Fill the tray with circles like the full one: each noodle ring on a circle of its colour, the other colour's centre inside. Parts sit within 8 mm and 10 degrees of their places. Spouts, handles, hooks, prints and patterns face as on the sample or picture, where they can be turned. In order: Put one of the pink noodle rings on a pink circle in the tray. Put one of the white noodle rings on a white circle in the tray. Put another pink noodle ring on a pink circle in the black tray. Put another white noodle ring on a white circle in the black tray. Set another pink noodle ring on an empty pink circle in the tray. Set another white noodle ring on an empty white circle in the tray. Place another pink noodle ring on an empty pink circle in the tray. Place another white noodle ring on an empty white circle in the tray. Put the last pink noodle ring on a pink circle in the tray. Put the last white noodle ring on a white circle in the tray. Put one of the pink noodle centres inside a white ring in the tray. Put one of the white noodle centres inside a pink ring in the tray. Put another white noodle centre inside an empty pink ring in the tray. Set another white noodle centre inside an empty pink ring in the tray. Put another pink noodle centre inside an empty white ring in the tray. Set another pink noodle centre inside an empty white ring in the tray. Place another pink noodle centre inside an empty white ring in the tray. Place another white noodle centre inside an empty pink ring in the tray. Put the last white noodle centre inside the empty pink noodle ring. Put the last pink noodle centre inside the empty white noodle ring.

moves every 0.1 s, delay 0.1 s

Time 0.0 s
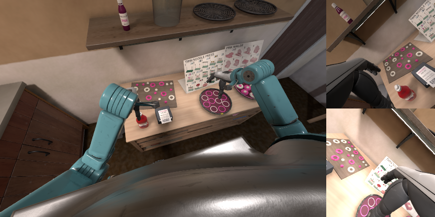C559 R571615351501600500470500596096t515488623i521606624m504606625e610591268 L472604315500600500529500404096t515512623i521394624m504394625e442603251 E483560

hold
Lm500502500
Li498500500m500519499
Li496500500m500544485
Li495500500m501556462
Li496500500m502544456
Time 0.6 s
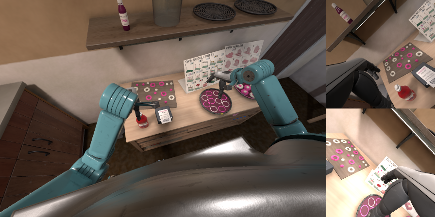C559 R571615351501600500470500596096t515488623i521606624m504606625e610591268 L472604315500600500529500404082t515512623i518394624m504436611e442603251 E483560

Lm502520467
Lm501505485
Lm501502493
Li500503501m500500495
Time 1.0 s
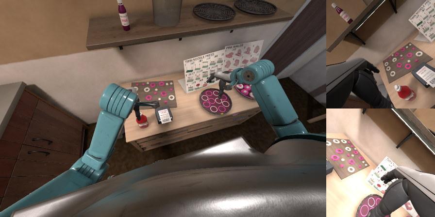C559 R571615351501600500470500596096t515488623i521606624m504606625e610591268 L472604315500600500529500404072t515512623i516395624m506456578e442603251 E483560

R500502498 L495503500500501500500t500494501i500511501
R500505494 L488507501500502500500t500489501i500516501
R500509489 L477512501500503500500t500488501i500514500
R500512485 L468517500500503500500t500487500i500505500e470504482
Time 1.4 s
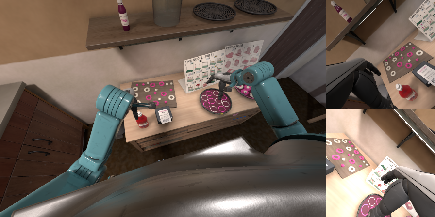C559 R571617349501600500470500596096t515488623i521606624m504606625e610592265 L467607315500600500527500404055t515503624i516410625m506456575e438605248 E483560

R500515481 L460521499500504500500i500502500e456501479
R501518478 L455523499500504500500t500490501i500512500m500500499e453498474
R501519477 L452523497500503500500t500497500i500504500m500501500e458497469
R501519477 L451523495500502500500t500491500i500508500m500500499e464496466
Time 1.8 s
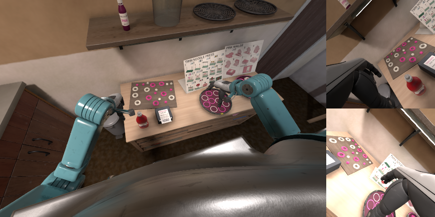C559 R571624340500600500470500595096t515488623i521606624m504606625e610593254 L449616315500600500522500402040t515492625i516418625m506456574e420604238 E483560

R501520477 L450522493t500499499i500497500m500500501e470497465
R501520477 L450521491e476496464
R501519476 L450519488500499500500t500503500e478494464
R500518476 L450517486500498500500e477490465
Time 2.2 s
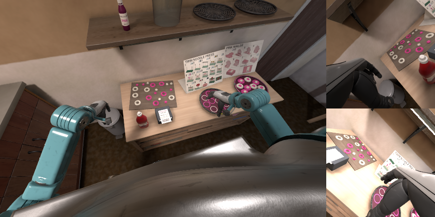C559 R572632330500600500470500595096t515488623i521606624m504606625e608594242 L428625311500600500521500402039t515490624i516416625m506456575e409602223 E483560

R500519477 L451515483500496500500
R500520477 L451514481500494500500m500500499
R501520477 L452512478500493500500
R501519477 L452509475500492501500
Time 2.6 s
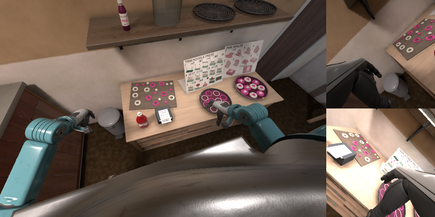C559 R572641320500600500470500595096t515488623i521606624m504606625e606592230 L407631303501600500528500404041t515492624i516416625m506456574e401597209 E483560

R501519477 L453507472500490501500
R500519477 L455506470500488500500
R500519477 L457503468500486500500
R501519477 L458500465500485501500
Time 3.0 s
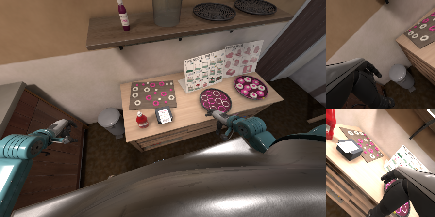C559 R572649311500600500470500595096t515488623i521606624m504606625e603590220 L388633290501600500544500410041t515492624i516416625m506456574e397591195 E483560

R501520476 L460498463500484501500
R501520476 L462497462500483500500
R500519477 L464495461499482500500
R500519477 L467493461499482501500
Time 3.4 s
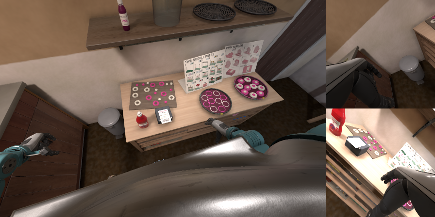C559 R572657301500600500470500595096t515488623i521606624m504606625e600586212 L372632274501600500564500423041t515492624i516416625m506456574e400586183 E483560

R501518478500501500500 L472492463500483501500
R501516481 L476492467500485500500
R500513485 L482494474499488500500
R500509489 L487496482499491500500
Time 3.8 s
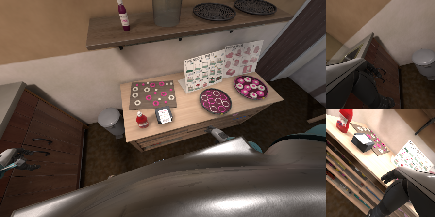C559 R573663293500600500471500596096t515488623i521606624m504606625e598584208 L362628261501600501578500438041t515492624i516416625m506456574e404585177 E483560

R500505493 L493497489499494501500
hold
hold
hold
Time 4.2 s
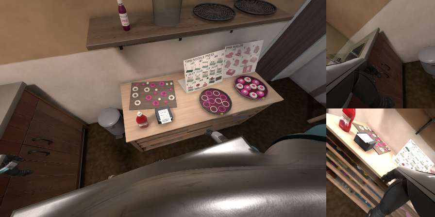C559 R573665291500600500471500596096t515488623i521606624m504606625e597583206 L360628257500600500583500444041t515492624i516416625m506456574e406585175 E483560

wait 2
B501497497
B505490489
B510479478
L501499501500500500500 B515468468
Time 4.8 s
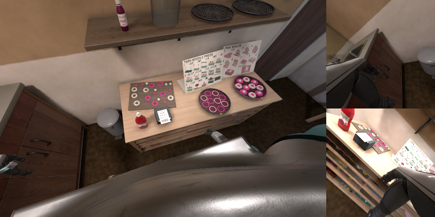C559 R576665292500600500472500596096t515488623i521606624m504606625e600583207 L362628261500600500582500442041t515492624i516416625m506456574e408585181 E483560

B518459459
B521453451
L501500500 B523447445
B524443442
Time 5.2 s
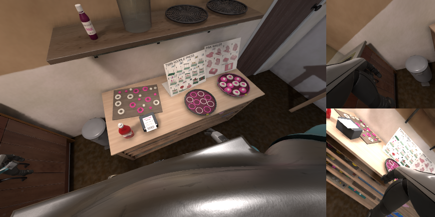C560 R581663291500600500474500597096t515488623i521606624m504606625e604581206 L366626265500600500580500440041t515492624i516416625m506456574e411583186 E483560

B525441440
B525441439
L500500500 B524443441
B522447446
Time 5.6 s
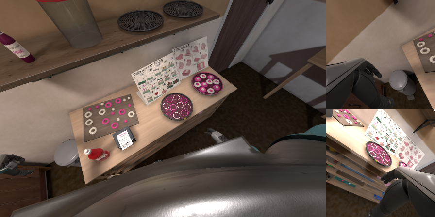C560 R578665289500600500476500597096t515488623i521606624m504606625e600584203 L363628267500600500579500439041t515492624i516416625m506456574e406585186 E483560

B520453452
R500500499 B517460459
B514469467
B510479477
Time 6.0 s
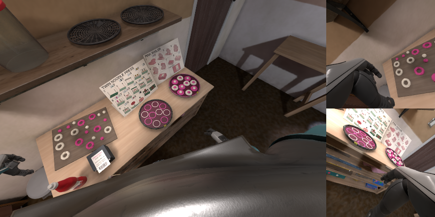C560 R575664289500600500475500597096t515488623i521606624m504606625e596582204 L360626265500600500580500440041t515492624i516416625m506456574e403584183 E483560

B505489488
hold
hold
hold
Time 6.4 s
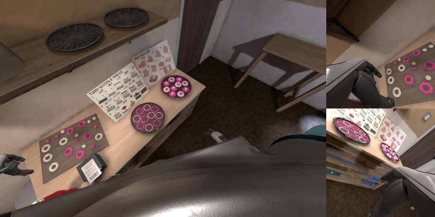C560 R573663285500600500472500596096t515488623i521606624m504606625e596581201 L359625255500600500582500442041t515492624i516416625m506456574e404583172 E483560

hold
hold
hold
hold
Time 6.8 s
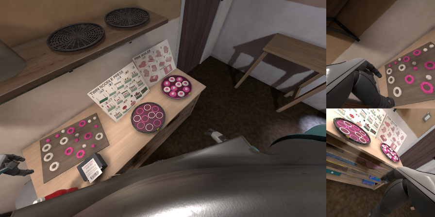C559 R572664289500600500471500596096t515488623i521606624m504606625e596583205 L358627256500600500582500443041t515492624i516416625m506456574e404584173 E483560

E508498
E532494
E565488
E596482
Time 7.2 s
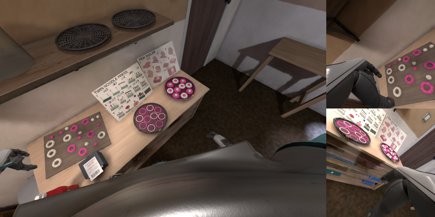C559 R574664284500600500476500597096t515488623i521606624m504606625e594582199 L359626261500600500579500439041t515492624i516416625m506456574e401584177 E490558

E615478
E616477
E599481
E566487
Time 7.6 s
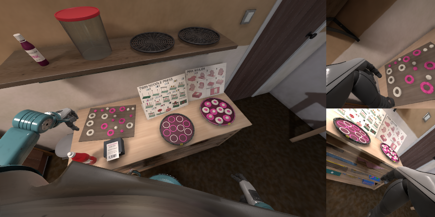C555 R591668245500600500519500598096t515488623i521606624m504606625e573586159 L387630315500600500546500411041t515492624i516416625m506456574e389588220 E518553

hold
hold
hold
hold
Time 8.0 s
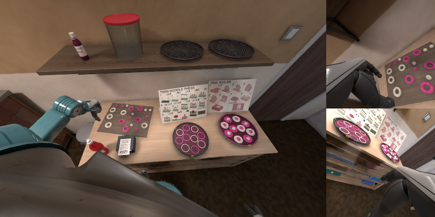C552 R590667224500600500541500591096t515488623i521606624m504606625e553586144 L408630339500600500525500403041t515492624i516416625m506456574e388587247 E525552

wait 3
R500503500 L500503500e502504500
R500508500e503505500 L500508500e506514499
R500515500e505510500 L500515500e510523498
R500521499e506514501 L500522500e511528498
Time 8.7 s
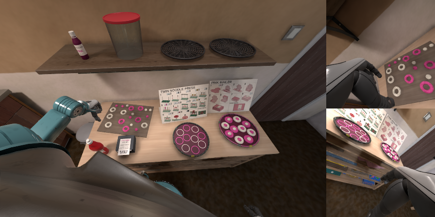C552 R590670223500600500541500591096t515488623i521606624m504606625e554587144 L408632339500600500524500403041t515492624i516416625m506456574e391591246 E525552

R500526499499500500500e505518503 L500527500e511529498
R500527500e505519504 L500527500e510528499
R500524501e504517503 L500524500499500500500e508526499
R500521500e503516502 L500521500e506523500
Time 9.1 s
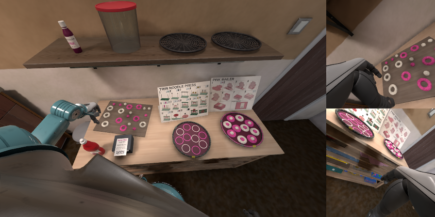C552 R594669220500600499542501591096t515488623i521606624m504606625e559583143 L413632338500600499523499403041t515492624i516416625m506456574e398592245 E525552

R500520500e502515502 L500521500e505522499
R500520500e502515502 L500520500e505522499
R500521500e503515503 L500521500e506523499
R500521500e503515503 L500521500e506523498
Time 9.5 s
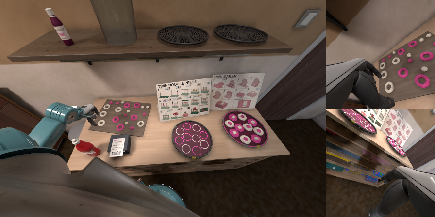C552 R585670220500600499542501591096t515488623i521606624m504606625e551581143 L403633337500600499524499403041t515492624i516416625m506456574e392593243 E525552

R500521500e503515503 L500521500e506522499
R500521500e503515503 L500520500e507522498
R500519500e503514503 L500519500501500500500e507521498
R500514501501500500500e502511501 L500514500e505520499
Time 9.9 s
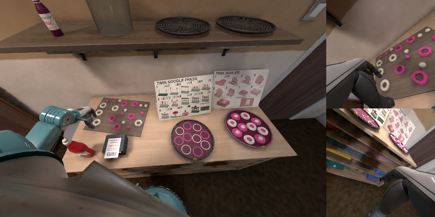C552 R584670214500600499542501591096t515488623i521606624m504606625e552579139 L403633331500600500524500403041t515492624i516416625m506456574e394594237 E525552

Le504514500
hold
R500500500 L500499500
hold
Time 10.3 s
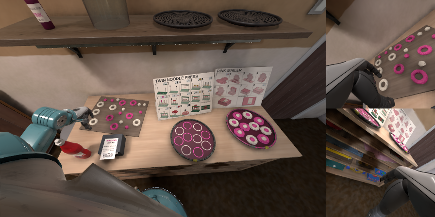C551 R581669210500600500542500591096t515488623i521606624m504606625e548579135 L400632328500600500523500403041t515492624i516416625m506456574e392595233 E525552

hold
hold
Le496496500
Le483483501
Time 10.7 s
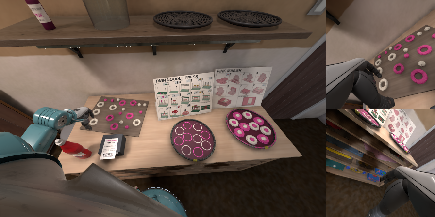C551 R581670211500600500542500591096t515488623i521606624m504606625e549579135 L400633328500600500523500403041t515492624i516416625m506456574e391595233 E525552

Le472470503
Le468463506
Le470461510
Le473461511
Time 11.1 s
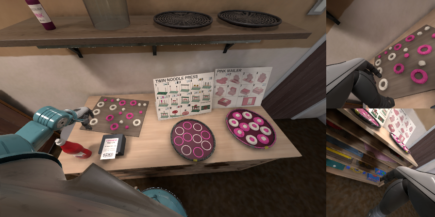C551 R581670211500600500542500591096t515488623i521606624m504606625e549579135 L400633328500600500523500403041t515492624i516416625m506456574e379581236 E525552

Le477462514
L500500500e480462516
Le487472514
hold
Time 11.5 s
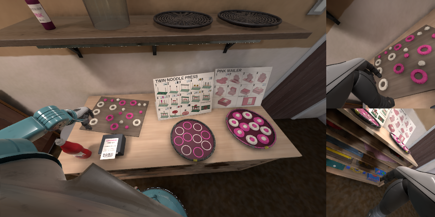C551 R581670211500600500542500591096t515488623i521606624m504606625e549579135 L400633328500600500523500403041t515492624i516416625m506456574e371566242 E525552

hold
L503500505500501500500
L508501511500502500500
L514502518500503500500e498500526
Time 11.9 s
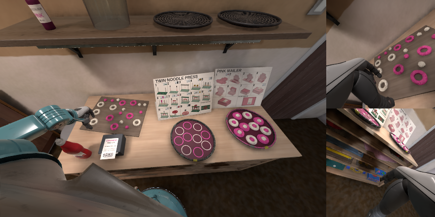C551 R581670211500600500542500591096t515488623i521606624m504606625e549579135 L402633330500600500522500402041t515492624i516416625m506456574e371566245 E525552

L519503524500505500500e498499534
L526504532500506500500e500498546
L530505538500507500500e503495555
L529505537500507500500e506490555
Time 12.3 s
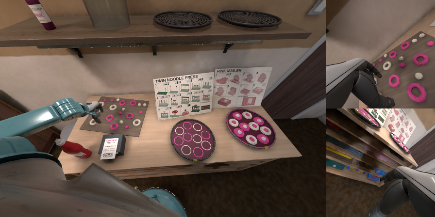C551 R581670211500600500542500591096t515488623i521606624m504606625e549579135 L412635343500600500514500401041t515492624i516416625m506456574e371565264 E525552

L526505533500507499500e508485550
L522504529501506499500e511489542
L519504526501505500500e513508526
L518505524500504500500e515529512
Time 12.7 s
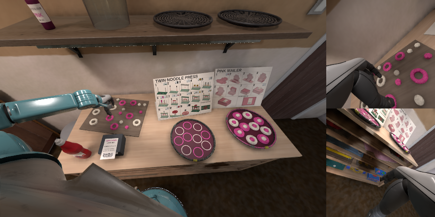C551 R581670211500600500542500591096t515488623i521606624m504606625e549579135 L421636356500600500505500400041t515492624i516416625m506456574e375562281 E525552

L520506524500505499500e518537509
L525508530500506500500
L530509537500507500500
L532512540501508500500
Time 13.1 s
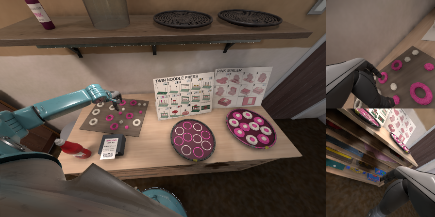C551 R581670210500600500542500591096t515488623i521606624m504606625e549579135 L431640368500600499497499400041t515492624i516416625m506456574e386578287 E525552

L531515539501507499500
L526517532501506499500
L519517523501505500500
L510515514
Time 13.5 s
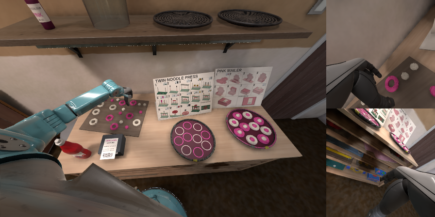C551 R581670210500600500542500591096t515488623i521606624m504606625e549579135 L442647381500600499488499401041t515492624i516416625m506456574e400587296 E525552

L504511507
L501506502
hold
hold
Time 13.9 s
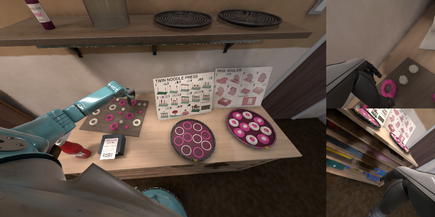C551 R581670210500600500542500591096t515488623i521606624m504606625e549579135 L443650383500600500487500401041t515492624i516416625m506456574e403589297 E525552

hold
hold
hold
L499500501
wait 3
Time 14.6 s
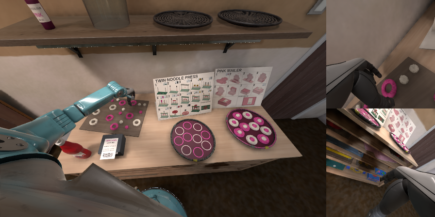C551 R581670210500600500542500591096t515488623i521606624m504606625e549579135 L443650383500600500487500401041t515492624i516416625m506456574e403589297 E525552

L500507500t500495500i500505500
L500513500
L501511499i500505500
Lt500496500i500505500
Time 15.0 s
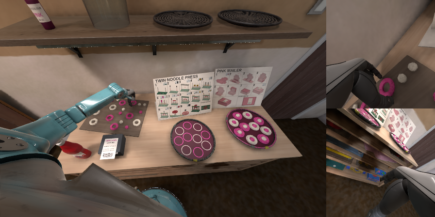C551 R581670210500600500542500591096t515488623i521606624m504606625e549579135 L443653383500600500487500401034t515488624i516420625m506456574e405590297 E525552

Li500505500
L500500500t500497500
Lt500496500i500504500
Lt500501500i500501500
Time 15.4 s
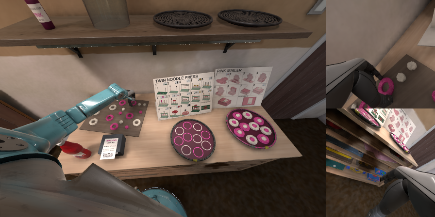C551 R581670210500600500542500591096t515488623i521606624m504606625e549579135 L443653383500600500487500401029t515485624i516425625m506456574e405590297 E525552

Lt500497500i500503500m500500499
Lm500500497
Lt500495500i500504500
L500499500m500500497
L500495500t500495499i500504499m500500497
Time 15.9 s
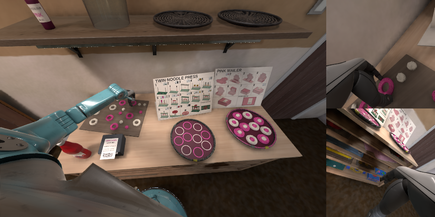C551 R581670210500600500542500591096t515488623i521606624m504606625e549579135 L443653383500600500487500401028t515484625i515425626m506456571e404590297 E525552

L500488500500501500500i500505499
L502479497500503500500
L505471493500505500500m500500499
L511468484500510500500
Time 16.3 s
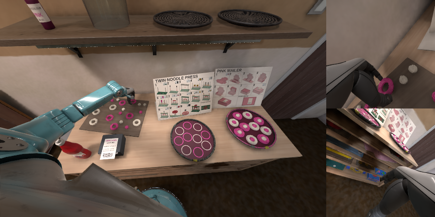C551 R581670210500600500542500591096t515488623i521606624m504606625e549579135 L444645382500600500483500401027t515483624i515426625m506456569e401587297 E525552

L517468477500515500500
L521472472499518500500
L522477471499519500500
L524483470499519500500
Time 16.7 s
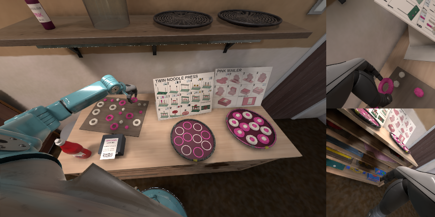C551 R581670210500600500542500591096t515488623i521606624m504606625e549579135 L452633371500600500460500408026t515483624i515427625m506456568e393581295 E525552

L527485469500518499500e491488499
L530487468500518499500
L533488466499518500500
L536491465499517500500
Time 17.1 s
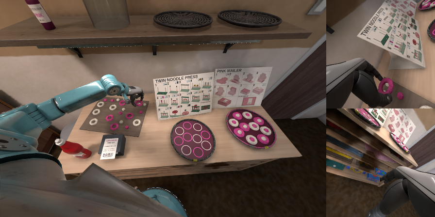C551 R581670211500600500542500591096t515488623i521606624m504606625e549579135 L465628357500600500438500422026t515483624i515427625m506456568e391578295 E525552

L539492465500516500500
L541495465499514500500
L542497467499512500500
L543499468500509499500
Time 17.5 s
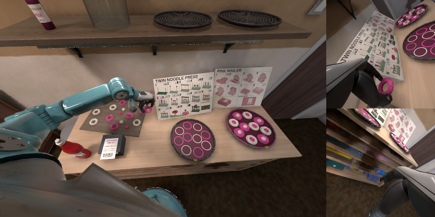C551 R581670211500600500542500591096t515488623i521606624m504606625e549579135 L482625342499600500423500436026t515482624i515427625m506456568e397583297 E525552

L545501470500507499500
L546503471
L547505473499502500500
L546508475500500500500
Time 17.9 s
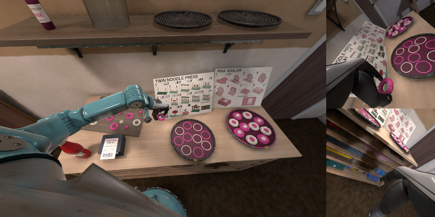C551 R581670211500600500542500591096t515488623i521606624m504606625e549579135 L501627330500600500419500442026t515482624i515428625m506456568e412593299 E525552

L547511477500498500500
L547514478500495500500
L547518480500494500500
L544524483500492500500
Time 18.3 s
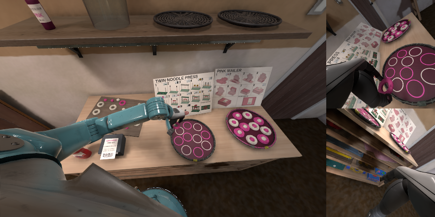C551 R581670211500600500542500591096t515488623i521606624m504606625e549579135 L521632321500600500422499437025t515482624i515428625m506456568e432602296 E525552

L540529485501492499500
L529531489501493499500
L518529494500496500500
L508522498500498500500e506503495
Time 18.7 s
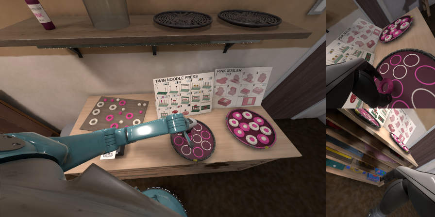C551 R581670211500600500542500591096t515488623i521606624m504606625e548579135 L533645316500600500429500430025t515482624i515428625m506456568e444608289 E525552

L503514499
L500506500
L500502499
hold
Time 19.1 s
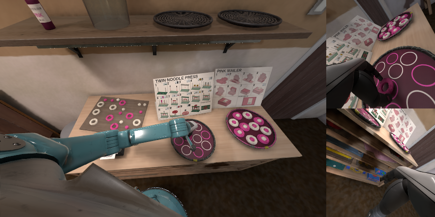C551 R581670210500600500542500591096t515488623i521606624m504606625e549579135 L534648316500600500429500430025t515482624i515428625m506456568e445608289 E525552

hold
L500505500
L500509500
L500509500
L500506500
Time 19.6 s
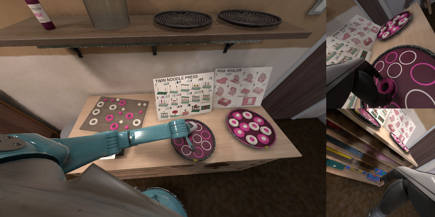C551 R581670211500600500542500591096t515488623i521606624m504606625e549579135 L534651316500600500429500430025t515482624i515428625m506456568e445608288 E525552

L500503500
hold
hold
L500501501t500498500i500502500
Lt500501500i500500501
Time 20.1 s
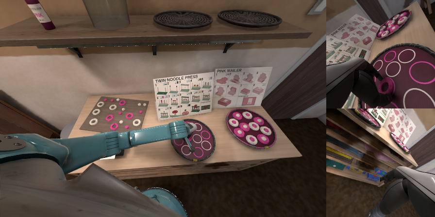C551 R581670211500600500542500591096t515488623i521606624m504606625e549579135 L534652316500600500429500430025t515482624i515428625m506456568e444608288 E525552

L500501500i500499500
Lt500502500i500498500
L500499500t500502500i500498499
L500497500t500503500i500497500
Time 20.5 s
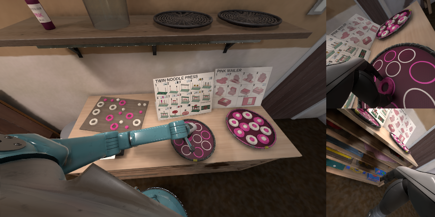C551 R581670211500600500542500591096t515488623i521606624m504606625e549579135 L534652316500600500429500430028t515484624i515426625m506456568e444609288 E525552

L500492500t500508500i500491500m500500502
L499488501500501500500t500506500i500491500m500500504
L493485503500506500500i500493500m500500505
L486485504500511500500
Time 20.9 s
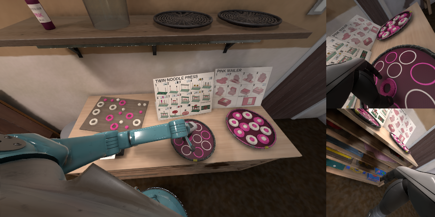C551 R581670211500600500542500591096t515488623i521606624m504606625e549579135 L534648316500600500428500431038t515490624i515418625m506456571e443608290 E525552

L479486506500515500500m500500502
L474488508500517500500m500500501
L470491510499519500500
L467493511499520500500
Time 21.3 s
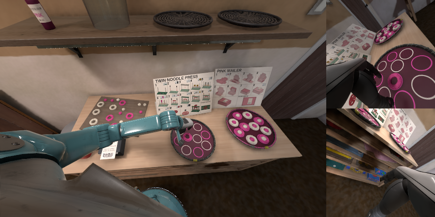C551 R581670211500600500542500591096t515488623i521606624m504606625e549579135 L525643319500600501414500448040t515491624i515416625m506456574e430602297 E525552

L463494512500519500500
L459495513500519500500
L453496515499518500500
L448497517499516500500
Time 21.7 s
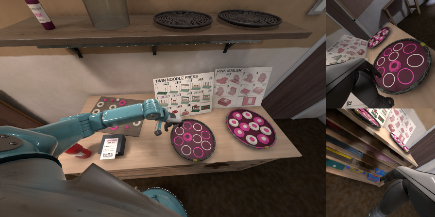C551 R581670210500600500542500591096t515488623i521606624m504606625e549579135 L508640324500600501403500475040t515491624i515416625m506456574e412591302 E525552

L445499518500511500500
L445501517500507500500
L445504517499502500500
L445506517499497500500
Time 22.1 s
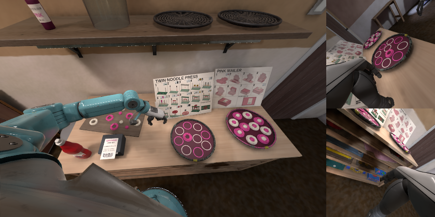C551 R581670210500600500542500591096t515488623i521606624m504606625e549579135 L485640332501600501401501489040t515491624i515416625m506456574e396578300 E525552

L446508517500491501500e471473488
L448511516500487501500e475474488
L457514513500487500500
L468516510500489500500
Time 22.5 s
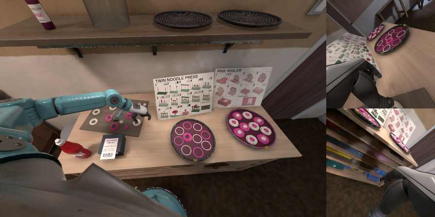C551 R581670211500600500542500591096t515488623i521606624m504606625e549579135 L463644339500600500403500475040t515491624i515416625m506456574e385569295 E525552

L482514506500492500500
L491511503
L497507500
hold
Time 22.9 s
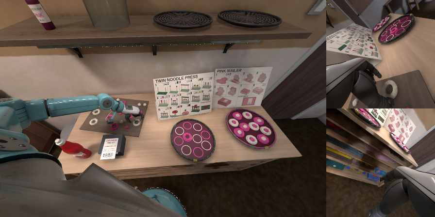C551 R581670211500600500542500591096t515488623i521606624m504606625e549579135 L456649341500600500406501466040t515491624i515416625m506456574e384569293 E525552

hold
L500500500500499500500
hold
hold
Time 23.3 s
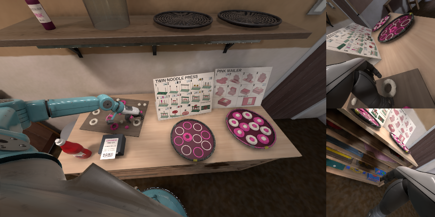C551 R581670211500600500542500591096t515488623i521606624m504606625e549579135 L456650341501600500406501466040t515491624i515416625m506456574e384569293 E525552

hold
L500495501
L499490502
L496484506
L492481512
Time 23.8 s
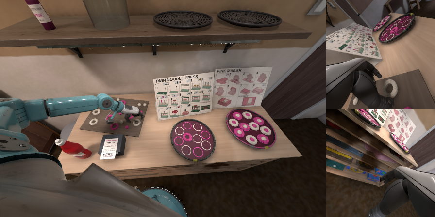C551 R581670211500600500542500591096t515488623i521606624m504606625e549579135 L456647341500600500406500466040t515491624i515416625m506456574e384566293 E525552

L486480520
L481481526
L482486524
L485491520
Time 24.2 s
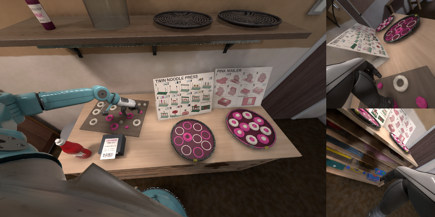C551 R581670211500600500542500591096t515488623i521606624m504606625e549579135 L449639350501600500406501466040t515491624i515416625m506456574e383563294 E525552

L490496514
L494498509
L497500504
hold
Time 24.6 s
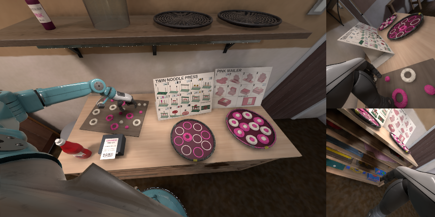C551 R581670211500600500542500591096t515488623i521606624m504606625e549579135 L445637356501600500406501466040t515491624i515416625m506456574e384564295 E525552

hold
L505503494
L510507488
L514513480
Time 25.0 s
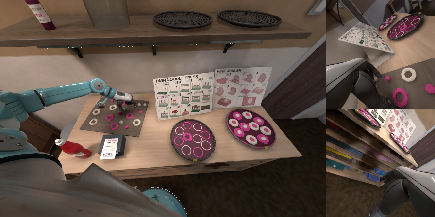C551 R581670211500600500542500591096t515488623i521606624m504606625e549579135 L447638354501600500406501466040t515491624i515416625m506456574e384564295 E525552

L518516476
L519518475
L517519477
L512517484
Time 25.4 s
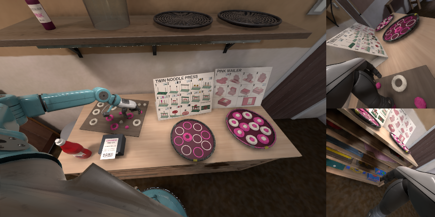C551 R581670211500600500542500591096t515488623i521606624m504606625e549579135 L454645344500600500406500466040t515491624i515416625m506456574e384567294 E525552

L507514491
L503508496
hold
hold
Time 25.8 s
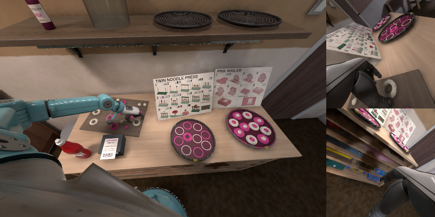C551 R581670211500600500542500591096t515488623i521606624m504606625e549579135 L456650341500600500406500466040t515491624i515416625m506456574e385569293 E525552

L500508499t500497500i500503500
L500514499t500495500i500505500
L500511499t500495500i500505500
L500504500t500495500i500505500
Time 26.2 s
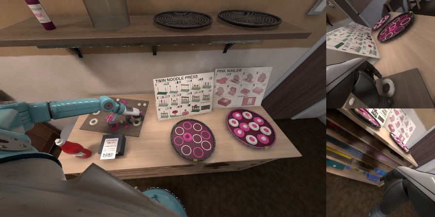C551 R581670211500600500542500591096t515488623i521606624m504606625e549579135 L456653341501600500406501466035t515488624i515419625m506456574e386572293 E525552

Li500505500
Lt500496500i500505500
Li500505500
Lt500501500i500501500
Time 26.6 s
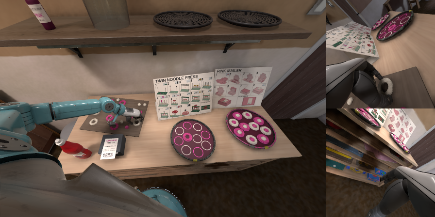C551 R581670211500600500542500591096t515488623i521606624m504606625e549579135 L456654341500600500406501466029t515484624i515425625m506456574e386572293 E525552

Lt501497500i501504499m500500499
Lm500500497
Lt500495500
L500499500m500500497
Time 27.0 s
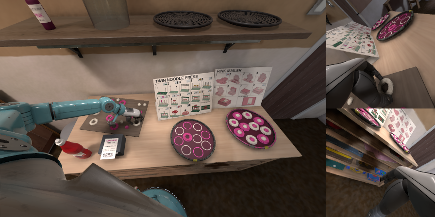C551 R581670211500600500542500591096t515488623i521606624m504606625e549579135 L457654341500600500406501466028t515484624i516426625m506456571e386572293 E525552

L500495500m500500497
L501488500
L505479498500499500500i500503500
L512472496500498500500
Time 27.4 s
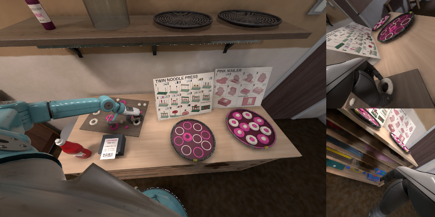C551 R581670211500600500542500591096t515488623i521606624m504606625e549579135 L457649340500600500406500465027t515483624i516426625m506456569e384569293 E525552

L525468493500495500500
L537469490499493500500
L545474487499491500500
L549480486500490500500
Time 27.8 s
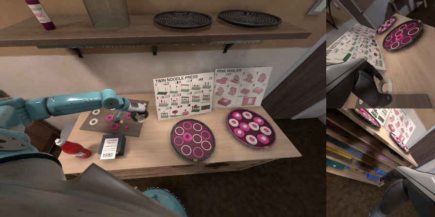C551 R581670211500600500542500591096t515488623i521606624m504606625e549579135 L471637336500600500410500457027t515483624i516426625m506456569e387571295 E525552

L551485485500489500500e530533511
L552489485500489500500t501496500i500504500e537536511
L553492485500489500500e544537509
L553495485500489500500
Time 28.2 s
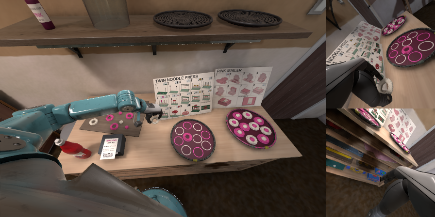C551 R581670210500600500542500591096t515488623i521606624m504606625e549579135 L493631330500600500418500443026t515482624i515427625m506456569e402585299 E525552

L553498484500489500500
L553501485500489500500
L553503485501489500500
L552505484501489500500
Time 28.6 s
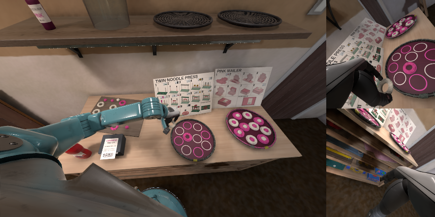C551 R581670211500600500542500591096t515488623i521606624m504606625e549579135 L515632323500600500428500430025t515482625i515427625m506456569e427599300 E525552

L552509484500489500500t500495499i500504499
L551513485500490500500e555511490
L550518485500490499500e551507487
L546522486501491499500
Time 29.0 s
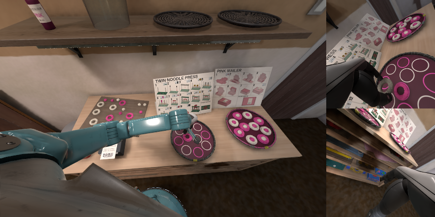C551 R581670211500600500542500591096t515488623i521606624m504606625e549579135 L537637317500600500440499420025t515481624i515427625m506456569e450604295 E525552

L535525489501493500500
L522526493500496500500
L511521497500498499500
L504514499
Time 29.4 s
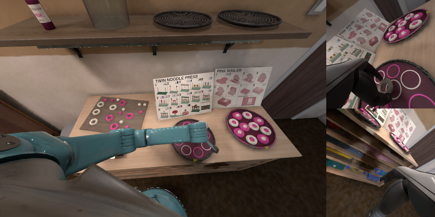C551 R581670211500600500542500591096t515488623i521606624m504606625e548579135 L548647314500600500446500416024t515481624i515427625m506456569e461605289 E525552

L501507500
L500503500
hold
hold
L499504499
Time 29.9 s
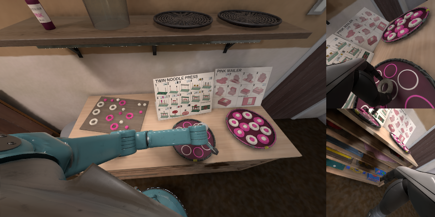C551 R581670211500600500542500591096t515488623i521606624m504606625e549579135 L548648314500600500446500416024t515481624i515428625m506456569e461605288 E525552

L500508498
L500509498
L500506499
L500503500
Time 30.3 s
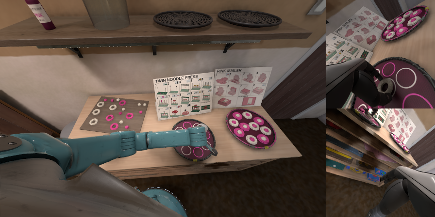C551 R581670211500600500542500591096t515488623i521606624m504606625e549579135 L548651313500600500446500416024t515481624i515428625m506456569e461606287 E525552

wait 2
L500500500
hold
Lt499498500i500502500
L500501500t500501500i500500501
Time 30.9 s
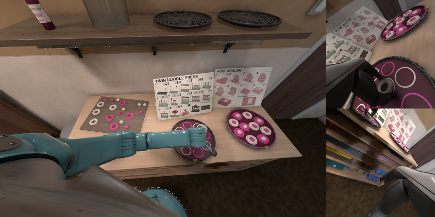C551 R581670211500600500542500591096t515488623i521606624m504606625e549579135 L548652313500600500446500416024t515481624i515428625m506456569e461606287 E525552

L500502500i500499500
Lt500502500i500498500
L500499500t500502500i500498499
L500498500t500503500i500497500
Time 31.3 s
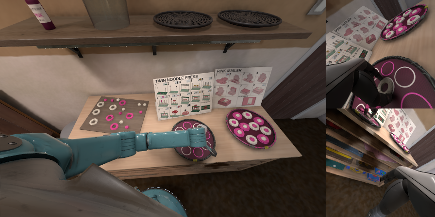C551 R581670211500600500542500591096t515488623i521606624m504606625e549579135 L548652313500600500446500416027t515483624i515425625m506456569e461606287 E525552

L500495500t500508500i500491500m500500502
L500490500m500500504
L497482502i500493500m500500504
L492474505500501500500m500500504e493495512
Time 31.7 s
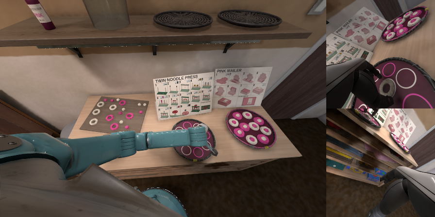C551 R581670211500600500542500591096t515488623i521606624m504606625e549579135 L548648313500600500446500416038t515490624i515417625m506456572e461606288 E525552

L482470510500503500500
L470469516500504500500
L461471521500505501500
L456476523500504501500
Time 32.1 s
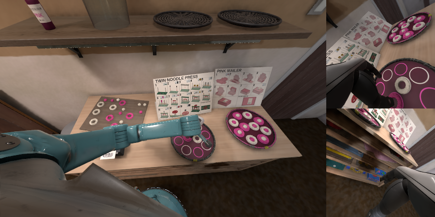C551 R581670211500600500542500591096t515488623i521606624m504606625e549579135 L536635319500600501442501419039t515491624i515416625m506456574e450603295 E525552

L454481523499503500500
L452485523499502500500e453488513
L451488522
L450490522500499501500
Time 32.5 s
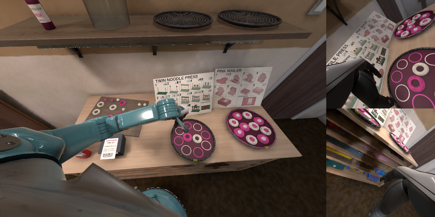C551 R581670211500600500542500591096t515488623i521606624m504606625e549579135 L516628329501600500439500421039t515491624i515416625m506456574e431599301 E525552

L449493520500497501500
L448494519500496500500
L448496518500494500500
L447497517500493500500
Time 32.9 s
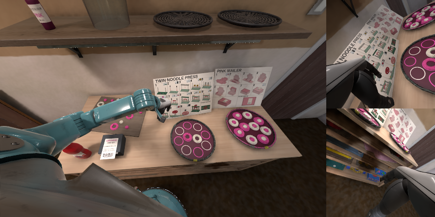C551 R581670211500600500542500591096t515488623i521606624m504606625e549579135 L497625336501600500443501418039t515491624i515416625m506456574e416594300 E525552

L447499515500491500500e456475490
L447500515500490500500
L447501514500488500500
L446503512500486501500
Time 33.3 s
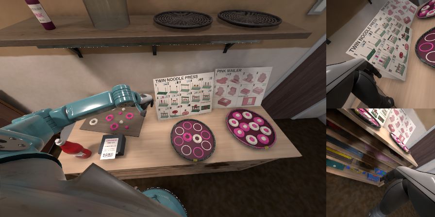C551 R581670211500600500542500591096t515488623i521606624m504606625e549579135 L472625344501600500456501410039t515491624i515416625m506456574e393581294 E525552

L445504510500485501500
L445506509500484500500
L447507508500482500500
L449509507500481500500e482461494
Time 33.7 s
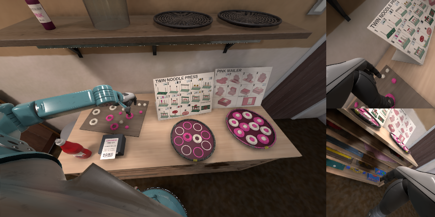C551 R581670211500600500542500591096t515488623i521606624m504606625e549579135 L449627348501600500479500402039t515491624i515416625m506456574e380567288 E525552

L451510506500481501500
L453511505500482501500
L456513503500482500500
L458515502500481500500
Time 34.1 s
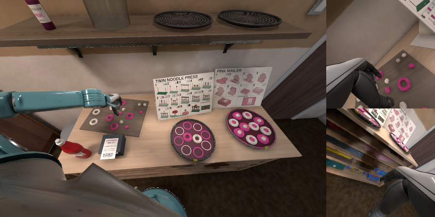C551 R581670211500600500542500591096t515488623i521606624m504606625e549579135 L429632350500600500505500400039t515491624i515416625m506456574e376551288 E525552

L460519501500481500500
L461524501500481500500
L466527500500483500500
L475528500500488501500
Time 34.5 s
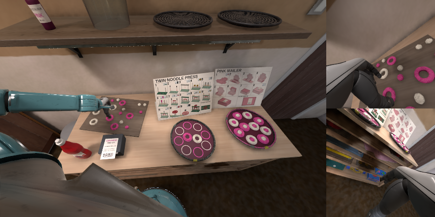C551 R581670211500600500542500591096t515488623i521606624m504606625e549579135 L413642350501600500532500405039t515491624i515416625m506456574e375551287 E525552

L485525499500493501500
L494518500500496500500
L498510500
hold
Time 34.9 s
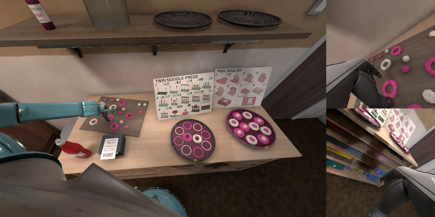C551 R581670211500600500542500591096t515488623i521606624m504606625e549579135 L409650350501600500539500408039t515491624i515416625m506456574e376560284 E525552

hold
hold
L501507500t500494500i500505500
L502514500
L502512499i500505500
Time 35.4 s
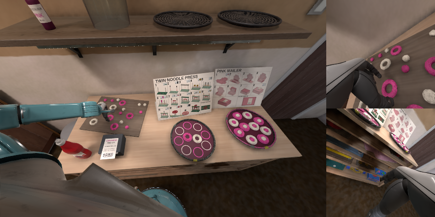C551 R581670211500600500542500591096t515488623i521606624m504606625e549579135 L409651350500600500538500408038t515490624i515417625m506456574e376562283 E525552

Lt500496500i500505500
Lt500497500i500505500
Lt500497500i500505500
Lt500499500i500502500
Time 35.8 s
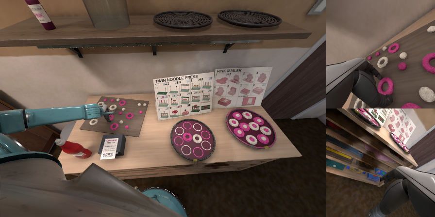C551 R581670211500600500542500591096t515488623i521606624m504606625e549579135 L410654350500600500538500408030t515485624i515423625m506456574e377566282 E525552

Lt501497500i501503500m500500498
Lt501495500i501504500m500500497
Lm500500497
Lm500500497
L500499500i500504499m500500497
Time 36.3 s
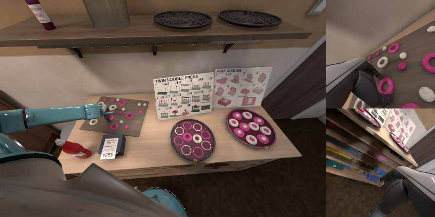C551 R581670211500600500542500591096t515488623i521606624m504606625e549579135 L410654350500600500538500408028t515484625i515424626m506456571e377565282 E525552

L500494500
L501488501
L506479501500503501500
L513471500500506500500
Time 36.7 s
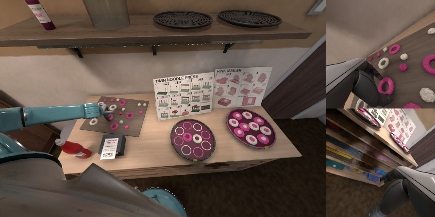C551 R581670211500600500542500591096t515488623i521606624m504606625e549579135 L410650350500600500538500407028t515483625i515425625m506456569e376561284 E525552

L526467501500510500500
L539468501499514500500
L548472501500517500500
L551477500500518500500
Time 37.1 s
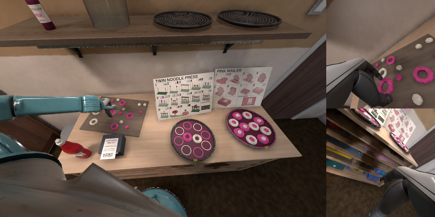C551 R581670211500600500542500591096t515488623i521606624m504606625e549579135 L423637350500600500522500402027t515483625i515425625m506456569e376556287 E525552

L553482500500517500500
L555485499500517500500
L556488497500516499500
L556490496500514499500
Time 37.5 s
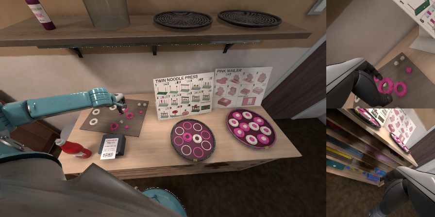C551 R581670211500600500542500591096t515488623i521606624m504606625e549579135 L445629350500600500497500400027t515483625i515425625m506456569e383572289 E525552

L556492495500513500500
L556493494500512500500
L556495493500510499500e539526518
L555496492500509499500
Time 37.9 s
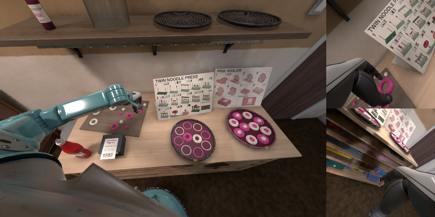C551 R581670211500600500542500591096t515488623i521606624m504606625e549579135 L469626347500600500479500402027t515483625i515425625m506456569e398586295 E525552

L555498490500508500500
L556499489500506500500
L556500488500505500500
L555501487
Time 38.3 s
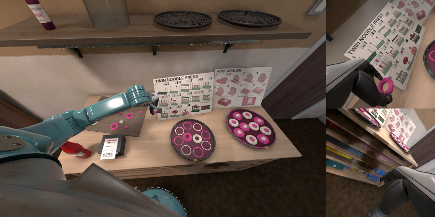C551 R581670211500600500542500591096t515488623i521606624m504606625e549579135 L493625343500600500469500405027t515483625i515425625m506456569e419595301 E525552

L554503486500502499500e550510506
L554504485e550507504
L554505484500499500500t500496499i500503500
L554507483500498500500
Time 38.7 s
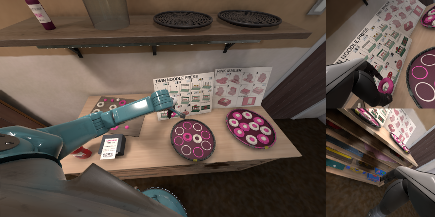C551 R581670211500600500542500591096t515488623i521606624m504606625e549579135 L516627337500600500466500406027t515482625i515425625m506456569e440599302 E525552

L553509482500496500500
L552511481500495500500
L551513480501494500500e550498486
L550516480501493499500e548494485
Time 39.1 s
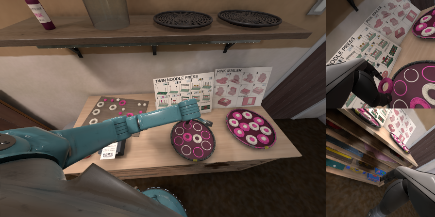C551 R581670211500600500542500591096t515488623i521606624m504606625e549579135 L538631329499600500472499404026t515482624i515425625m506456569e463599297 E525552

L547521480500492499500e546488488
L543526480500492499500e543482491
L533528485500493500500e534482493
L521527491500495500500e525485494
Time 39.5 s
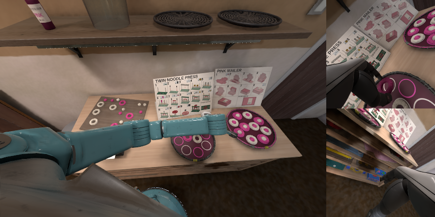C551 R581670211500600500542500591096t515488623i521606624m504606625e549579135 L557640321500600500483500401026t515482624i515425625m506456569e481592292 E525552

L510521496e513491497
L503514499500499499500e505496499
L500507499e500499500
L500502500e499500501
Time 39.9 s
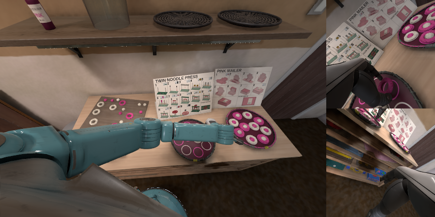C551 R581670211500600500542500591096t515488623i521606624m504606625e549579135 L561648319500600500487500401026t515481624i515425625m506456569e485590291 E525552

hold
hold
L500500500
L500503499
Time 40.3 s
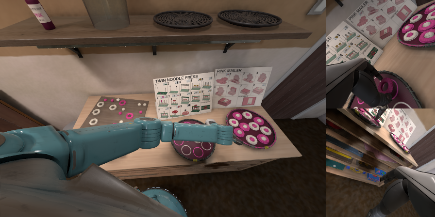C551 R581670211500600500542500591096t515488623i521606624m504606625e549579135 L561648319500600500487500401026t515481624i515425625m506456569e485590292 E525552

L501507498i501504500
L501509498e502498500
L500508499e502496502
L500505501e501497502
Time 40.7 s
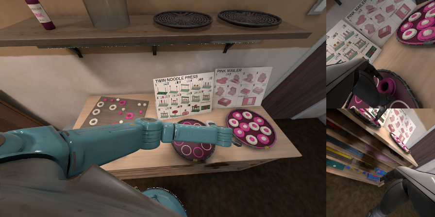C551 R581670211500600500542500591096t515488623i521606624m504606625e549579135 L562651319500600500487500401025t515482624i516426626m506456569e486589291 E525552

hold
hold
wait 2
L500501499i500503500
Lt500499500i500501500e501497502
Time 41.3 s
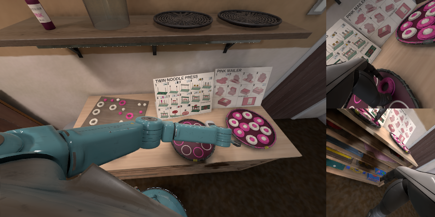C551 R581670211500600500542500591096t515488623i521606624m504606625e549579135 L561652319500600500487500401025t515482624i516426626m506456569e486589292 E525552

L500501500t500501500i500499500
Lt500502500i500499500
L500499500t500502500i500498500
L500497500t500503500i500497500e500496505
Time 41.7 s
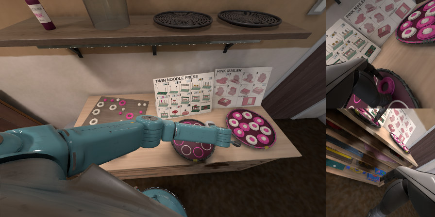C551 R581670211500600500542500591096t515488623i521606624m504606625e549579135 L561652319500600500487500401028t515483624i515425626m506456569e486588292 E525552

L500492500t500506500i500493500m500500501e500492509
L497487501t500507500i500492500m500500503e497491513
L487482503500499500500m500500504e486495519
L474480506500498500500m500500504e475500522
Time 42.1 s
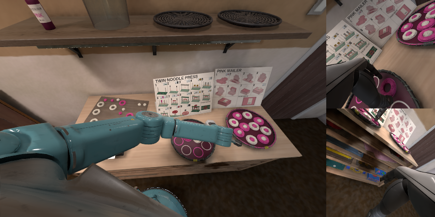C551 R581670211500600500542500591096t515488623i521606624m504606625e549579135 L560648319500600500487500401037t515489624i515417626m506456570e484586298 E525552

L461481510500496500500e462506523
L451484513500495500500m500500502
L445488514499495501500
L444490514499495501500
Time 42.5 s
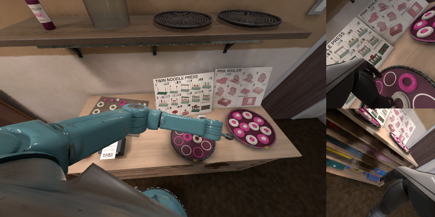C551 R581670211500600500542500591096t515488623i521606624m504606625e549579135 L543640323501600501493501400040t515491624i515416626m506456574e465588307 E525552

L444493513500495501500e449500515
L443494514500495501500e449497512
L443495514500494501500e448495509
L444496514500494500500e448493505
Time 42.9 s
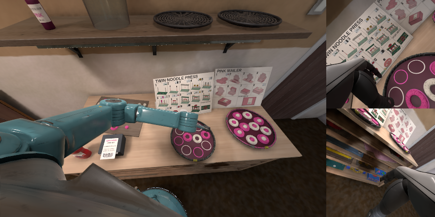C551 R581670211500600500542500591096t515488623i521606624m504606625e549579135 L522637328500600500499500400040t515491624i515416626m506456574e449588312 E525552

L444497513500495500500e448491502
L444497514499495501500e448489499
L443498514499495501500e449486496
L443498514500495501500e449483493
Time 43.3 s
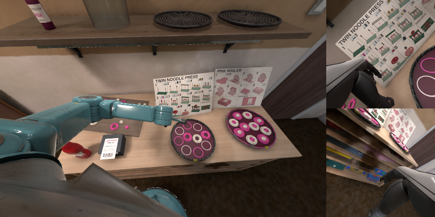C551 R581670211500600500542500591096t515488623i521606624m504606625e549579135 L496636335500600500508500400040t515491624i515416626m506456574e421583312 E525552

L444499513500495500500e451481490
L444500513500494500500e453478487
L444500514500494500500
L444500514500495500500
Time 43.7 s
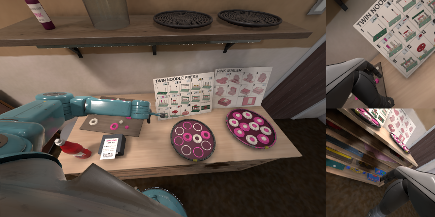C551 R581670210500600500542500591096t515488623i521606624m504606625e549579135 L471635341500600500515500401040t515491624i515416626m506456574e401573307 E525552

L444501514500495500500
L443502514500495500500
L443502514500495501500
L443502514500495501500
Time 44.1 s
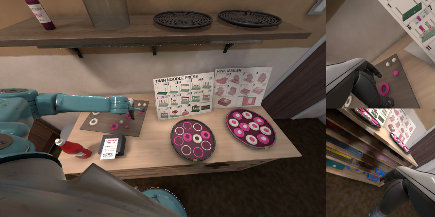C551 R581670211500600500542500591096t515488623i521606624m504606625e549579135 L448636347500600500522500403040t515491624i515416626m506456574e386562299 E525552

L444503514500495500500
L444505513500495500500
L444505513500494500500
L444506514500494500500
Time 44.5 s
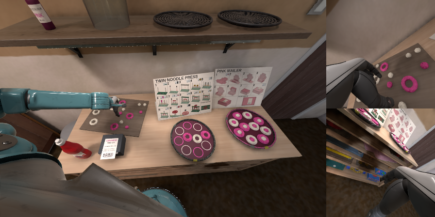C551 R581670211500600500542500591096t515488623i521606624m504606625e549579135 L424637352500600500530500404040t515491624i515416626m506456574e378551292 E525552

L444507514500495500500
L444509513500495500500
L444512513500495500500
L447514513501495500500
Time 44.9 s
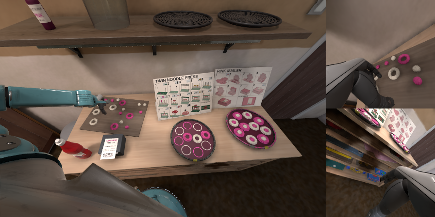C551 R581670211500600500542500591096t515488623i521606624m504606625e549579135 L400641358500600500537499407040t515491624i515416626m506456574e376547289 E525552

L456516510501496501500
L468516508500497501500
L481515505
L492511502
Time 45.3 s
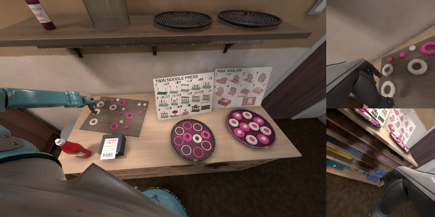C551 R581670211500600500542500591096t515488623i521606624m504606625e549579135 L383647362500600500542500409040t515491624i515416626m506456574e377550290 E525552

L497506500
L499502500
hold
hold
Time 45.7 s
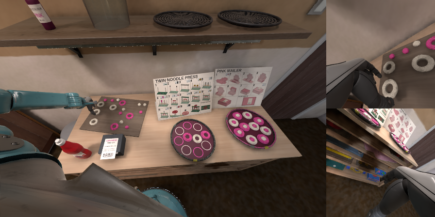C551 R581670211500600500542500591096t515488623i521606624m504606625e549579135 L382650363500600500542500409040t515491624i515416626m506456574e377551290 E525552

hold
hold
L501500500
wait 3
L501508500t500495501i500504500
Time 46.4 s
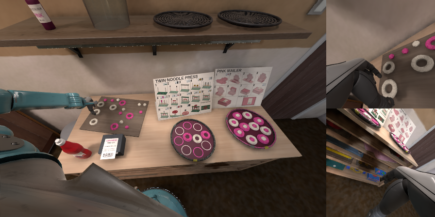C551 R581670211500600500542500591096t515488623i521606624m504606625e549579135 L382650363500600500542500409040t515491624i515416626m506456574e377551290 E525552

L501515500
L501512499t500495500
L500504500t500497500i500505500
Lt500498500i500505500
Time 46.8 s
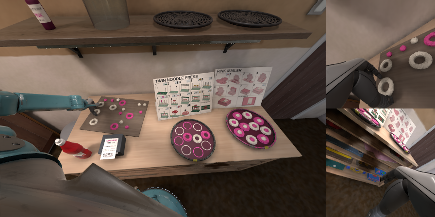C551 R581670211500600500542500591096t515488623i521606624m504606625e549579135 L382654362500600500542500409033t515486625i515419626m506456574e378554291 E525552

Lt500497500i500505500
Lt500496500i500506500
Lt500496500i500506500
Lt500499500i500502500
Lt500496499i500504499m500500498
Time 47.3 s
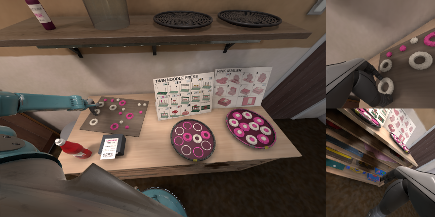C551 R581670211500600500542500591096t515488623i521606624m504606625e549579135 L382654363500600500542500409028t515484625i515425626m506456574e378554291 E525552

Lm500500497
L500499500t500494499i500506499
L501494500m500500497
L503488499m500500497
L513485495500503500500t500496500
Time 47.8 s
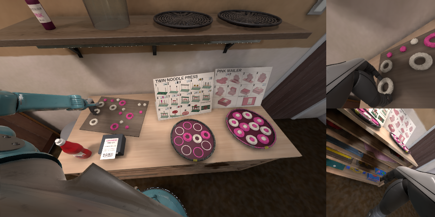C551 R581670211500600500542500591096t515488623i521606624m504606625e549579135 L383651362500600500542500409026t515483624i515427625m506456570e378552290 E525552

L525484491500506500500
L539485487500508500500
L548487484500510500500
L554490483500512500500
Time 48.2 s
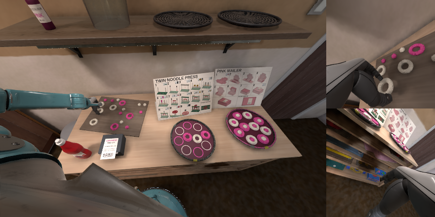C551 R581670211500600500542500591096t515488623i521606624m504606625e549579135 L398645357500600500531501405025t515482624i515427625m506456569e376548289 E525552

L554492482500512499500
L555494482499512499500
L555495482499512500500
L555496482500512500500t500495499m500500499
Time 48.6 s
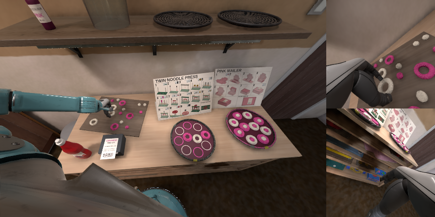C551 R581670211500600500542500591096t515488623i521606624m504606625e549579135 L421642350500600500514500401025t515482624i515428625m506456569e377551290 E525552

L554497482500512500500e509515511
L555497482500513500500
L555497482500513499500
L554499481499512499500
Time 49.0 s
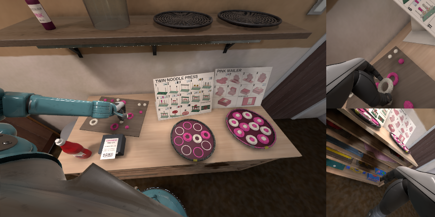C551 R581670211500600500542500591096t515488623i521606624m504606625e549579135 L444641342500600500496500400024t515481624i515428625m506456568e382558295 E525552

L555498482500512500500
L556498482500512500500
L555499482500512500500e528526517
L554500482500512499500e532525517
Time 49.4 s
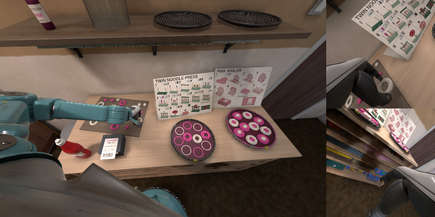C551 R581670211500600500542500591096t515488623i521606624m504606625e549579135 L467640334500600500479500402024t515481624i515428625m506456568e392570302 E525552

L555500482500512499500e535525516
L555500481500512500500
L555500482500512500500
L554501482500512500500
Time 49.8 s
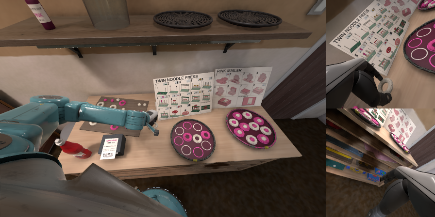C551 R581670210500600500542500591096t515488623i521606624m504606625e549579135 L491640326500600500462500408024t515481624i515428625m506456568e408581307 E525552

L554501482500512500500e545517510
L555501482500512500500e547513509
L555502482500512500500e547512506
L554503481500512500500e547511503
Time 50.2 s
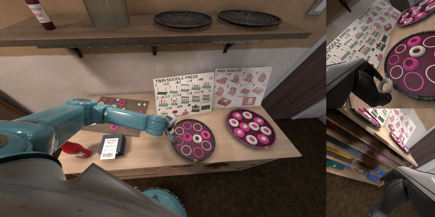C551 R581670211500600500542500591096t515488623i521606624m504606625e549579135 L514641319500600500446500416024t515481624i515428625m506456568e428587311 E525552

L554503482500512499500e547508500
L555504482500512499500e547505498
L555505482500512500500
L554506482500512500500
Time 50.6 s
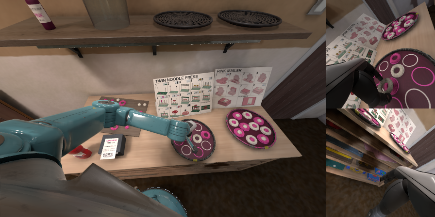C551 R581670211500600500542500591096t515488623i521606624m504606625e549579135 L537643311500600500432500426024t515481624i515428625m506456568e449590310 E525552

L552507482500512499500
L544508485500510499500
L535509489500508499500e530498491
L522509493500505499500
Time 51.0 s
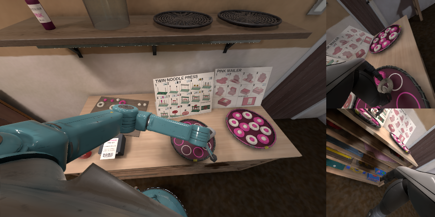C551 R581670211500600500542500591096t515488623i521606624m504606625e549579135 L556646304500600500422500437024t515481624i515428625m506456568e465590305 E525552

L511508496
L504505498500501500500
hold
hold
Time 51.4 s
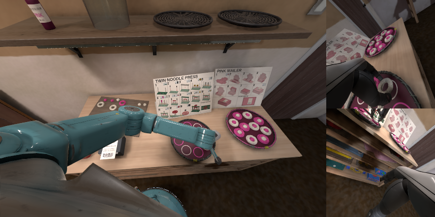C551 R581670211500600500542500591096t515488623i521606624m504606625e549579135 L559648303500600500421500439024t515481624i515428625m506456568e468590304 E525552

hold
L499505500
L499509500
L499509500
L500506500
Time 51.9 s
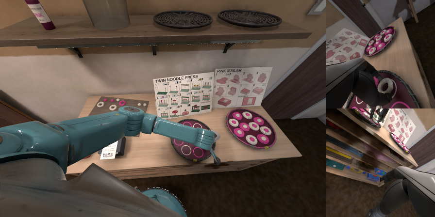C551 R581670211500600500542500591096t515488623i521606624m504606625e549579135 L559651303500600500421500439024t515481624i515428625m506456568e468591303 E525552

hold
hold
hold
L500501500t500499500i501502500
L500502500t500499500i500501500
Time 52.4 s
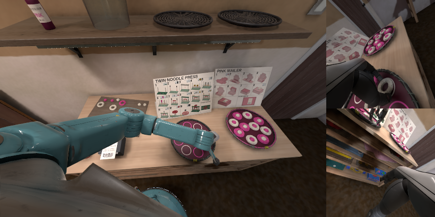C551 R581670211500600500542500591096t515488623i521606624m504606625e549579135 L559652303500600500421500439024t515481624i515428625m506456568e468592303 E525552

Lt500501500i500499500
Lt500502500i500498500
L500499500t500503500i500497500
L500497500t500503500i500497500
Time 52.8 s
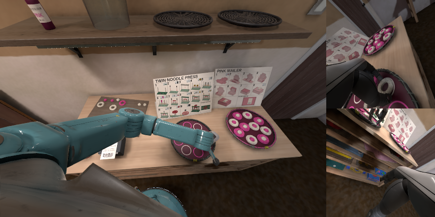C551 R581670211500600500542500591096t515488623i521606624m504606625e549579135 L559652303500600500421500439027t515483624i515425626m506456568e468592302 E525552

L500492500t500508500i500491500m500500502
L498487501i500491500m500500504
L490481504500499500500m500500505
L480478509500498500500m500500504e481492516
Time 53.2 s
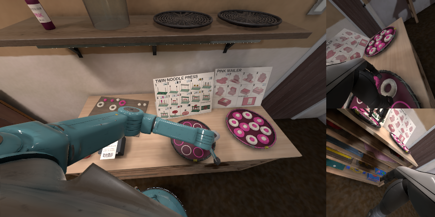C551 R581670211500600500542500591096t515488623i521606624m504606625e549579135 L557647304500600500421500439038t515490624i515416626m506457571e466591305 E525552

L467479515499496500500e469491519
L457482519499495500500e459492518
L451485521500495500500m500500501e453493515
L450489521500495501500e452492512
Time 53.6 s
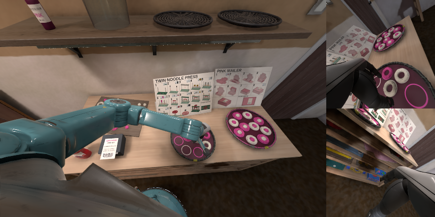C551 R581670210500600500542500591096t515488623i521606624m504606625e549579135 L540639311501600500425501434039t515491624i515416626m506457574e450587312 E525552

L450492522500495501500e452491508
L450494522500494500500e451489505
L449496522500494500500
L449497522500495500500
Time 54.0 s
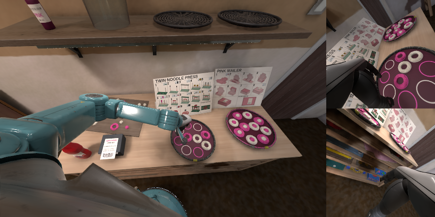C551 R581670211500600500542500591096t515488623i521606624m504606625e549579135 L519636320501600500431501428040t515491624i515416626m506457574e429583314 E525552

L449498522500495501500
L449499521499494501500
L450500522500494500500e456478491
L450501522500495500500
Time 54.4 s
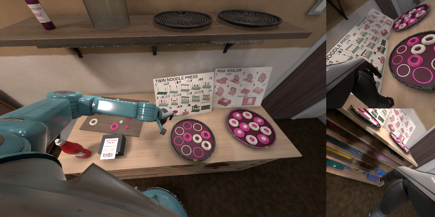C551 R581670211500600500542500591096t515488623i521606624m504606625e549579135 L500635329500600500436500423040t515491624i515416626m506457574e414578312 E525552

L449502522500495500500
L449503522500494501500
L449505522500494501500
L449506522500495500500
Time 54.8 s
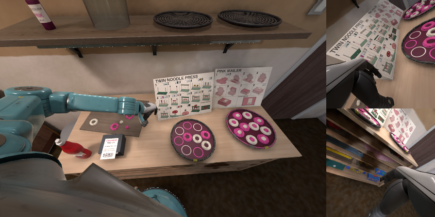C551 R581670211500600500542500591096t515488623i521606624m504606625e549579135 L476637339500600500443500418040t515491624i515416626m506457574e393566305 E525552

L450507522500495500500
L450509522500494500500
L451513521500494500500
L453516520500495500500
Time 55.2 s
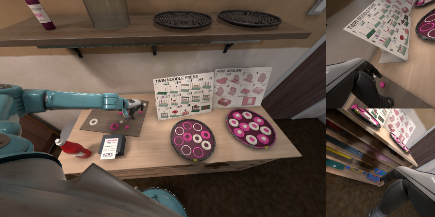C551 R581670211500600500542500591096t515488623i521606624m504606625e549579135 L455641348500600500450500414040t515491624i515416626m506457574e384559298 E525552

L462519516500496500500
L472519512500497500500
L484516507
L494512503
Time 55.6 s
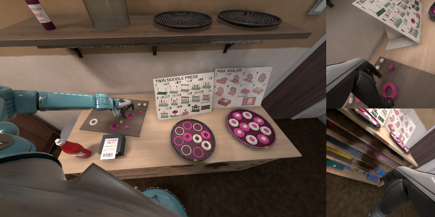C551 R581670211500600500542500591096t515488623i521606624m504606625e549579135 L442648354501600500454500411040t515491624i515416626m506457574e383559296 E525552

L499507500
hold
hold
hold
L501508500t500495500i500505500
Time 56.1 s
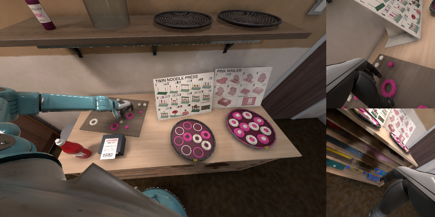C551 R581670211500600500542500591096t515488623i521606624m504606625e549579135 L442650354500600500454500411040t515491624i515416626m506457574e383560296 E525552

L502514500e506507505
L502511500t500495500
Lt500496500i500505500
Lt500497500i500505500
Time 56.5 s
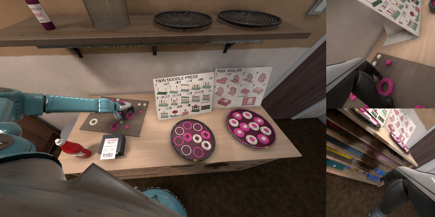C551 R581670211500600500542500591096t515488623i521606624m504606625e549579135 L443654354500600500454500411033t515486624i515420626m506457574e385561298 E525552

Lt500497500i500505500
Lt500496500i500505500
Lt500498500i500503499
Lt501497500i501503499m500500497
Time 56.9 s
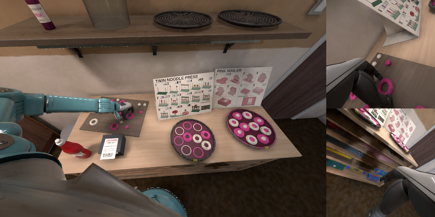C551 R581670211500600500542500591096t515488623i521606624m504606625e549579135 L443654354500600500454500411029t515484624i515424626m506457574e385561298 E525552

Lt501495500i501505499
Lm500500497
Li500504500m500500497
L500495500
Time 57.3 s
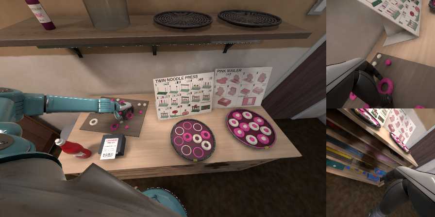C551 R581670211500600500542500591096t515488623i521606624m504606625e549579135 L443654354500600500454500411027t515483624i516425625m506457571e385561298 E525552

L502489499
L510483494500503500500
L521481489500506500500t500497500i500504500m500500499
L533482482500509500500
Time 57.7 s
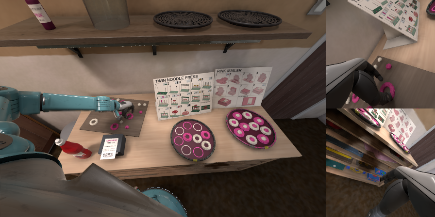C551 R581670211500600500542500591096t515488623i521606624m504606625e549579135 L447647351500600500450500413021t516479624i516429625m506456569e384559297 E525552

L542485476500511500500t500496500m500500505
L534490480500509500500t500496500i500504500
L516496491500505500500t500496500
Lt499496500i499504500
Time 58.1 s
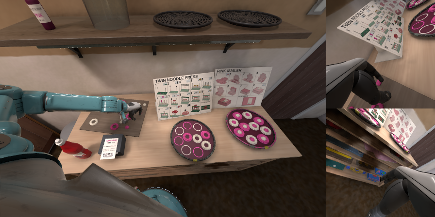C551 R581670211500600500542500591096t515488623i521606624m504606625e549579135 L460643344500600500440500420015t516475624i516433625m506457573e386561299 E525552

Lt500496500i500504500
L500500500t500496500i500504500
Lt500496500i500504500
Lt499496500i500504500
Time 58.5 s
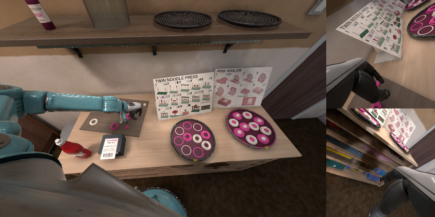C551 R581670211500600500542500591096t515488623i521606624m504606625e549579135 L460643344500600500440500420009t516471624i515438625m506457574e386561299 E525552

Lt499496500i500504500
Lt500496500i501505500
Lt500495500i500505500
Lt500495500i500505500
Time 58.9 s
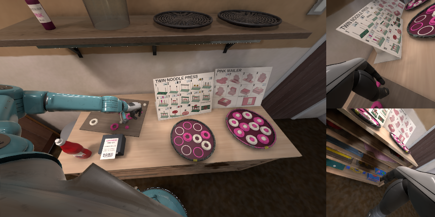C551 R581670211500600500542500591096t515488623i521606624m504606625e549579135 L460643344500600500440500420001t515466624i516443625m506457574e386561299 E525552

Lt500495500i500505500
Lt500501500i500501500
L498496501t500508500i499490500
L496492502500499500500t500514500i499484500
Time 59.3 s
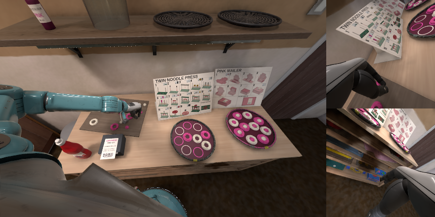C551 R581670211500600500542500591096t515488623i521606624m504606625e549579135 L459643344500600500440500420000t515465624i516445626m506457574e385560299 E525552

L488490506500496500500t500517500i499480500
L480491510500494500500t500519500i499480500
L471499515500492500500t500517500i500483500
L466510518500491500500t500511500
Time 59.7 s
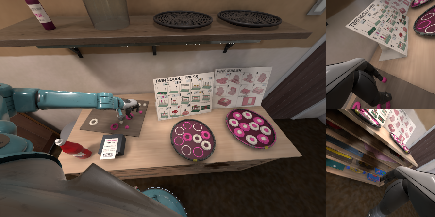C551 R581670211500600500542500591096t515488623i521606624m504606625e549579135 L452640348500600500446500416032t515485625i515421626m506456574e382556297 E525552

L470519515500492500500
L481522509500495500500
L491520504
L497514502500499500500
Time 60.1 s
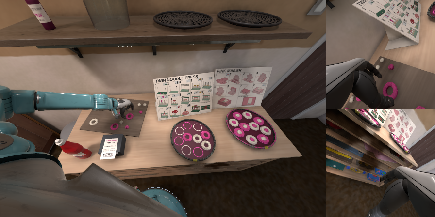C551 R581670211500600500542500591096t515488623i521606624m504606625e549579135 L443648353500600500453500412039t515491625i515416626m506456574e383558296 E525552

L499507501
hold
hold
L500508500t500497500i500501500
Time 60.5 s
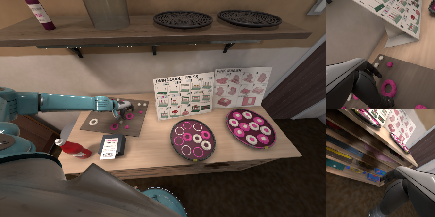C551 R581670211500600500542500591096t515488623i521606624m504606625e549579135 L442650353500600500454500411040t515491625i515416626m506456574e383559296 E525552

L500515500t500494500i500504500
L500512500
Lt500496500i500504500
Lt500497500i500505500
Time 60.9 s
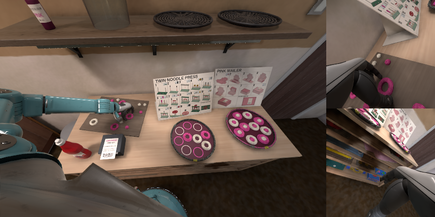C551 R581670210500600500542500591096t515488623i521606624m504606625e549579135 L442654353500600500454500411032t515485625i515420626m506456574e384562297 E525552

Lt500497500i500505500
Lt500497500i499505500
Lt500496500i499506500
Lt500497499i500504499
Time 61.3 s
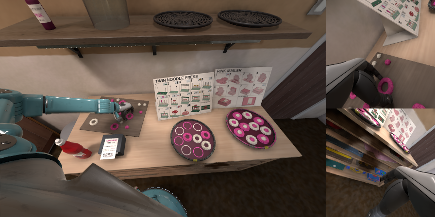C551 R581670211500600500542500591096t515488623i521606624m504606625e549579135 L442654353500600500454500411028t515484625i515424626m506456574e384562297 E525552

Lm500500497
Lt500494499i501506499
L500499500i501505500m500500497
L500494499m500500497
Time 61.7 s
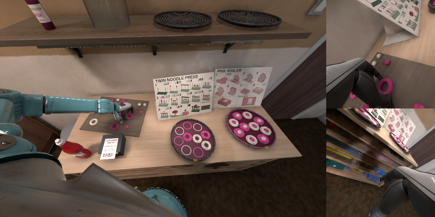C551 R581670211500600500542500591096t515488623i521606624m504606625e549579135 L442654353500600500454500411027t515483624i515425625m506456571e384562297 E525552

L502489498
L511484495500503500500
L521481489500506500500
L533482482500509500500
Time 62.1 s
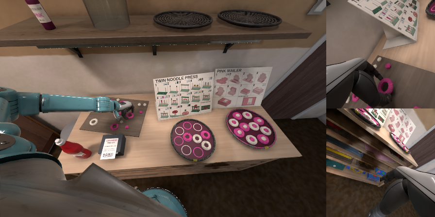C551 R581670211500600500542500591096t515488623i521606624m504606625e549579135 L447647351500600500450500413026t515482624i515426626m506456569e383559297 E525552

L542485476500511500500
L547488473500513500500e511507511
L548491473500514500500
L549493473500514500500
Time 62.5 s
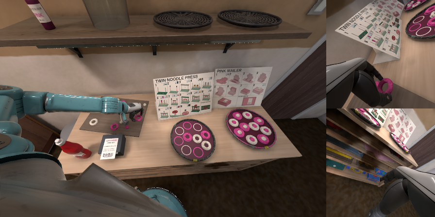C551 R581670211500600500542500591096t515488623i521606624m504606625e549579135 L465642340500600500435500424025t515481624i515426626m506456569e387562300 E525552

L549495472499513500500
L549496473500513500500
L548497473500514500500
L548498472500514500500i500505499m500500499
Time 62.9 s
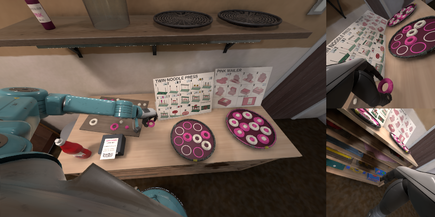C551 R581670210500600500542500591096t515488623i521606624m504606625e549579135 L486640328500600500421500438025t515481624i515426626m506456569e397570306 E525552

L549499472499513499500e535517515
L549500472500513499500e539516515
L548500473500514500500
L548501473500514500500
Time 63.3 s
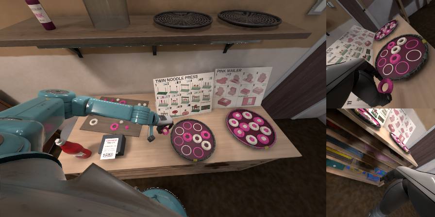C551 R581670211500600500542500591096t515488623i521606624m504606625e549579135 L507640316500600500411500455024t515481624i515427625m506456568e413578312 E525552

L549502473500513500500
L549503472500513500500
L548504473500513500500e548509504
L548506473500514499500e549507502
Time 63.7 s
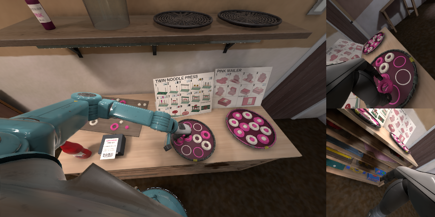C551 R581670211500600500542500591096t515488623i521606624m504606625e549579135 L527641305499600500404500473024t515481624i515427625m506456568e433583315 E525552

L547508474500513499500e548507498
L539511478500511500500e541506495
L530511483500508500500
L518511489500505499500
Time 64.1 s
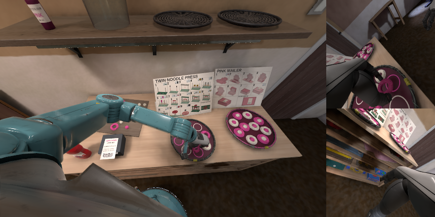C551 R581670210500600500542500591096t515488623i521606624m504606625e548579135 L544646295499600500401499489024t515481624i515427625m506456568e451586313 E525552

L509509494
L503505498500501500500
hold
L500500501
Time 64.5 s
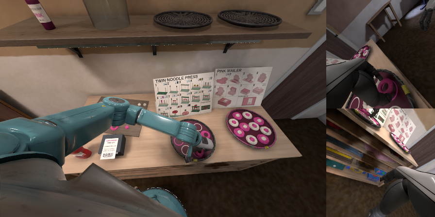C551 R581670211500600500542500591096t515488623i521606624m504606625e549579135 L546648294500600500400500491024t515481624i515427625m506456568e453587312 E525552

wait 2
L499504500
L499509500
L499510500
L500507500
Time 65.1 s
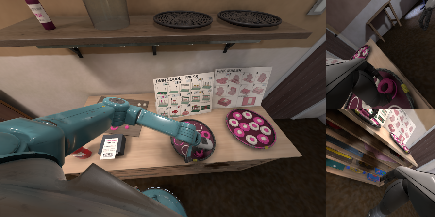C551 R581670211500600500542500591096t515488623i521606624m504606625e549579135 L546650294500600500400500491024t515481624i515427625m506456568e453588311 E525552

L500504499
hold
L500500500
hold
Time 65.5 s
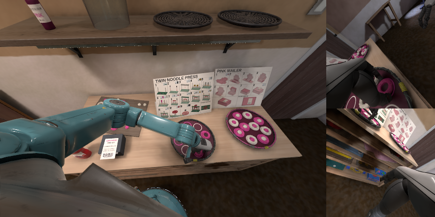C551 R581670211500600500542500591096t515488623i521606624m504606625e549579135 L546652294500600500400500491024t515481624i515427625m506456568e453589311 E525552

hold
L500501500t500498500i500502500
Lt501500500i500501500
Lt500501500i500499500
Lt500502500i500498500
L500499500t499502500i500497500
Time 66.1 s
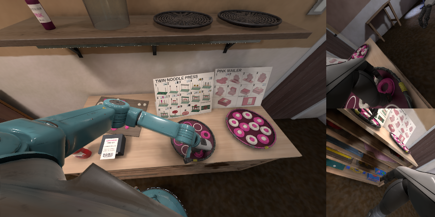C551 R581670211500600500542500591096t515488623i521606624m504606625e549579135 L546652294500600500400500491026t515482624i515426625m506456568e453589310 E525552

L500497500t500503500i500497500
L499492501t500508500i500491500m500500502
L497488502500499500500m500500504
L488485507500496500500i500493500m500500505
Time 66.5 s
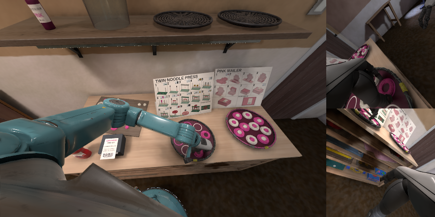C551 R581670211500600500542500591096t515488623i521606624m504606625e549579135 L546650294500600500400500491034t515487624i515420626m506456569e452588311 E525552

L476485514500492500500m500500504
L464487521500488500500e462493507
L455490525499486500500e454492505
L452491527500485500500m500500501e451492502
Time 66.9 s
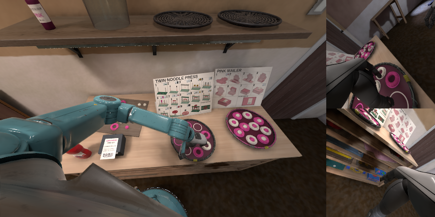C551 R581670211500600500542500591096t515488623i521606624m504606625e549579135 L534644301500600500402500478040t515491624i515416625m506457574e438585314 E525552

L451493527500485500500e451491498
L451495528500484500500e453489495
L451497528500484500500
L452497528500484501500
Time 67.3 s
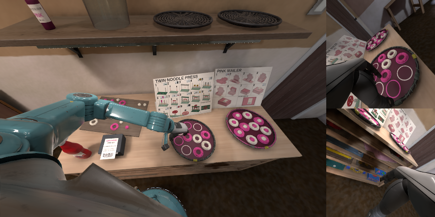C551 R581670210500600500542500591096t515488623i521606624m504606625e549579135 L513641312501600500410501457040t515491624i515416625m506457574e417581312 E525552

L451498527500485501500
L451498528500485500500
L451499528500484500500
L451499528500484500500e468478488
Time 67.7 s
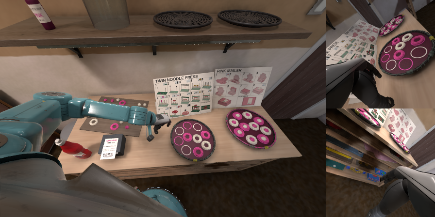C551 R581670211500600500542500591096t515488623i521606624m504606625e549579135 L493640324501600500422500437040t515491624i515416625m506457574e400574307 E525552

L451499528500484501500e471476488
L451500528500485501500
L451501527500485500500
L451502527500484500500
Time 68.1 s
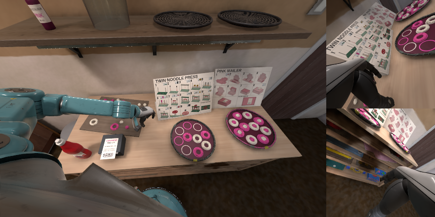C551 R581670211500600500542500591096t515488623i521606624m504606625e549579135 L472640336500600500438500421040t515491624i515416625m506457574e389564301 E525552

L451501528500484500500
L451501528500484500500
L451503528500484500500
L452504528500484501500
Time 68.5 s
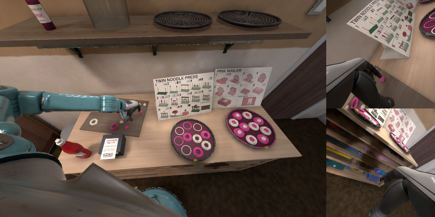C551 R581670211500600500542500591096t515488623i521606624m504606625e549579135 L451641348501600500458500409040t515491624i515416625m506457574e382558296 E525552

L451504528500485501500
L451504527500485500500
L451505528501484500500
L452508528501484500500
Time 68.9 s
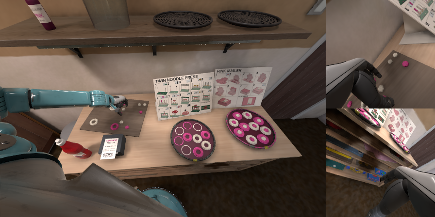C551 R581670211500600500542500591096t515488623i521606624m504606625e549579135 L431642360500600500480500402040t515491624i515416625m506457574e380555294 E525552

L453510527500485501500
L461511522500488501500
L471511517500491500500
L482511510500494500500
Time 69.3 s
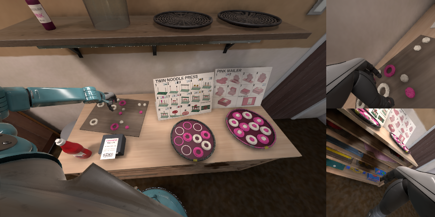C551 R581670211500600500542500591096t515488623i521606624m504606625e549579135 L413647370500600500500500400040t515491624i515416625m506457574e382557295 E525552

L490509505501497500500e504503505
L497506502
L499501501500499501500
hold
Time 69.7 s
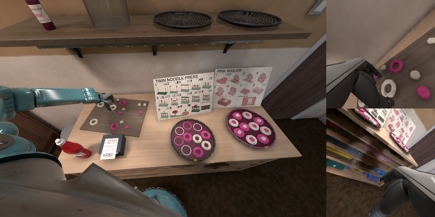C551 R581670211500600500542500591096t515488623i521606624m504606625e549579135 L409650372501600500504500400040t515491624i515416625m506457574e383558296 E525552

L500500500500500500500
hold
hold
L500508500t500495500i500505500
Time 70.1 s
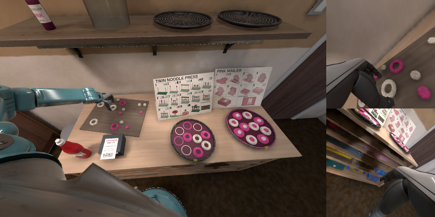C551 R581670211500600500542500591096t515488623i521606624m504606625e549579135 L409650372500600500504500400040t515491624i515416625m506457574e383558296 E525552

L500514500
L500512500t500495500i500505500
Lt500496500i500505500
Lt500497500i500505500
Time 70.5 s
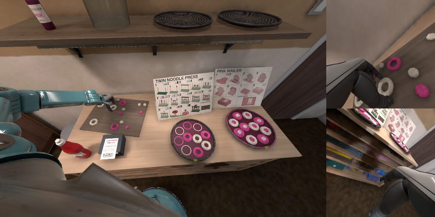C551 R581670211500600500542500591096t515488623i521606624m504606625e549579135 L409654372500600500504500400033t515486624i515421625m506457574e384560297 E525552

Lt500497500i500505500
Lt500496500i500505500
Lt501500500i500501500
Lt501497500i501504500m500500498
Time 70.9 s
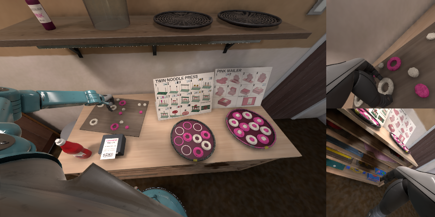C551 R581670211500600500542500591096t515488623i521606624m504606625e549579135 L409654372500600500504500400028t515484624i515425626m506457574e384560297 E525552

Li501504499m500500497
Lt500495499i501505499
L500499500m500500497
L500494500i500504500m500500497
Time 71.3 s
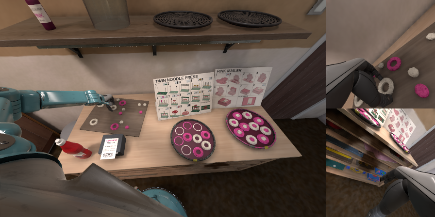C551 R581670211500600500542500591096t515488623i521606624m504606625e549579135 L409654372500600500504500400027t515484624i516426625m506457572e384560297 E525552

L501488500
L504479498500502500500t500496500m500500498
L510471494500506500500
L520467488500511500500
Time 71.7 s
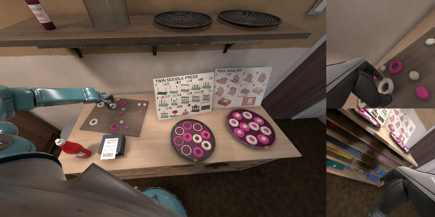C551 R581670211500600500542500591096t515488623i521606624m504606625e549579135 L411646371500600500501500400026t515483624i515427626m506456568e381555295 E525552

L529468482500516500500
L533473479500518500500
L534479478500519500500
L534484479499519500500t500495500i500505499
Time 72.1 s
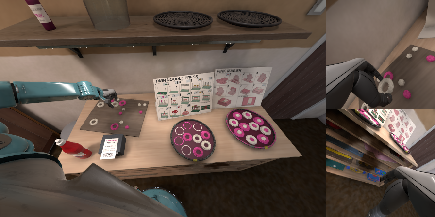C551 R581670211500600500542500591096t515488623i521606624m504606625e549579135 L422635364500600501480501402026t515482624i515427626m506456568e378550292 E525552

L535486479499519499500
L535489479500519499500
L535491478500519500500
L534492479500519500500
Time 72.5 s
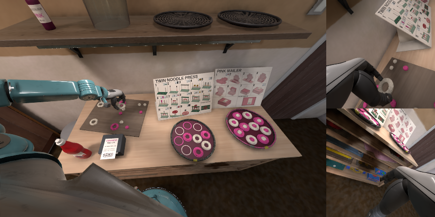C551 R581670211500600500542500591096t515488623i521606624m504606625e549579135 L438629354500600501450500413025t515482625i515428625m506456568e377547291 E525552

L534493479499518500500
L534495479499518500500
L535496478500519499500
L535496478500519499500
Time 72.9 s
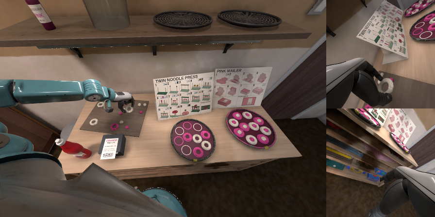C551 R581670211500600500542500591096t515488623i521606624m504606625e549579135 L453626345500600500429500430024t515482625i515428625m506456568e379550293 E525552

L534496479500519500500
L534497479500519500500
L535498479499519500500
L535500479499518500500e515512516
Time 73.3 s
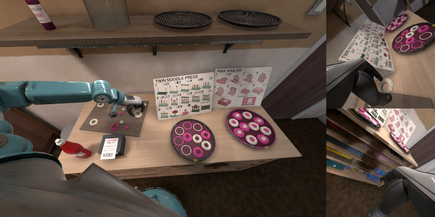C551 R581670211500600500542500591096t515488623i521606624m504606625e549579135 L468625336500600500412500452024t515481625i515428625m506456568e383555298 E525552

L534500479500518500500
L534501479500519500500
L534502478499519500500
L534502479500519499500
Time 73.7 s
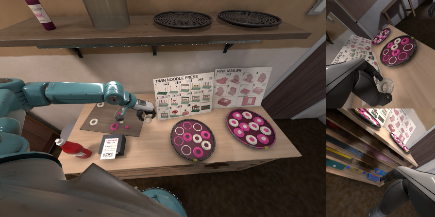C551 R581670211500600500542500591096t515488623i521606624m504606625e549579135 L482626327500600500402499478024t515481625i515428625m506456568e391561305 E525552

L535502479500518499500
L535504479500518500500
L534505479500519500500
L534506479500519500500
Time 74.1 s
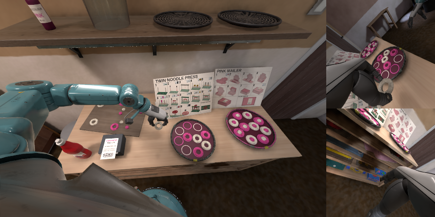C551 R581670211500600500542500591096t515488623i521606624m504606625e549579135 L497627318500600500400500506024t515481625i515428625m506456568e403568311 E525552

L534507479500518500500e536512516
L534509478500518500500e538511514
L534510479500519500500
L535512479500519500500
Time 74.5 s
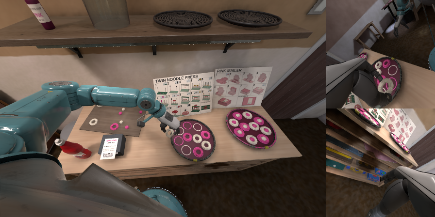C551 R581670210500600500542500591096t515488623i521606624m504606625e549579135 L511630308500600500405500533024t515481625i515428625m506456568e418573317 E525552

L535515479500519500500
L534519479500518499500
L532524479500518499500
L526527483500514500500
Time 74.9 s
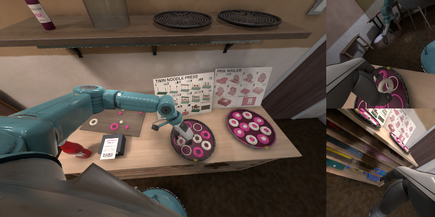C551 R581670211500600500542500591096t515488623i521606624m504606625e549579135 L525639300500600500418500557024t515481625i515428625m506456568e437579318 E525552

L518527489500509500500
L509521494500505500500
L503514498
L501507500
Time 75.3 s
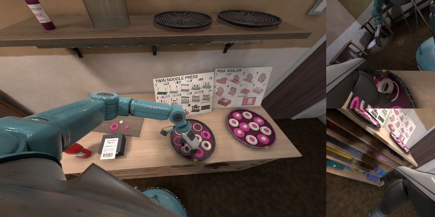C551 R581670211500600500542500591096t515488623i521606624m504606625e549579135 L530648296500600500424500564024t515481625i515428625m506456568e445584315 E525552

hold
hold
hold
L499504500
L499507500
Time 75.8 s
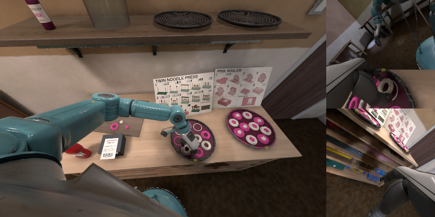C551 R581670211500600500542500591096t515488623i521606624m504606625e549579135 L530649296500600500423500564024t515481625i515428625m506456568e445584315 E525552

L500508500
L500506500
L500504500
hold
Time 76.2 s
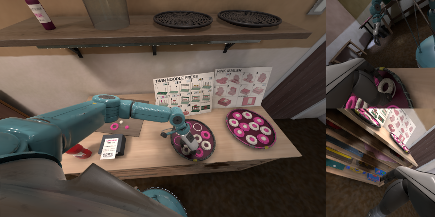C551 R581670211500600500542500591096t515488623i521606624m504606625e549579135 L530652296500600500423500564024t515481625i515428625m506456568e445586314 E525552

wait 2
L500501500t499498500i500502500
Lt500501500i500500501
Li500499500
Lt500502500i500498500
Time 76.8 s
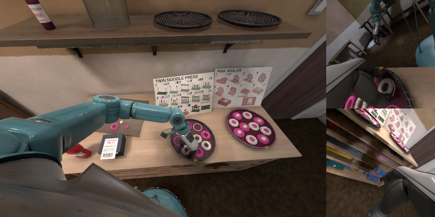C551 R581670211500600500542500591096t515488623i521606624m504606625e549579135 L530652296500600500423500564025t515482625i515428626m506456568e445586314 E525552

L500499500t500502500i500498499
L500497500t500503500i500497500
L499492501t500508500i500491500m500500502
L498488502500499500500i500490500m500500504e496492506
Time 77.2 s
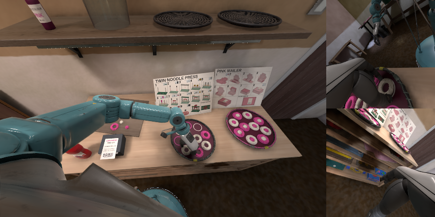C551 R581670211500600500542500591096t515488623i521606624m504606625e549579135 L530651296500600500423500564029t515485625i515425625m506456568e445585314 E525552

L491486508500495500500m500500505
L482486514500490500500
L474487520500486500500m500500502
L470489525500483500500m500500501
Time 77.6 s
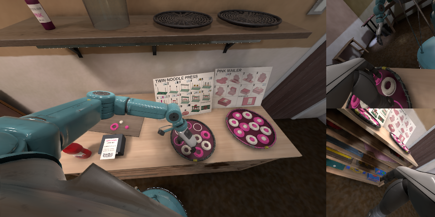C551 R581670211500600500542500591096t515488623i521606624m504606625e549579135 L525645301500600500417500556040t515491625i515416625m506457573e435581316 E525552

L467492526500482500500
L467494526500481500500
L467496526500481500500t500499500
L467496527500482500500
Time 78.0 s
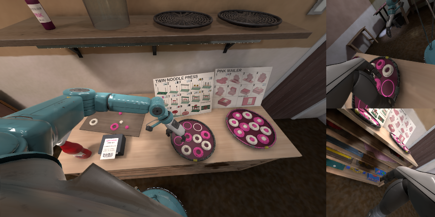C551 R581670211500600500542500591096t515488623i521606624m504606625e549579135 L512642312500600500405500532040t515491625i515416625m506457574e418577315 E525552

L467497527500482500500e468486493
L467497527500482500500
L467498527500482500500
L467499526500482500500
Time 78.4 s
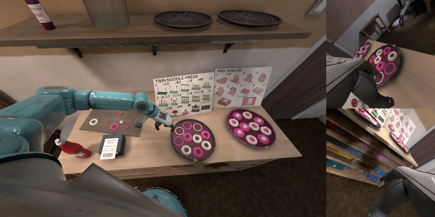C551 R581670211500600500542500591096t515488623i521606624m504606625e549579135 L498640323500600500400500506040t515491625i515416625m506457574e405572311 E525552

L467499526500481500500
L467499526500481500500
L468499527500482500500
L467500527500482501500
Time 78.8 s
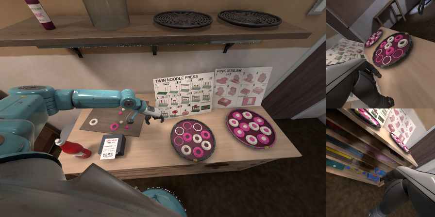C551 R581670211500600500542500591096t515488623i521606624m504606625e549579135 L484640334500600500402500479040t515491625i515416625m506457574e396567306 E525552

L467500526500481501500
L467501526500481500500
L467501527500482500500
L467501527500482500500
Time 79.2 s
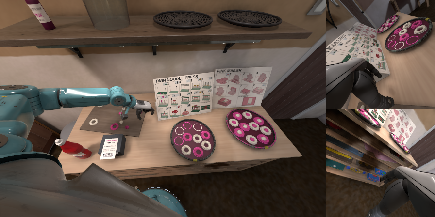C551 R581670211500600500542500591096t515488623i521606624m504606625e549579135 L470640345500600500412500453040t515491625i515416625m506457574e390564302 E525552

L468501526501482500500
L467502526500482500500
L467502527500481500500
L467503526500481501500
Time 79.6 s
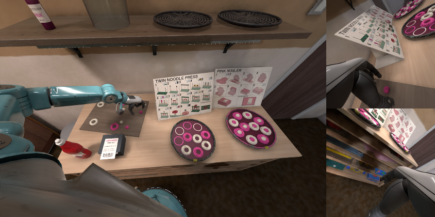C551 R581670211500600500542500591096t515488623i521606624m504606625e549579135 L456640357501600500427500431040t515491625i515416625m506457574e387561300 E525552

L467503526501482501500
L467504527501482500500
L467505526500482500500e501499502
L468506526500481500500
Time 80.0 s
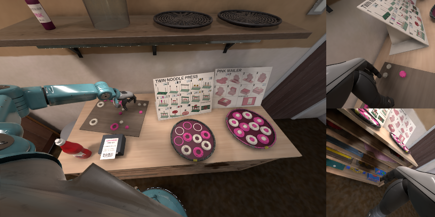C551 R581670211500600500542500591096t515488623i521606624m504606625e549579135 L442642368500600500448500414040t515491625i515416625m506457574e386561299 E525552

L468507527500481500500
L469509526500482500500
L472510522501485501500
L478511517501488501500
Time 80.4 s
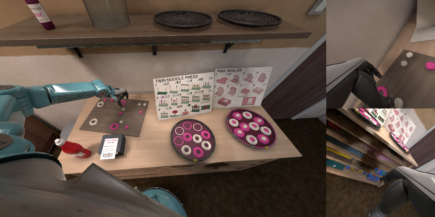C551 R581670211500600500542500591096t515488623i521606624m504606625e549579135 L428645379501600500473500404040t515491625i515416625m506457574e388564301 E525552

L486510511500492500500
L493509506500496500500
hold
L499502501
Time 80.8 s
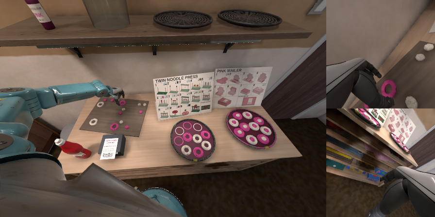C551 R581670210500600500542500591096t515488623i521606624m504606625e549579135 L423649383500600500483500402040t515491625i515416625m506457574e391566302 E525552

hold
hold
hold
L501508499t500496500i500505500
L502515499
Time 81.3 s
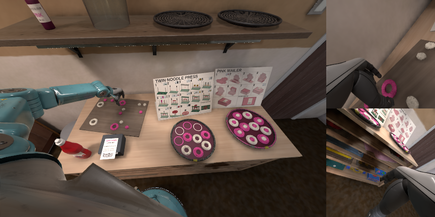C551 R581670210500600500542500591096t515488623i521606624m504606625e549579135 L423650383500600500482500402040t515491625i515416625m506457574e391566302 E525552

L501512499i500505500
L500504500t500497500i500505500
Lt500497500i500505500
Lt500497500i500505500
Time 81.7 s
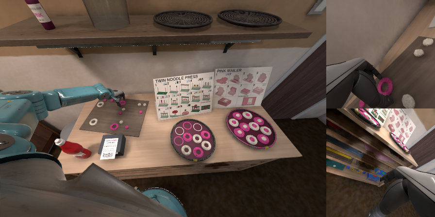C551 R581670210500600500542500591096t515488623i521606624m504606625e549579135 L423654383500600500482500402031t515486625i515423625m506457574e392569302 E525552

Lt500496500i500505500
Lt501499500i501502500
Lt501497500i501503500m500500498
Lt501495499i501504499m500500497
Lt500495499m500500497
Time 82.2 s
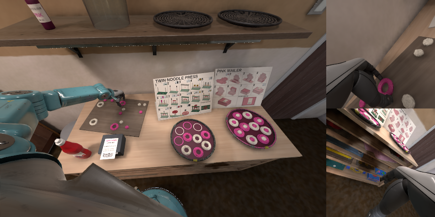C551 R581670210500600500542500591096t515488623i521606624m504606625e549579135 L423654383500600500482500402029t515485625i515425625m506457572e392569302 E525552

L500499500i500504499m500500497
L500494500i500504500m500500497
L501488500
L506479497
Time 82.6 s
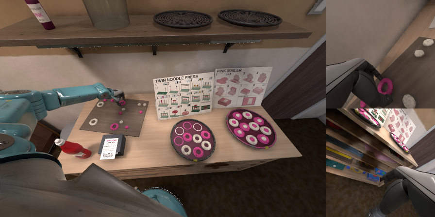C551 R581670210500600500542500591096t515488623i521606624m504606625e549579135 L424651383500600500482500402028t515484624i515426625m506457569e391567302 E525552

L512473491
L523470483
L532472476
L539476471
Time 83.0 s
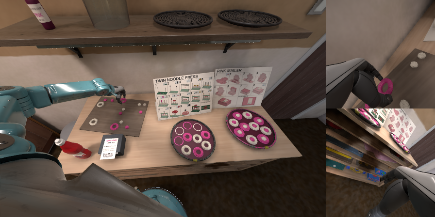C551 R581670210500600500542500591096t515488623i521606624m504606625e549579135 L433639376500600500482500402027t515484624i515426625m506457568e387562300 E525552

L542481469
L543486468t500496500i500504499e503500503
L544490467
L544492467
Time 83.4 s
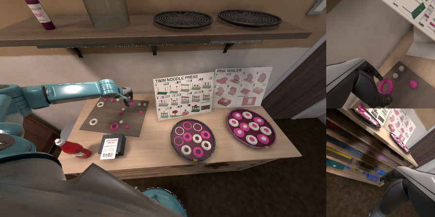C551 R581670211500600500542500591096t515488623i521606624m504606625e549579135 L450633363500600501483501402027t515484624i515427625m506457568e387562300 E525552

L544494467
L544495467
L545497467
L545499467e528523513
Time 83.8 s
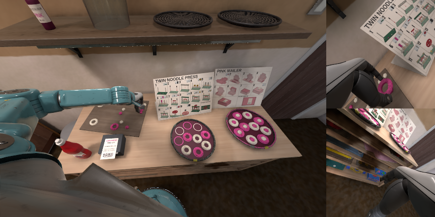C551 R581670211500600500542500591096t515488623i521606624m504606625e549579135 L469631349500600500483500402026t515483624i515427625m506457568e395571304 E525552

L545500467e532524512
L545501467e537526510
L544503467e540527507
L544506467e543527505
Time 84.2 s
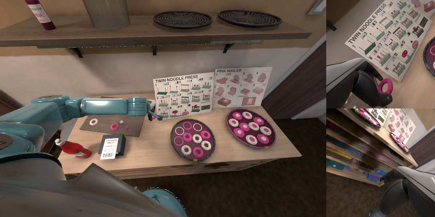C551 R581670211500600500542500591096t515488623i521606624m504606625e549579135 L488631335500600500483500402026t515483624i515427625m506457568e410581308 E525552

L544508467e546526502
L544510468e548525499
L544512468e548523495
L542517468e546521490
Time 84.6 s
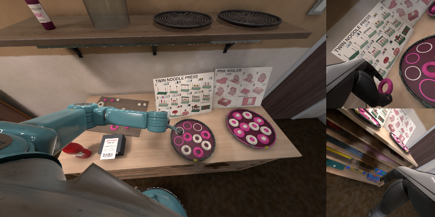C551 R581670211500600500542500591096t515488623i521606624m504606625e549579135 L507635321500600500483500402026t515483624i515428625m506457568e430592308 E525552

L539521470e542519487
L530523477
L521524485
L511519492
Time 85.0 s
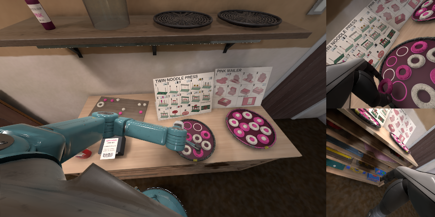C551 R581670211500600500542500591096t515488623i521606624m504606625e549579135 L520645311500600500483500402026t515483624i515428625m506457568e443599302 E525552

L504513496
L501507499
hold
hold
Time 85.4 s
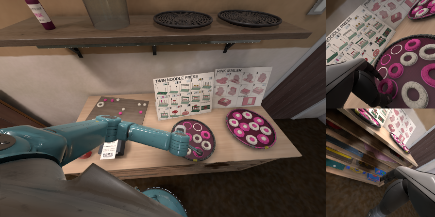C551 R581670211500600500542500591096t515488623i521606624m504606625e549579135 L521648310500600500482500402026t515483624i515428625m506457568e444600301 E525552

hold
L500504500
L500508500
L500509499
L500507500
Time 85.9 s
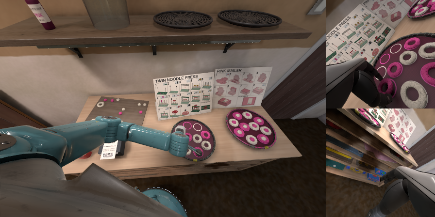C551 R581670211500600500542500591096t515488623i521606624m504606625e549579135 L521651310500600500482500402026t515483624i515428625m506457568e444601300 E525552

L500504500
Lt501496500
hold
hold
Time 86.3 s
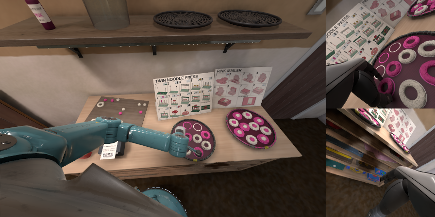C551 R581670211500600500542500591096t515488623i521606624m504606625e549579135 L521652310500600500482500402026t515483624i515427625m506457568e444601299 E525552

L500501500t500498500i500502500
Lt499500500i500501500
L500501500t500501500i500499500
Lt500502500i500498500
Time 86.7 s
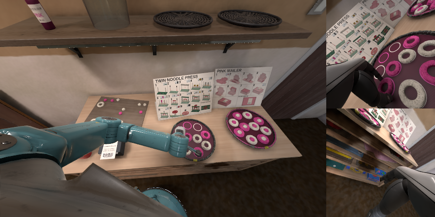C551 R581670211500600500542500591096t515488623i521606624m504606625e549579135 L521652310500600500482500402027t515483625i515427625m506457568e444601299 E525552

L500499500t500503500i500497500
L500497500t500503500i500497500
L500492500t500507500i500491500m500500502
L497488502t500505500m500500504
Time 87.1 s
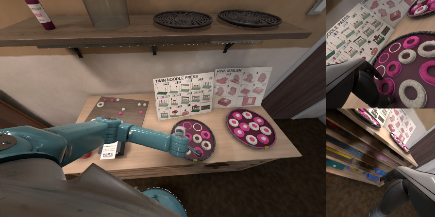C551 R581670211500600500542500591096t515488623i521606624m504606625e549579135 L521651310500600500482500402032t515487625i515423625m506457569e444601300 E525552

L487485507500498500500m500500505e490493508
L476485512500497500500i500497500e479491510
L464487518500495500500m500500502e468489510
L456489522500494500500
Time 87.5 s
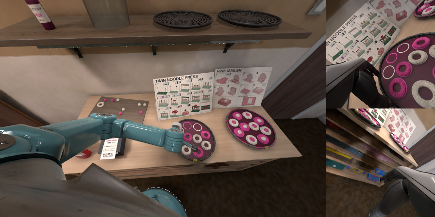C551 R581670211500600500542500591096t515488623i521606624m504606625e549579135 L512645315500600500487500401039t515491625i515416625m506457573e436597303 E525552

L452491525500494500500m500500501
L451494525500494501500
L451495525500494501500e456479501
L451496524500494500500e457476500
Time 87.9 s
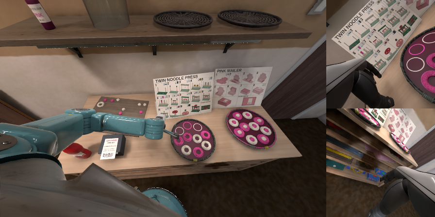C551 R581670211500600500542500591096t515488623i521606624m504606625e549579135 L491641325500600500495500400039t515491625i515416625m506457574e417590304 E525552

L451496525500493500500e458475497
L451498524500493500500e461474494
L452498525500494500500
L451498525500494500500
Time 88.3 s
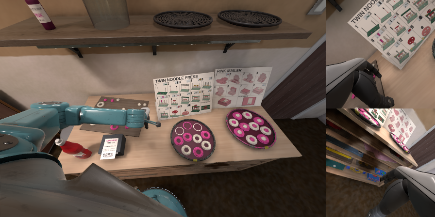C551 R581670211500600500542500591096t515488623i521606624m504606625e549579135 L471640336500600500505500400039t515491625i515416625m506457574e399579302 E525552

L451499525500494500500
L451499525500493500500
L451500525500493501500
L451500525500494501500
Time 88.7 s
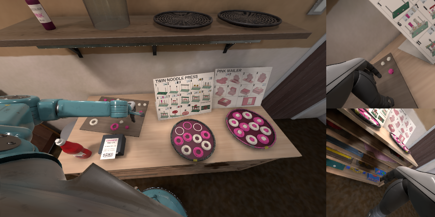C551 R581670211500600500542500591096t515488623i521606624m504606625e549579135 L450640346500600500515500401039t515491625i515416625m506457574e388568298 E525552

L451501525500494500500
L451502524500494500500
L451502524500494500500
L451502525500494500500
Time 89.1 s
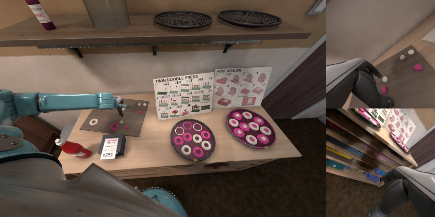C551 R581670211500600500542500591096t515488623i521606624m504606625e549579135 L429641357500600500523500403039t515491625i515416625m506457574e382559294 E525552

L451503525501493500500
L451504525501493500500
L451504525500494500500
L451505524500494500500
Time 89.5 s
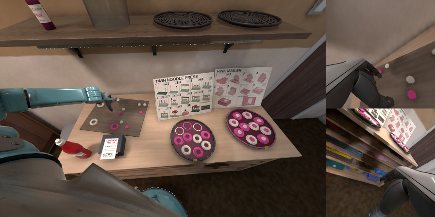C551 R581670211500600500542500591096t515488623i521606624m504606625e549579135 L408642368501600500532500405039t515491625i515416625m506457574e380556293 E525552

L452508524500494501500
L454510523500494501500e506508506
L461511520501495500500e508509509
L469511516501496500500
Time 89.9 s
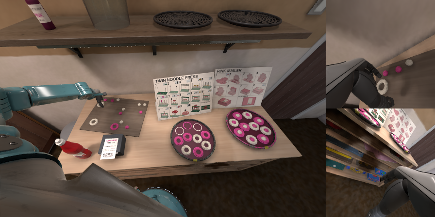C551 R581670211500600500542500591096t515488623i521606624m504606625e549579135 L389646377501600500540500408039t515491625i515416625m506457574e382558295 E525552

L481511509
L491509505500498501500
L497505502
hold
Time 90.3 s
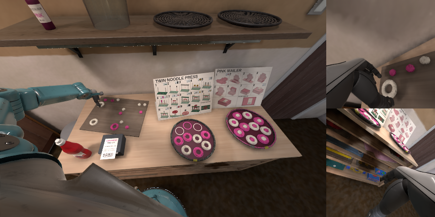C551 R581670211500600500542500591096t515488623i521606624m504606625e549579135 L384650380500600500542500409039t515491625i515416625m506457574e385562297 E525552

hold
hold
L500508500t500496500i500506500
L499515499
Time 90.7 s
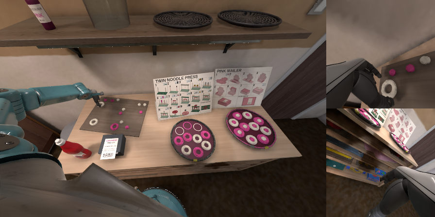C551 R581670211500600500542500591096t515488623i521606624m504606625e549579135 L384651380500600500543500409039t515490625i515417625m506457574e385563297 E525552

L500512499
Lt500497500i500505500
Lt500497500i500505500
Lt500497500i500505500
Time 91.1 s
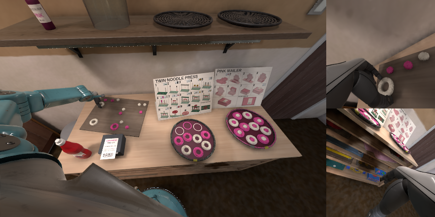C551 R581670211500600500542500591096t515488623i521606624m504606625e549579135 L384654380500600500542500409031t515486625i515424625m506457574e386565298 E525552

Lt500496500i500505500
Lt501498500i501501500
Lt501496500i501503500m500500498
Lt501495499i501504499m500500497
hold
Lm500500497
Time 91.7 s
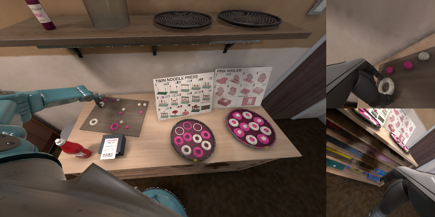C551 R581670211500600500542500591096t515488623i521606624m504606625e549579135 L384654380500600500542500409028t515484625i516426625m506457572e386565298 E525552

L500495500i500504500m500500497
L501488499500501500500t500496500
L505478497500504500500
L511473494500508500500
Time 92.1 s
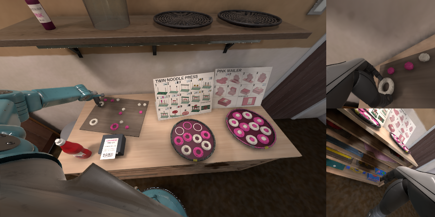C551 R581670211500600500542500591096t515488623i521606624m504606625e549579135 L384650379500600500541500409027t515484624i515426625m506457569e384561296 E525552

L518472490500513500500
L524475487500517499500
L527480486500518499500
L528484486500519500500t500496499i500505499
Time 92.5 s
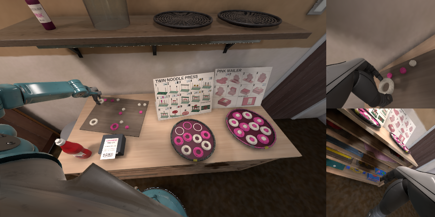C551 R581670211500600500542500591096t515488623i521606624m504606625e549579135 L392639375500600501522501403027t515483624i515427625m506457569e378551292 E525552

L529486486499519500500
L529487486499519499500
L530489486500519499500
L531491486500519500500
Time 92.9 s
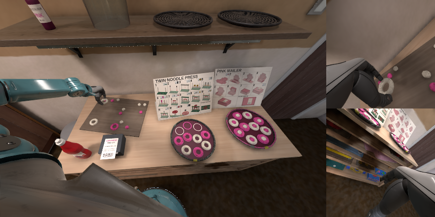C551 R581670211500600500542500591096t515488623i521606624m504606625e549579135 L405633369500600500495500400026t515483624i515428625m506457569e376546289 E525552

L531492486500519500500
L532492486500519500500
L532492486499518499500
L534493486499518499500
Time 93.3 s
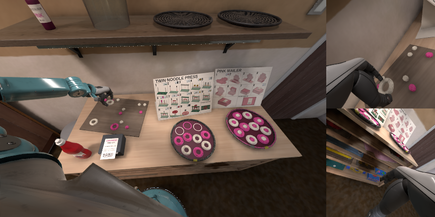C551 R581670211500600500542500591096t515488623i521606624m504606625e549579135 L418630363499600500468500405026t515483624i515428625m506457569e376544288 E525552

L535494486500519500500
L536495486500519500500
L536496486500519500500
L538496486500519499500
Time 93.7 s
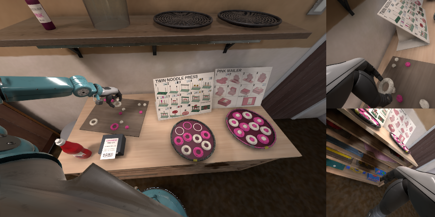C551 R581670211500600500542500591096t515488623i521606624m504606625e549579135 L433627357500600500443500418025t515483624i515428625m506457569e376546290 E525552

L540496486500519499500
L540497485499519500500
L542497486500519500500
L544497487500519500500
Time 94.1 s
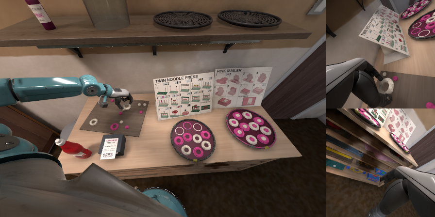C551 R581670211500600500542500591096t515488623i521606624m504606625e549579135 L449626351500600500423500437025t515483624i515428625m506457569e380552294 E525552

L546499486500519500500e518521518
L548499486500518500500
L551500486500518500500
L553501486499518500500
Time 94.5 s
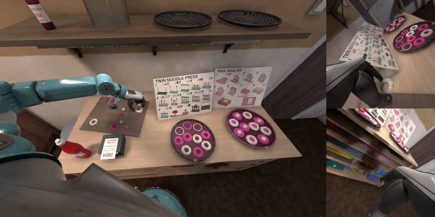C551 R581670211500600500542500591096t515488623i521606624m504606625e549579135 L469625345500600500408500460025t515483624i515428625m507457569e389562302 E525552

L554502487499518499500
L555502488500517499500
L555503489501516500500
L555505489500514500500e546516520
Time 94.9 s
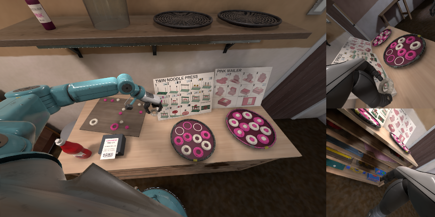C551 R581670211500600500542500591096t515488623i521606624m504606625e549579135 L492626340500600500401500485025t515483624i515428625m506457569e405573311 E525552

L555507490500513500500
L554507491500512500500
L554509492500511500500
L555510493500510500500
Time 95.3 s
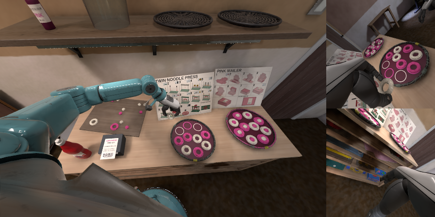C551 R581670211500600500542500591096t515488623i521606624m504606625e549579135 L513628336500600500400500502025t515483624i515428625m507457569e421577316 E525552

L555513493501509499500
L553516494501508499500
L551521496501507500500
L548524496500505500500
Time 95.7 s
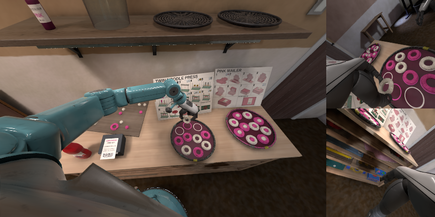C551 R581670211500600500542500591096t515488623i521606624m504606625e549579135 L538635333500600500401500517025t515483624i515428625m506457569e451581316 E525552

L537527497500503499500
L524526499501502499500
L512521500
L505514500
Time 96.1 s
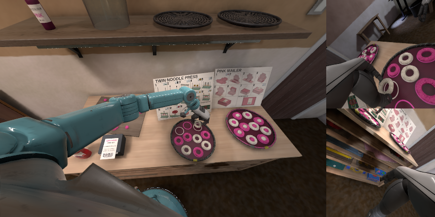C551 R581670211500600500542500591096t515488623i521606624m504606625e548579135 L552646332500600500402500522025t515483624i515428625m506457569e467583310 E525552

L501507500
hold
hold
hold
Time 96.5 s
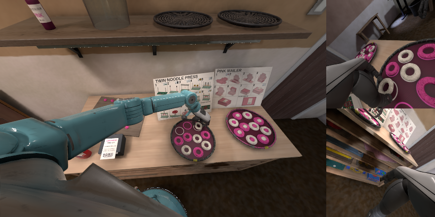C551 R581670211500600500542500591096t515488623i521606624m504606625e549579135 L553648332500600500402500522025t515483624i515428625m507457569e468584310 E525552

L500505501
L500509501
L501509500
L501507500
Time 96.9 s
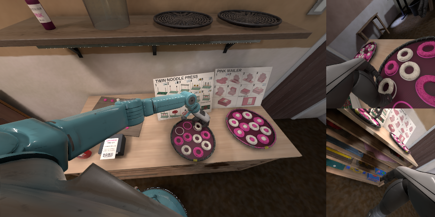C551 R581670211500600500542500591096t515488623i521606624m504606625e549579135 L553651332500600500402500522025t515483624i515428625m507457569e469584308 E525552

L500504500
hold
hold
L500501500t500497500i501502500
Lt500499500i500501500
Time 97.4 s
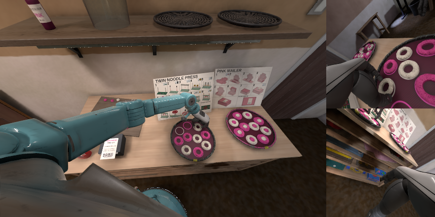C551 R581670211500600500542500591096t515488623i521606624m504606625e549579135 L553652332500600500402500522025t515483624i515428625m507457569e470585308 E525552

Lt500501500i500499500
Lt500502500i500499500
L500499500t500502500i500498500
L500497500t500503500i500497500
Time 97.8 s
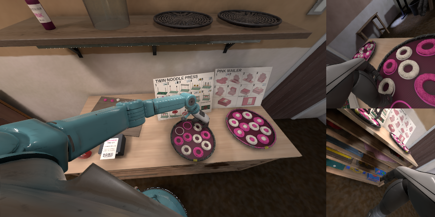C551 R581670211500600500542500591096t515488623i521606624m504606625e549579135 L553652332500600500402500522027t515484624i515427625m506457569e470585308 E525552

L500493501t500506500i500493500m500500501
L497488501t500507500i500490500m500500503
L486485500t500504500m500500504e478496512
L473484500m500500504e463497515
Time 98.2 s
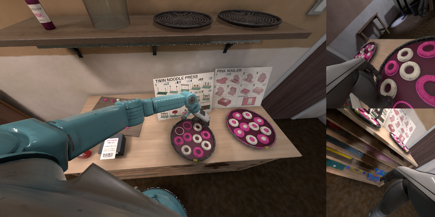C551 R581670211500600500542500591096t515488623i521606624m504606625e549579135 L552648332500600500402500522037t515490624i515419625m506457571e465584311 E525552

L459485500
L450488500
L446491501499499500500
L445494501m500500501
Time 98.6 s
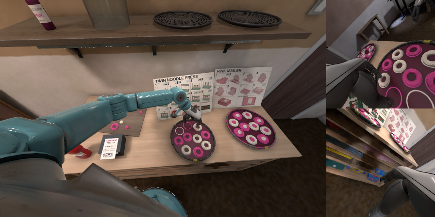C551 R581670211500600500542500591096t515488623i521606624m504606625e549579135 L534643332500600501402500521039t515490624i515416625m506457574e442584315 E525552

L445495500
L445496500
L445497501
L445498501499499501500e452486491
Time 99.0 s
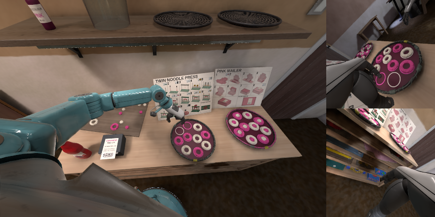C551 R581670211500600500542500591096t515488623i521606624m504606625e549579135 L511641332501600500402500521039t515490624i515416625m506457574e420582313 E525552

L445499501e454483489
L445499500
L445500500500500500500
L445501501
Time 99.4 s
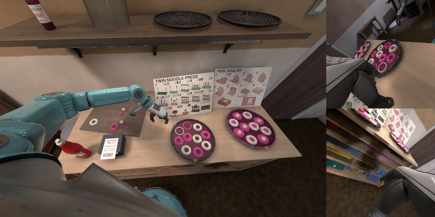C551 R581670211500600500542500591096t515488623i521606624m504606625e549579135 L488640333500600500402500520039t515490624i515416625m506457574e401574307 E525552

L445502501500499500500
L445502501
L445503501
L445504501
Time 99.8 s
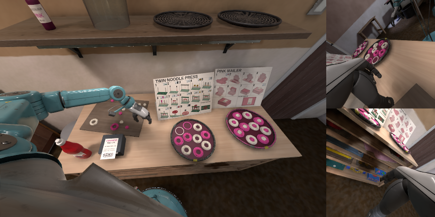C551 R581670211500600500542500591096t515488623i521606624m504606625e549579135 L464641333500600500402500519039t515490624i515416625m506457574e388566299 E525552

L445505500
L445506501500499500500
L445508501
L447510501
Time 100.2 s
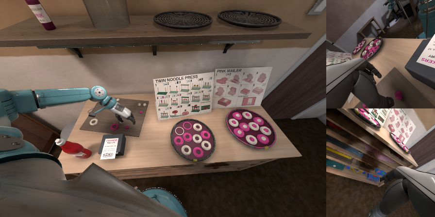C551 R581670211500600500542500591096t515488623i521606624m504606625e549579135 L441643333501600500402501518039t515490624i515416625m506457574e380557293 E525552

L455512500
L466513500
L480512500500500501500
L491510500
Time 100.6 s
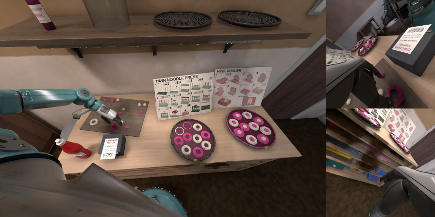C551 R581670211500600500542500591096t515488623i521606624m504606625e549579135 L424648334501600500402501518039t515490624i515416625m506457574e379556291 E525552

L497506500
hold
hold
hold
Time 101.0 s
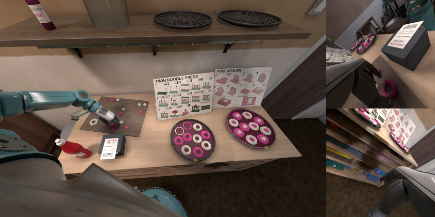C551 R581670211500600500542500591096t515488623i521606624m504606625e549579135 L422650334500600500402500518039t515490624i515416625m506457574e379557291 E525552

L501507499t500495500i500506500
L502514498
L501512498t500495500
Lt500496500i500505500
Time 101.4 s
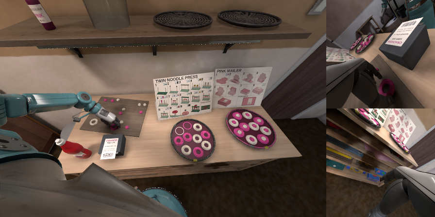C551 R581670211500600500542500591096t515488623i521606624m504606625e549579135 L423654333500600500402500518032t515486624i515421625m506457574e380560291 E525552

Lt500496500i500505500
hold
Lt501500500i500501500
Lt500497500i500503500m500500498
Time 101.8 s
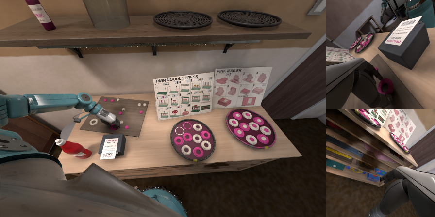C551 R581670211500600500542500591096t515488623i521606624m504606625e549579135 L423654333500600500402500518029t515484624i515424625m506457574e380560291 E525552

Lm500500497
Lt500496500i500504500
Lt500495500m500500497
Li501504500m500500497
L501495501i501505500
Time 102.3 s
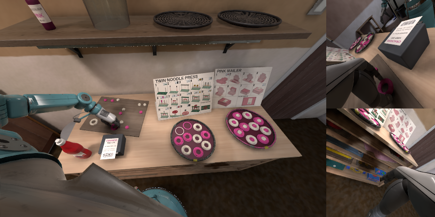C551 R581670211500600500542500591096t515488623i521606624m504606625e549579135 L423654333500600500402500518027t515483624i515425626m507457571e380560291 E525552

L503489500i501505499m500500498
L511483500500498500500
L521481501500496500500t500496499i500504499
L535482501500494500500t500497500
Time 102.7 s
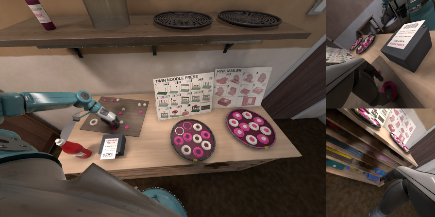C551 R581670211500600500542500591096t515488623i521606624m504606625e549579135 L426649333500600500401500516021t515480624i516430625m507457568e379556291 E525552

L546485501500493500500t500496500i499502501m500500506
L553488501500492499500i499502501e507507509
L554491501500492499500t500496501i500503501
L542494501500494500500t500496500i500505500
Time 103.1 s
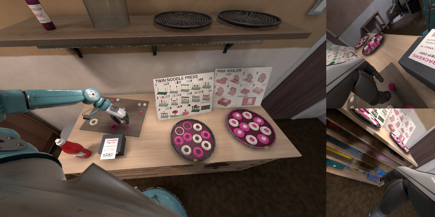C551 R581670211500600500542500591096t515488623i521606624m504606625e549579135 L445643334500600500400500506016t515476624i515433626m507457573e381558294 E525552

L520497500t500496500i501506500
Lt500495500i501506500
L500500500500499499500t500496500i501506500
Lt500496500i500506500
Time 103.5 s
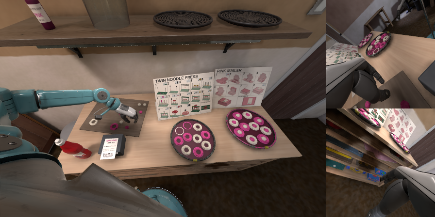C551 R581670210500600500542500591096t515488623i521606624m504606625e549579135 L453641333500600500400500502008t515471624i516439626m507457574e382560295 E525552

Lt500495500i500506500
Li500506500
Lt500495500i501506500
Lt499498500i500502500
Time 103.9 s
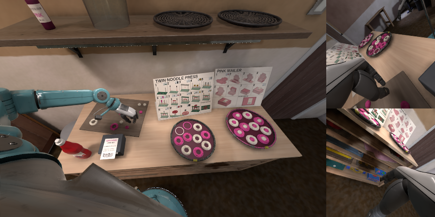C551 R581670211500600500542500591096t515488623i521606624m504606625e549579135 L453641334500600500400500501000t516466625i516445626m507457574e382560295 E525552

L497498500t500505500i499489500
L494494500500501500500t500511500i499484500
L486493500500503500500t500516500i499479500
L476494500500504500500t500518500i500480499
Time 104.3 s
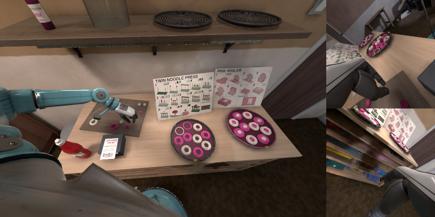C551 R581670210500600500542500591096t515488623i521606624m504606625e549579135 L451640334500600501400500502009t515471625i516437626m507457574e381557294 E525552

L465498499500505500500t500517500i500482500
L458501499500506500500
L455507500500507500500i500494500
L456514500500507500500
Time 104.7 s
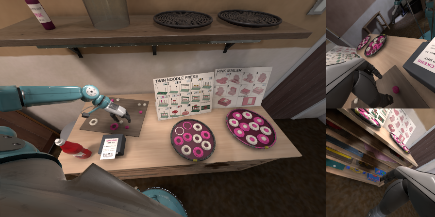C551 R581670211500600500542500591096t515488623i521606624m504606625e549579135 L436639333500600501400500510037t515489625i516417626m507457574e378552291 E525552

L465519499499506501500
L476521499499504501500t500501500
L487519500
L494514500
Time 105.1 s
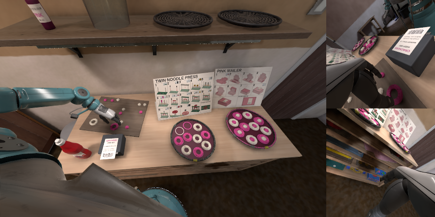C551 R581670211500600500542500591096t515488623i521606624m504606625e549579135 L423647333500600500401500517039t515491625i516416626m507457574e378555291 E525552

L499507500
L500503500
hold
hold
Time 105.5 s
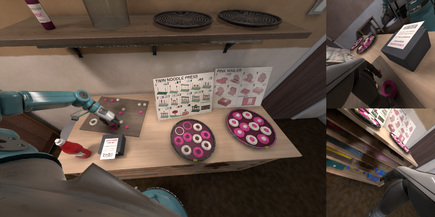C551 R581670211500600500542500591096t515488623i521606624m504606625e549579135 L422650333500600500401500517040t515491625i516416626m507457574e379556291 E525552

L500507500
L499514500t500496500i500504500
L500512499
L500504500t500496500
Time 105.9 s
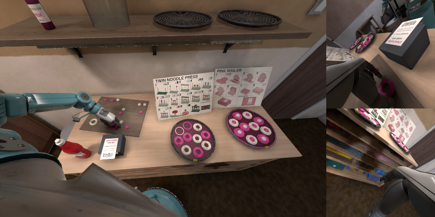C551 R581670211500600500542500591096t515488623i521606624m504606625e549579135 L422654333500600499401500517036t515489625i516418626m507457574e380559292 E525552

Lt500496500i500505500
hold
L500500500t500497500i500505500
Lt500496500i500506500
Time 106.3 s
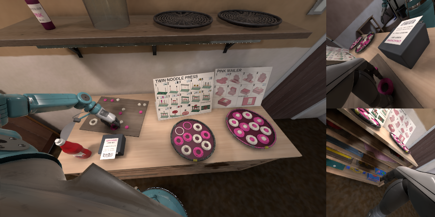C551 R581670211500600500542500591096t515488623i521606624m504606625e549579135 L422654333500600500401500517030t515485625i516423626m507457574e380559292 E525552

Lt500496500i500506500
Lt500499500i500502500
Lt500497499i500505499m500500498
L500499500i500504499m500500497
L500495500t500494499i500506499
L502489500m500500497
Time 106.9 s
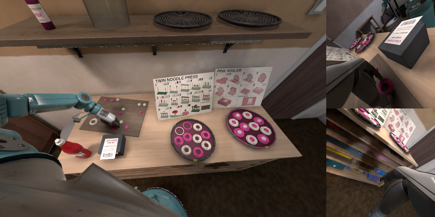C551 R581670211500600500542500591096t515488623i521606624m504606625e549579135 L422653333500600500401500517028t515484624i515426626m507457572e380559291 E525552

L511483501501499500500m500500497
L522481501500497500500t500495500
L536482501500495500500
L547485500500493500500
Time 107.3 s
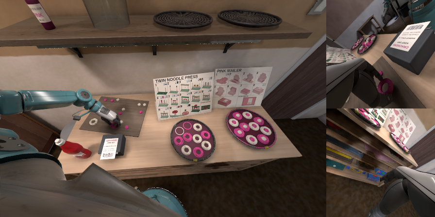C551 R581670211500600500542500591096t515488623i521606624m504606625e549579135 L429647333500600500401500514027t515483624i515426625m507456569e379555291 E525552

L553488500500492499500
L554491501500492499500
L554493501500491499500e513515513
L554494500500491500500
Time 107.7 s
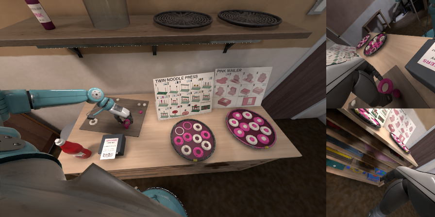C551 R581670211500600500542500591096t515488623i521606624m504606625e549579135 L451642334500600500400500503026t515483624i515427625m507457569e382560295 E525552

L554495501500491500500
L554497501500492500500
L554498501500492499500
L554499501500491499500
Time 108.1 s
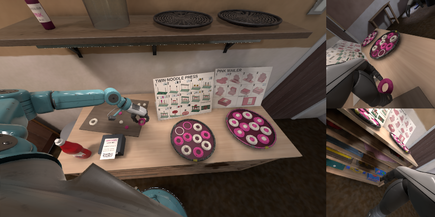C551 R581670210500600500542500591096t515488623i521606624m504606625e549579135 L473640334500600500400500491026t515482624i515427625m507457569e392569302 E525552

L554499501500491500500
L553500500500491500500
L554501501500491500500
L554503501500492500500
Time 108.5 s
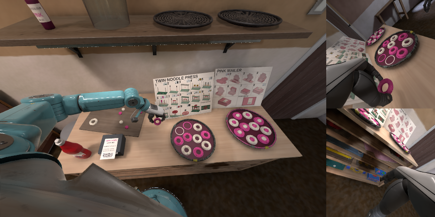C551 R581670210500600500542500591096t515488623i521606624m504606625e549579135 L496640334500600500402500479025t515482624i515427625m507457569e408580308 E525552

L554504501500492500500e547519509
L553505500501492500500t499495499i501505499m500500499
L553506501501492500500
L551509500500492500500
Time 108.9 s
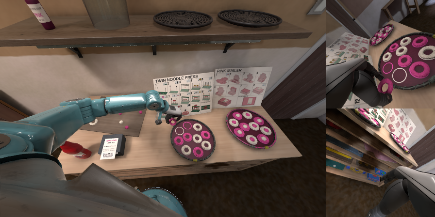C551 R581670210500600500542500591096t515488623i521606624m504606625e549579135 L519642334500600500406500467025t515482624i515428625m507457569e429588310 E525552

L543511500500493499500
L533512500501495499500
L520511501501497500500
L510509500
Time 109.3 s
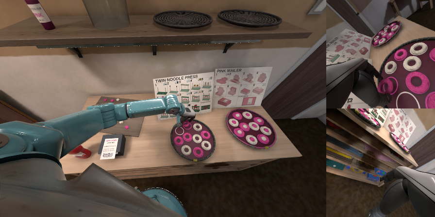C551 R581670211500600500542500591096t515488623i521606624m504606625e548579135 L536646334500600500409500459024t514482624i516428625m507457568e444592309 E525552

L503505500
hold
hold
L499505500
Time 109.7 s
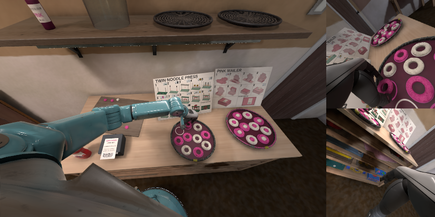C551 R581670211500600500542500591096t515488623i521606624m504606625e549579135 L537648334500600500409500458024t514481624i516428625m507457568e445593308 E525552

L499509500t501496500
L499509500
L499507500500499500500
L500504500
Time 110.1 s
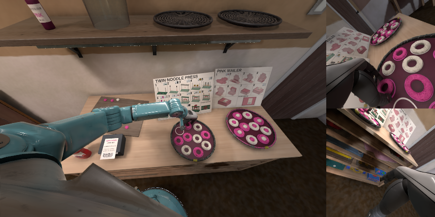C551 R581670210500600500542500591096t515488623i521606624m504606625e549579135 L537651335500600500409500458024t515481624i516428625m507457568e445594307 E525552

hold
hold
hold
L500501500t500498500i500502500
Lt500501500i500500501
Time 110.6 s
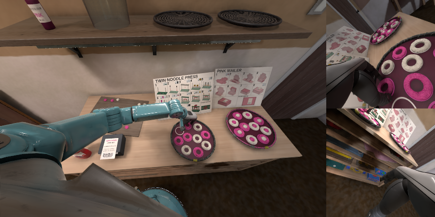C551 R581670211500600500542500591096t515488623i521606624m504606625e549579135 L537652335500600500409500458024t515481624i516428625m507457568e446594307 E525552

Li500499500
Lt500502500i500498500
Lt500502500i500498499
L500497500t500503500i500497500
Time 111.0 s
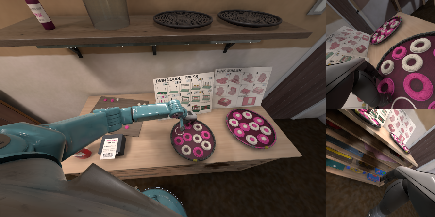C551 R581670211500600500542500591096t515488623i521606624m504606625e549579135 L537652335500600500409500458027t515483624i515426625m507457568e446594307 E525552

L500492500t500508500i500491500m500500502
L498487500i500491500m500500504
L491480500500497500500m500500505
L482475501500492500500
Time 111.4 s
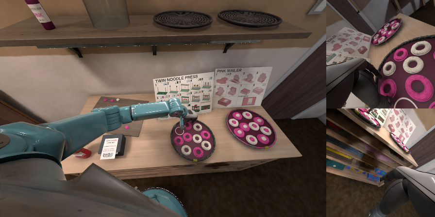C551 R581670211500600500542500591096t515488623i521606624m504606625e549579135 L536647335500600500410500456038t515490624i515417625m507457572e443593308 E525552

L470475501500487500500i500499500m500500502e470495503
L460478502500484500500i500499500m500500501
L455482503500482500500
L455486502499481500500
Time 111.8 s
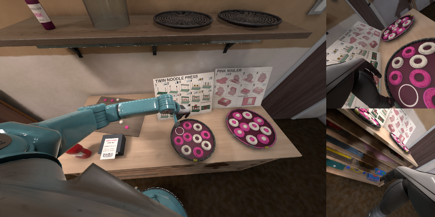C551 R581670211500600500542500591096t515488623i521606624m504606625e549579135 L520637335500600501422501438040t515491624i515416625m507457574e429591308 E525552

L456489502499481500500m500500501
L456491502500482501500
L455493503500482501500t500499500
L455494503500482500500
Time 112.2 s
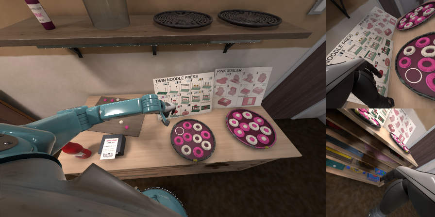C551 R581670210500600500542500591096t515488623i521606624m504606625e549579135 L501633336500600500442500419040t515491624i515416625m507457574e415590304 E525552

L455495502500481500500
L456496502500481501500e471488491
L456497502500482501500
L456497502500482501500
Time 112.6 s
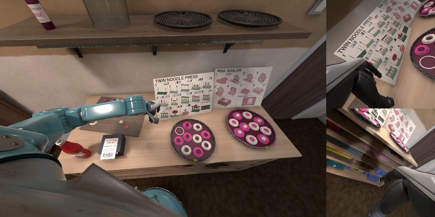C551 R581670211500600500542500591096t515488623i521606624m504606625e549579135 L483631337500600500466500406040t515491624i515416625m507457574e401585299 E525552

L455498502500482500500
L455499503500482500500
L455500502499481501500
L456500502499481501500
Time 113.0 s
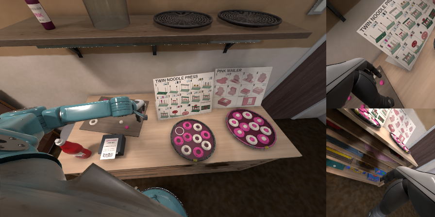C551 R581670211500600500542500591096t515488623i521606624m504606625e549579135 L463631338500600500492500400040t515491624i515416625m507457574e390578294 E525552

L456500502500482500500
L455501502500482500500
L455502502500481500500
L456503503500481501500
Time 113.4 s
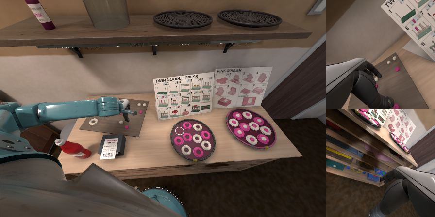C551 R581670211500600500542500591096t515488623i521606624m504606625e549579135 L445631339501600500519500402040t515491624i515416625m507457574e381567290 E525552

L456504503500482501500
L455504502500482501500
L455504502500481500500
L455505502500481500500
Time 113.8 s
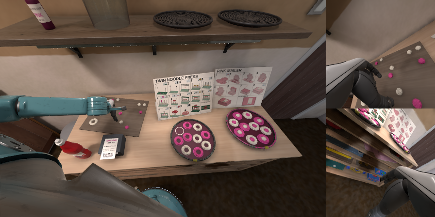C551 R581670210500600500542500591096t515488623i521606624m504606625e549579135 L426633340500600500545500411040t515491624i515416625m507457574e377554289 E525552

L455507502500482500500
L455509502500482501500
L455510502500481501500
L455512502500481500500
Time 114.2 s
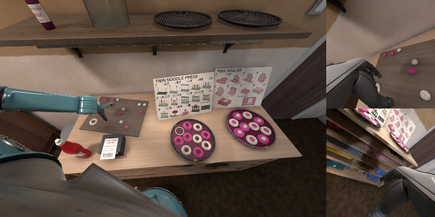C551 R581670211500600500542500591096t515488623i521606624m504606625e549579135 L407636341500600500567500426040t515491624i515416625m507457574e376544289 E525552

L455516502500482500500
L457519502500482500500
L465522501499485500500
L475522501500490501500
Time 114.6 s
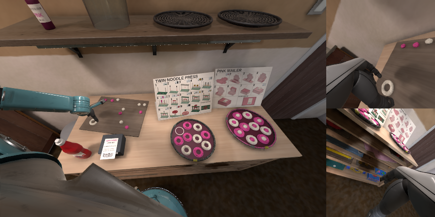C551 R581670211500600500542500591096t515488623i521606624m504606625e549579135 L389644342501600500584499445040t515491624i515416625m507457574e376545289 E525552

L487519500500495501500
L495513500500498500500
L499506500500499500500
L499502500
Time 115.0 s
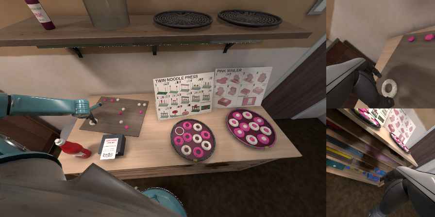C551 R581670210500600500542500591096t515488623i521606624m504606625e549579135 L385650342500600500587500450040t515491624i515416625m507457574e376551288 E525552

hold
hold
hold
L501508500t500496500i500506500
L501515500
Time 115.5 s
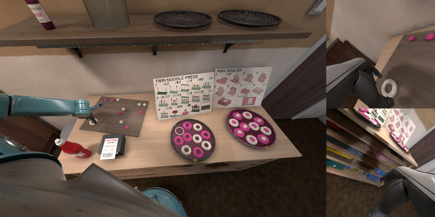C551 R581670210500600500542500591096t515488623i521606624m504606625e549579135 L385651342500600500587500450039t515490624i515417625m507457574e376552287 E525552

L500512500t500496500
Lt500496500i500505500
Li500505500
Lt500497500
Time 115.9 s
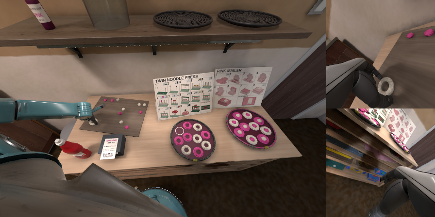C551 R581670211500600500542500591096t515488623i521606624m504606625e549579135 L385654342500600500587500450030t515485624i515424625m507457574e376555287 E525552

Lt501496500i500504500
Lt501500500i500499500
Lt500497500i500503500m500500499
Lm500500497
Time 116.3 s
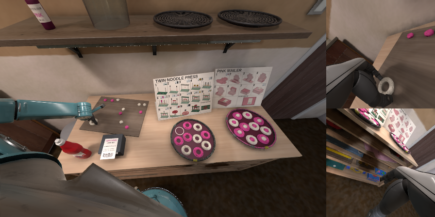C551 R581670211500600500542500591096t515488623i521606624m504606625e549579135 L385654342500600500587500450029t515485625i515425625m507457574e376555287 E525552

Lt500496500i501505500
L500500500t500496499m500500497
L501495500t500495499i500505499m500500497
L502488500
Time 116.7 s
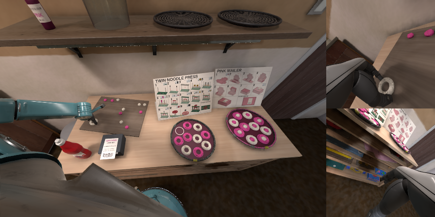C551 R581670211500600500542500591096t515488623i521606624m504606625e549579135 L385653342500600500587500450027t515484624i516426626m507457571e376555287 E525552

L508479502500503500500m500500498
L518474503500506500500
L533473505500511500500
L545476506500515500500
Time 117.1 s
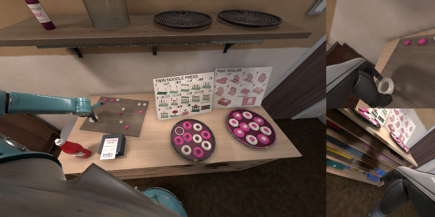C551 R581670210500600500542500591096t515488623i521606624m504606625e549579135 L393643343500600500582500443026t515483624i515427625m507457569e376548288 E525552

L552480506500517500500
L555484505500518500500
L556488504500518500500e507529503
L557490503500518500500e510532505
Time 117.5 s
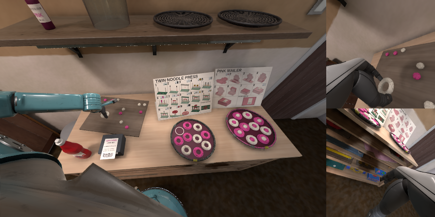C551 R581670211500600500542500591096t515488623i521606624m504606625e549579135 L416636345499600500565501424026t515483624i515427625m507457569e377556289 E525552

L558492501500519499500
L557494499500519499500
L557496498500519500500
L557497497500519500500
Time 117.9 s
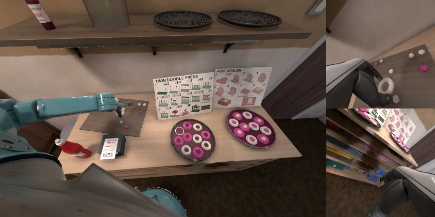C551 R581670211500600500542500591096t515488623i521606624m504606625e549579135 L440633345500600500541500409025t515482624i515427625m507457569e385571292 E525552

L557498495500519499500
L557499494500519499500
L557500493500519500500e531523513
L557501491500519500500e532520514
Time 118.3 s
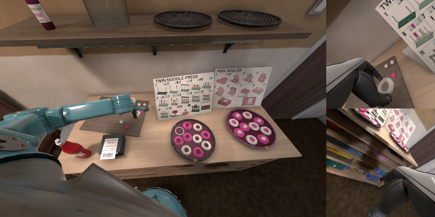C551 R581670211500600500542500591096t515488623i521606624m504606625e549579135 L464633343500600500514500401025t515482624i515427625m507457569e397583297 E525552

L556502489500519500500
L556504488500519499500
L556505487500519499500
L555506486500519500500
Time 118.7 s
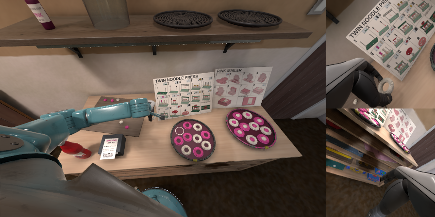C551 R581670210500600500542500591096t515488623i521606624m504606625e549579135 L488634338500600500487500401025t515482624i515427625m507457569e412591301 E525552

L554508485500519500500e535511507
L553511484500519499500e535509506
L552514482500518499500e534509503
L549517482500517499500e534509500
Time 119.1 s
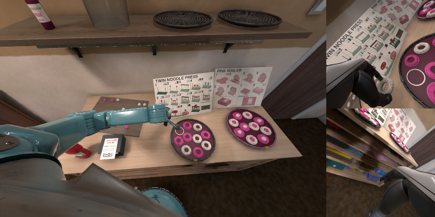C551 R581670210500600500542500591096t515488623i521606624m504606625e549579135 L511638331499600500460500408025t515482624i515427625m507457569e427596303 E525552

L540520485500514499500e527507497
L528521489500510500500t499497500i501503500
L515517493500505500500
L506513497500502499500
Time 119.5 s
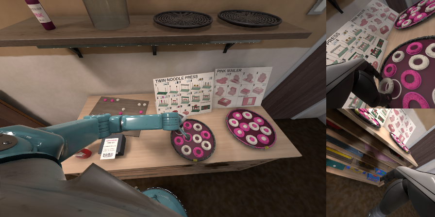C551 R581670211500600500542500591096t515488623i521606624m504606625e549579135 L524647326499600500447500416025t514482624i515428625m507457569e437599302 E525552

L501507499
hold
Lt500496500i500504500
hold
hold
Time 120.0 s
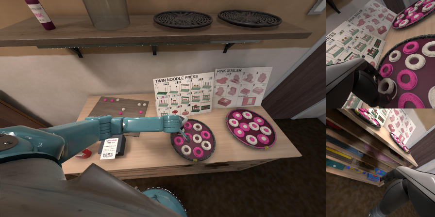C551 R581670211500600500542500591096t515488623i521606624m504606625e549579135 L524648326500600500446500416024t514482624i515428625m507457569e437599301 E525552

L499505500
L499509500
L499510500
L500507500
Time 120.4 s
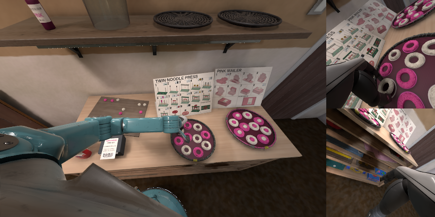C551 R581670211500600500542500591096t515488623i521606624m504606625e549579135 L524651326500600500446500416024t514482624i515428626m507457569e436600300 E525552

hold
L500501500
hold
hold
L500501500t500498500i500502500
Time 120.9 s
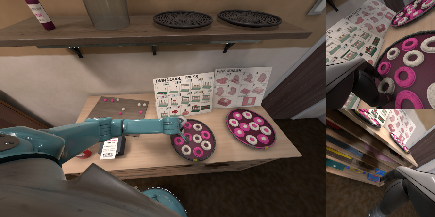C551 R581670211500600500542500591096t515488623i521606624m504606625e549579135 L524652325500600500446500416024t514481624i515428626m507457569e437600300 E525552

Lt500501500i500499500
L500501500
Lt500502500i500498500
L500499500t500502500i500498500
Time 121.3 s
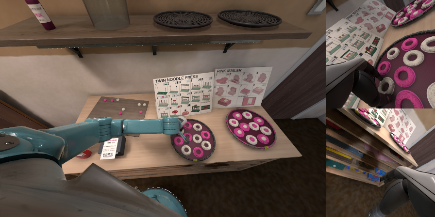C551 R581670211500600500542500591096t515488623i521606624m504606625e549579135 L524652326500600500446500416026t514483625i515427626m507457569e437600300 E525552

L500497500t500503500i500496500
L500494501t500508500i500490500m500500502
L500489501t501508500i500490500m500500504
L498482501t501505500m500500504
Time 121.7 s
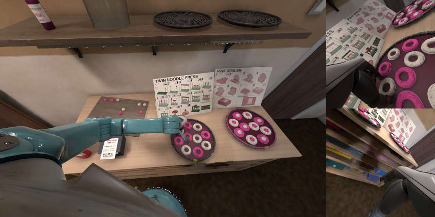C551 R581670211500600500542500591096t515488623i521606624m504606625e549579135 L524650326500600500446500416036t514489625i515419626m507457570e436600300 E525552

L495477501m500500503
L492481502m500500502
L491487503
L494494503
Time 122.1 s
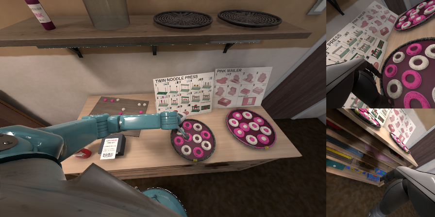C551 R581670211500600500542500591096t515488623i521606624m504606625e549579135 L521642327500600500446501416040t515491625i515416626m507457574e433598302 E525552

L498498501
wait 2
Lt500501500i500499500
Lt500505500i500494500
Lt500512500i500486500
Lt500518499i500482498
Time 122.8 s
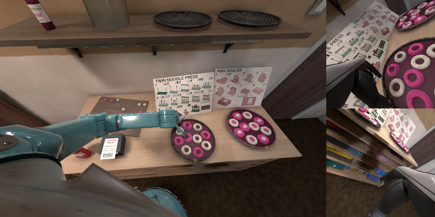C551 R581670211500600500542500591096t515488623i521606624m504606625e549579135 L520642327500600500446500416044t515493625i515412626m507457574e433597303 E525552

Lt500517498i500485498
hold
hold
hold
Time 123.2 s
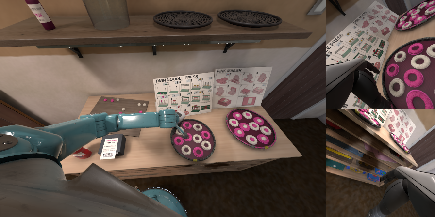C551 R581670211500600500542500591096t515488623i521606624m504606625e549579135 L520642327500600500446500416071t515512623i515394624m507457574e433597303 E525552

hold
hold
L499496500t500489502i500505502e499496505
L498491501500501500500t500484502i500510502e498494506
L493485504500503500500t500484498i500512501
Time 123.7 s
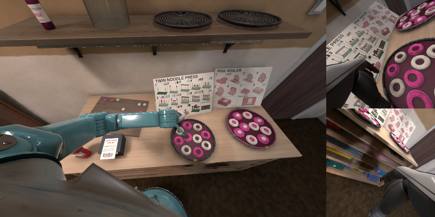C551 R581670211500600500542500591096t515488623i521606624m504606625e549579135 L520640327500600501446501416061t515504624i515399625m507457574e432596304 E525552

L488482507500504500500t500488494i500513497
L480480511500507500500t500490487i500510492
L473481514500510500500t501490484i500512485
L467485515499511500500t501491488i501511485
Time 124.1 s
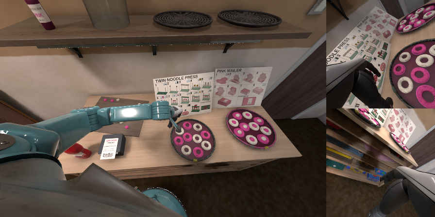C551 R581670211500600500542500591096t515488623i521606624m504606625e549579135 L512632331500600501438501422037t515488613i515416618m507457574e423590307 E525552

L465489515499512500500t501494493i501511490
L464492514500512500500i501506496
L463494512500513500500t501495499
L462496510500513500500t500498499i500502499
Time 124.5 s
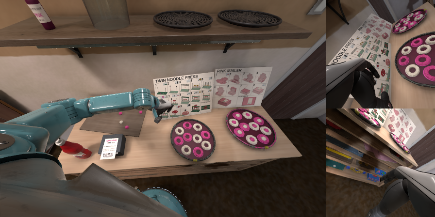C551 R581670211500600500542500591096t515488623i521606624m504606625e549579135 L497628337500600500425500434025t516482607i516426608m507457574e406580307 E525552

L461498508500513500500t500492498i501507497m500500498
L461501505500513500500t500497500i500502500m500500501
L461503503499513501500t500495499i501506498m500500499
L461505501499513501500t500503501i499498501m500500501
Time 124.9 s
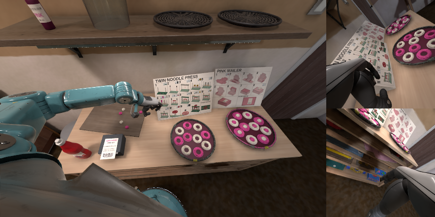C551 R581670211500600500542500591096t515488623i521606624m504606625e549579135 L480628339500600500413500450018t516476606i517430607m507457574e392569302 E525552

L461506500500513500500t501501501i500498501
L462508498500513500500t500502501
L462510496500513500500
L463513494500513500500
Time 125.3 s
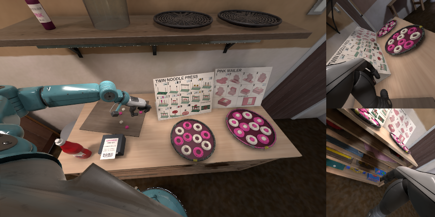C551 R581670211500600500542500591096t515488623i521606624m504606625e549579135 L464631339500600500406500467020t517478607i517428608m507457574e383559297 E525552

L465515492500512500500
L467518491500511500500
L469522490500510500500
L473527490500510500500
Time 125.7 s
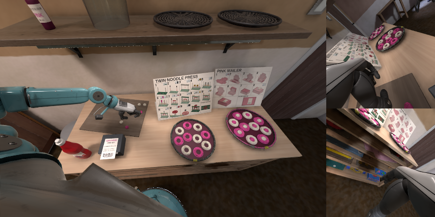C551 R581670211500600500542500591096t515488623i521606624m504606625e549579135 L450639335500600500402500482020t516478607i517428608m507457574e379555293 E525552

L478529491500508500500
L485528494500505500500
L491524497500503501500
L496517498
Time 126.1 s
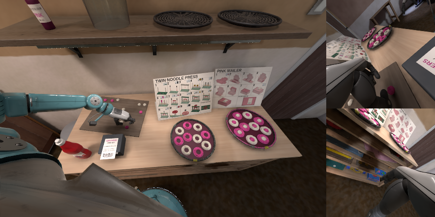C551 R581670211500600500542500591096t515488623i521606624m504606625e549579135 L443650333500600500400500491020t516478607i517428608m507457574e380559292 E525552

L499510499
L500505500
hold
L500500500
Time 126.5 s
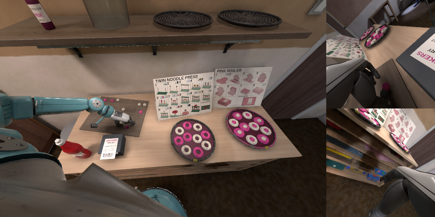C551 R581670211500600500542500591096t515488623i521606624m504606625e549579135 L442653332500600500400500491020t516478607i517428608m507457574e381561292 E525552

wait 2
L500507500t501495500i500505500
L500514500e505508504
L501512499
Li500505500
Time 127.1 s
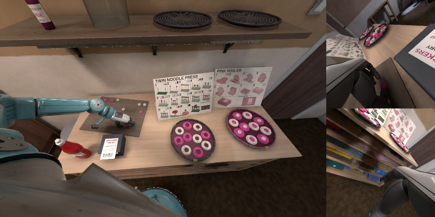C551 R581670211500600500542500591096t515488623i521606624m504606625e549579135 L442657332500600500400500491014t517474607i517432608m507457574e382563293 E525552

Lt500499500i501505500
L499500500t500499500i501505500
Lt500497500i501505500
Lt500496500i500505500
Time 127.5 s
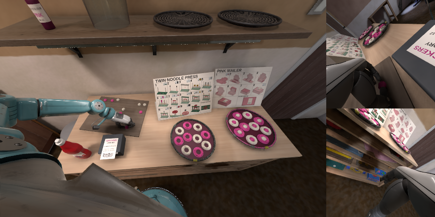C551 R581670211500600500542500591096t515488623i521606624m504606625e549579135 L442657332500600500400500491010t517472607i518438608m507457574e382563293 E525552

Lt500497500i500503500
Lt500499499i500502499m500500499
Lm500500497
L500500500
L501495500m500500497
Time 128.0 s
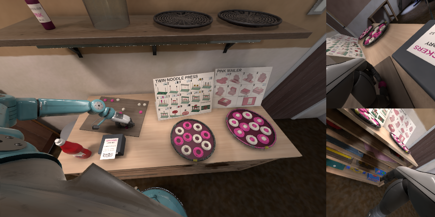C551 R581670210500600500542500591096t515488623i521606624m504606625e549579135 L442657332500600500400500491008t517471607i518439608m507457572e382562293 E525552

L502489500m500500497
L511483499500501500500
L522480498500502500500
L536481498500503500500
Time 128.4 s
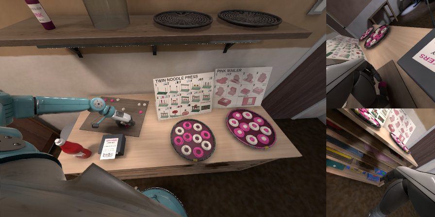C551 R581670210500600500542500591096t515488623i521606624m504606625e549579135 L447651332500600500400500492008t517471607i518439608m507457569e381560294 E525552

L547484497500504499500
L553488496500504499500
L554491495500504500500
L554494495500504500500
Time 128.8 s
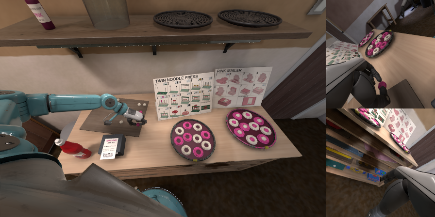C551 R581670210500600500542500591096t515488623i521606624m504606625e549579135 L468645330500600500400500498008t517471607i518439608m507457569e388567299 E525552

L555496496500504500500
L555498496500504500500e536521520
L554499496500504500500
L554500496500504499500
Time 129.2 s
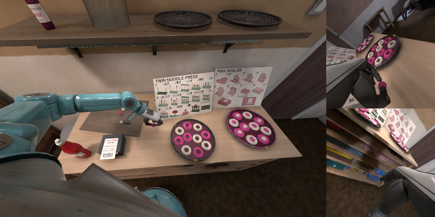C551 R581670210500600500542500591096t515488623i521606624m504606625e549579135 L491644328500600500400500504008t517471607i518439608m507457569e403576307 E525552

L554502495500504500500
L554504495500504500500
L553506496500504500500
L544509496500504499500
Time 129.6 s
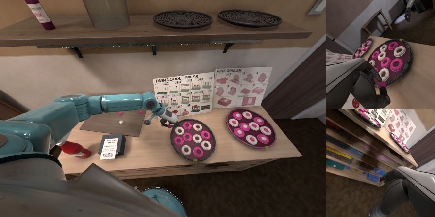C551 R581670210500600500542500591096t515488623i521606624m504606625e549579135 L514646326500600500401500510008t517471607i518439608m507457569e423584312 E525552

L534509497
L520510498501501500500
L510508499501501500500
L504505500
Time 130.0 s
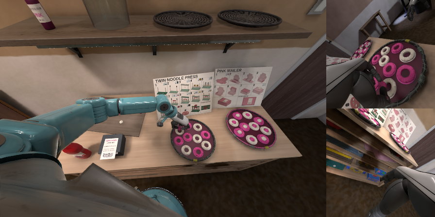C551 R581670211500600500542500591096t515488623i521606624m504606625e549579135 L524650325500600500401500513008t517471607i518439608m507457569e433587312 E525552

hold
hold
hold
L499505498
L499509496
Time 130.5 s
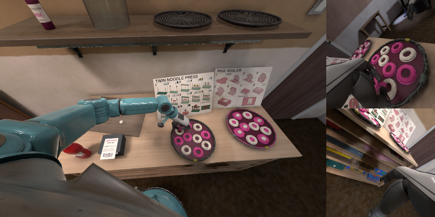C551 R581670210500600500542500591096t515488623i521606624m504606625e549579135 L524651325500600500401500513008t517471607i518439608m507457569e433587312 E525552

L499509497
L500507499
hold
hold
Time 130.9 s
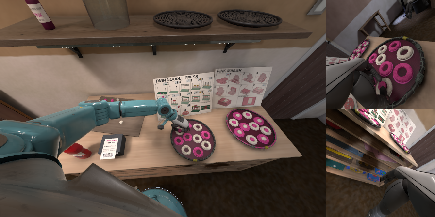C551 R581670210500600500542500591096t515488623i521606624m504606625e549579135 L524654324500600500401500513008t517471607i518439608m507457569e434589311 E525552

hold
L500501500i500501499
Lt499500500i500501500
L500501500t500501500i500499500
Lt500502500i500498500
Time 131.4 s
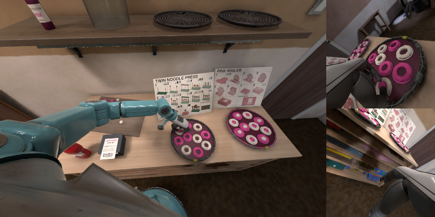C551 R581670210500600500542500591096t515488623i521606624m504606625e549579135 L524654324500600501401500513008t517471607i518439608m507457569e434589311 E525552

Lt500503500i500497500
Lt500507501i499491500m500500502
L500499500i499491500m500500504
L500497500t500503499m500500504
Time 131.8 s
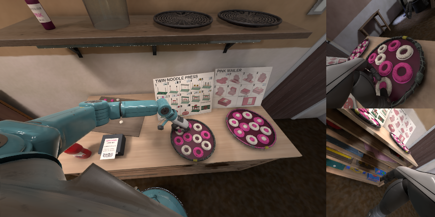C551 R581670211500600500542500591096t515488623i521606624m504606625e549579135 L524654324500600500401500513018t517477607i517431608m507457570e434589311 E525552

L499492501m500500503
L496488500500499500500m500500502
L485486500500496500500e481491503
L471485500499492500500i500500499
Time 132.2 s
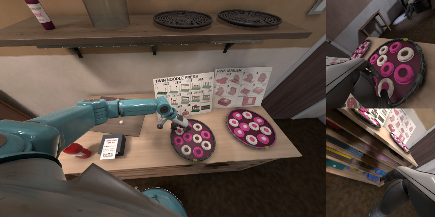C551 R581670210500600500542500591096t515488623i521606624m504606625e549579135 L521650324500600501401500511020t517478606i517428608m507457574e430587312 E525552

L457487501499488500500
L448490503500485500500
L444493507500483500500
L444495512500482500500
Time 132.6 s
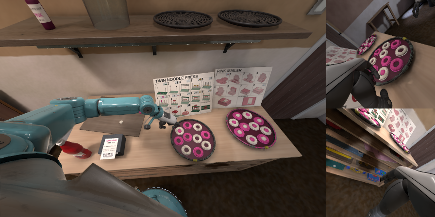C551 R581670211500600500542500591096t515488623i521606624m504606625e549579135 L501645326500600500400500490020t517478606i517428607m507457574e409581308 E525552

L447497518499481500500
L450498522499481500500
L453499527500481500500
L457500532500481501500
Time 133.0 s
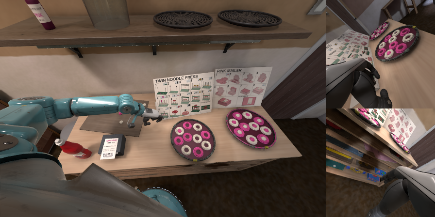C551 R581670211500600500542500591096t515488623i521606624m504606625e549579135 L479644335501600500407501463020t517478606i517428607m507457574e393573301 E525552

L461502538500481501500
L465503542500481500500
L469505546500481500500
L473506550500481500500e507501507
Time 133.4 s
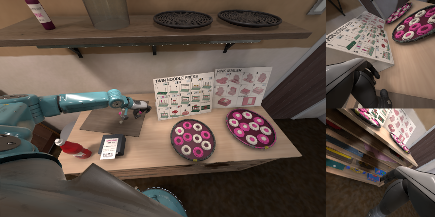C551 R581670211500600500542500591096t515488623i521606624m504606625e549579135 L464645352500600500421500439020t517478606i517428607m507457574e390570300 E525552

L478508553501482501500
L483509552501483501500
L488511544501487500500
L492512534500490500500
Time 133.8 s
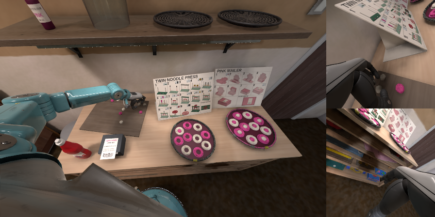C551 R581670211500600500542500591096t515488623i521606624m504606625e549579135 L457649373500600500438500422020t517477606i517428607m507457574e397574304 E525552

L496512521500494501500
L499510511501497501500
L500506504
hold
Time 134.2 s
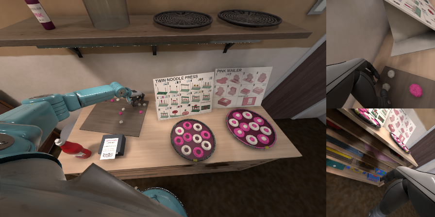C551 R581670210500600500542500591096t515488623i521606624m504606625e549579135 L455653379500600500443500418020t517477606i517428607m507457574e402577306 E525552

hold
L500500500
hold
L499504500t500495500i500505500
L499512499
L499514498
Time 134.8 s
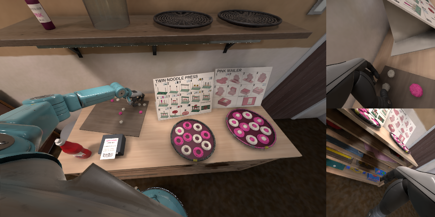C551 R581670210500600500542500591096t515488623i521606624m504606625e549579135 L455654379500600500443500418017t517476606i517430607m507457574e403578306 E525552

Li500505500
hold
Lt500499500i500505500
Lt500498500i500505500
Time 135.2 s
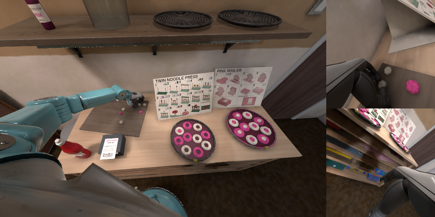C551 R581670210500600500542500591096t515488623i521606624m504606625e549579135 L455657379500600500442500418011t517472606i518436607m507457574e404579306 E525552

Lt501497500i501505500
Lt501496500i501505500
Lt500499499i500501499
Lm500500498
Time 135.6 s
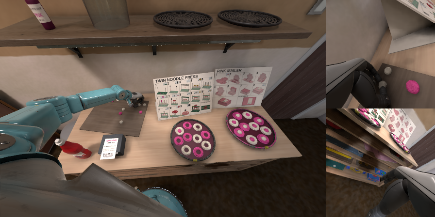C551 R581670211500600500542500591096t515488623i521606624m504606625e549579135 L455657379500600500442500418008t518471607i518439609m507457574e404579306 E525552

Lm500500497
L500498500t500498499i501503499
L500492499m500500497
L501487493500501500500
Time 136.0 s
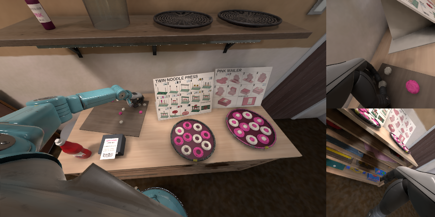C551 R581670211500600500542500591096t515488623i521606624m504606625e549579135 L455656379500600500442500418008t518471606i518438608m507457571e403578306 E525552

L502484482500503500500
L505484469500505500500
L508485458500507500500
L512488451499509500500m500499499
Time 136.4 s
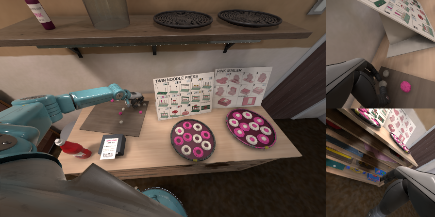C551 R581670210500600500542500591096t515488623i521606624m504606625e549579135 L457650369500600501438500421008t518470606i518438608m507457569e394573301 E525552

L515491448499511500500
L519493449499511499500
L523494451500512499500
L527494454500513500500
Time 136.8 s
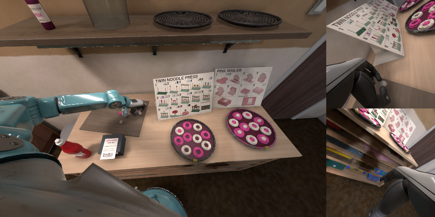C551 R581670210500600500542500591096t515488623i521606624m504606625e549579135 L463646348500600500427500432008t518470606i518438608m507456568e388570297 E525552

L532495456499513500500
L538497461499514500500e511512505
L543498468499514500500e519517510
L548499476500514500500
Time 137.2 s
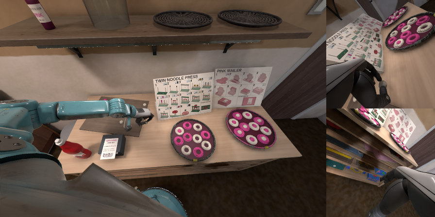C551 R581670211500600500542500591096t515488623i521606624m504606625e549579135 L478644331500600501415500447008t518470606i518438608m507456568e392575298 E525552

L551500483500514500500
L553500491499514500500
L554501498499514500500
L554502504500513499500
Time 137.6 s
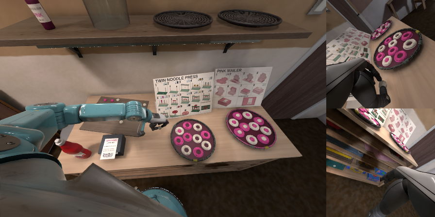C551 R581670210500600500542500591096t515488623i521606624m504606625e549579135 L499644324500600500406499466008t518470606i518438608m507456568e409585305 E525552

L553504509501511499500
L552504513500510500500
L551505517500510500500
L546506518500509500500
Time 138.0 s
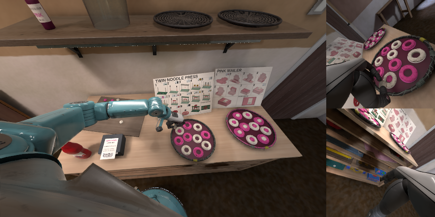C551 R581670210500600500542500591096t515488623i521606624m504606625e549579135 L522646328500600500402499482008t518470606i518438608m507456568e431588311 E525552

L537508515500507499500
L526508511501504499500
L514508507501502500500
L507506504
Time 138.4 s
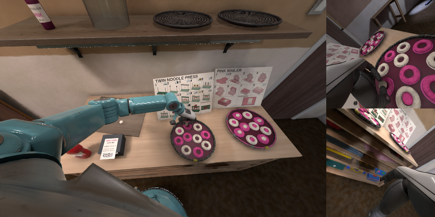C551 R581670210500600500542500591096t515488623i521606624m504606625e548579135 L536649334500600500400500491008t518470606i518438608m507456568e446588312 E525552

hold
hold
hold
L499504501
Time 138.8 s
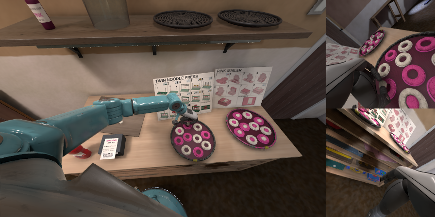C551 R581670210500600500542500591096t515488623i521606624m504606625e549579135 L537650335500600500400500491008t518470606i518438608m507456568e447588312 E525552

L499508502
L500509501
L500507500
L500504500
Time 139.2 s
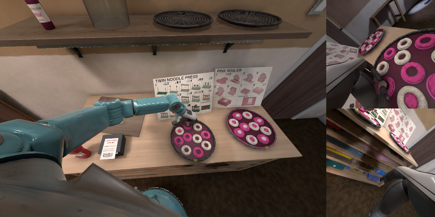C551 R581670210500600500542500591096t515488623i521606624m504606625e549579135 L537653335500600500400500491008t518470606i518438608m507456568e447589311 E525552

hold
hold
hold
L500501500t500499500i500502499
Lt500501500i500501500
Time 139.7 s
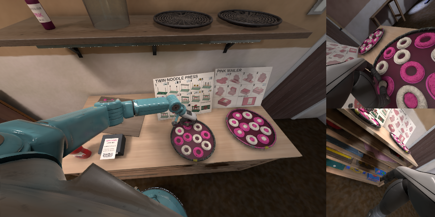C551 R581670210500600500542500591096t515488623i521606624m504606625e549579135 L537654335500600500400500491008t518470606i518438608m507456568e448589311 E525552

L500501500i500499500
Lt500502500i500498500
Lt500503500i500496500
Lt499508500i499491500m500500503
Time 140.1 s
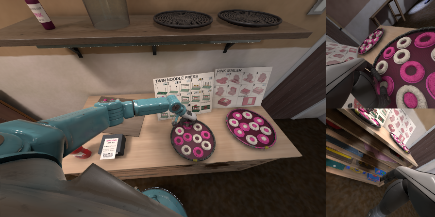C551 R581670210500600500542500591096t515488623i521606624m504606625e549579135 L537654335500600500400500491011t518472606i518437608m507456568e448589311 E525552

L500499500t499506500m500501504
L500497500m500501505
L499492500i499498499
L497487500e493493506
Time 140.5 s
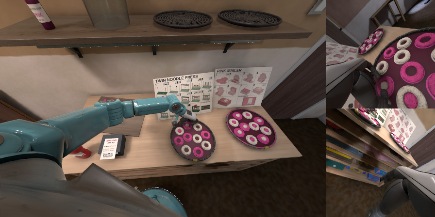C551 R581670210500600500542500591096t515488623i521606624m504606625e549579135 L537653335500600500400500491020t517478606i517429608m507457573e447589311 E525552

L488481499500501500500
L477478498
L463479498500501500500
L452482498
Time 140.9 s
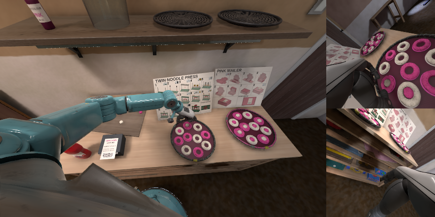C551 R581670210500600500542500591096t515488623i521606624m504606625e549579135 L528644335500600501400500492020t517478606i517429607m507457574e436585314 E525552

L445485499
L444488501499499500500
L444491504499497500500
L444493506499495500500
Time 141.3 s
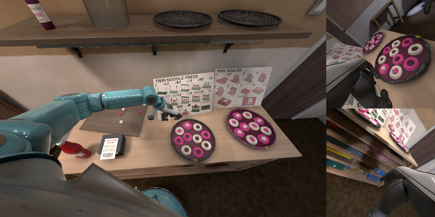C551 R581670210500600500542500591096t515488623i521606624m504606625e549579135 L504639335500600500400500490020t517478606i517429607m507457574e413579311 E525552

L444495509500493500500
L445496511500492500500e459476485
L446497514499490500500e463474485
L446498517499488500500
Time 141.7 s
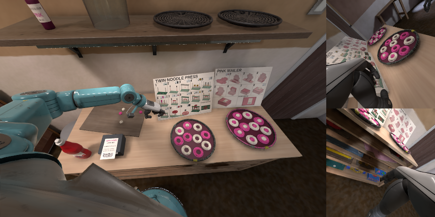C551 R581670210500600500542500591096t515488623i521606624m504606625e549579135 L481637340501600500402501479020t517478606i517429607m507457574e395570305 E525552

L447500519500486501500
L448500522500484501500
L450501524500482500500
L452502526500481500500
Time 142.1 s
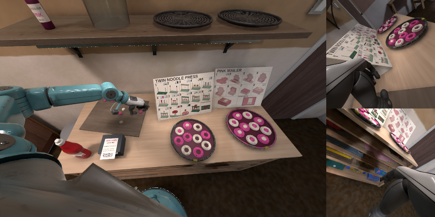C551 R581670210500600500542500591096t515488623i521606624m504606625e549579135 L459637349500600500410500457020t517478606i517429607m507457574e385561298 E525552

L456503527500481500500
L460504527500481500500
L464504527500481500500
L466505527500481501500
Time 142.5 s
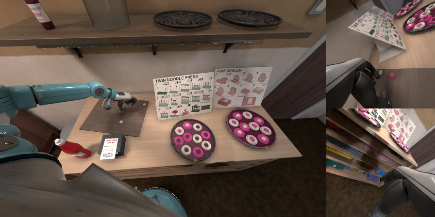C551 R581670210500600500542500591096t515488623i521606624m504606625e549579135 L442638360501600500425500433020t517478606i517429607m507457574e382558296 E525552

L468505527500481501500
L471506526500481500500
L473506527501481500500
L474507527501481501500
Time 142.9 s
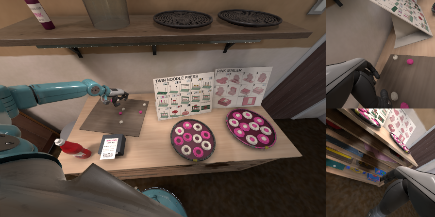C551 R581670210500600500542500591096t515488623i521606624m504606625e549579135 L429640371501600500447500415020t517478606i517429607m507457574e383559296 E525552

L475509527500481501500
L476510527500481500500
L477512527501481500500e514512511
L479514526501482501500
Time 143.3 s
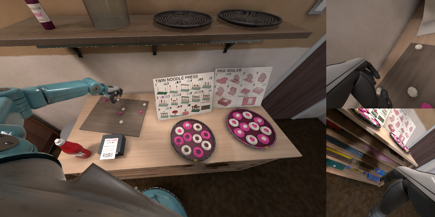C551 R581670210500600500542500591096t515488623i521606624m504606625e549579135 L419645383501600500472500404020t517478606i517429607m507457574e388564300 E525552

L483516523500485501500
L487517518500488500500
L492515511500492500500
L496512505501496501500
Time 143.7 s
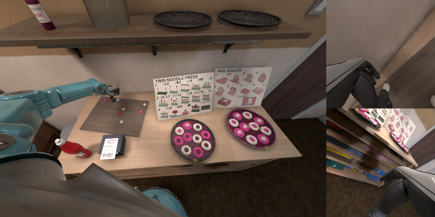C551 R581670211500600500542500591096t515488623i521606624m504606625e549579135 L413651390501600499490499401020t517478606i517429607m507457574e395571304 E525552

hold
hold
L500500500500500500500
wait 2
L500508500t500495500i500505500
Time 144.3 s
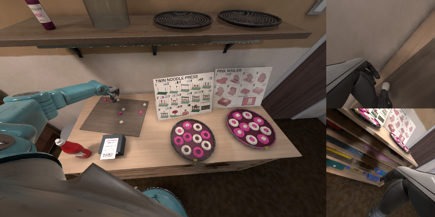C551 R581670211500600500542500591096t515488623i521606624m504606625e549579135 L413653391500600500491500400020t517478606i517429607m507457574e396572304 E525552

L500515500
L500513500
Lt500497500i500505500
Li500505500
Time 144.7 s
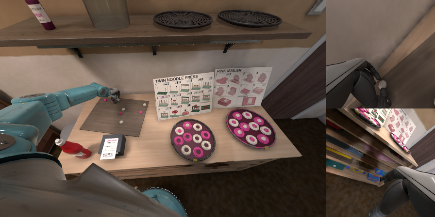C551 R581670211500600500542500591096t515488623i521606624m504606625e549579135 L413657391500600500491500400013t517474606i517433607m507457574e399575305 E525552

Lt500498500
Lt501498500i501505500
Lt501497500i501505500
Lt500501500i500501500
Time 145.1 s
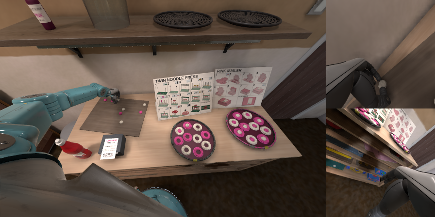C551 R581670211500600500542500591096t515488623i521606624m504606625e549579135 L413657391500600500491500400009t517471607i518439608m507457574e399574305 E525552

Lt500499499i500501499m499500498
Lm500500497
L500499500t500496499i500503499
L500494500m500500497
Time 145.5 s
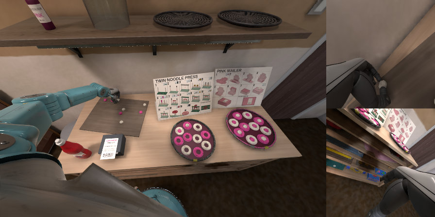C551 R581670211500600500542500591096t515488623i521606624m504606625e549579135 L413657391500600500491500400008t517471606i518439608m506457572e398574305 E525552

L501488499
L505478496500501500500t500498499m500499498
L510471492500502500500
L520466485500505500500
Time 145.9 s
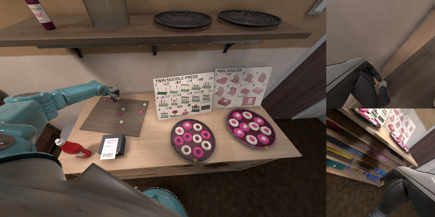C551 R581670211500600500542500591096t515488623i521606624m504606625e549579135 L414650390500600500490500400008t518470607i518439608m506456569e393569303 E525552

L531466477500507500500
L539470471500508500500
L542476468499509499500
L544482467499510499500
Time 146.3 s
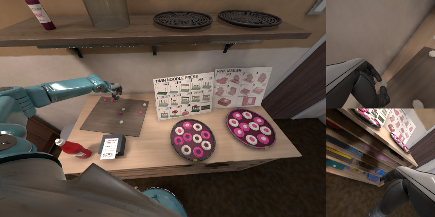C551 R581670211500600500542500591096t515488623i521606624m504606625e549579135 L427637380499600501480501402008t518470607i518439608m507456569e386561299 E525552

L545485467499510500500
L546489466499510500500
L546491466500511500500
L546494466500511499500e505504505
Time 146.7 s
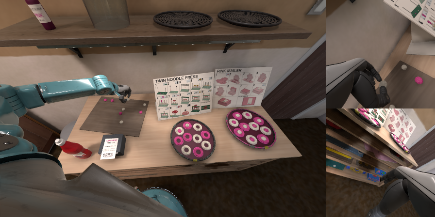C551 R581670211500600500542500591096t515488623i521606624m504606625e549579135 L446631366499600500466500406008t518470607i518439608m507456569e385561298 E525552

L546495466499510499500
L546496466499510500500
L546498465499510500500
L546500466500510500500
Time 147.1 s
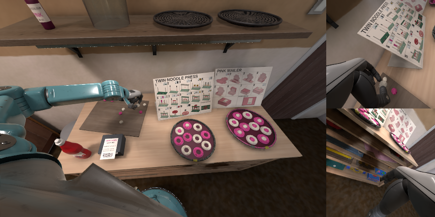C551 R581670210500600500542500591096t515488623i521606624m504606625e549579135 L466629351500600500453500412008t518470607i518439608m507456569e389566301 E525552

L546502466500510500500
L546503466500511500500
L546505466499511500500e529523510
L546507466499510500500e532523509
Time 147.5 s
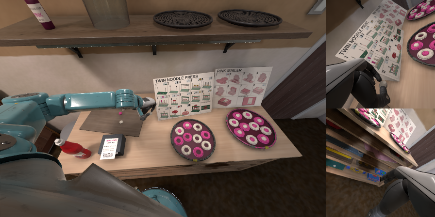C551 R581670210500600500542500591096t515488623i521606624m504606625e549579135 L485630336500600500440500420008t518470607i518439608m507456569e400576305 E525552

L546509466500510499500e535525507
L545512466500510499500e536527503
L544515467500510500500e538526501
L543520468500509500500e538524498
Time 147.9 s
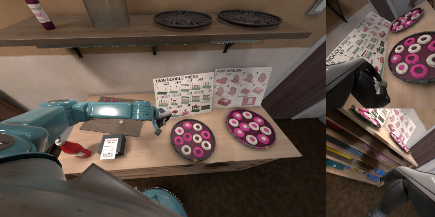C551 R581670211500600500542500591096t515488623i521606624m504606625e549579135 L504634322500600500429500430008t518470607i518439608m507456569e415587307 E525552

L539525471500509500500
L530528477500507500500
L520527485500504500500
L510521492500502499500
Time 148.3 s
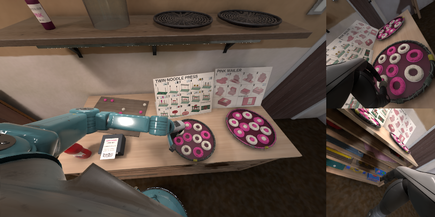C551 R581670211500600500542500591096t515488623i521606624m504606625e549579135 L519645311499600500421500438008t518470607i518439608m507456569e428595304 E525552

L503515497
L500508500
hold
hold
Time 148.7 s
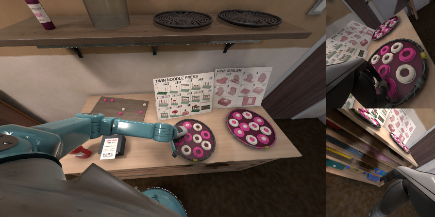C551 R581670211500600500542500591096t515488623i521606624m504606625e549579135 L521650310500600500421500439008t518470607i518439608m507456569e428597302 E525552

hold
L499504500
L498507500
L499508500
L500507500
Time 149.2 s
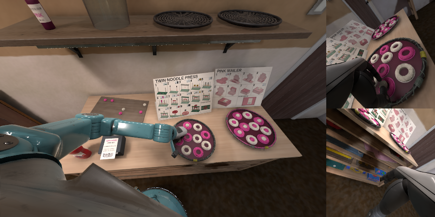C551 R581670211500600500542500591096t515488623i521606624m504606625e549579135 L520652310500600500421500439008t518470607i518439608m507456569e428597301 E525552

L500504500
hold
hold
L500500500t499499499i500502499
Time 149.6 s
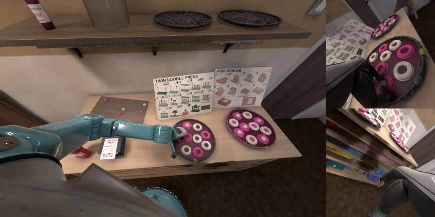C551 R581670211500600500542500591096t515488623i521606624m504606625e549579135 L520654310500600500421500439008t518470607i518439608m507456569e428598301 E525552

L500501500t500501500i500501500
Li500499500
Lt500502500i500498500
Lt500503500i500495500m500500501
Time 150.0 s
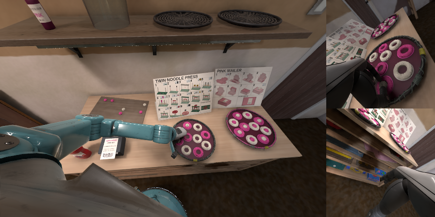C551 R581670211500600500542500591096t515488623i521606624m504606625e549579135 L520654310500600500421500439009t517471607i518438608m507456569e428598301 E525552

Lt499508500i499491500m500500503
L500499500t499506499i499492499m500501504
L500497500m500500504
L499492501t500501500
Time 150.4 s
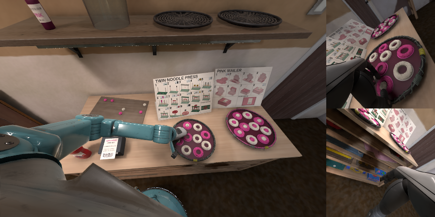C551 R581670211500600500542500591096t515488623i521606624m504606625e549579135 L520654310500600500421500439020t517478606i517429608m507457572e428598301 E525552

L496488501
L485486503500497500500
L472486506500495500500m500500501e476489503
L459489510500492501500e464484501
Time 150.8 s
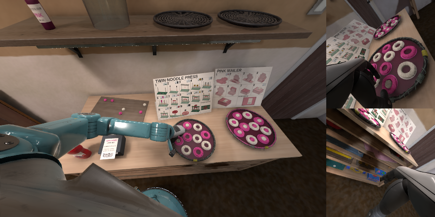C551 R581670211500600500542500591096t515488623i521606624m504606625e549579135 L514648311500600500423501436021t517478607i517429607m507456574e422595302 E525552

L451491514500490500500e457480498
L448493519500489500500
L449495523500489500500
L451496528500488500500
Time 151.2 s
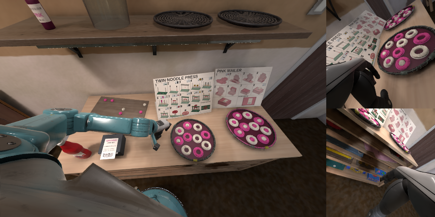C551 R581670211500600500542500591096t515488623i521606624m504606625e549579135 L493645319501600501434501425021t517478607i517429607m507456574e404586300 E525552

L454498532499488501500
L458499538499487501500
L463500543500487500500
L469502547501487500500
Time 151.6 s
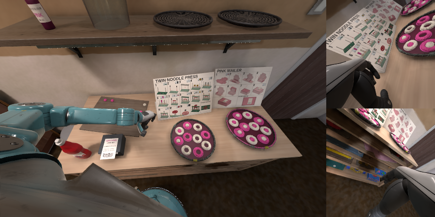C551 R581670210500600500542500591096t515488623i521606624m504606625e549579135 L475644334500600500448500414021t517478607i517429607m507456574e393576298 E525552

L474503550500488500500e500491506
L480504553500488500500e507496510
L485505554501488500500
L491508555501489500500
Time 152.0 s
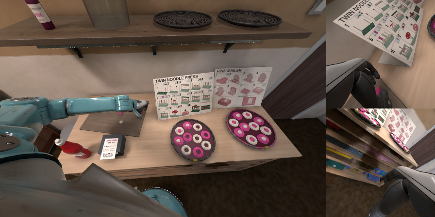C551 R581670211500600500542500591096t515488623i521606624m504606625e549579135 L466646356500600500465500407021t517478607i517429607m507456574e395575302 E525552

L494510554500490501500
L497511545500492501500
L500512534501494500500
L501512521501496500500
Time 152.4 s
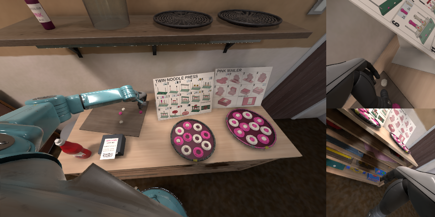C551 R581670210500600500542500591096t515488623i521606624m504606625e549579135 L464650376500600499476499403021t517478607i517429607m507456574e405579307 E525552

L501510511
hold
L500502500
hold
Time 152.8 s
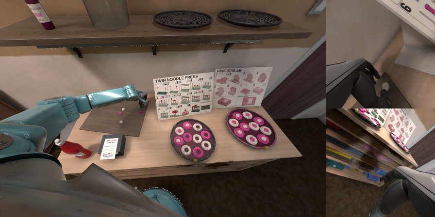C551 R581670210500600500542500591096t515488623i521606624m504606625e549579135 L465653378500600500478500403021t517478607i517429607m507456574e408581308 E525552

hold
L500500500
L500504500t500495500i500505500
L500512500
L500514500
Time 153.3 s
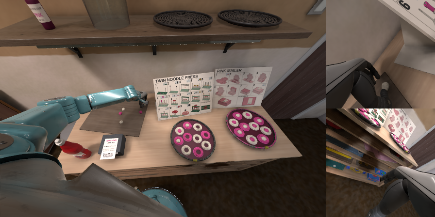C551 R581670210500600500542500591096t515488623i521606624m504606625e549579135 L465655379500600500478500403016t517475607i517432608m507456574e409582307 E525552

Li501505500
Lt501498499i501505500
L500500500
Lt500497500i500505500
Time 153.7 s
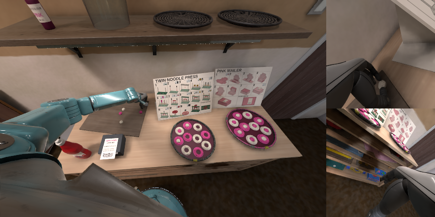C551 R581670210500600500542500591096t515488623i521606624m504606625e549579135 L465657379500600500478500403010t518472606i518437608m507456574e410583307 E525552

Lt500497500i500505500
Lt499500500i499500500
Lt500499499i500501499m500500498
Lm500500497
Lt501498499i501503499
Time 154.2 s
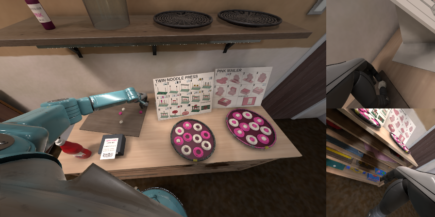C551 R581670211500600500542500591096t515488623i521606624m504606625e549579135 L465657379500600500478500403009t517471606i518438608m507456573e410583307 E525552

L500497500m500500497
L500491500m500500497
L501483496500498500500
L502476488500496500500e487489499
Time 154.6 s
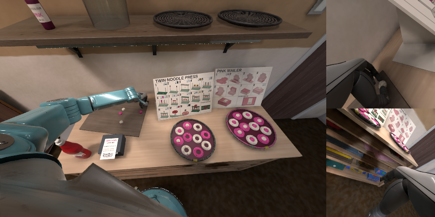C551 R581670210500600500542500591096t515488623i521606624m504606625e549579135 L465655378500600500478500402008t518471606i518438608m507456570e408581307 E525552

L504473475500494500500e483489496
L508473461500493500500e482492493
L512477451500492500500
L516481448499492500500
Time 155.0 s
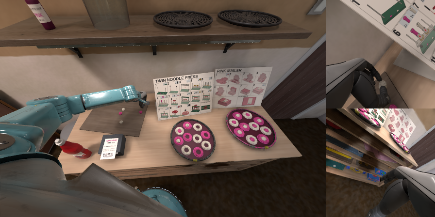C551 R581670211500600500542500591096t515488623i521606624m504606625e549579135 L467644366500600501487501401008t518471606i518438608m507456569e401578305 E525552

L521486448499495500500
L526490449
L531493450499502500500
L535495454499505500500e521516502
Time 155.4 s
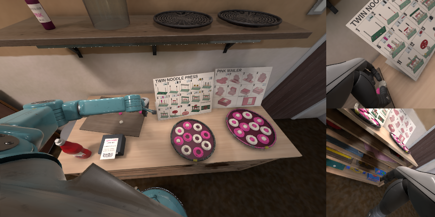C551 R581670211500600500542500591096t515488623i521606624m504606625e549579135 L476638344500600501493501400008t518471606i518438608m507456569e404583303 E525552

L539497458500509500500e526517503
L544499462500513500500e531518503
L546501468499516500500e533517504
L546503474499518500500e532513504
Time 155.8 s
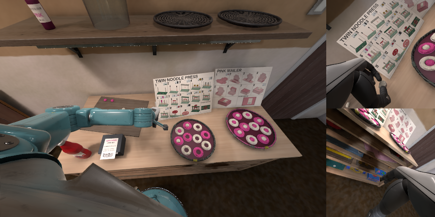C551 R581670210500600500542500591096t515488623i521606624m504606625e549579135 L494637327500600500478501402008t518471606i518438608m507456569e416590304 E525552

L544505480500519500500e530509504
L542505485500520500500e528505505
L540507488500520500500e526503505
L539508491500519500500e524501505
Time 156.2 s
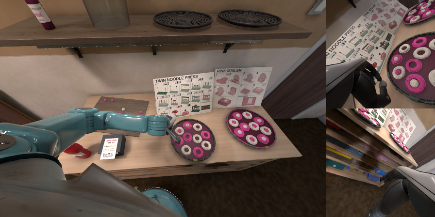C551 R581670210500600500542500591096t515488623i521606624m504606625e549579135 L512639319500600500452500412008t518471606i518438608m507456569e428593306 E525552

L537510494500519499500
L536512495500520499500
L532515497500518499500
L526517498499514500500
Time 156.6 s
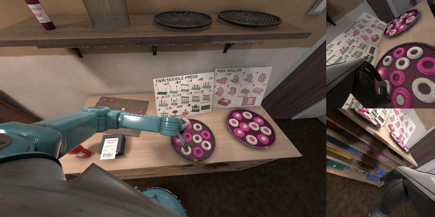C551 R581670211500600500542500591096t515488623i521606624m504606625e549579135 L526643317500600501432500427008t518471606i518438608m507456569e436593307 E525552

L517515499500510500500
L509513499500506499500
L503509500
L501505500
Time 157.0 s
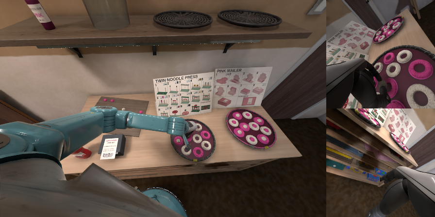C551 R581670211500600500542500591096t515488623i521606624m504606625e549579135 L534650316500600500421500439008t518471606i518438608m507456569e441594307 E525552

L501501500500500500500
hold
hold
L499504501
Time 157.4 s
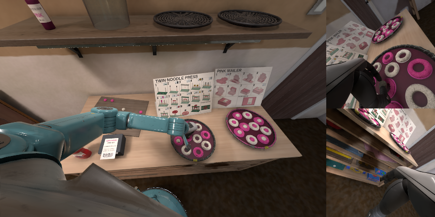C551 R581670211500600500542500591096t515488623i521606624m504606625e549579135 L534650316500600500421500439008t518471606i518438608m507456569e442594307 E525552

L499508501
L499509500
L500507500
hold
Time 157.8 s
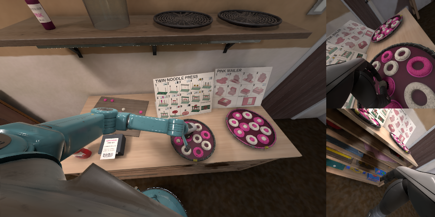C551 R581670211500600500542500591096t515488623i521606624m504606625e549579135 L534653316500600500421500439008t518471606i518438608m507456569e442595306 E525552

hold
L500501500
hold
L500500500
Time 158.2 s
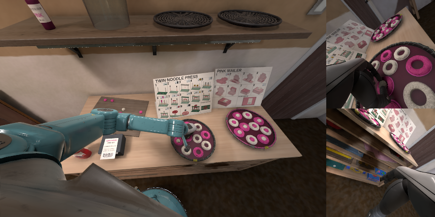C551 R581670211500600500542500591096t515488623i521606624m504606625e549579135 L534654316500600500421500439008t518471606i518438608m507456569e442595306 E525552

L500500500t499499500i500502499
L500501500t499500500i500501500
Lt500501500i500499500
Lt500502500i500498500
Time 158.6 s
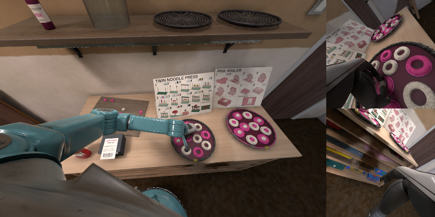C551 R581670211500600500542500591096t515488623i521606624m504606625e549579135 L534654316500600500421500439008t518471607i518438608m507456569e442595306 E525552

Lt500503500i500497500
Lt499507500i499492500m500500502
Li499492500m500500504
L500498500t499504500i499494499
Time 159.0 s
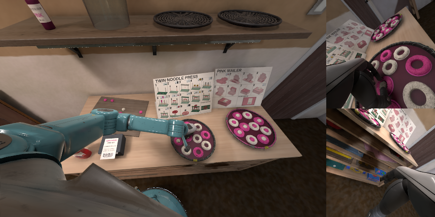C551 R581670211500600500542500591096t515488623i521606624m504606625e549579135 L534654316500600500421500439016t517476606i518433608m507456570e442595306 E525552

L500495500m500500503
L500489501e499494506
L495483502500498500500
L487476505500495500500
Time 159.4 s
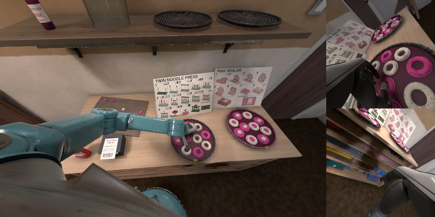C551 R581670211500600500542500591096t515488623i521606624m504606625e549579135 L534651316500600500421500439020t517478606i517429607m507456573e441594307 E525552

L475473510500491500500m499500501
L461475516500487500500
L452480518500484500500e461488503
L449484520500483500500
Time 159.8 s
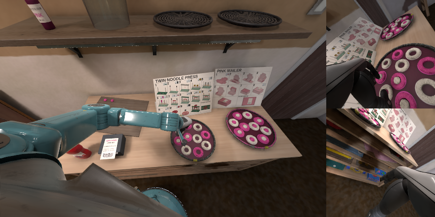C551 R581670211500600500542500591096t515488623i521606624m504606625e549579135 L521641321500600500431500428020t517478606i517429607m506456574e428590309 E525552

L448488521500482501500
L447492521499481501500
L446494521500481500500
L446496521500482500500e462482492
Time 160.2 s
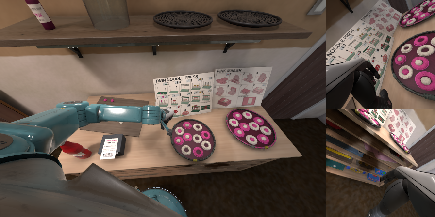C551 R581670211500600500542500591096t515488623i521606624m504606625e549579135 L499636330500600500453500412020t517478606i517429607m506456574e411584306 E525552

L446498521500482501500e465479492
L447500521500481501500e468479491
L446501521500481500500
L446503521500482500500
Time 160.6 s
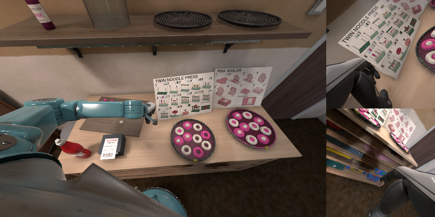C551 R581670210500600500542500591096t515488623i521606624m504606625e549579135 L476635339500600500478500402020t517478606i517429607m506456574e397576302 E525552

L447504521500482500500
L447506521500481501500
L447509521500481501500
L447511521500482500500
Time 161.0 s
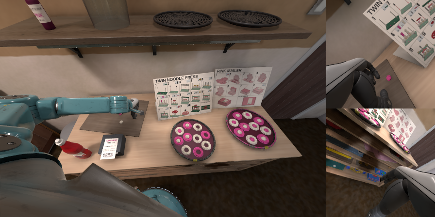C551 R581670211500600500542500591096t515488623i521606624m504606625e549579135 L454637348500600500505500400020t517478606i517429607m506456574e387568298 E525552

L448515520500483500500
L450519519500483500500
L457524516500485501500
L468525512500489501500e502504501
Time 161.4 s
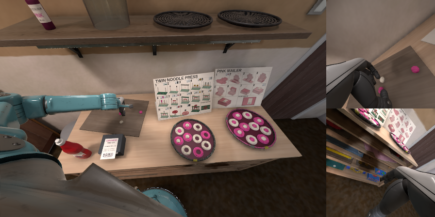C551 R581670211500600500542500591096t515488623i521606624m504606625e549579135 L432644356500600500530499405020t517478606i517429607m506456574e384565295 E525552

L482523507501493500500
L492517504501497500500
L497510501
L500504500
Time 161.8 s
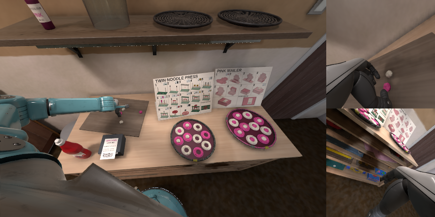C551 R581670210500600500542500591096t515488623i521606624m504606625e549579135 L425652359500600500538500407020t517478606i517429607m506456574e385567295 E525552

hold
hold
hold
L500508500t500495500i500505500
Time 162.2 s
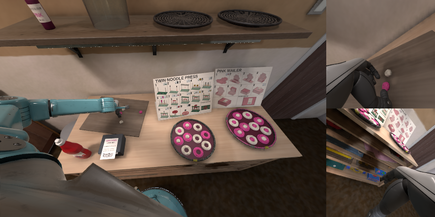C551 R581670210500600500542500591096t515488623i521606624m504606625e549579135 L425653359500600500538500407020t517478606i517429607m506456574e385568295 E525552

L499514500
L499512500
Lt501497500i501505500
Li501505500
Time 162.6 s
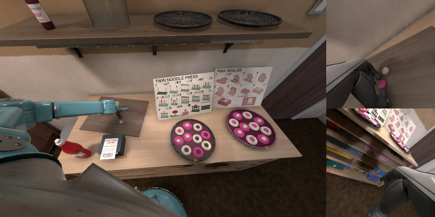C551 R581670210500600500542500591096t515488623i521606624m504606625e549579135 L425657359500600500538500407013t517473607i517434608m506456574e387570295 E525552

Lt501498500
Lt500498500i500505500
Lt500497500i500505500
Lt500501500i500501500
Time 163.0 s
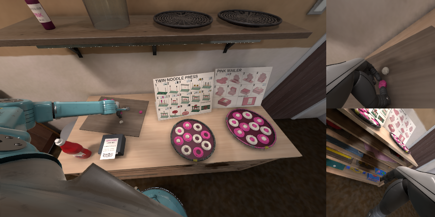C551 R581670210500600500542500591096t515488623i521606624m504606625e549579135 L425657359500600500538500407009t517471607i518438608m506456574e387570295 E525552

Lt500499499i500501499m500500498
Lm501500497
L500499500t500496499i500503499
L501495500t500497499m500500497
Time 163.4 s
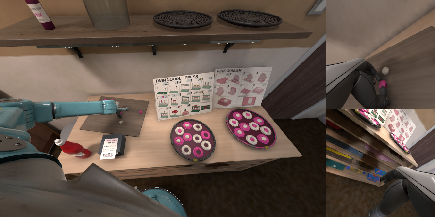C551 R581670210500600500542500591096t515488623i521606624m504606625e549579135 L425657359500600500538500407008t517471606i518439608m506456572e387570295 E525552

L502489499m500500497
L507481496500502500500
L515475493500504500500t500499499
L527474487500508500500
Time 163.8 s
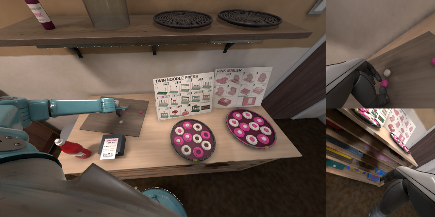C551 R581670210500600500542500591096t515488623i521606624m504606625e549579135 L428650357500600500535500406006t517469606i518440608m506456569e385566295 E525552

L538477481500512500500t500499500i500502499m500500499
L544481479500514500500
L547485479499515500500t500496501i500504501m500500506
L548488480499515500500t500496501
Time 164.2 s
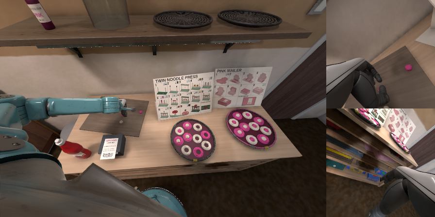C551 R581670211500600500542500591096t515488623i521606624m504606625e549579135 L445641349500600500517500401003t517468606i518442607m507456569e386568296 E525552

L549490481500515500500t500496501i500504501e516514510
L550493481500515500500t500496500i501505500
L548494484500514500500
L530497490500509499500t500497499
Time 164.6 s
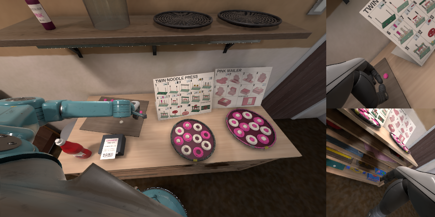C551 R581670211500600500542500591096t515488623i521606624m504606625e549579135 L466638341499600500495500400000t517463607i519447608m507456574e394575301 E525552

Lt500497500
Lt500496500
Lt500496500
L500500500t500498499
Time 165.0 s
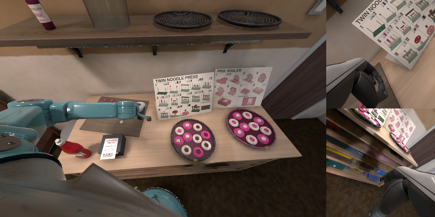C551 R581670211500600500542500591096t515488623i521606624m504606625e549579135 L469638340500600500492500400000t517460607i519448608m507456574e395576301 E525552

L497500501500498500500t500502500i499497500
L493501503500496500500t500510502i499489500
L486502506500493500500t499515501i498483499
L481503508500490500500t499515499i498484499
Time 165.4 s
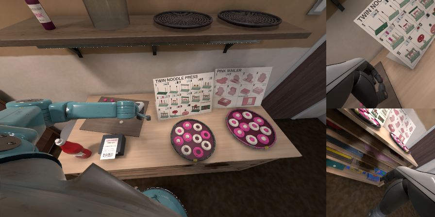C551 R581670211500600500542500591096t515488623i521606624m504606625e549579135 L467638341500600500496500400000t517465608i519442608m507456574e395576301 E525552

L474504511500487500500
L469505513500484500500t500505499
L466506514500482500500
L466507514500482500500
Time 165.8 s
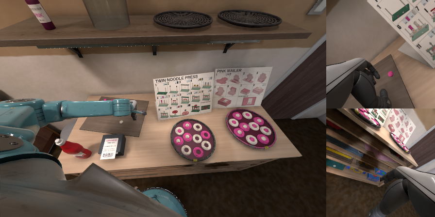C551 R581670211500600500542500591096t515488623i521606624m504606625e549579135 L453640347500600500520500402019t517477606i517429607m507456574e391573298 E525552

L466508514500482500500
L466510514500482501500
L466512514500482501500
L467515513500483500500e499498500
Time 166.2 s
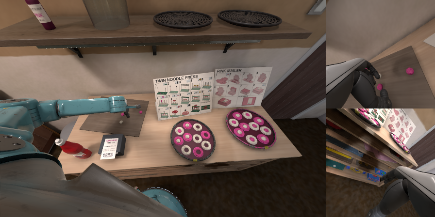C551 R581670211500600500542500591096t515488623i521606624m504606625e549579135 L439644353500600500545500411020t517477607i517429607m507456574e389572297 E525552

L471517511500485500500
L478518510500488500500
L487517506500493500500
L494513502500497500500
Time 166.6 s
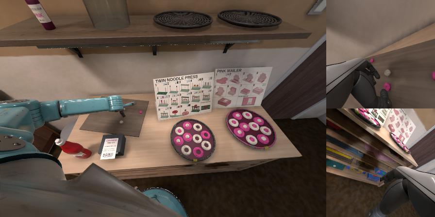C551 R581670211500600500542500591096t515488623i521606624m504606625e549579135 L429652357501600500560500420020t517477607i517429607m507456574e390574297 E525552

L497507500
hold
hold
L502508500t500498500i500502500
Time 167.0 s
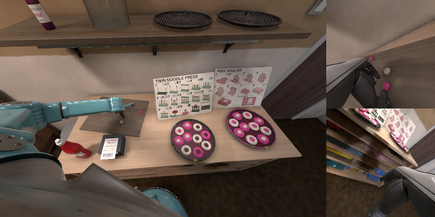C551 R581670211500600500542500591096t515488623i521606624m504606625e549579135 L429653357500600500561500420020t517477607i517429607m507456574e390574297 E525552

L503515500t501495500i501505500
L502512500
Li500505500
Lt500498500i500505500
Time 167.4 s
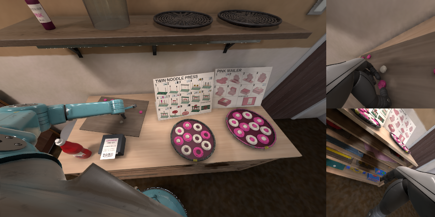C551 R581670211500600500542500591096t515488623i521606624m504606625e549579135 L429658357500600500560500420013t518473607i518434607m507456574e392577297 E525552

Li500505500
Lt500498500i501505500
Lt500497500i501505500
Lt500501500i500501500
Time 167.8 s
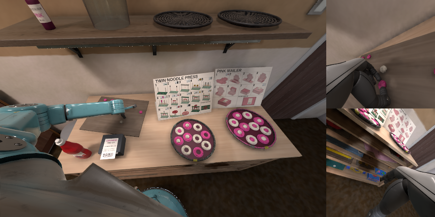C551 R581670211500600500542500591096t515488623i521606624m504606625e549579135 L429657357500600500560500420009t517471607i518438608m507456574e392577297 E525552

Lt500499499i500501499m500500498
Lm500500497
L500499500t500497499i500503499
L500495500m500500497
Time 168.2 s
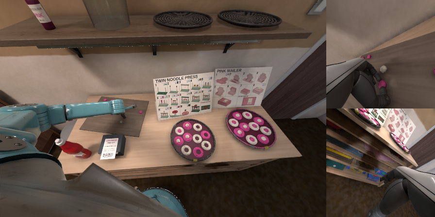C551 R581670211500600500542500591096t515488623i521606624m504606625e549579135 L429657357500600500560500420008t517471606i518438608m507456572e392577297 E525552

L501489499m500500497
L507481496500502500500m500500497
L515475493500506500500
L527474487500510500500
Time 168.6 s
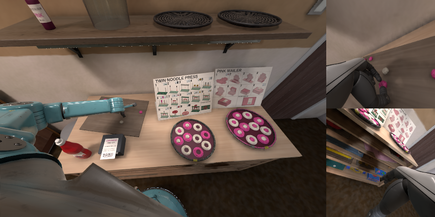C551 R581670211500600500542500591096t515488623i521606624m504606625e549579135 L432650355500600500557500418008t517470607i518439608m507456569e390574297 E525552

L538476481500514500500
L545480479500517500500e506502506
L547485479500518500500
L547488481500518500500
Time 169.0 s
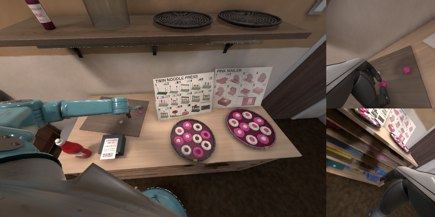C551 R581670211500600500542500591096t515488623i521606624m504606625e549579135 L450641347500600500537500407008t517470607i518439608m507456568e392575299 E525552

L547490482500518500500
L548493483499519500500
L549495484499518500500e524514510
L549495486500518500500e526513511
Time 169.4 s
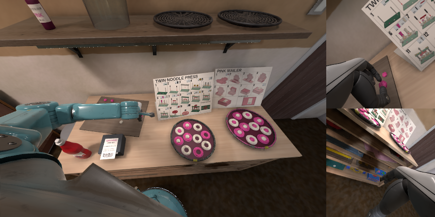C551 R581670211500600500542500591096t515488623i521606624m504606625e549579135 L470638339500600500511500401008t517470607i518439608m507456568e401581302 E525552

L549496487500518500500e527513510
L548498488500518500500e529512509
L549499490500518499500e530510509
L549499491500518499500e531509509
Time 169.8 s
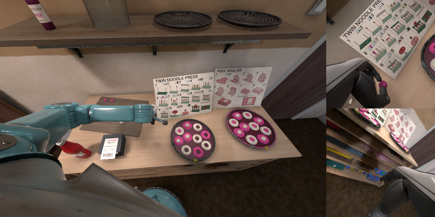C551 R581670211500600500542500591096t515488623i521606624m504606625e549579135 L491637334500600500485500401008t517470607i518439608m507456568e413586306 E525552

L550500492500518500500e533508509
L550501494500518500500e534506508
L550502495500518499500e534504507
L550504496500518499500e535502507
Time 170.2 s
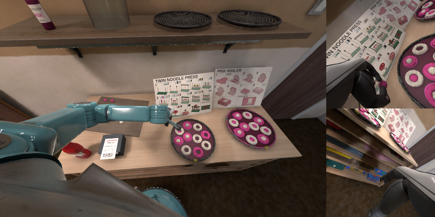C551 R581670211500600500542500591096t515488623i521606624m504606625e549579135 L512637331500600500459500409008t517470607i518439608m507456568e428589310 E525552

L550505498500518500500
L551507499500518500500
L551508500500518499500
L551512501500518499500
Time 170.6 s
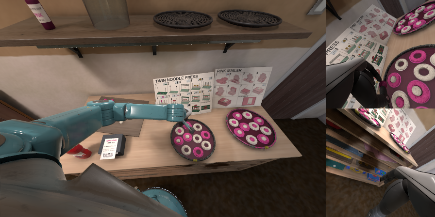C551 R581670210500600500542500591096t515488623i521606624m504606625e549579135 L533640331499600500437500422008t517470607i518439608m507456568e444589311 E525552

L549515503500517499500
L540517503500514499500
L529518503500510499500e527496496
L516516502500506499500
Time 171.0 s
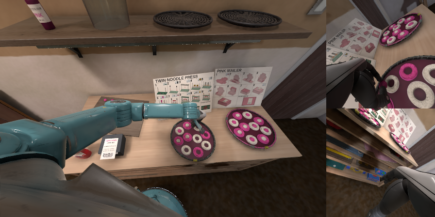C551 R581670210500600500542500591096t515488623i521606624m504606625e548579135 L551647332500600500422500437008t517470607i518439608m507456568e460587310 E525552

L507512501
L501507500500501500500
hold
hold
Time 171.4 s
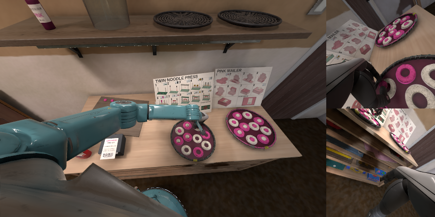C551 R581670211500600500542500591096t515488623i521606624m504606625e549579135 L552650332500600500420500439008t517470607i518439608m507456568e462588309 E525552

L500500500
hold
L500503499
L499507499
L499509499
L500508500
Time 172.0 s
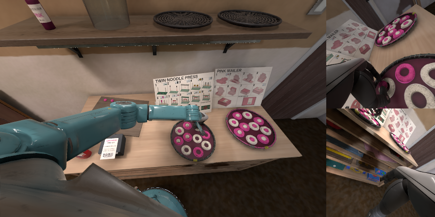C551 R581670211500600500542500591096t515488623i521606624m504606625e549579135 L552652332500600500420500439008t517470607i518439608m507456568e462589308 E525552

L500505500
hold
hold
hold
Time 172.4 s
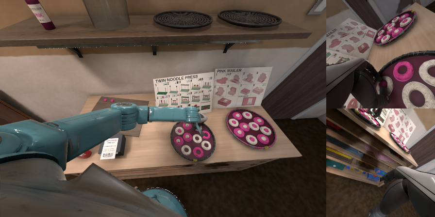C551 R581670211500600500542500591096t515488623i521606624m504606625e549579135 L552654332500600500420500439008t517470607i518439608m507456568e462589308 E525552

L500501500i500502499
L500502500t501500500i500501500
Lt500501500i500499500
Lt500502500i500498500
Lt499503501i499497500
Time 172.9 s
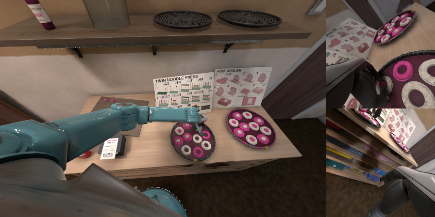C551 R581670211500600500542500591096t515488623i521606624m504606625e549579135 L552654332500600500420500439009t518471607i518438608m507456568e462589307 E525552

Lt499507500i499492500m500500502
L500499500t499507500i499492499m500500504
L500497500t499504499m500500505
L500492500t500501499
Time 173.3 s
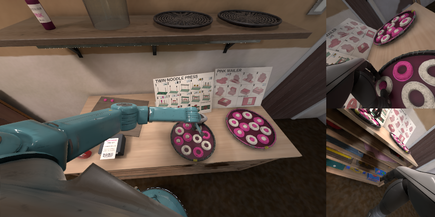C551 R581670211500600500542500591096t515488623i521606624m504606625e549579135 L552654332500600500420500439020t517478607i517430608m507456572e462589308 E525552

L498487500500499500500
L488482499500497500500
L475479499500495500500
L461480498500493500500
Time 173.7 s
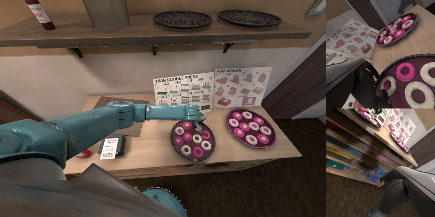C551 R581670211500600500542500591096t515488623i521606624m504606625e549579135 L547647331500600500423500436020t517478606i517429607m507456574e456588310 E525552

L451483498500490500500m500500501e453498507
L445487499499489500500e450497505
L444489500499489500500e450497501
L443492502500488501500e451496497
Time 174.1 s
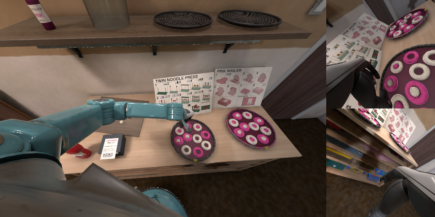C551 R581670211500600500542500591096t515488623i521606624m504606625e549579135 L525641331501600500433500426020t517478606i517429607m507456574e435588312 E525552

L443493503500488501500e452493495
L443495505500488501500e453490493
L444496506499488500500e454487491
L444496508499488500500e455483489
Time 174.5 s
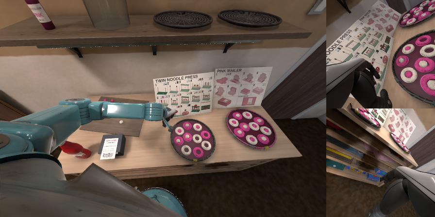C551 R581670211500600500542500591096t515488623i521606624m504606625e549579135 L501638333501600500448500415020t517478606i517429607m507456574e415583309 E525552

L444497510500488501500e457481488
L444498512500488501500e460479487
L445499514500488500500e462476486
L446499516500488500500
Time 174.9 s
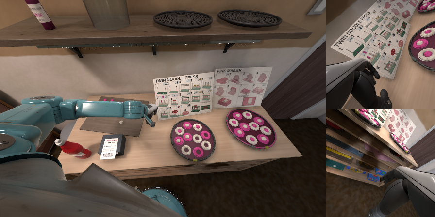C551 R581670211500600500542500591096t515488623i521606624m504606625e549579135 L478637338500600500463500407020t517478606i517429607m507456574e397574303 E525552

L446500517500487500500
L446500518500487500500
L447501520500488501500
L448501522500488501500
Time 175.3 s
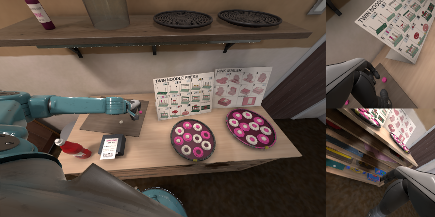C551 R581670210500600500542500591096t515488623i521606624m504606625e549579135 L455637346500600500481500402020t517478606i517429607m507456574e385563297 E525552

L448502524500488500500
L449503526500488500500
L450504526500488500500
L451504528500487500500
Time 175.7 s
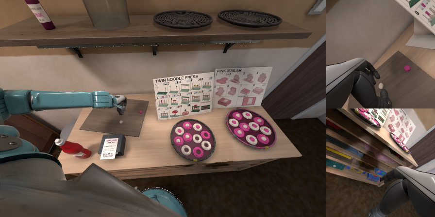C551 R581670211500600500542500591096t515488623i521606624m504606625e549579135 L433638356500600500498500400020t517478606i517429607m507456574e380556293 E525552

L452505530500488500500
L452506531500488501500
L453508532500488501500
L455509533500488500500
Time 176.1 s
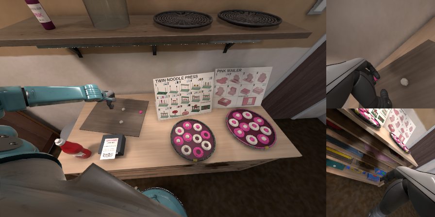C551 R581670210500600500542500591096t515488623i521606624m504606625e549579135 L413641369500600499517499401020t517478606i517429607m507456574e380556294 E525552

L457510534501489500500e510511510
L458513535501489500500
L460516535501489501500
L468519529500491501500
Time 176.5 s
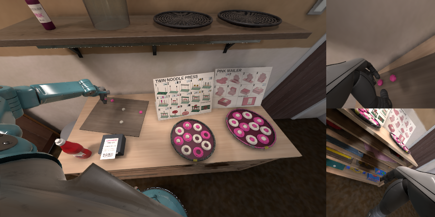C551 R581670211500600500542500591096t515488623i521606624m504606625e549579135 L395646384501600500532500405020t517478606i517429607m507456574e386563299 E525552

L478519522500494501500
L488516513
L494512506501498501500
L498507502
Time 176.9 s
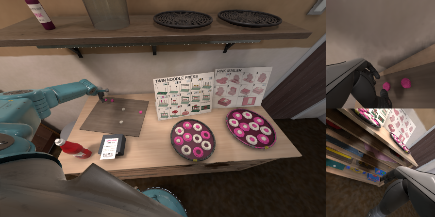C551 R581670211500600500542500591096t515488623i521606624m504606625e549579135 L389653390500600500538500408020t517478606i517429607m507456574e394570303 E525552

L500503500
hold
hold
hold
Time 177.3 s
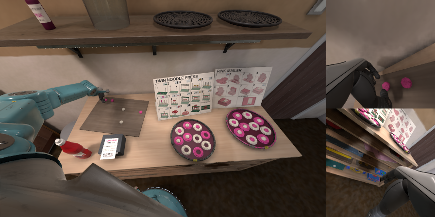C551 R581670211500600500542500591096t515488623i521606624m504606625e549579135 L388653390500600500539500408020t517478606i517429607m507456574e395570304 E525552

L501508500t500495500i500505500
L501514500
L501512499
Li501505500
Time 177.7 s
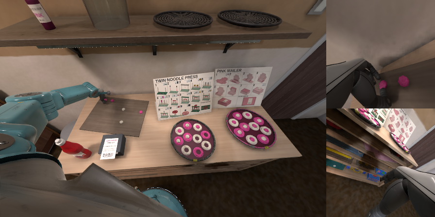C551 R581670211500600500542500591096t515488623i521606624m504606625e549579135 L389657390500600500538500408014t517473606i517433607m507456574e397573304 E525552

Lt500499500
Lt501498500i501505500
Lt500497500i500505500
Lt500496500
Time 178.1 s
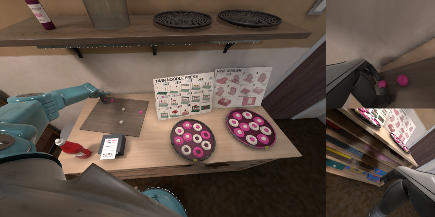C551 R581670211500600500542500591096t515488623i521606624m504606625e549579135 L389657390500600500538500408009t517472606i518438608m507456574e397573304 E525552

Lt500500499i500501500m500500499
Lt500499499i500501499m500500497
hold
L500500500t500497500i500503499m500500497
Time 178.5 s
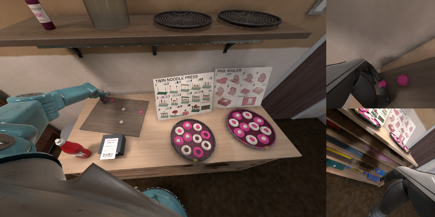C551 R581670211500600500542500591096t515488623i521606624m504606625e549579135 L389657390500600500539500408009t517471606i518438608m507456572e397573304 E525552

L500495500m500500497
L502489499500501500500m500500497
L511485493500504500500
L521484486500506500500
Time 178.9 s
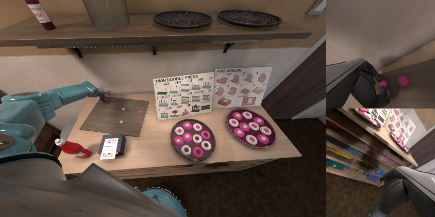C551 R581670211500600500542500591096t515488623i521606624m504606625e549579135 L391653389500600500536500407008t517470607i518439608m507456569e393570303 E525552

L533485478500509499500
L542488473500512499500
L546490470499513500500
L547492469499513500500
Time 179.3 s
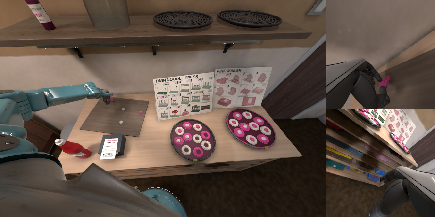C551 R581670211500600500542500591096t515488623i521606624m504606625e549579135 L407648378500600500521500402008t517470607i518439608m507456569e385563297 E525552

L547494469499513499500
L547495469500514499500
L548496469500514500500e498496499
L547497469499513500500
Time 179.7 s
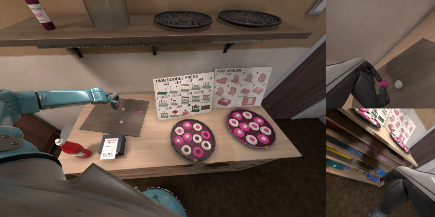C551 R581670211500600500542500591096t515488623i521606624m504606625e549579135 L427646365500600501502501400008t517470607i518439608m507456569e383561295 E525552

L547497470499513499500
L547498469499514499500
L547498469500514500500
L547498470500513500500
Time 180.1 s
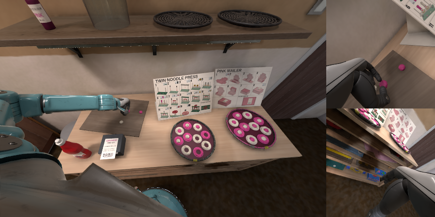C551 R581670211500600500542500591096t515488623i521606624m504606625e549579135 L446645352500600500482500402008t517470607i518439608m507456569e384564296 E525552

L547499470500513500500
L547500469499513500500e514517508
L547500469499514500500e517518509
L547499470500514499500e519520508
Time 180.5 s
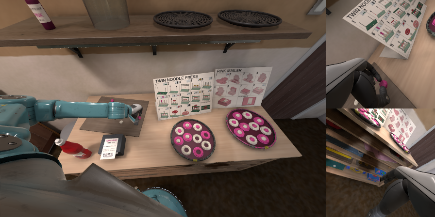C551 R581670211500600500542500591096t515488623i521606624m504606625e549579135 L466644339500600500463500407008t517470607i518439608m507456569e390571299 E525552

L547500469500513499500e522523507
L547500469500513500500e526524507
L547501470500514500500e529524507
L547502469500514500500e531523507
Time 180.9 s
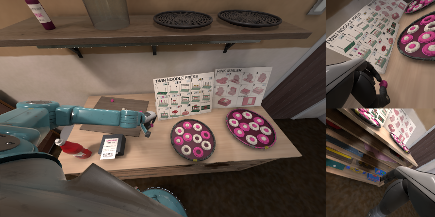C551 R581670211500600500542500591096t515488623i521606624m504606625e549579135 L486644326500600500446500416008t517470607i518439608m507456569e401581302 E525552

L547502469499513500500e534523506
L547502470500513500500e537521505
L546503470500513500500e538520504
L547503469500513500500e540518503
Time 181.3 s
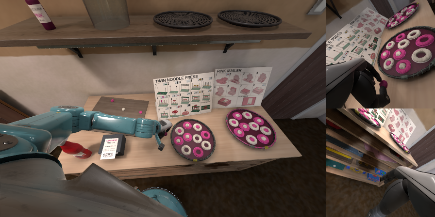C551 R581670211500600500542500591096t515488623i521606624m504606625e549579135 L506645313500600500431500428008t517470607i518439608m507456569e416590304 E525552

L547504469500513500500e541517501
L545505470500513499500e541514499
L538507475500511499500
L530508481500509500500
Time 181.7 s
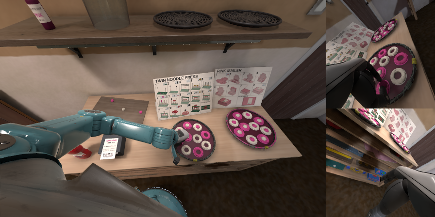C551 R581670211500600500542500591096t515488623i521606624m504606625e549579135 L524648301500600500419500442008t517470607i518439608m507456569e433596304 E525552

L519508487499506500500
L511506492
L504504497500501499500
hold
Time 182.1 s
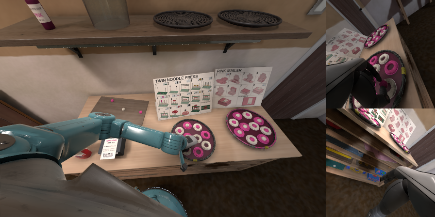C551 R581670210500600500542500591096t515488623i521606624m504606625e549579135 L530650297500600500416500446008t517470607i518439608m507456569e438598302 E525552

L499500501500500500500
L500500500
hold
L500502500
L499506501
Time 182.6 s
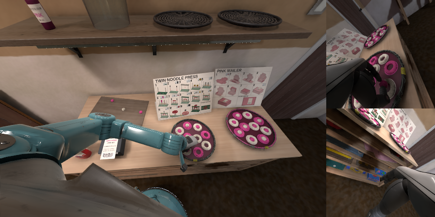C551 R581670211500600500542500591096t515488623i521606624m504606625e549579135 L530650297500600500416500446008t517470607i518439608m507456569e438598302 E525552

L499509501
L499508501
L500505500
L500503500
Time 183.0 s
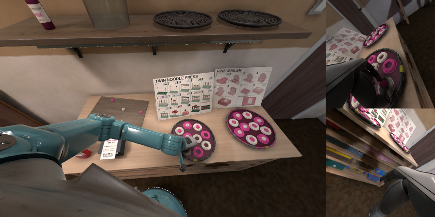C551 R581670211500600500542500591096t515488623i521606624m504606625e549579135 L530653297500600500416500446008t517470607i518439608m507456569e438599301 E525552

hold
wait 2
Lt500499499i500501499
L500501500t500499500i500501500
Lt500501500i500499500
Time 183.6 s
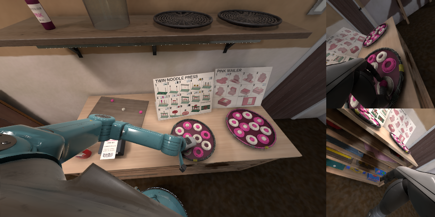C551 R581670211500600500542500591096t515488623i521606624m504606625e549579135 L530654297500600500416500446008t517470607i518438608m507456569e438599301 E525552

Lt500502500i500498500
Lt500504501i500497500
Lt499507500i499492499m500500502
L500499500i499492500m500500504
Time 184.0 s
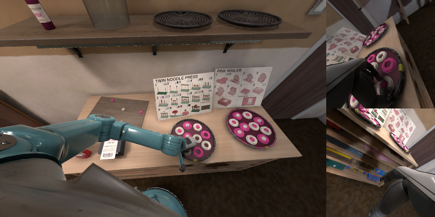C551 R581670211500600500542500591096t515488623i521606624m504606625e549579135 L530654297500600500416500446013t517474607i518435608m507456569e438599301 E525552

L500497500m500500504
L499492500t500501499m500500503
L496488501i500499500m500500502
L486485506500498500500e488492507
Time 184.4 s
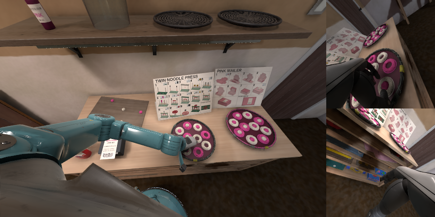C551 R581670210500600500542500591096t515488623i521606624m504606625e549579135 L529651297500600500416500446020t516477606i517429608m507456573e437599302 E525552

L475485511500496500500e476489508
L462487517500495500500e463486506
L454491522500494500500e455483504
L451494525500493500500e452479501
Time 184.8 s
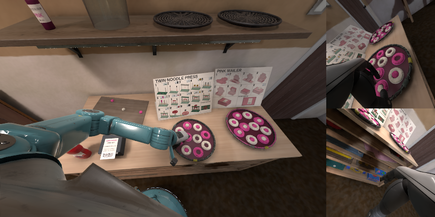C551 R581670211500600500542500591096t515488623i521606624m504606625e549579135 L515646304500600500420500441020t517477606i517429608m507456574e423593305 E525552

L452495528500492500500e454476499
L453496530500493501500
L454498533500493501500
L456500535500493500500
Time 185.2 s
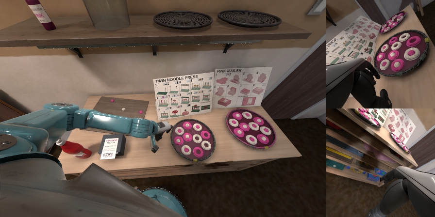C551 R581670211500600500542500591096t515488623i521606624m504606625e549579135 L495644317500600500426500432020t517477606i517429608m507456574e404583304 E525552

L458501537500492500500
L460502540500492500500
L462503542500493500500
L464503544500493500500
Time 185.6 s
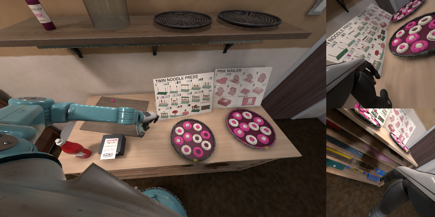C551 R581670211500600500542500591096t515488623i521606624m504606625e549579135 L478645333500600500434500425020t517477606i517429608m507456574e393573301 E525552

L467505545500492500500e492485502
L469508546500492500500
L472510546500493500500
L478511539500495500500
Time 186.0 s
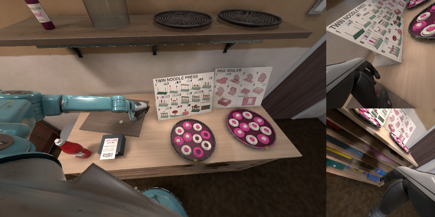C551 R581670210500600500542500591096t515488623i521606624m504606625e549579135 L464648352500600499443500418020t517477606i517429608m507456574e392568302 E525552

L485513530501496500500
L491512518
L495510509500499501500
L499506503
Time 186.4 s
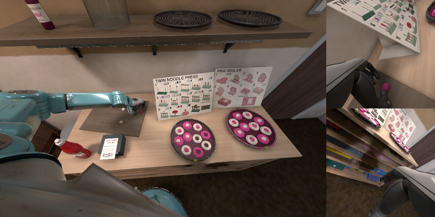C551 R581670210500600500542500591096t515488623i521606624m504606625e549579135 L460653361500600500446500416020t517477606i517429608m507456574e394570304 E525552

hold
hold
hold
L499508500t501495500i501505500
L499515500
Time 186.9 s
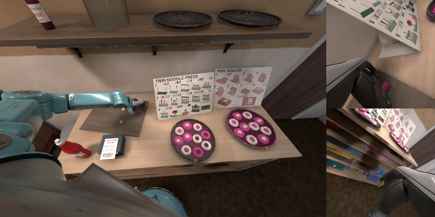C551 R581670210500600500542500591096t515488623i521606624m504606625e549579135 L460653362500600500446500416020t517477606i517429608m507456574e395571304 E525552

L500512499i501505500
L501504500i500505500
Lt500499500i500505500
Lt500499500i500505500
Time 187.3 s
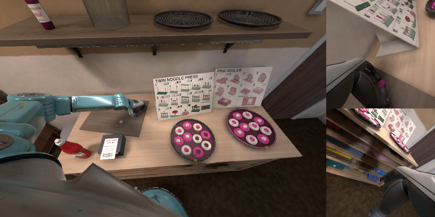C551 R581670210500600500542500591096t515488623i521606624m504606625e549579135 L460657361500600500446500416012t517473606i518435608m507456574e396572304 E525552

Lt500497500i500505500
Lt500499500i500501500
Lt500499499i500502498m500500499
Lm500500497
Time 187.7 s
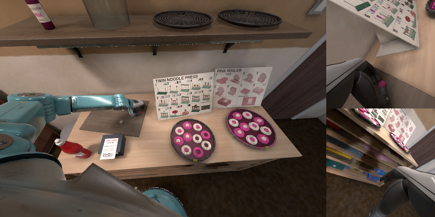C551 R581670210500600500542500591096t515488623i521606624m504606625e549579135 L460657362500600500446500416009t517472606i518438608m507456574e396572304 E525552

Lt500498499i500503499
L500499500m500500497
L500495499m500500497
L501489498
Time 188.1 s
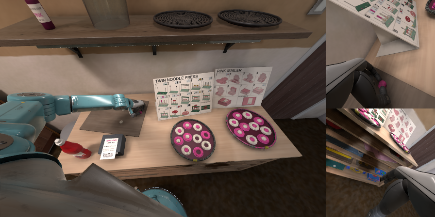C551 R581670211500600500542500591096t515488623i521606624m504606625e549579135 L460656361500600500446500416008t517471606i518439608m507456570e396572304 E525552

L505484489
L511482478500502500500
L518483465500504500500
L524486456500505500500
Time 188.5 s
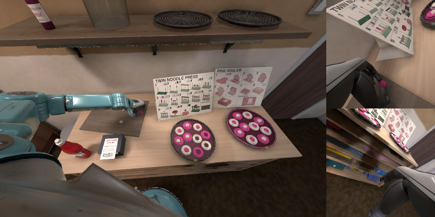C551 R581670210500600500542500591096t515488623i521606624m504606625e549579135 L464649353500600500444500417008t517471606i518439608m507456569e392570302 E525552

L528489453500505500500e499502497
L532491455500506500500
L536493457500506500500
L539495459499506500500
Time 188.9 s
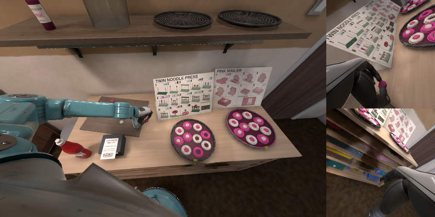C551 R581670211500600500542500591096t515488623i521606624m504606625e549579135 L477646334500600500437500422008t517471606i518439608m507456569e394573301 E525552

L543496463499506500500
L546497467500507500500e531525508
L548498471500507500500e537525509
L551499475500506500500e542524509
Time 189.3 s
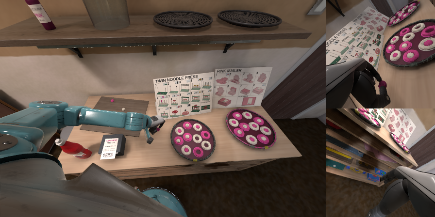C551 R581670211500600500542500591096t515488623i521606624m504606625e549579135 L496644319500600500430500429008t517471606i518439608m507456569e406584304 E525552

L553501481500506500500e547523508
L554501485500507499500e550519506
L555502490500506500500e551515505
L556503494500506500500e553510503
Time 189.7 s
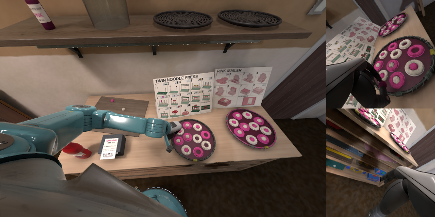C551 R581670211500600500542500591096t515488623i521606624m504606625e549579135 L519645313500600500424500435008t517471606i518439608m507456569e427592307 E525552

L556505498500506500500e553507501
L554506501500505499500e550503500
L546507503500504499500
L536508504500503499500
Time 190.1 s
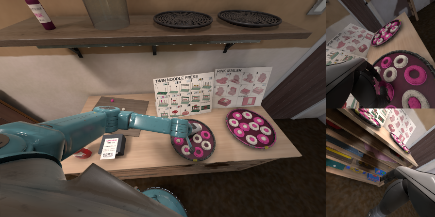C551 R581670211500600500542500591096t515488623i521606624m504606625e549579135 L541647312500600500419500441008t517471606i518439608m507456569e449594307 E525552

L522508503500502500500
L512508502
L505505501500501499500
hold
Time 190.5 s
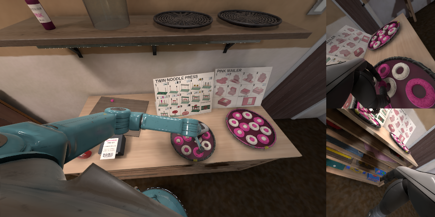C551 R581670211500600500542500591096t515488623i521606624m504606625e549579135 L548650313500600500418500443008t517471606i518439608m507456569e455594305 E525552

hold
hold
L499504500
L499508500
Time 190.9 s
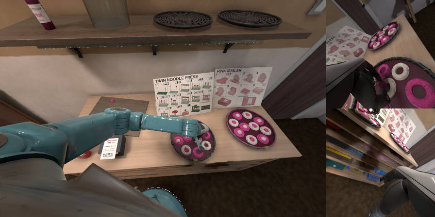C551 R581670211500600500542500591096t515488623i521606624m504606625e549579135 L548651313500600500418500443008t517471606i518439608m507456569e455594305 E525552

L500509500
L500507500
L500504500
hold
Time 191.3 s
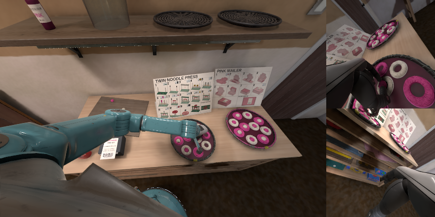C551 R581670211500600500542500591096t515488623i521606624m504606625e549579135 L548654313500600500418500443008t517471606i518439608m507456569e455595304 E525552

hold
L500501500
Lt500499500i500501500
Lt500501500i500499500
Lt500502500i500498500
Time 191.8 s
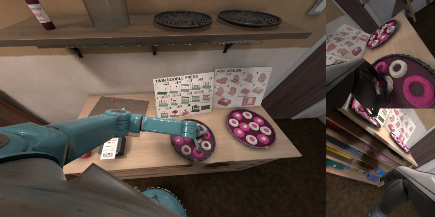C551 R581670211500600500542500591096t515488623i521606624m504606625e549579135 L548654313500600500418500443008t517470607i518438609m507456569e455595304 E525552

Lt500503501i500497500
Lt499507501i499492499m500500502
L500499500t499506500i499491499m500500504
L500497500i499493499m500500504
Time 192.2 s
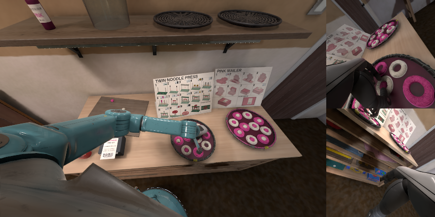C551 R581670211500600500542500591096t515488623i521606624m504606625e549579135 L548654313500600500418500443015t517475607i517433608m507456569e455595304 E525552

L500492500t500501499m499500503
L498487501m499500502
L488483503500498500500
L475480506500496500500m500500501
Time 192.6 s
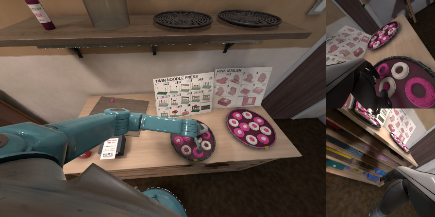C551 R581670211500600500542500591096t515488623i521606624m504606625e549579135 L546649314500600500419500442020t517478606i517428607m506456574e453594306 E525552

L462481509500494500500e465493510
L452484511500493501500e456491509
L446488513500492501500e451491505
L445491513500492500500e449491501
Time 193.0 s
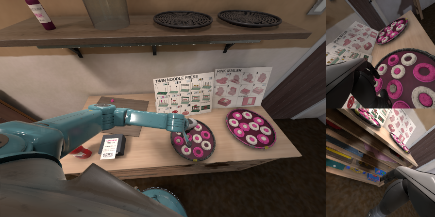C551 R581670211500600500542500591096t515488623i521606624m504606625e549579135 L527642318500600500425500434020t517478606i517428607m506456574e435591309 E525552

L445493514500492500500e450488498
L445496513500492501500e451485495
L445497513500491501500e452483493
L445499513499491500500e452480490
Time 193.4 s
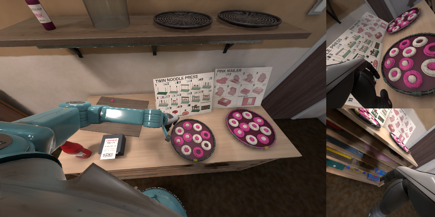C551 R581670211500600500542500591096t515488623i521606624m504606625e549579135 L504640324500600501433500426020t517478606i517428607m506456574e414585307 E525552

L445500514499492500500e453477488
L444500514500492500500e456474486
L444501513500492501500e459472485
L445502513500491501500e464470484
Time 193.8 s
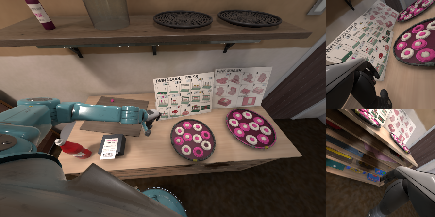C551 R581670211500600500542500591096t515488623i521606624m504606625e549579135 L480640330500600500443500418020t517478606i517428607m506456574e394574302 E525552

L445504513500491500500
L445506513500492500500
L445508513500492500500
L445509514500492500500
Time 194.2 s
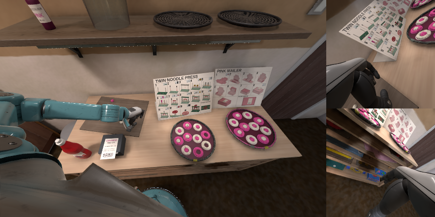C551 R581670211500600500542500591096t515488623i521606624m504606625e549579135 L457642335500600500453500412020t517478606i517428607m506456574e382561294 E525552

L446512513500492500500
L449515512500492500500
L458518510500493501500
L469519507500495501500
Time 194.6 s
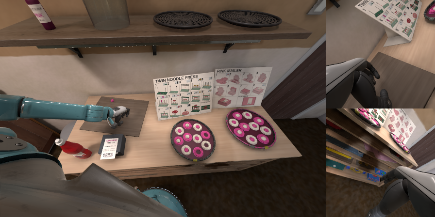C551 R581670211500600500542500591096t515488623i521606624m504606625e549579135 L436648341500600500463500407020t517478606i517428607m506456574e378553290 E525552

L483517504
L493513502500499500500
L498507500
hold
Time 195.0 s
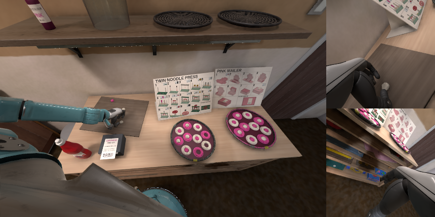C551 R581670211500600500542500591096t515488623i521606624m504606625e549579135 L431653342500600500466500406020t517478606i517428607m506456574e378555290 E525552

hold
L500507500t500497500i500503500
L500514501t501495500i501505500
L501512501
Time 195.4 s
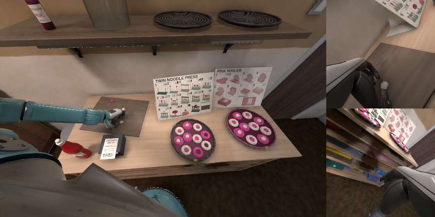C551 R581670211500600500542500591096t515488623i521606624m504606625e549579135 L431656342500600500466500406017t517476606i517430607m506456574e378558290 E525552

Lt500497500i500505500
Li500505500
Lt500499500i500505500
Lt500498500i500505500
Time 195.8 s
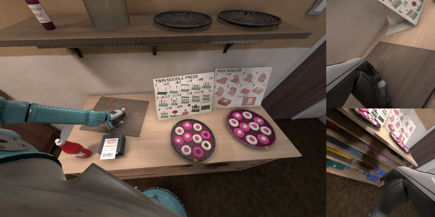C551 R581670211500600500542500591096t515488623i521606624m504606625e549579135 L431657342500600500466500406011t517473606i518436608m506457574e379559290 E525552

Lt501497500i501505500
Lt500496500i500505500
Lt500500499i500501499
Lt500499499i500501499m500500498
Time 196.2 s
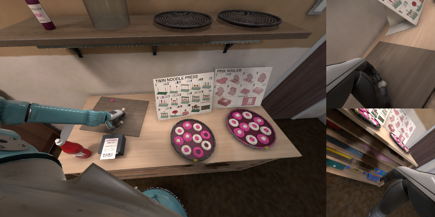C551 R581670211500600500542500591096t515488623i521606624m504606625e549579135 L431657342500600500466500406008t517471607i518439608m506457574e379559290 E525552

L500500500m500500497
L500495500t500497499i500503499m500500497
L502488499m500500497
L510481498500501500500m500500497
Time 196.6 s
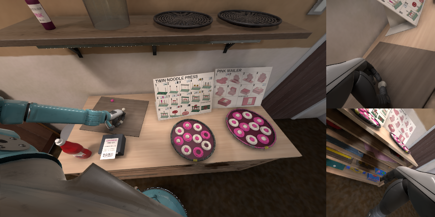C551 R581670211500600500542500591096t515488623i521606624m504606625e549579135 L431655342500600500466500406008t518470607i518438608m506456571e378557290 E525552

L521477497500503500500
L536477495500505500500
L547480492500507500500
L554484490500508500500e513518513
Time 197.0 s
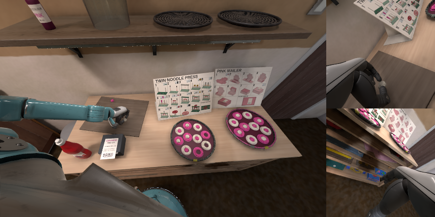C551 R581670211500600500542500591096t515488623i521606624m504606625e549579135 L445646339500600500459500409008t518470607i518438608m506456568e379557292 E525552

L555487491500508500500
L556490491500508500500
L556492490500508500500
L557494490500508499500
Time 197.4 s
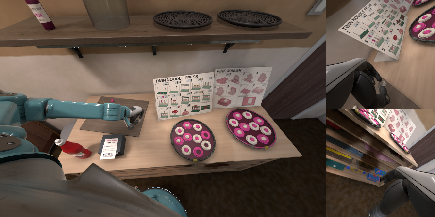C551 R581670211500600500542500591096t515488623i521606624m504606625e549579135 L468641335500600500449500414008t518470607i518438608m506456568e388568298 E525552

L557495491500508499500
L556497490500509500500e540525519
L556498490500509500500
L557498491500508500500
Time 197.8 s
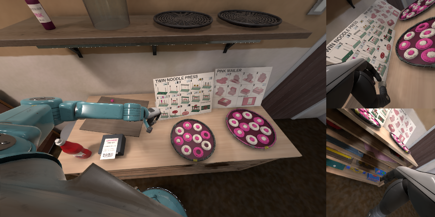C551 R581670211500600500542500591096t515488623i521606624m504606625e549579135 L492640331500600500439500421008t518470607i518438608m506456568e405580306 E525552

L557499490500508500500
L556500490500508500500
L556501490500508500500e550512509
L556502490500508499500e551508507
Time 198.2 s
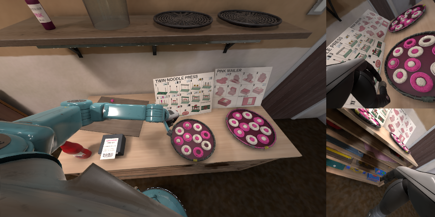C551 R581670211500600500542500591096t515488623i521606624m504606625e549579135 L516640327499600500430499429008t518470607i518438608m506456568e426587310 E525552

L557503490500508499500e551506503
L556505490500508500500e552505499
L556506490500508500500e552503497
L556509490500508499500e551502493
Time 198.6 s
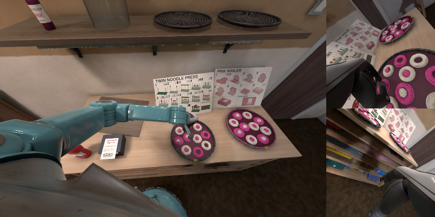C551 R581670211500600500542500591096t515488623i521606624m504606625e549579135 L540642323499600499422499438008t518470607i518438608m506456568e448589311 E525552

L553511491501508499500e549500490
L544513493501506499500e542499488
L533515494500505499500
L520514497
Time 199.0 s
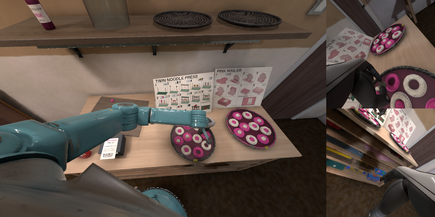C551 R581670211500600500542500591096t515488623i521606624m504606625e549579135 L559647319500600500416499445008t518470607i518438608m506456568e466589306 E525552

L509511499
L502507500
hold
hold
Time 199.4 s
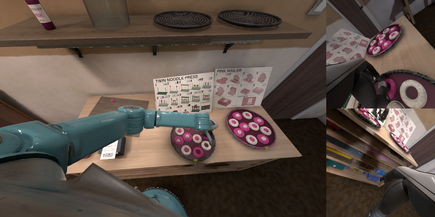C551 R581670211500600500542500591096t515488623i521606624m504606625e549579135 L562651319500600500416500446008t518470607i518438608m506456568e469590304 E525552

hold
L500504498
L500508497
L500509498
L500506500
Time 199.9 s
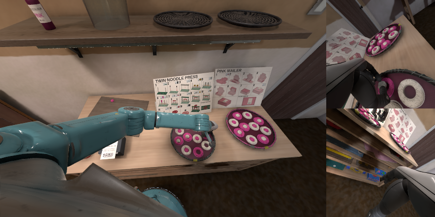C551 R581670211500600500542500591096t515488623i521606624m504606625e549579135 L562653318500600500416500446008t518470607i518438608m506456568e469591303 E525552

L500504500
hold
hold
hold
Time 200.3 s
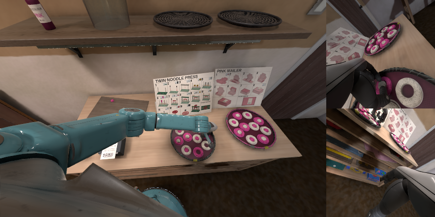C551 R581670211500600500542500591096t515488623i521606624m504606625e549579135 L562654318500600500416500446008t518470607i518438608m506456568e469591302 E525552

Lt500499500i501502499
L500501500t501500500i500501500
Lt500501500i500499500
Lt500502500i500498500
L500500500t499503500i499497500
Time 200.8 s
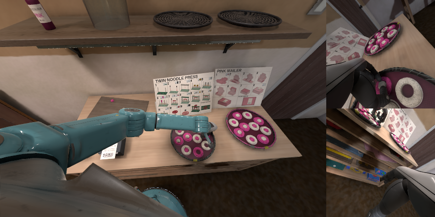C551 R581670211500600500542500591096t515488623i521606624m504606625e549579135 L562654318500600500416500446008t518470607i518438608m506456568e469591302 E525552

Lt499507500i499492499m500500502
L500499500t499506501i499492500m500500504
L500497500t499504500m500500505
L499492500i500497500
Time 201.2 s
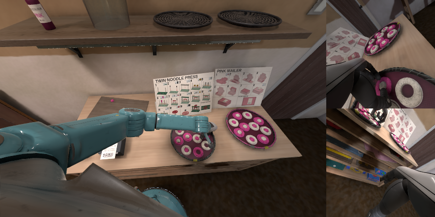C551 R581670211500600500542500591096t515488623i521606624m504606625e549579135 L562654318500600500416500446019t517477607i517430608m506457571e469591303 E525552

L495488500m500500502
L484487498500498500500
L471488496500496500500
L457490496500493500500e459505510
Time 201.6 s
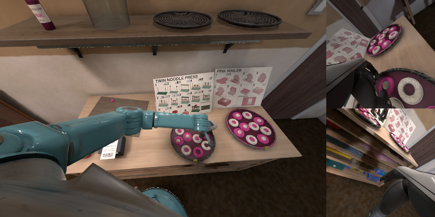C551 R581670211500600500542500591096t515488623i521606624m504606625e549579135 L557649317500600500417500444020t516477607i517428608m506457574e462592305 E525552

L447491496500492501500e451504509
L443493497500492501500e448503505
L443495499500491500500e448501502
L443497502500490500500
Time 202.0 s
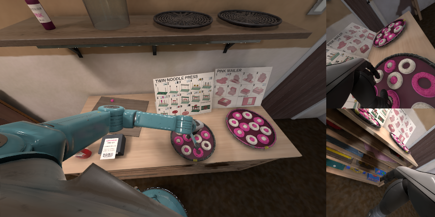C551 R581670211500600500542500591096t515488623i521606624m504606625e549579135 L535646316500600500424501435020t516477607i517428608m506457574e440593308 E525552

L442498504499491501500
L442498507499491501500
L443498509500491501500
L444499511500490501500e452483493
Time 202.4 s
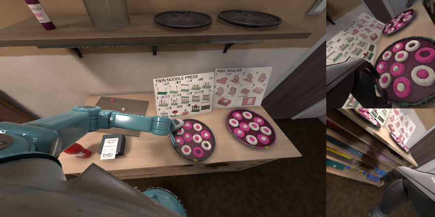C551 R581670211500600500542500591096t515488623i521606624m504606625e549579135 L511644318500600500433500425020t516477607i517428608m506457574e418590305 E525552

L445500514500490500500e454478493
L446501517500490500500
L446501519500491500500
L447501522500491501500
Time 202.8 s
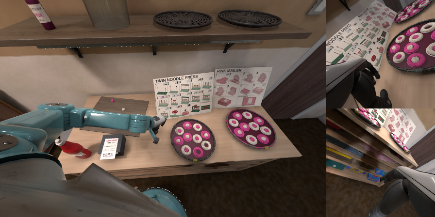C551 R581670211500600500542500591096t515488623i521606624m504606625e549579135 L488644325501600500445501417020t516477607i517428608m506457574e399580301 E525552

L448501524499490501500
L450502527499490500500
L451503529500491500500
L452503532501491500500
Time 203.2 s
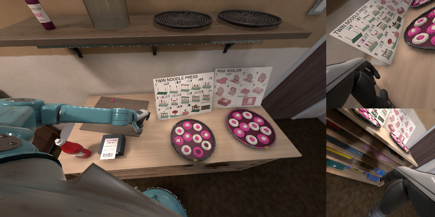C551 R581670211500600500542500591096t515488623i521606624m504606625e549579135 L466645335500600499457500410020t516477607i517428608m506457574e387569297 E525552

L453504534500491500500
L455505535500490500500
L457505537500491500500e495487500
L458507538500491501500e499492502
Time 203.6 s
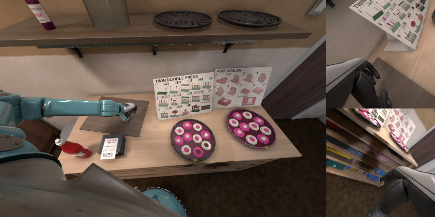C551 R581670211500600500542500591096t515488623i521606624m504606625e549579135 L447647350500600500469500405020t516477607i517428608m506457574e383562295 E525552

L460509539500491501500
L467510533500493500500
L476510526501495500500
L486510517501497500500
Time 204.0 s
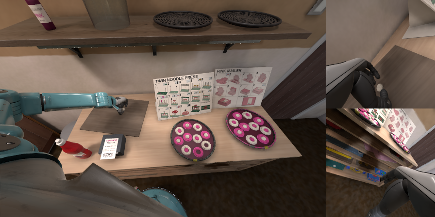C551 R581670211500600500542500591096t515488623i521606624m504606625e549579135 L431650365500600499480499402020t516477607i517428608m506457574e385563297 E525552

L493509509
L497506503500499500500
hold
hold
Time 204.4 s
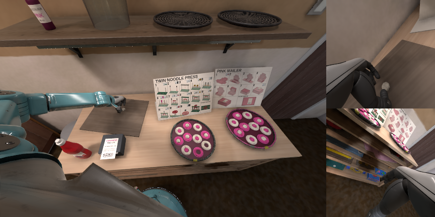C551 R581670211500600500542500591096t515488623i521606624m504606625e549579135 L428654368501600500482500402020t516477607i517428608m506457574e386564297 E525552

hold
L501508500t501497500i500503500
L501514500t501495500i500505500
L501512500i500505500
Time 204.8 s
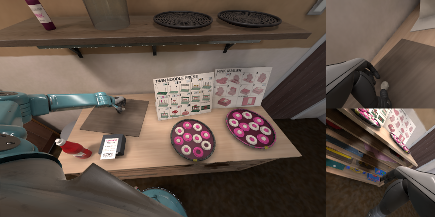C551 R581670211500600500542500591096t515488623i521606624m504606625e549579135 L429657368500600500483500402017t517475607i517431608m506457574e387567298 E525552

Li501505500
Li501505500
Lt500499500i501505500
Lt500498500i500505500
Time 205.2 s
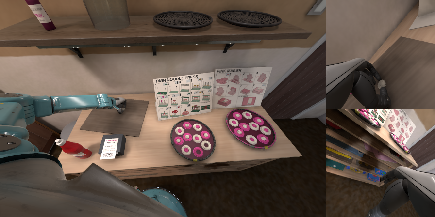C551 R581670211500600500542500591096t515488623i521606624m504606625e549579135 L429658368500600500483500402011t517472607i518436608m506457574e387567298 E525552

Lt500497500i500505500
Lt500500499i500501499
Lt500499498i500502498m500500498
Lm500500497
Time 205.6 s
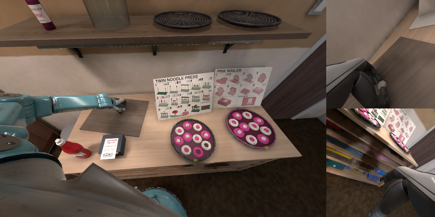C551 R581670211500600500542500591096t515488623i521606624m504606625e549579135 L429658368500600500483500402009t517472607i518438608m506457573e387567298 E525552

L500499500t501497499i501503499m500500497
L500494500m500500497
L501488499
L508482495500502500500i500503499m500500498
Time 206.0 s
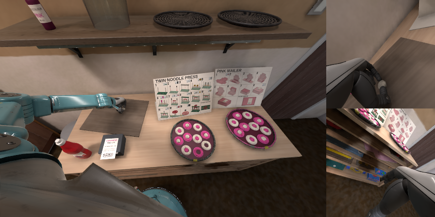C551 R581670211500600500542500591096t515488623i521606624m504606625e549579135 L429655368500600500483500402008t518470607i518438608m506457570e386566297 E525552

L517478490500504500500t499499499
L529478482500506500500
L539480476500508500500
L544484472500509500500
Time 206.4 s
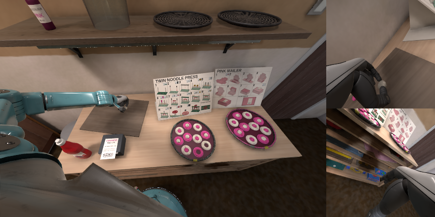C551 R581670211500600500542500591096t515488623i521606624m504606625e549579135 L440646361500600500474500403008t517471607i518438608m506457569e384562297 E525552

L545488472500510500500
L546491471500510500500e508507507
L547492471499510500500
L547494471499510500500
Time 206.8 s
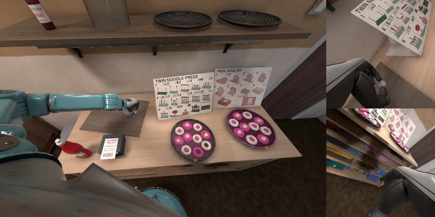C551 R581670211500600500542500591096t515488623i521606624m504606625e549579135 L459642349500600500461500408008t517471607i518438608m506457569e387565299 E525552

L546496471500510500500
L546496471500510500500
L547497471500510500500
L547498471499510500500e527520511
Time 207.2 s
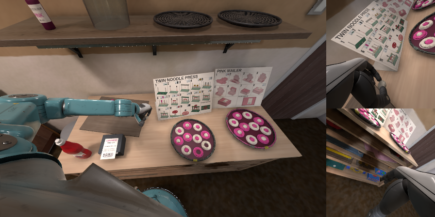C551 R581670211500600500542500591096t515488623i521606624m504606625e549579135 L479640336500600500448500415008t517471607i518438608m506457569e396574303 E525552

L547499470499510500500e530520511
L547499471500510499500e533521510
L547500471500510499500
L546500471500510500500
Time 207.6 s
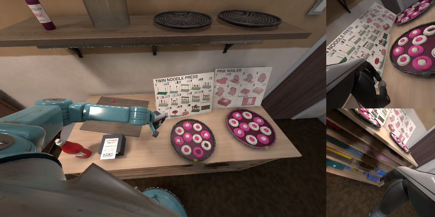C551 R581670211500600500542500591096t515488623i521606624m504606625e549579135 L499640324500600500436500423008t517471607i518438608m506457569e410583307 E525552

L546502470500510500500
L546503471500510500500e542517503
L547504471500510500500e544514502
L547505471500510500500e544513499
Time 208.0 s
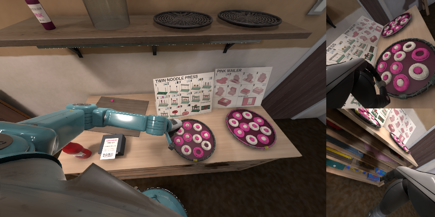C551 R581670211500600500542500591096t515488623i521606624m504606625e549579135 L516641313500600500427500432008t517471607i518438608m506457569e423589308 E525552

L546507471500510500500e544513496
L545509472500510500500e543511494
L544511472500510499500e541509491
L537513477500508499500e534507490
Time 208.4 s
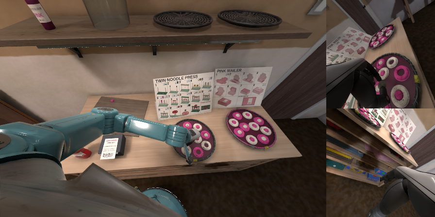C551 R581670211500600500542500591096t515488623i521606624m504606625e549579135 L538645299499600500416500445008t517471607i518438608m506457569e446595305 E525552

L527514483500506499500
L516513490
L507510495
L503506498500501500500
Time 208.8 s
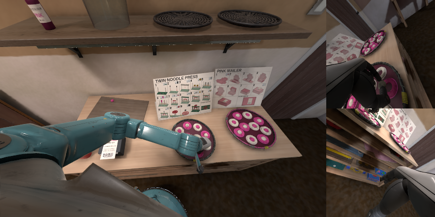C551 R581670211500600500542500591096t515488623i521606624m504606625e549579135 L546650294500600500414500450008t517471607i518438608m506457569e454598302 E525552

hold
L500500500
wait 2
L499504500
L499508500
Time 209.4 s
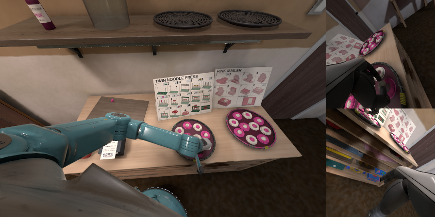C551 R581670211500600500542500591096t515488623i521606624m504606625e549579135 L546651294500600500413500450008t517471607i518438608m506457569e454598302 E525552

L499509500
L500507500
hold
hold
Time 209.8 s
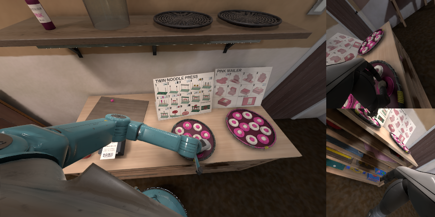C551 R581670211500600500542500591096t515488623i521606624m504606625e549579135 L546654294500600500413500450008t517471607i518438608m506457569e453599301 E525552

hold
L500501500i500502499
Lt501500500i500501500
Lt500501500i500499500
Lt500502500i500498500
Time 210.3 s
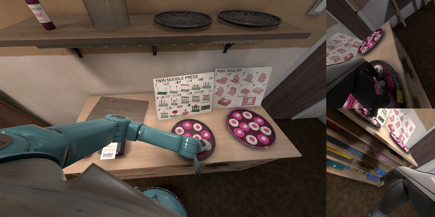C551 R581670211500600500542500591096t515488623i521606624m504606625e549579135 L546654294500600500413500450008t518471607i518438608m506457569e453599300 E525552

Lt499503501i499497500
Lt499504500i499495500m500500501
L500499500t499507501i499492500m500500503
L500497500t500504500m500500504
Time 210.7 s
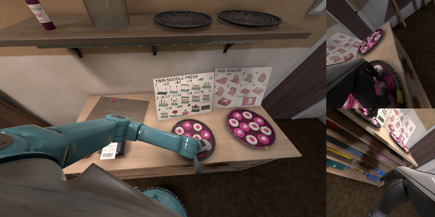C551 R581670211500600500542500591096t515488623i521606624m504606625e549579135 L546654294500600500413500450014t517474607i517434608m506457569e453599300 E525552

L500493500t500502499m500500504
L498488501500499500500
L491481506500497500500m500500502
L482477512500496500500
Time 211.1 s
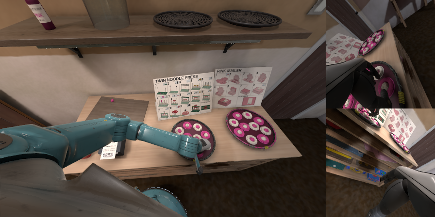C551 R581670211500600500542500591096t515488623i521606624m504606625e549579135 L545650294500600500414500450020t517478606i517429608m506457573e452598302 E525552

L471478519500493500500e473490514
L462481525500490500500e465489514
L457484529500489500500e460488511
L455487530500489501500
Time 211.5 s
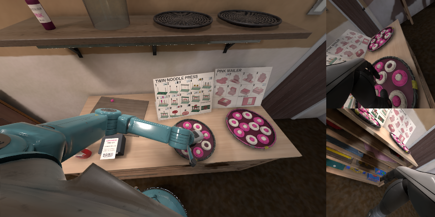C551 R581670211500600500542500591096t515488623i521606624m504606625e549579135 L532641303500600500420500440020t517478606i517429608m506457574e438594307 E525552

L455490530500489501500
L454492530500489500500
L454494530500489500500
L454495529500489500500e460481500
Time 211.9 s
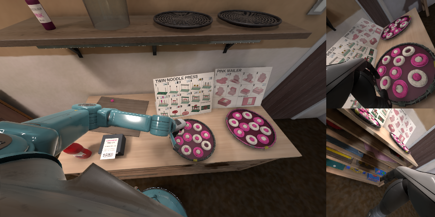C551 R581670211500600500542500591096t515488623i521606624m504606625e549579135 L512637316500600500431500428020t517478606i517429608m506457574e420588308 E525552

L455496530500489500500e462478499
L454497531500489501500
L454497530500489501500
L454498530500488500500
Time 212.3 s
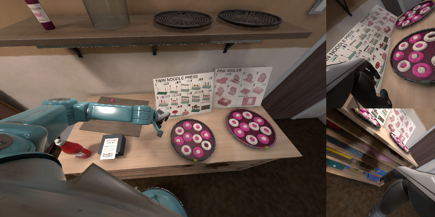C551 R581670210500600500542500591096t515488623i521606624m504606625e549579135 L493635329500600500443500418020t517478606i517429608m506457574e404579306 E525552

L454499530500488500500
L454500530500489500500
L454501530500489500500
L454501530500489500500
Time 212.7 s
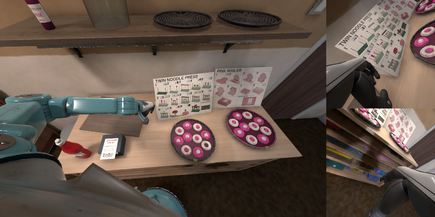C551 R581670211500600500542500591096t515488623i521606624m504606625e549579135 L474635341500600500458500409020t517478606i517429608m506457574e392570301 E525552

L454502530500489500500e483478493
L454502531500488500500
L454503531500488501500
L454504530500489501500
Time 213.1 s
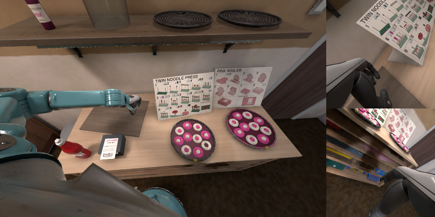C551 R581670211500600500542500591096t515488623i521606624m504606625e549579135 L454635354501600500474500404020t517478606i517429608m506457574e386562298 E525552

L454505530500489500500
L454505530500489500500
L455507529501489500500
L455508529501489500500
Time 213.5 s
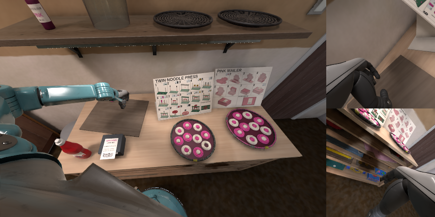C551 R581670210500600500542500591096t515488623i521606624m504606625e549579135 L435638367500600499490499401020t517478606i517429608m506457574e383559297 E525552

L455510530500489500500
L455512530500489501500
L456515529500489501500
L459518527501489500500
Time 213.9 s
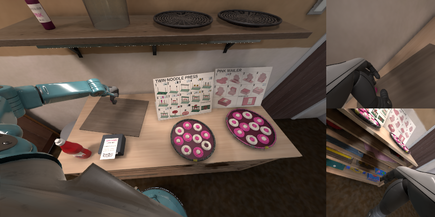C551 R581670210500600500542500591096t515488623i521606624m504606625e549579135 L416642380500600499506499400020t517478606i517429608m506457574e386562299 E525552

L467521522501492500500e515514511
L477522515500494501500
L488517509
L495513503
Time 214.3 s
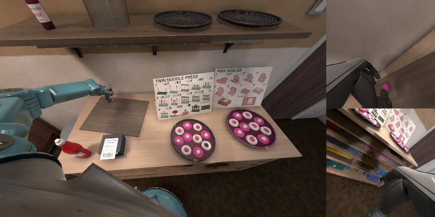C551 R581670210500600500542500591096t515488623i521606624m504606625e549579135 L403651388500600499517499401020t517478606i517429608m506457574e392568302 E525552

L498507501
hold
hold
hold
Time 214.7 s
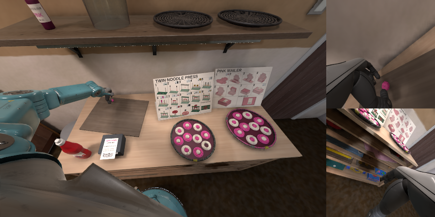C551 R581670210500600500542500591096t515488623i521606624m504606625e549579135 L402653388500600500517500401020t517478606i517429608m506457574e393569303 E525552

L500508500t501495500i501505500
L500514501
L500512500i501505500
L500504500i500505500
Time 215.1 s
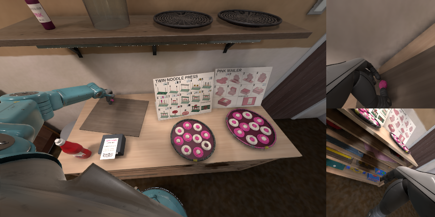C551 R581670211500600500542500591096t515488623i521606624m504606625e549579135 L402657389500600499517499401013t518473606i518433608m506457574e395572303 E525552

Lt500499500i500505500
Lt500499500i501505500
Lt500497500i501505500
Lt500496500i501505500
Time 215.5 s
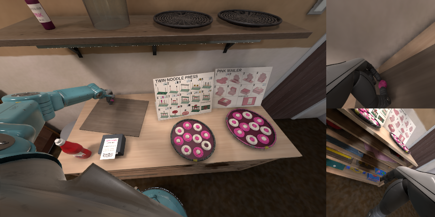C551 R581670210500600500542500591096t515488623i521606624m504606625e549579135 L402657389500600500517500401009t518472606i518438608m506457574e395572303 E525552

Lt500500499i500501499
Lt500499499i500502498m500500498
Lm500500497
L500500500t500497500i500503499m500500497
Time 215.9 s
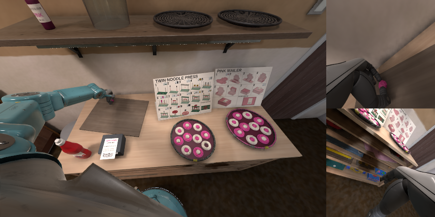C551 R581670210500600500542500591096t515488623i521606624m504606625e549579135 L402657389500600500517500401008t518471606i518439608m506457573e395572303 E525552

L500495500m500500497
L502489498
L510485492501502500500
L519485483500505500500m500500498
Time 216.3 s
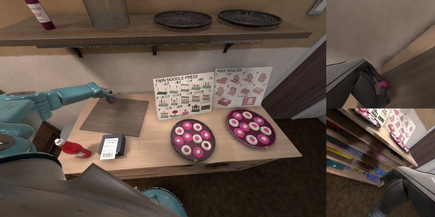C551 R581670210500600500542500591096t515488623i521606624m504606625e549579135 L404653387500600500516500401007t517470607i518439608m506457570e392569302 E525552

L530486474500508500500
L538488469500510500500
L542490466500510499500
L544493466499510499500
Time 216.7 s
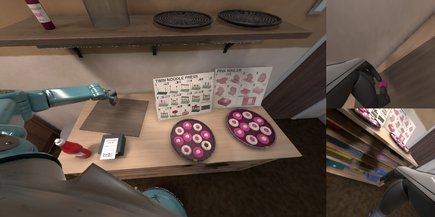C551 R581670210500600500542500591096t515488623i521606624m504606625e549579135 L419648375500600501503501400007t518470607i518439608m506457568e385563297 E525552

L544494466499511500500
L545495467500511500500
L545496468500511500500
L546497468499511500500e504504503
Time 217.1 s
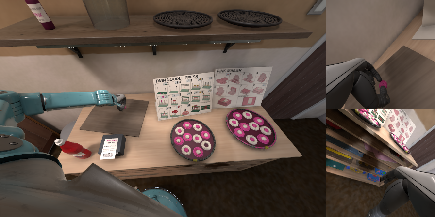C551 R581670210500600500542500591096t515488623i521606624m504606625e549579135 L438646361500600501487501401007t518470607i518439608m506457568e384563296 E525552

L546497469499511499500
L547497470500511499500
L547499470499511500500
L548498471499511500500
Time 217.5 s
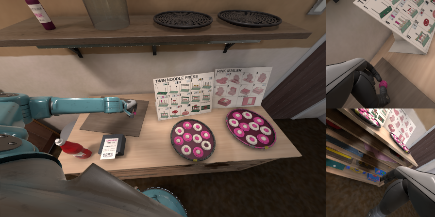C551 R581670211500600500542500591096t515488623i521606624m504606625e549579135 L457645348500600500472500404007t518470607i518439608m506457568e388568298 E525552

L548498472500512500500
L548499472500511500500e521520509
L548500473500511500500
L549499475500511499500
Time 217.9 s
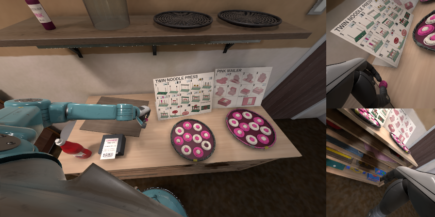C551 R581670211500600500542500591096t515488623i521606624m504606625e549579135 L478644336500600500456500410007t518470607i518439608m506457568e397577301 E525552

L550500475499511500500
L550500475500511500500
L550500476500511500500e538519509
L550500477500511500500e540516509
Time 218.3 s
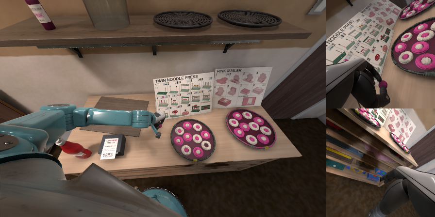C551 R581670211500600500542500591096t515488623i521606624m504606625e549579135 L499644326500600500443500418007t518470607i518439608m506457568e411587304 E525552

L551501478500511499500e542516507
L551502478500511500500e544515504
L551502479500511500500e545512502
L552501480500511500500e546508500
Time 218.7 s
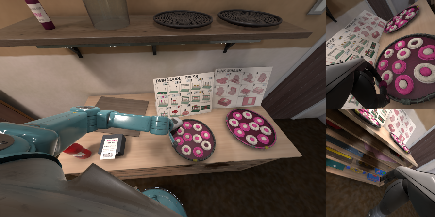C551 R581670210500600500542500591096t515488623i521606624m504606625e549579135 L520645316500600500430500428007t518470607i518439608m506457568e430593306 E525552

L552503480500511500500e546506499
L552503482500511499500e547504497
L552505482500511499500e547502495
L551505484500510499500
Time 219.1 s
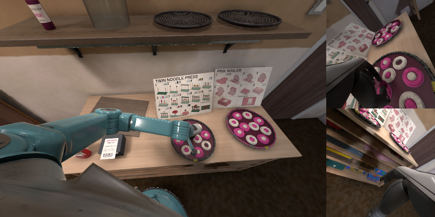C551 R581670211500600500542500591096t515488623i521606624m504606625e549579135 L543647308500600500419500441007t518470607i518439608m506457568e450595305 E525552

L544506486500509500500
L534506490500507500500
L521507493500504499500
L512507496500502499500
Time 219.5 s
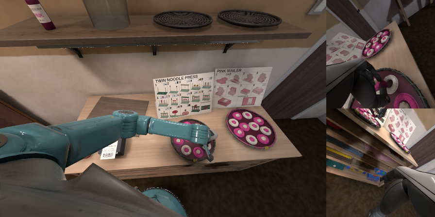C551 R581670211500600500542500591096t515488623i521606624m504606625e549579135 L557649304499600500414500449007t518470607i518439608m506457568e464595302 E525552

hold
hold
hold
L499505500
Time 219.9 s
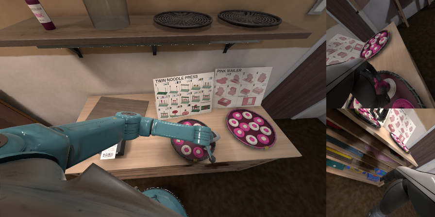C551 R581670211500600500542500591096t515488623i521606624m504606625e549579135 L559650303500600500413500450007t518470607i518439608m506457568e465595301 E525552

L499509500
L500509500
L500507500
L500504500
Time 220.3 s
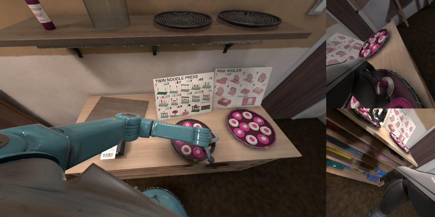C551 R581670211500600500542500591096t515488623i521606624m504606625e549579135 L559654303500600500414500450007t518470607i518439608m506457568e465596300 E525552

hold
hold
L500501500t500499499i500502500
Lt499500500i500501500
L500501500t500501500i500499500
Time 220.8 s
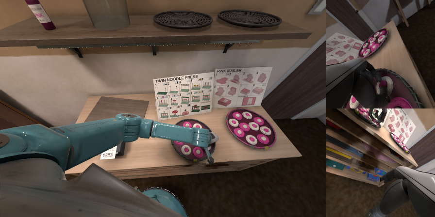C551 R581670211500600500542500591096t515488623i521606624m504606625e549579135 L559654303500600500414500450007t518470607i518439609m506457568e465596300 E525552

Lt500502500i500498499
Lt500503500i500497500
Lt500506500i499492500m500500502
L500499500t500507500i499491499m500500504
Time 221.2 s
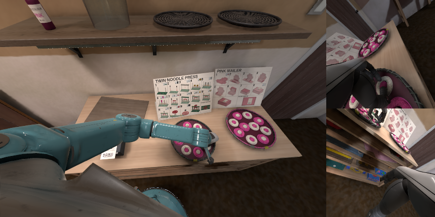C551 R581670211500600500542500591096t515488623i521606624m504606625e549579135 L559654303500600500413500450011t517472607i518436608m506457568e465596299 E525552

L500497500t499505500i499493499m500500505
L500493501t499502499
L498488501m500500502
L492483504e491493512
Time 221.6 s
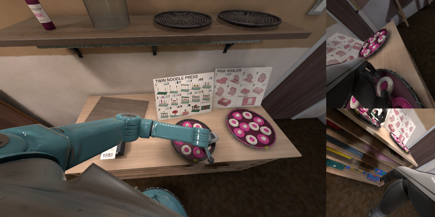C551 R581670211500600500542500591096t515488623i521606624m504606625e549579135 L559652303500600500413500450020t516478607i517428608m506457573e465595300 E525552

L483479507m500500501
L472477511
L464477514
L459479517
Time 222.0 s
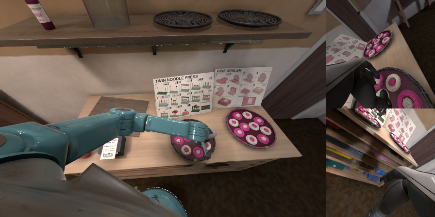C551 R581670210500600500542500591096t515488623i521606624m504606625e549579135 L550643307500600500414500450020t516478606i517428608m506457574e454592307 E525552

L458481517
L458483518e458485513
L458484517
L461486516
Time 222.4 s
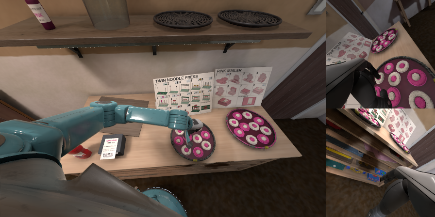C551 R581670210500600500542500591096t515488623i521606624m504606625e549579135 L532635314500600500414500450020t516478606i517428608m506457574e436587312 E525552

L467489513
L475492510
L482494508
L490497505
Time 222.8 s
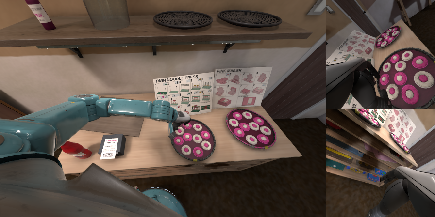C551 R581670211500600500542500591096t515488623i521606624m504606625e549579135 L520631319500600500413500450020t516478606i517428608m506457574e426583313 E525552

hold
hold
hold
hold
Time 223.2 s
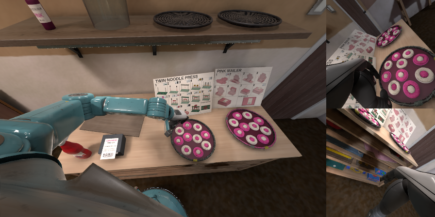C551 R581670211500600500542500591096t515488623i521606624m504606625e549579135 L518630320500600500414500450020t516478606i517428608m506457574e423582313 E525552

hold
hold
hold
hold
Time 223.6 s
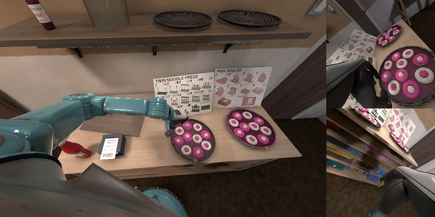C551 R581670211500600500542500591096t515488623i521606624m504606625e549579135 L518631320500600500414500450020t516478606i517428608m506457574e423582313 E525552

hold
hold
hold
hold
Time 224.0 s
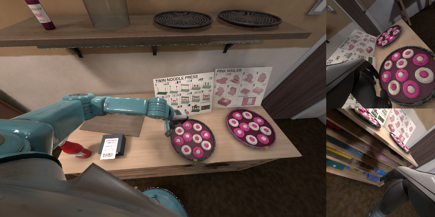C551 R581670211500600500542500591096t515488623i521606624m504606625e549579135 L518631320500600500414500450020t516478606i517428608m506457574e423582313 E525552

done
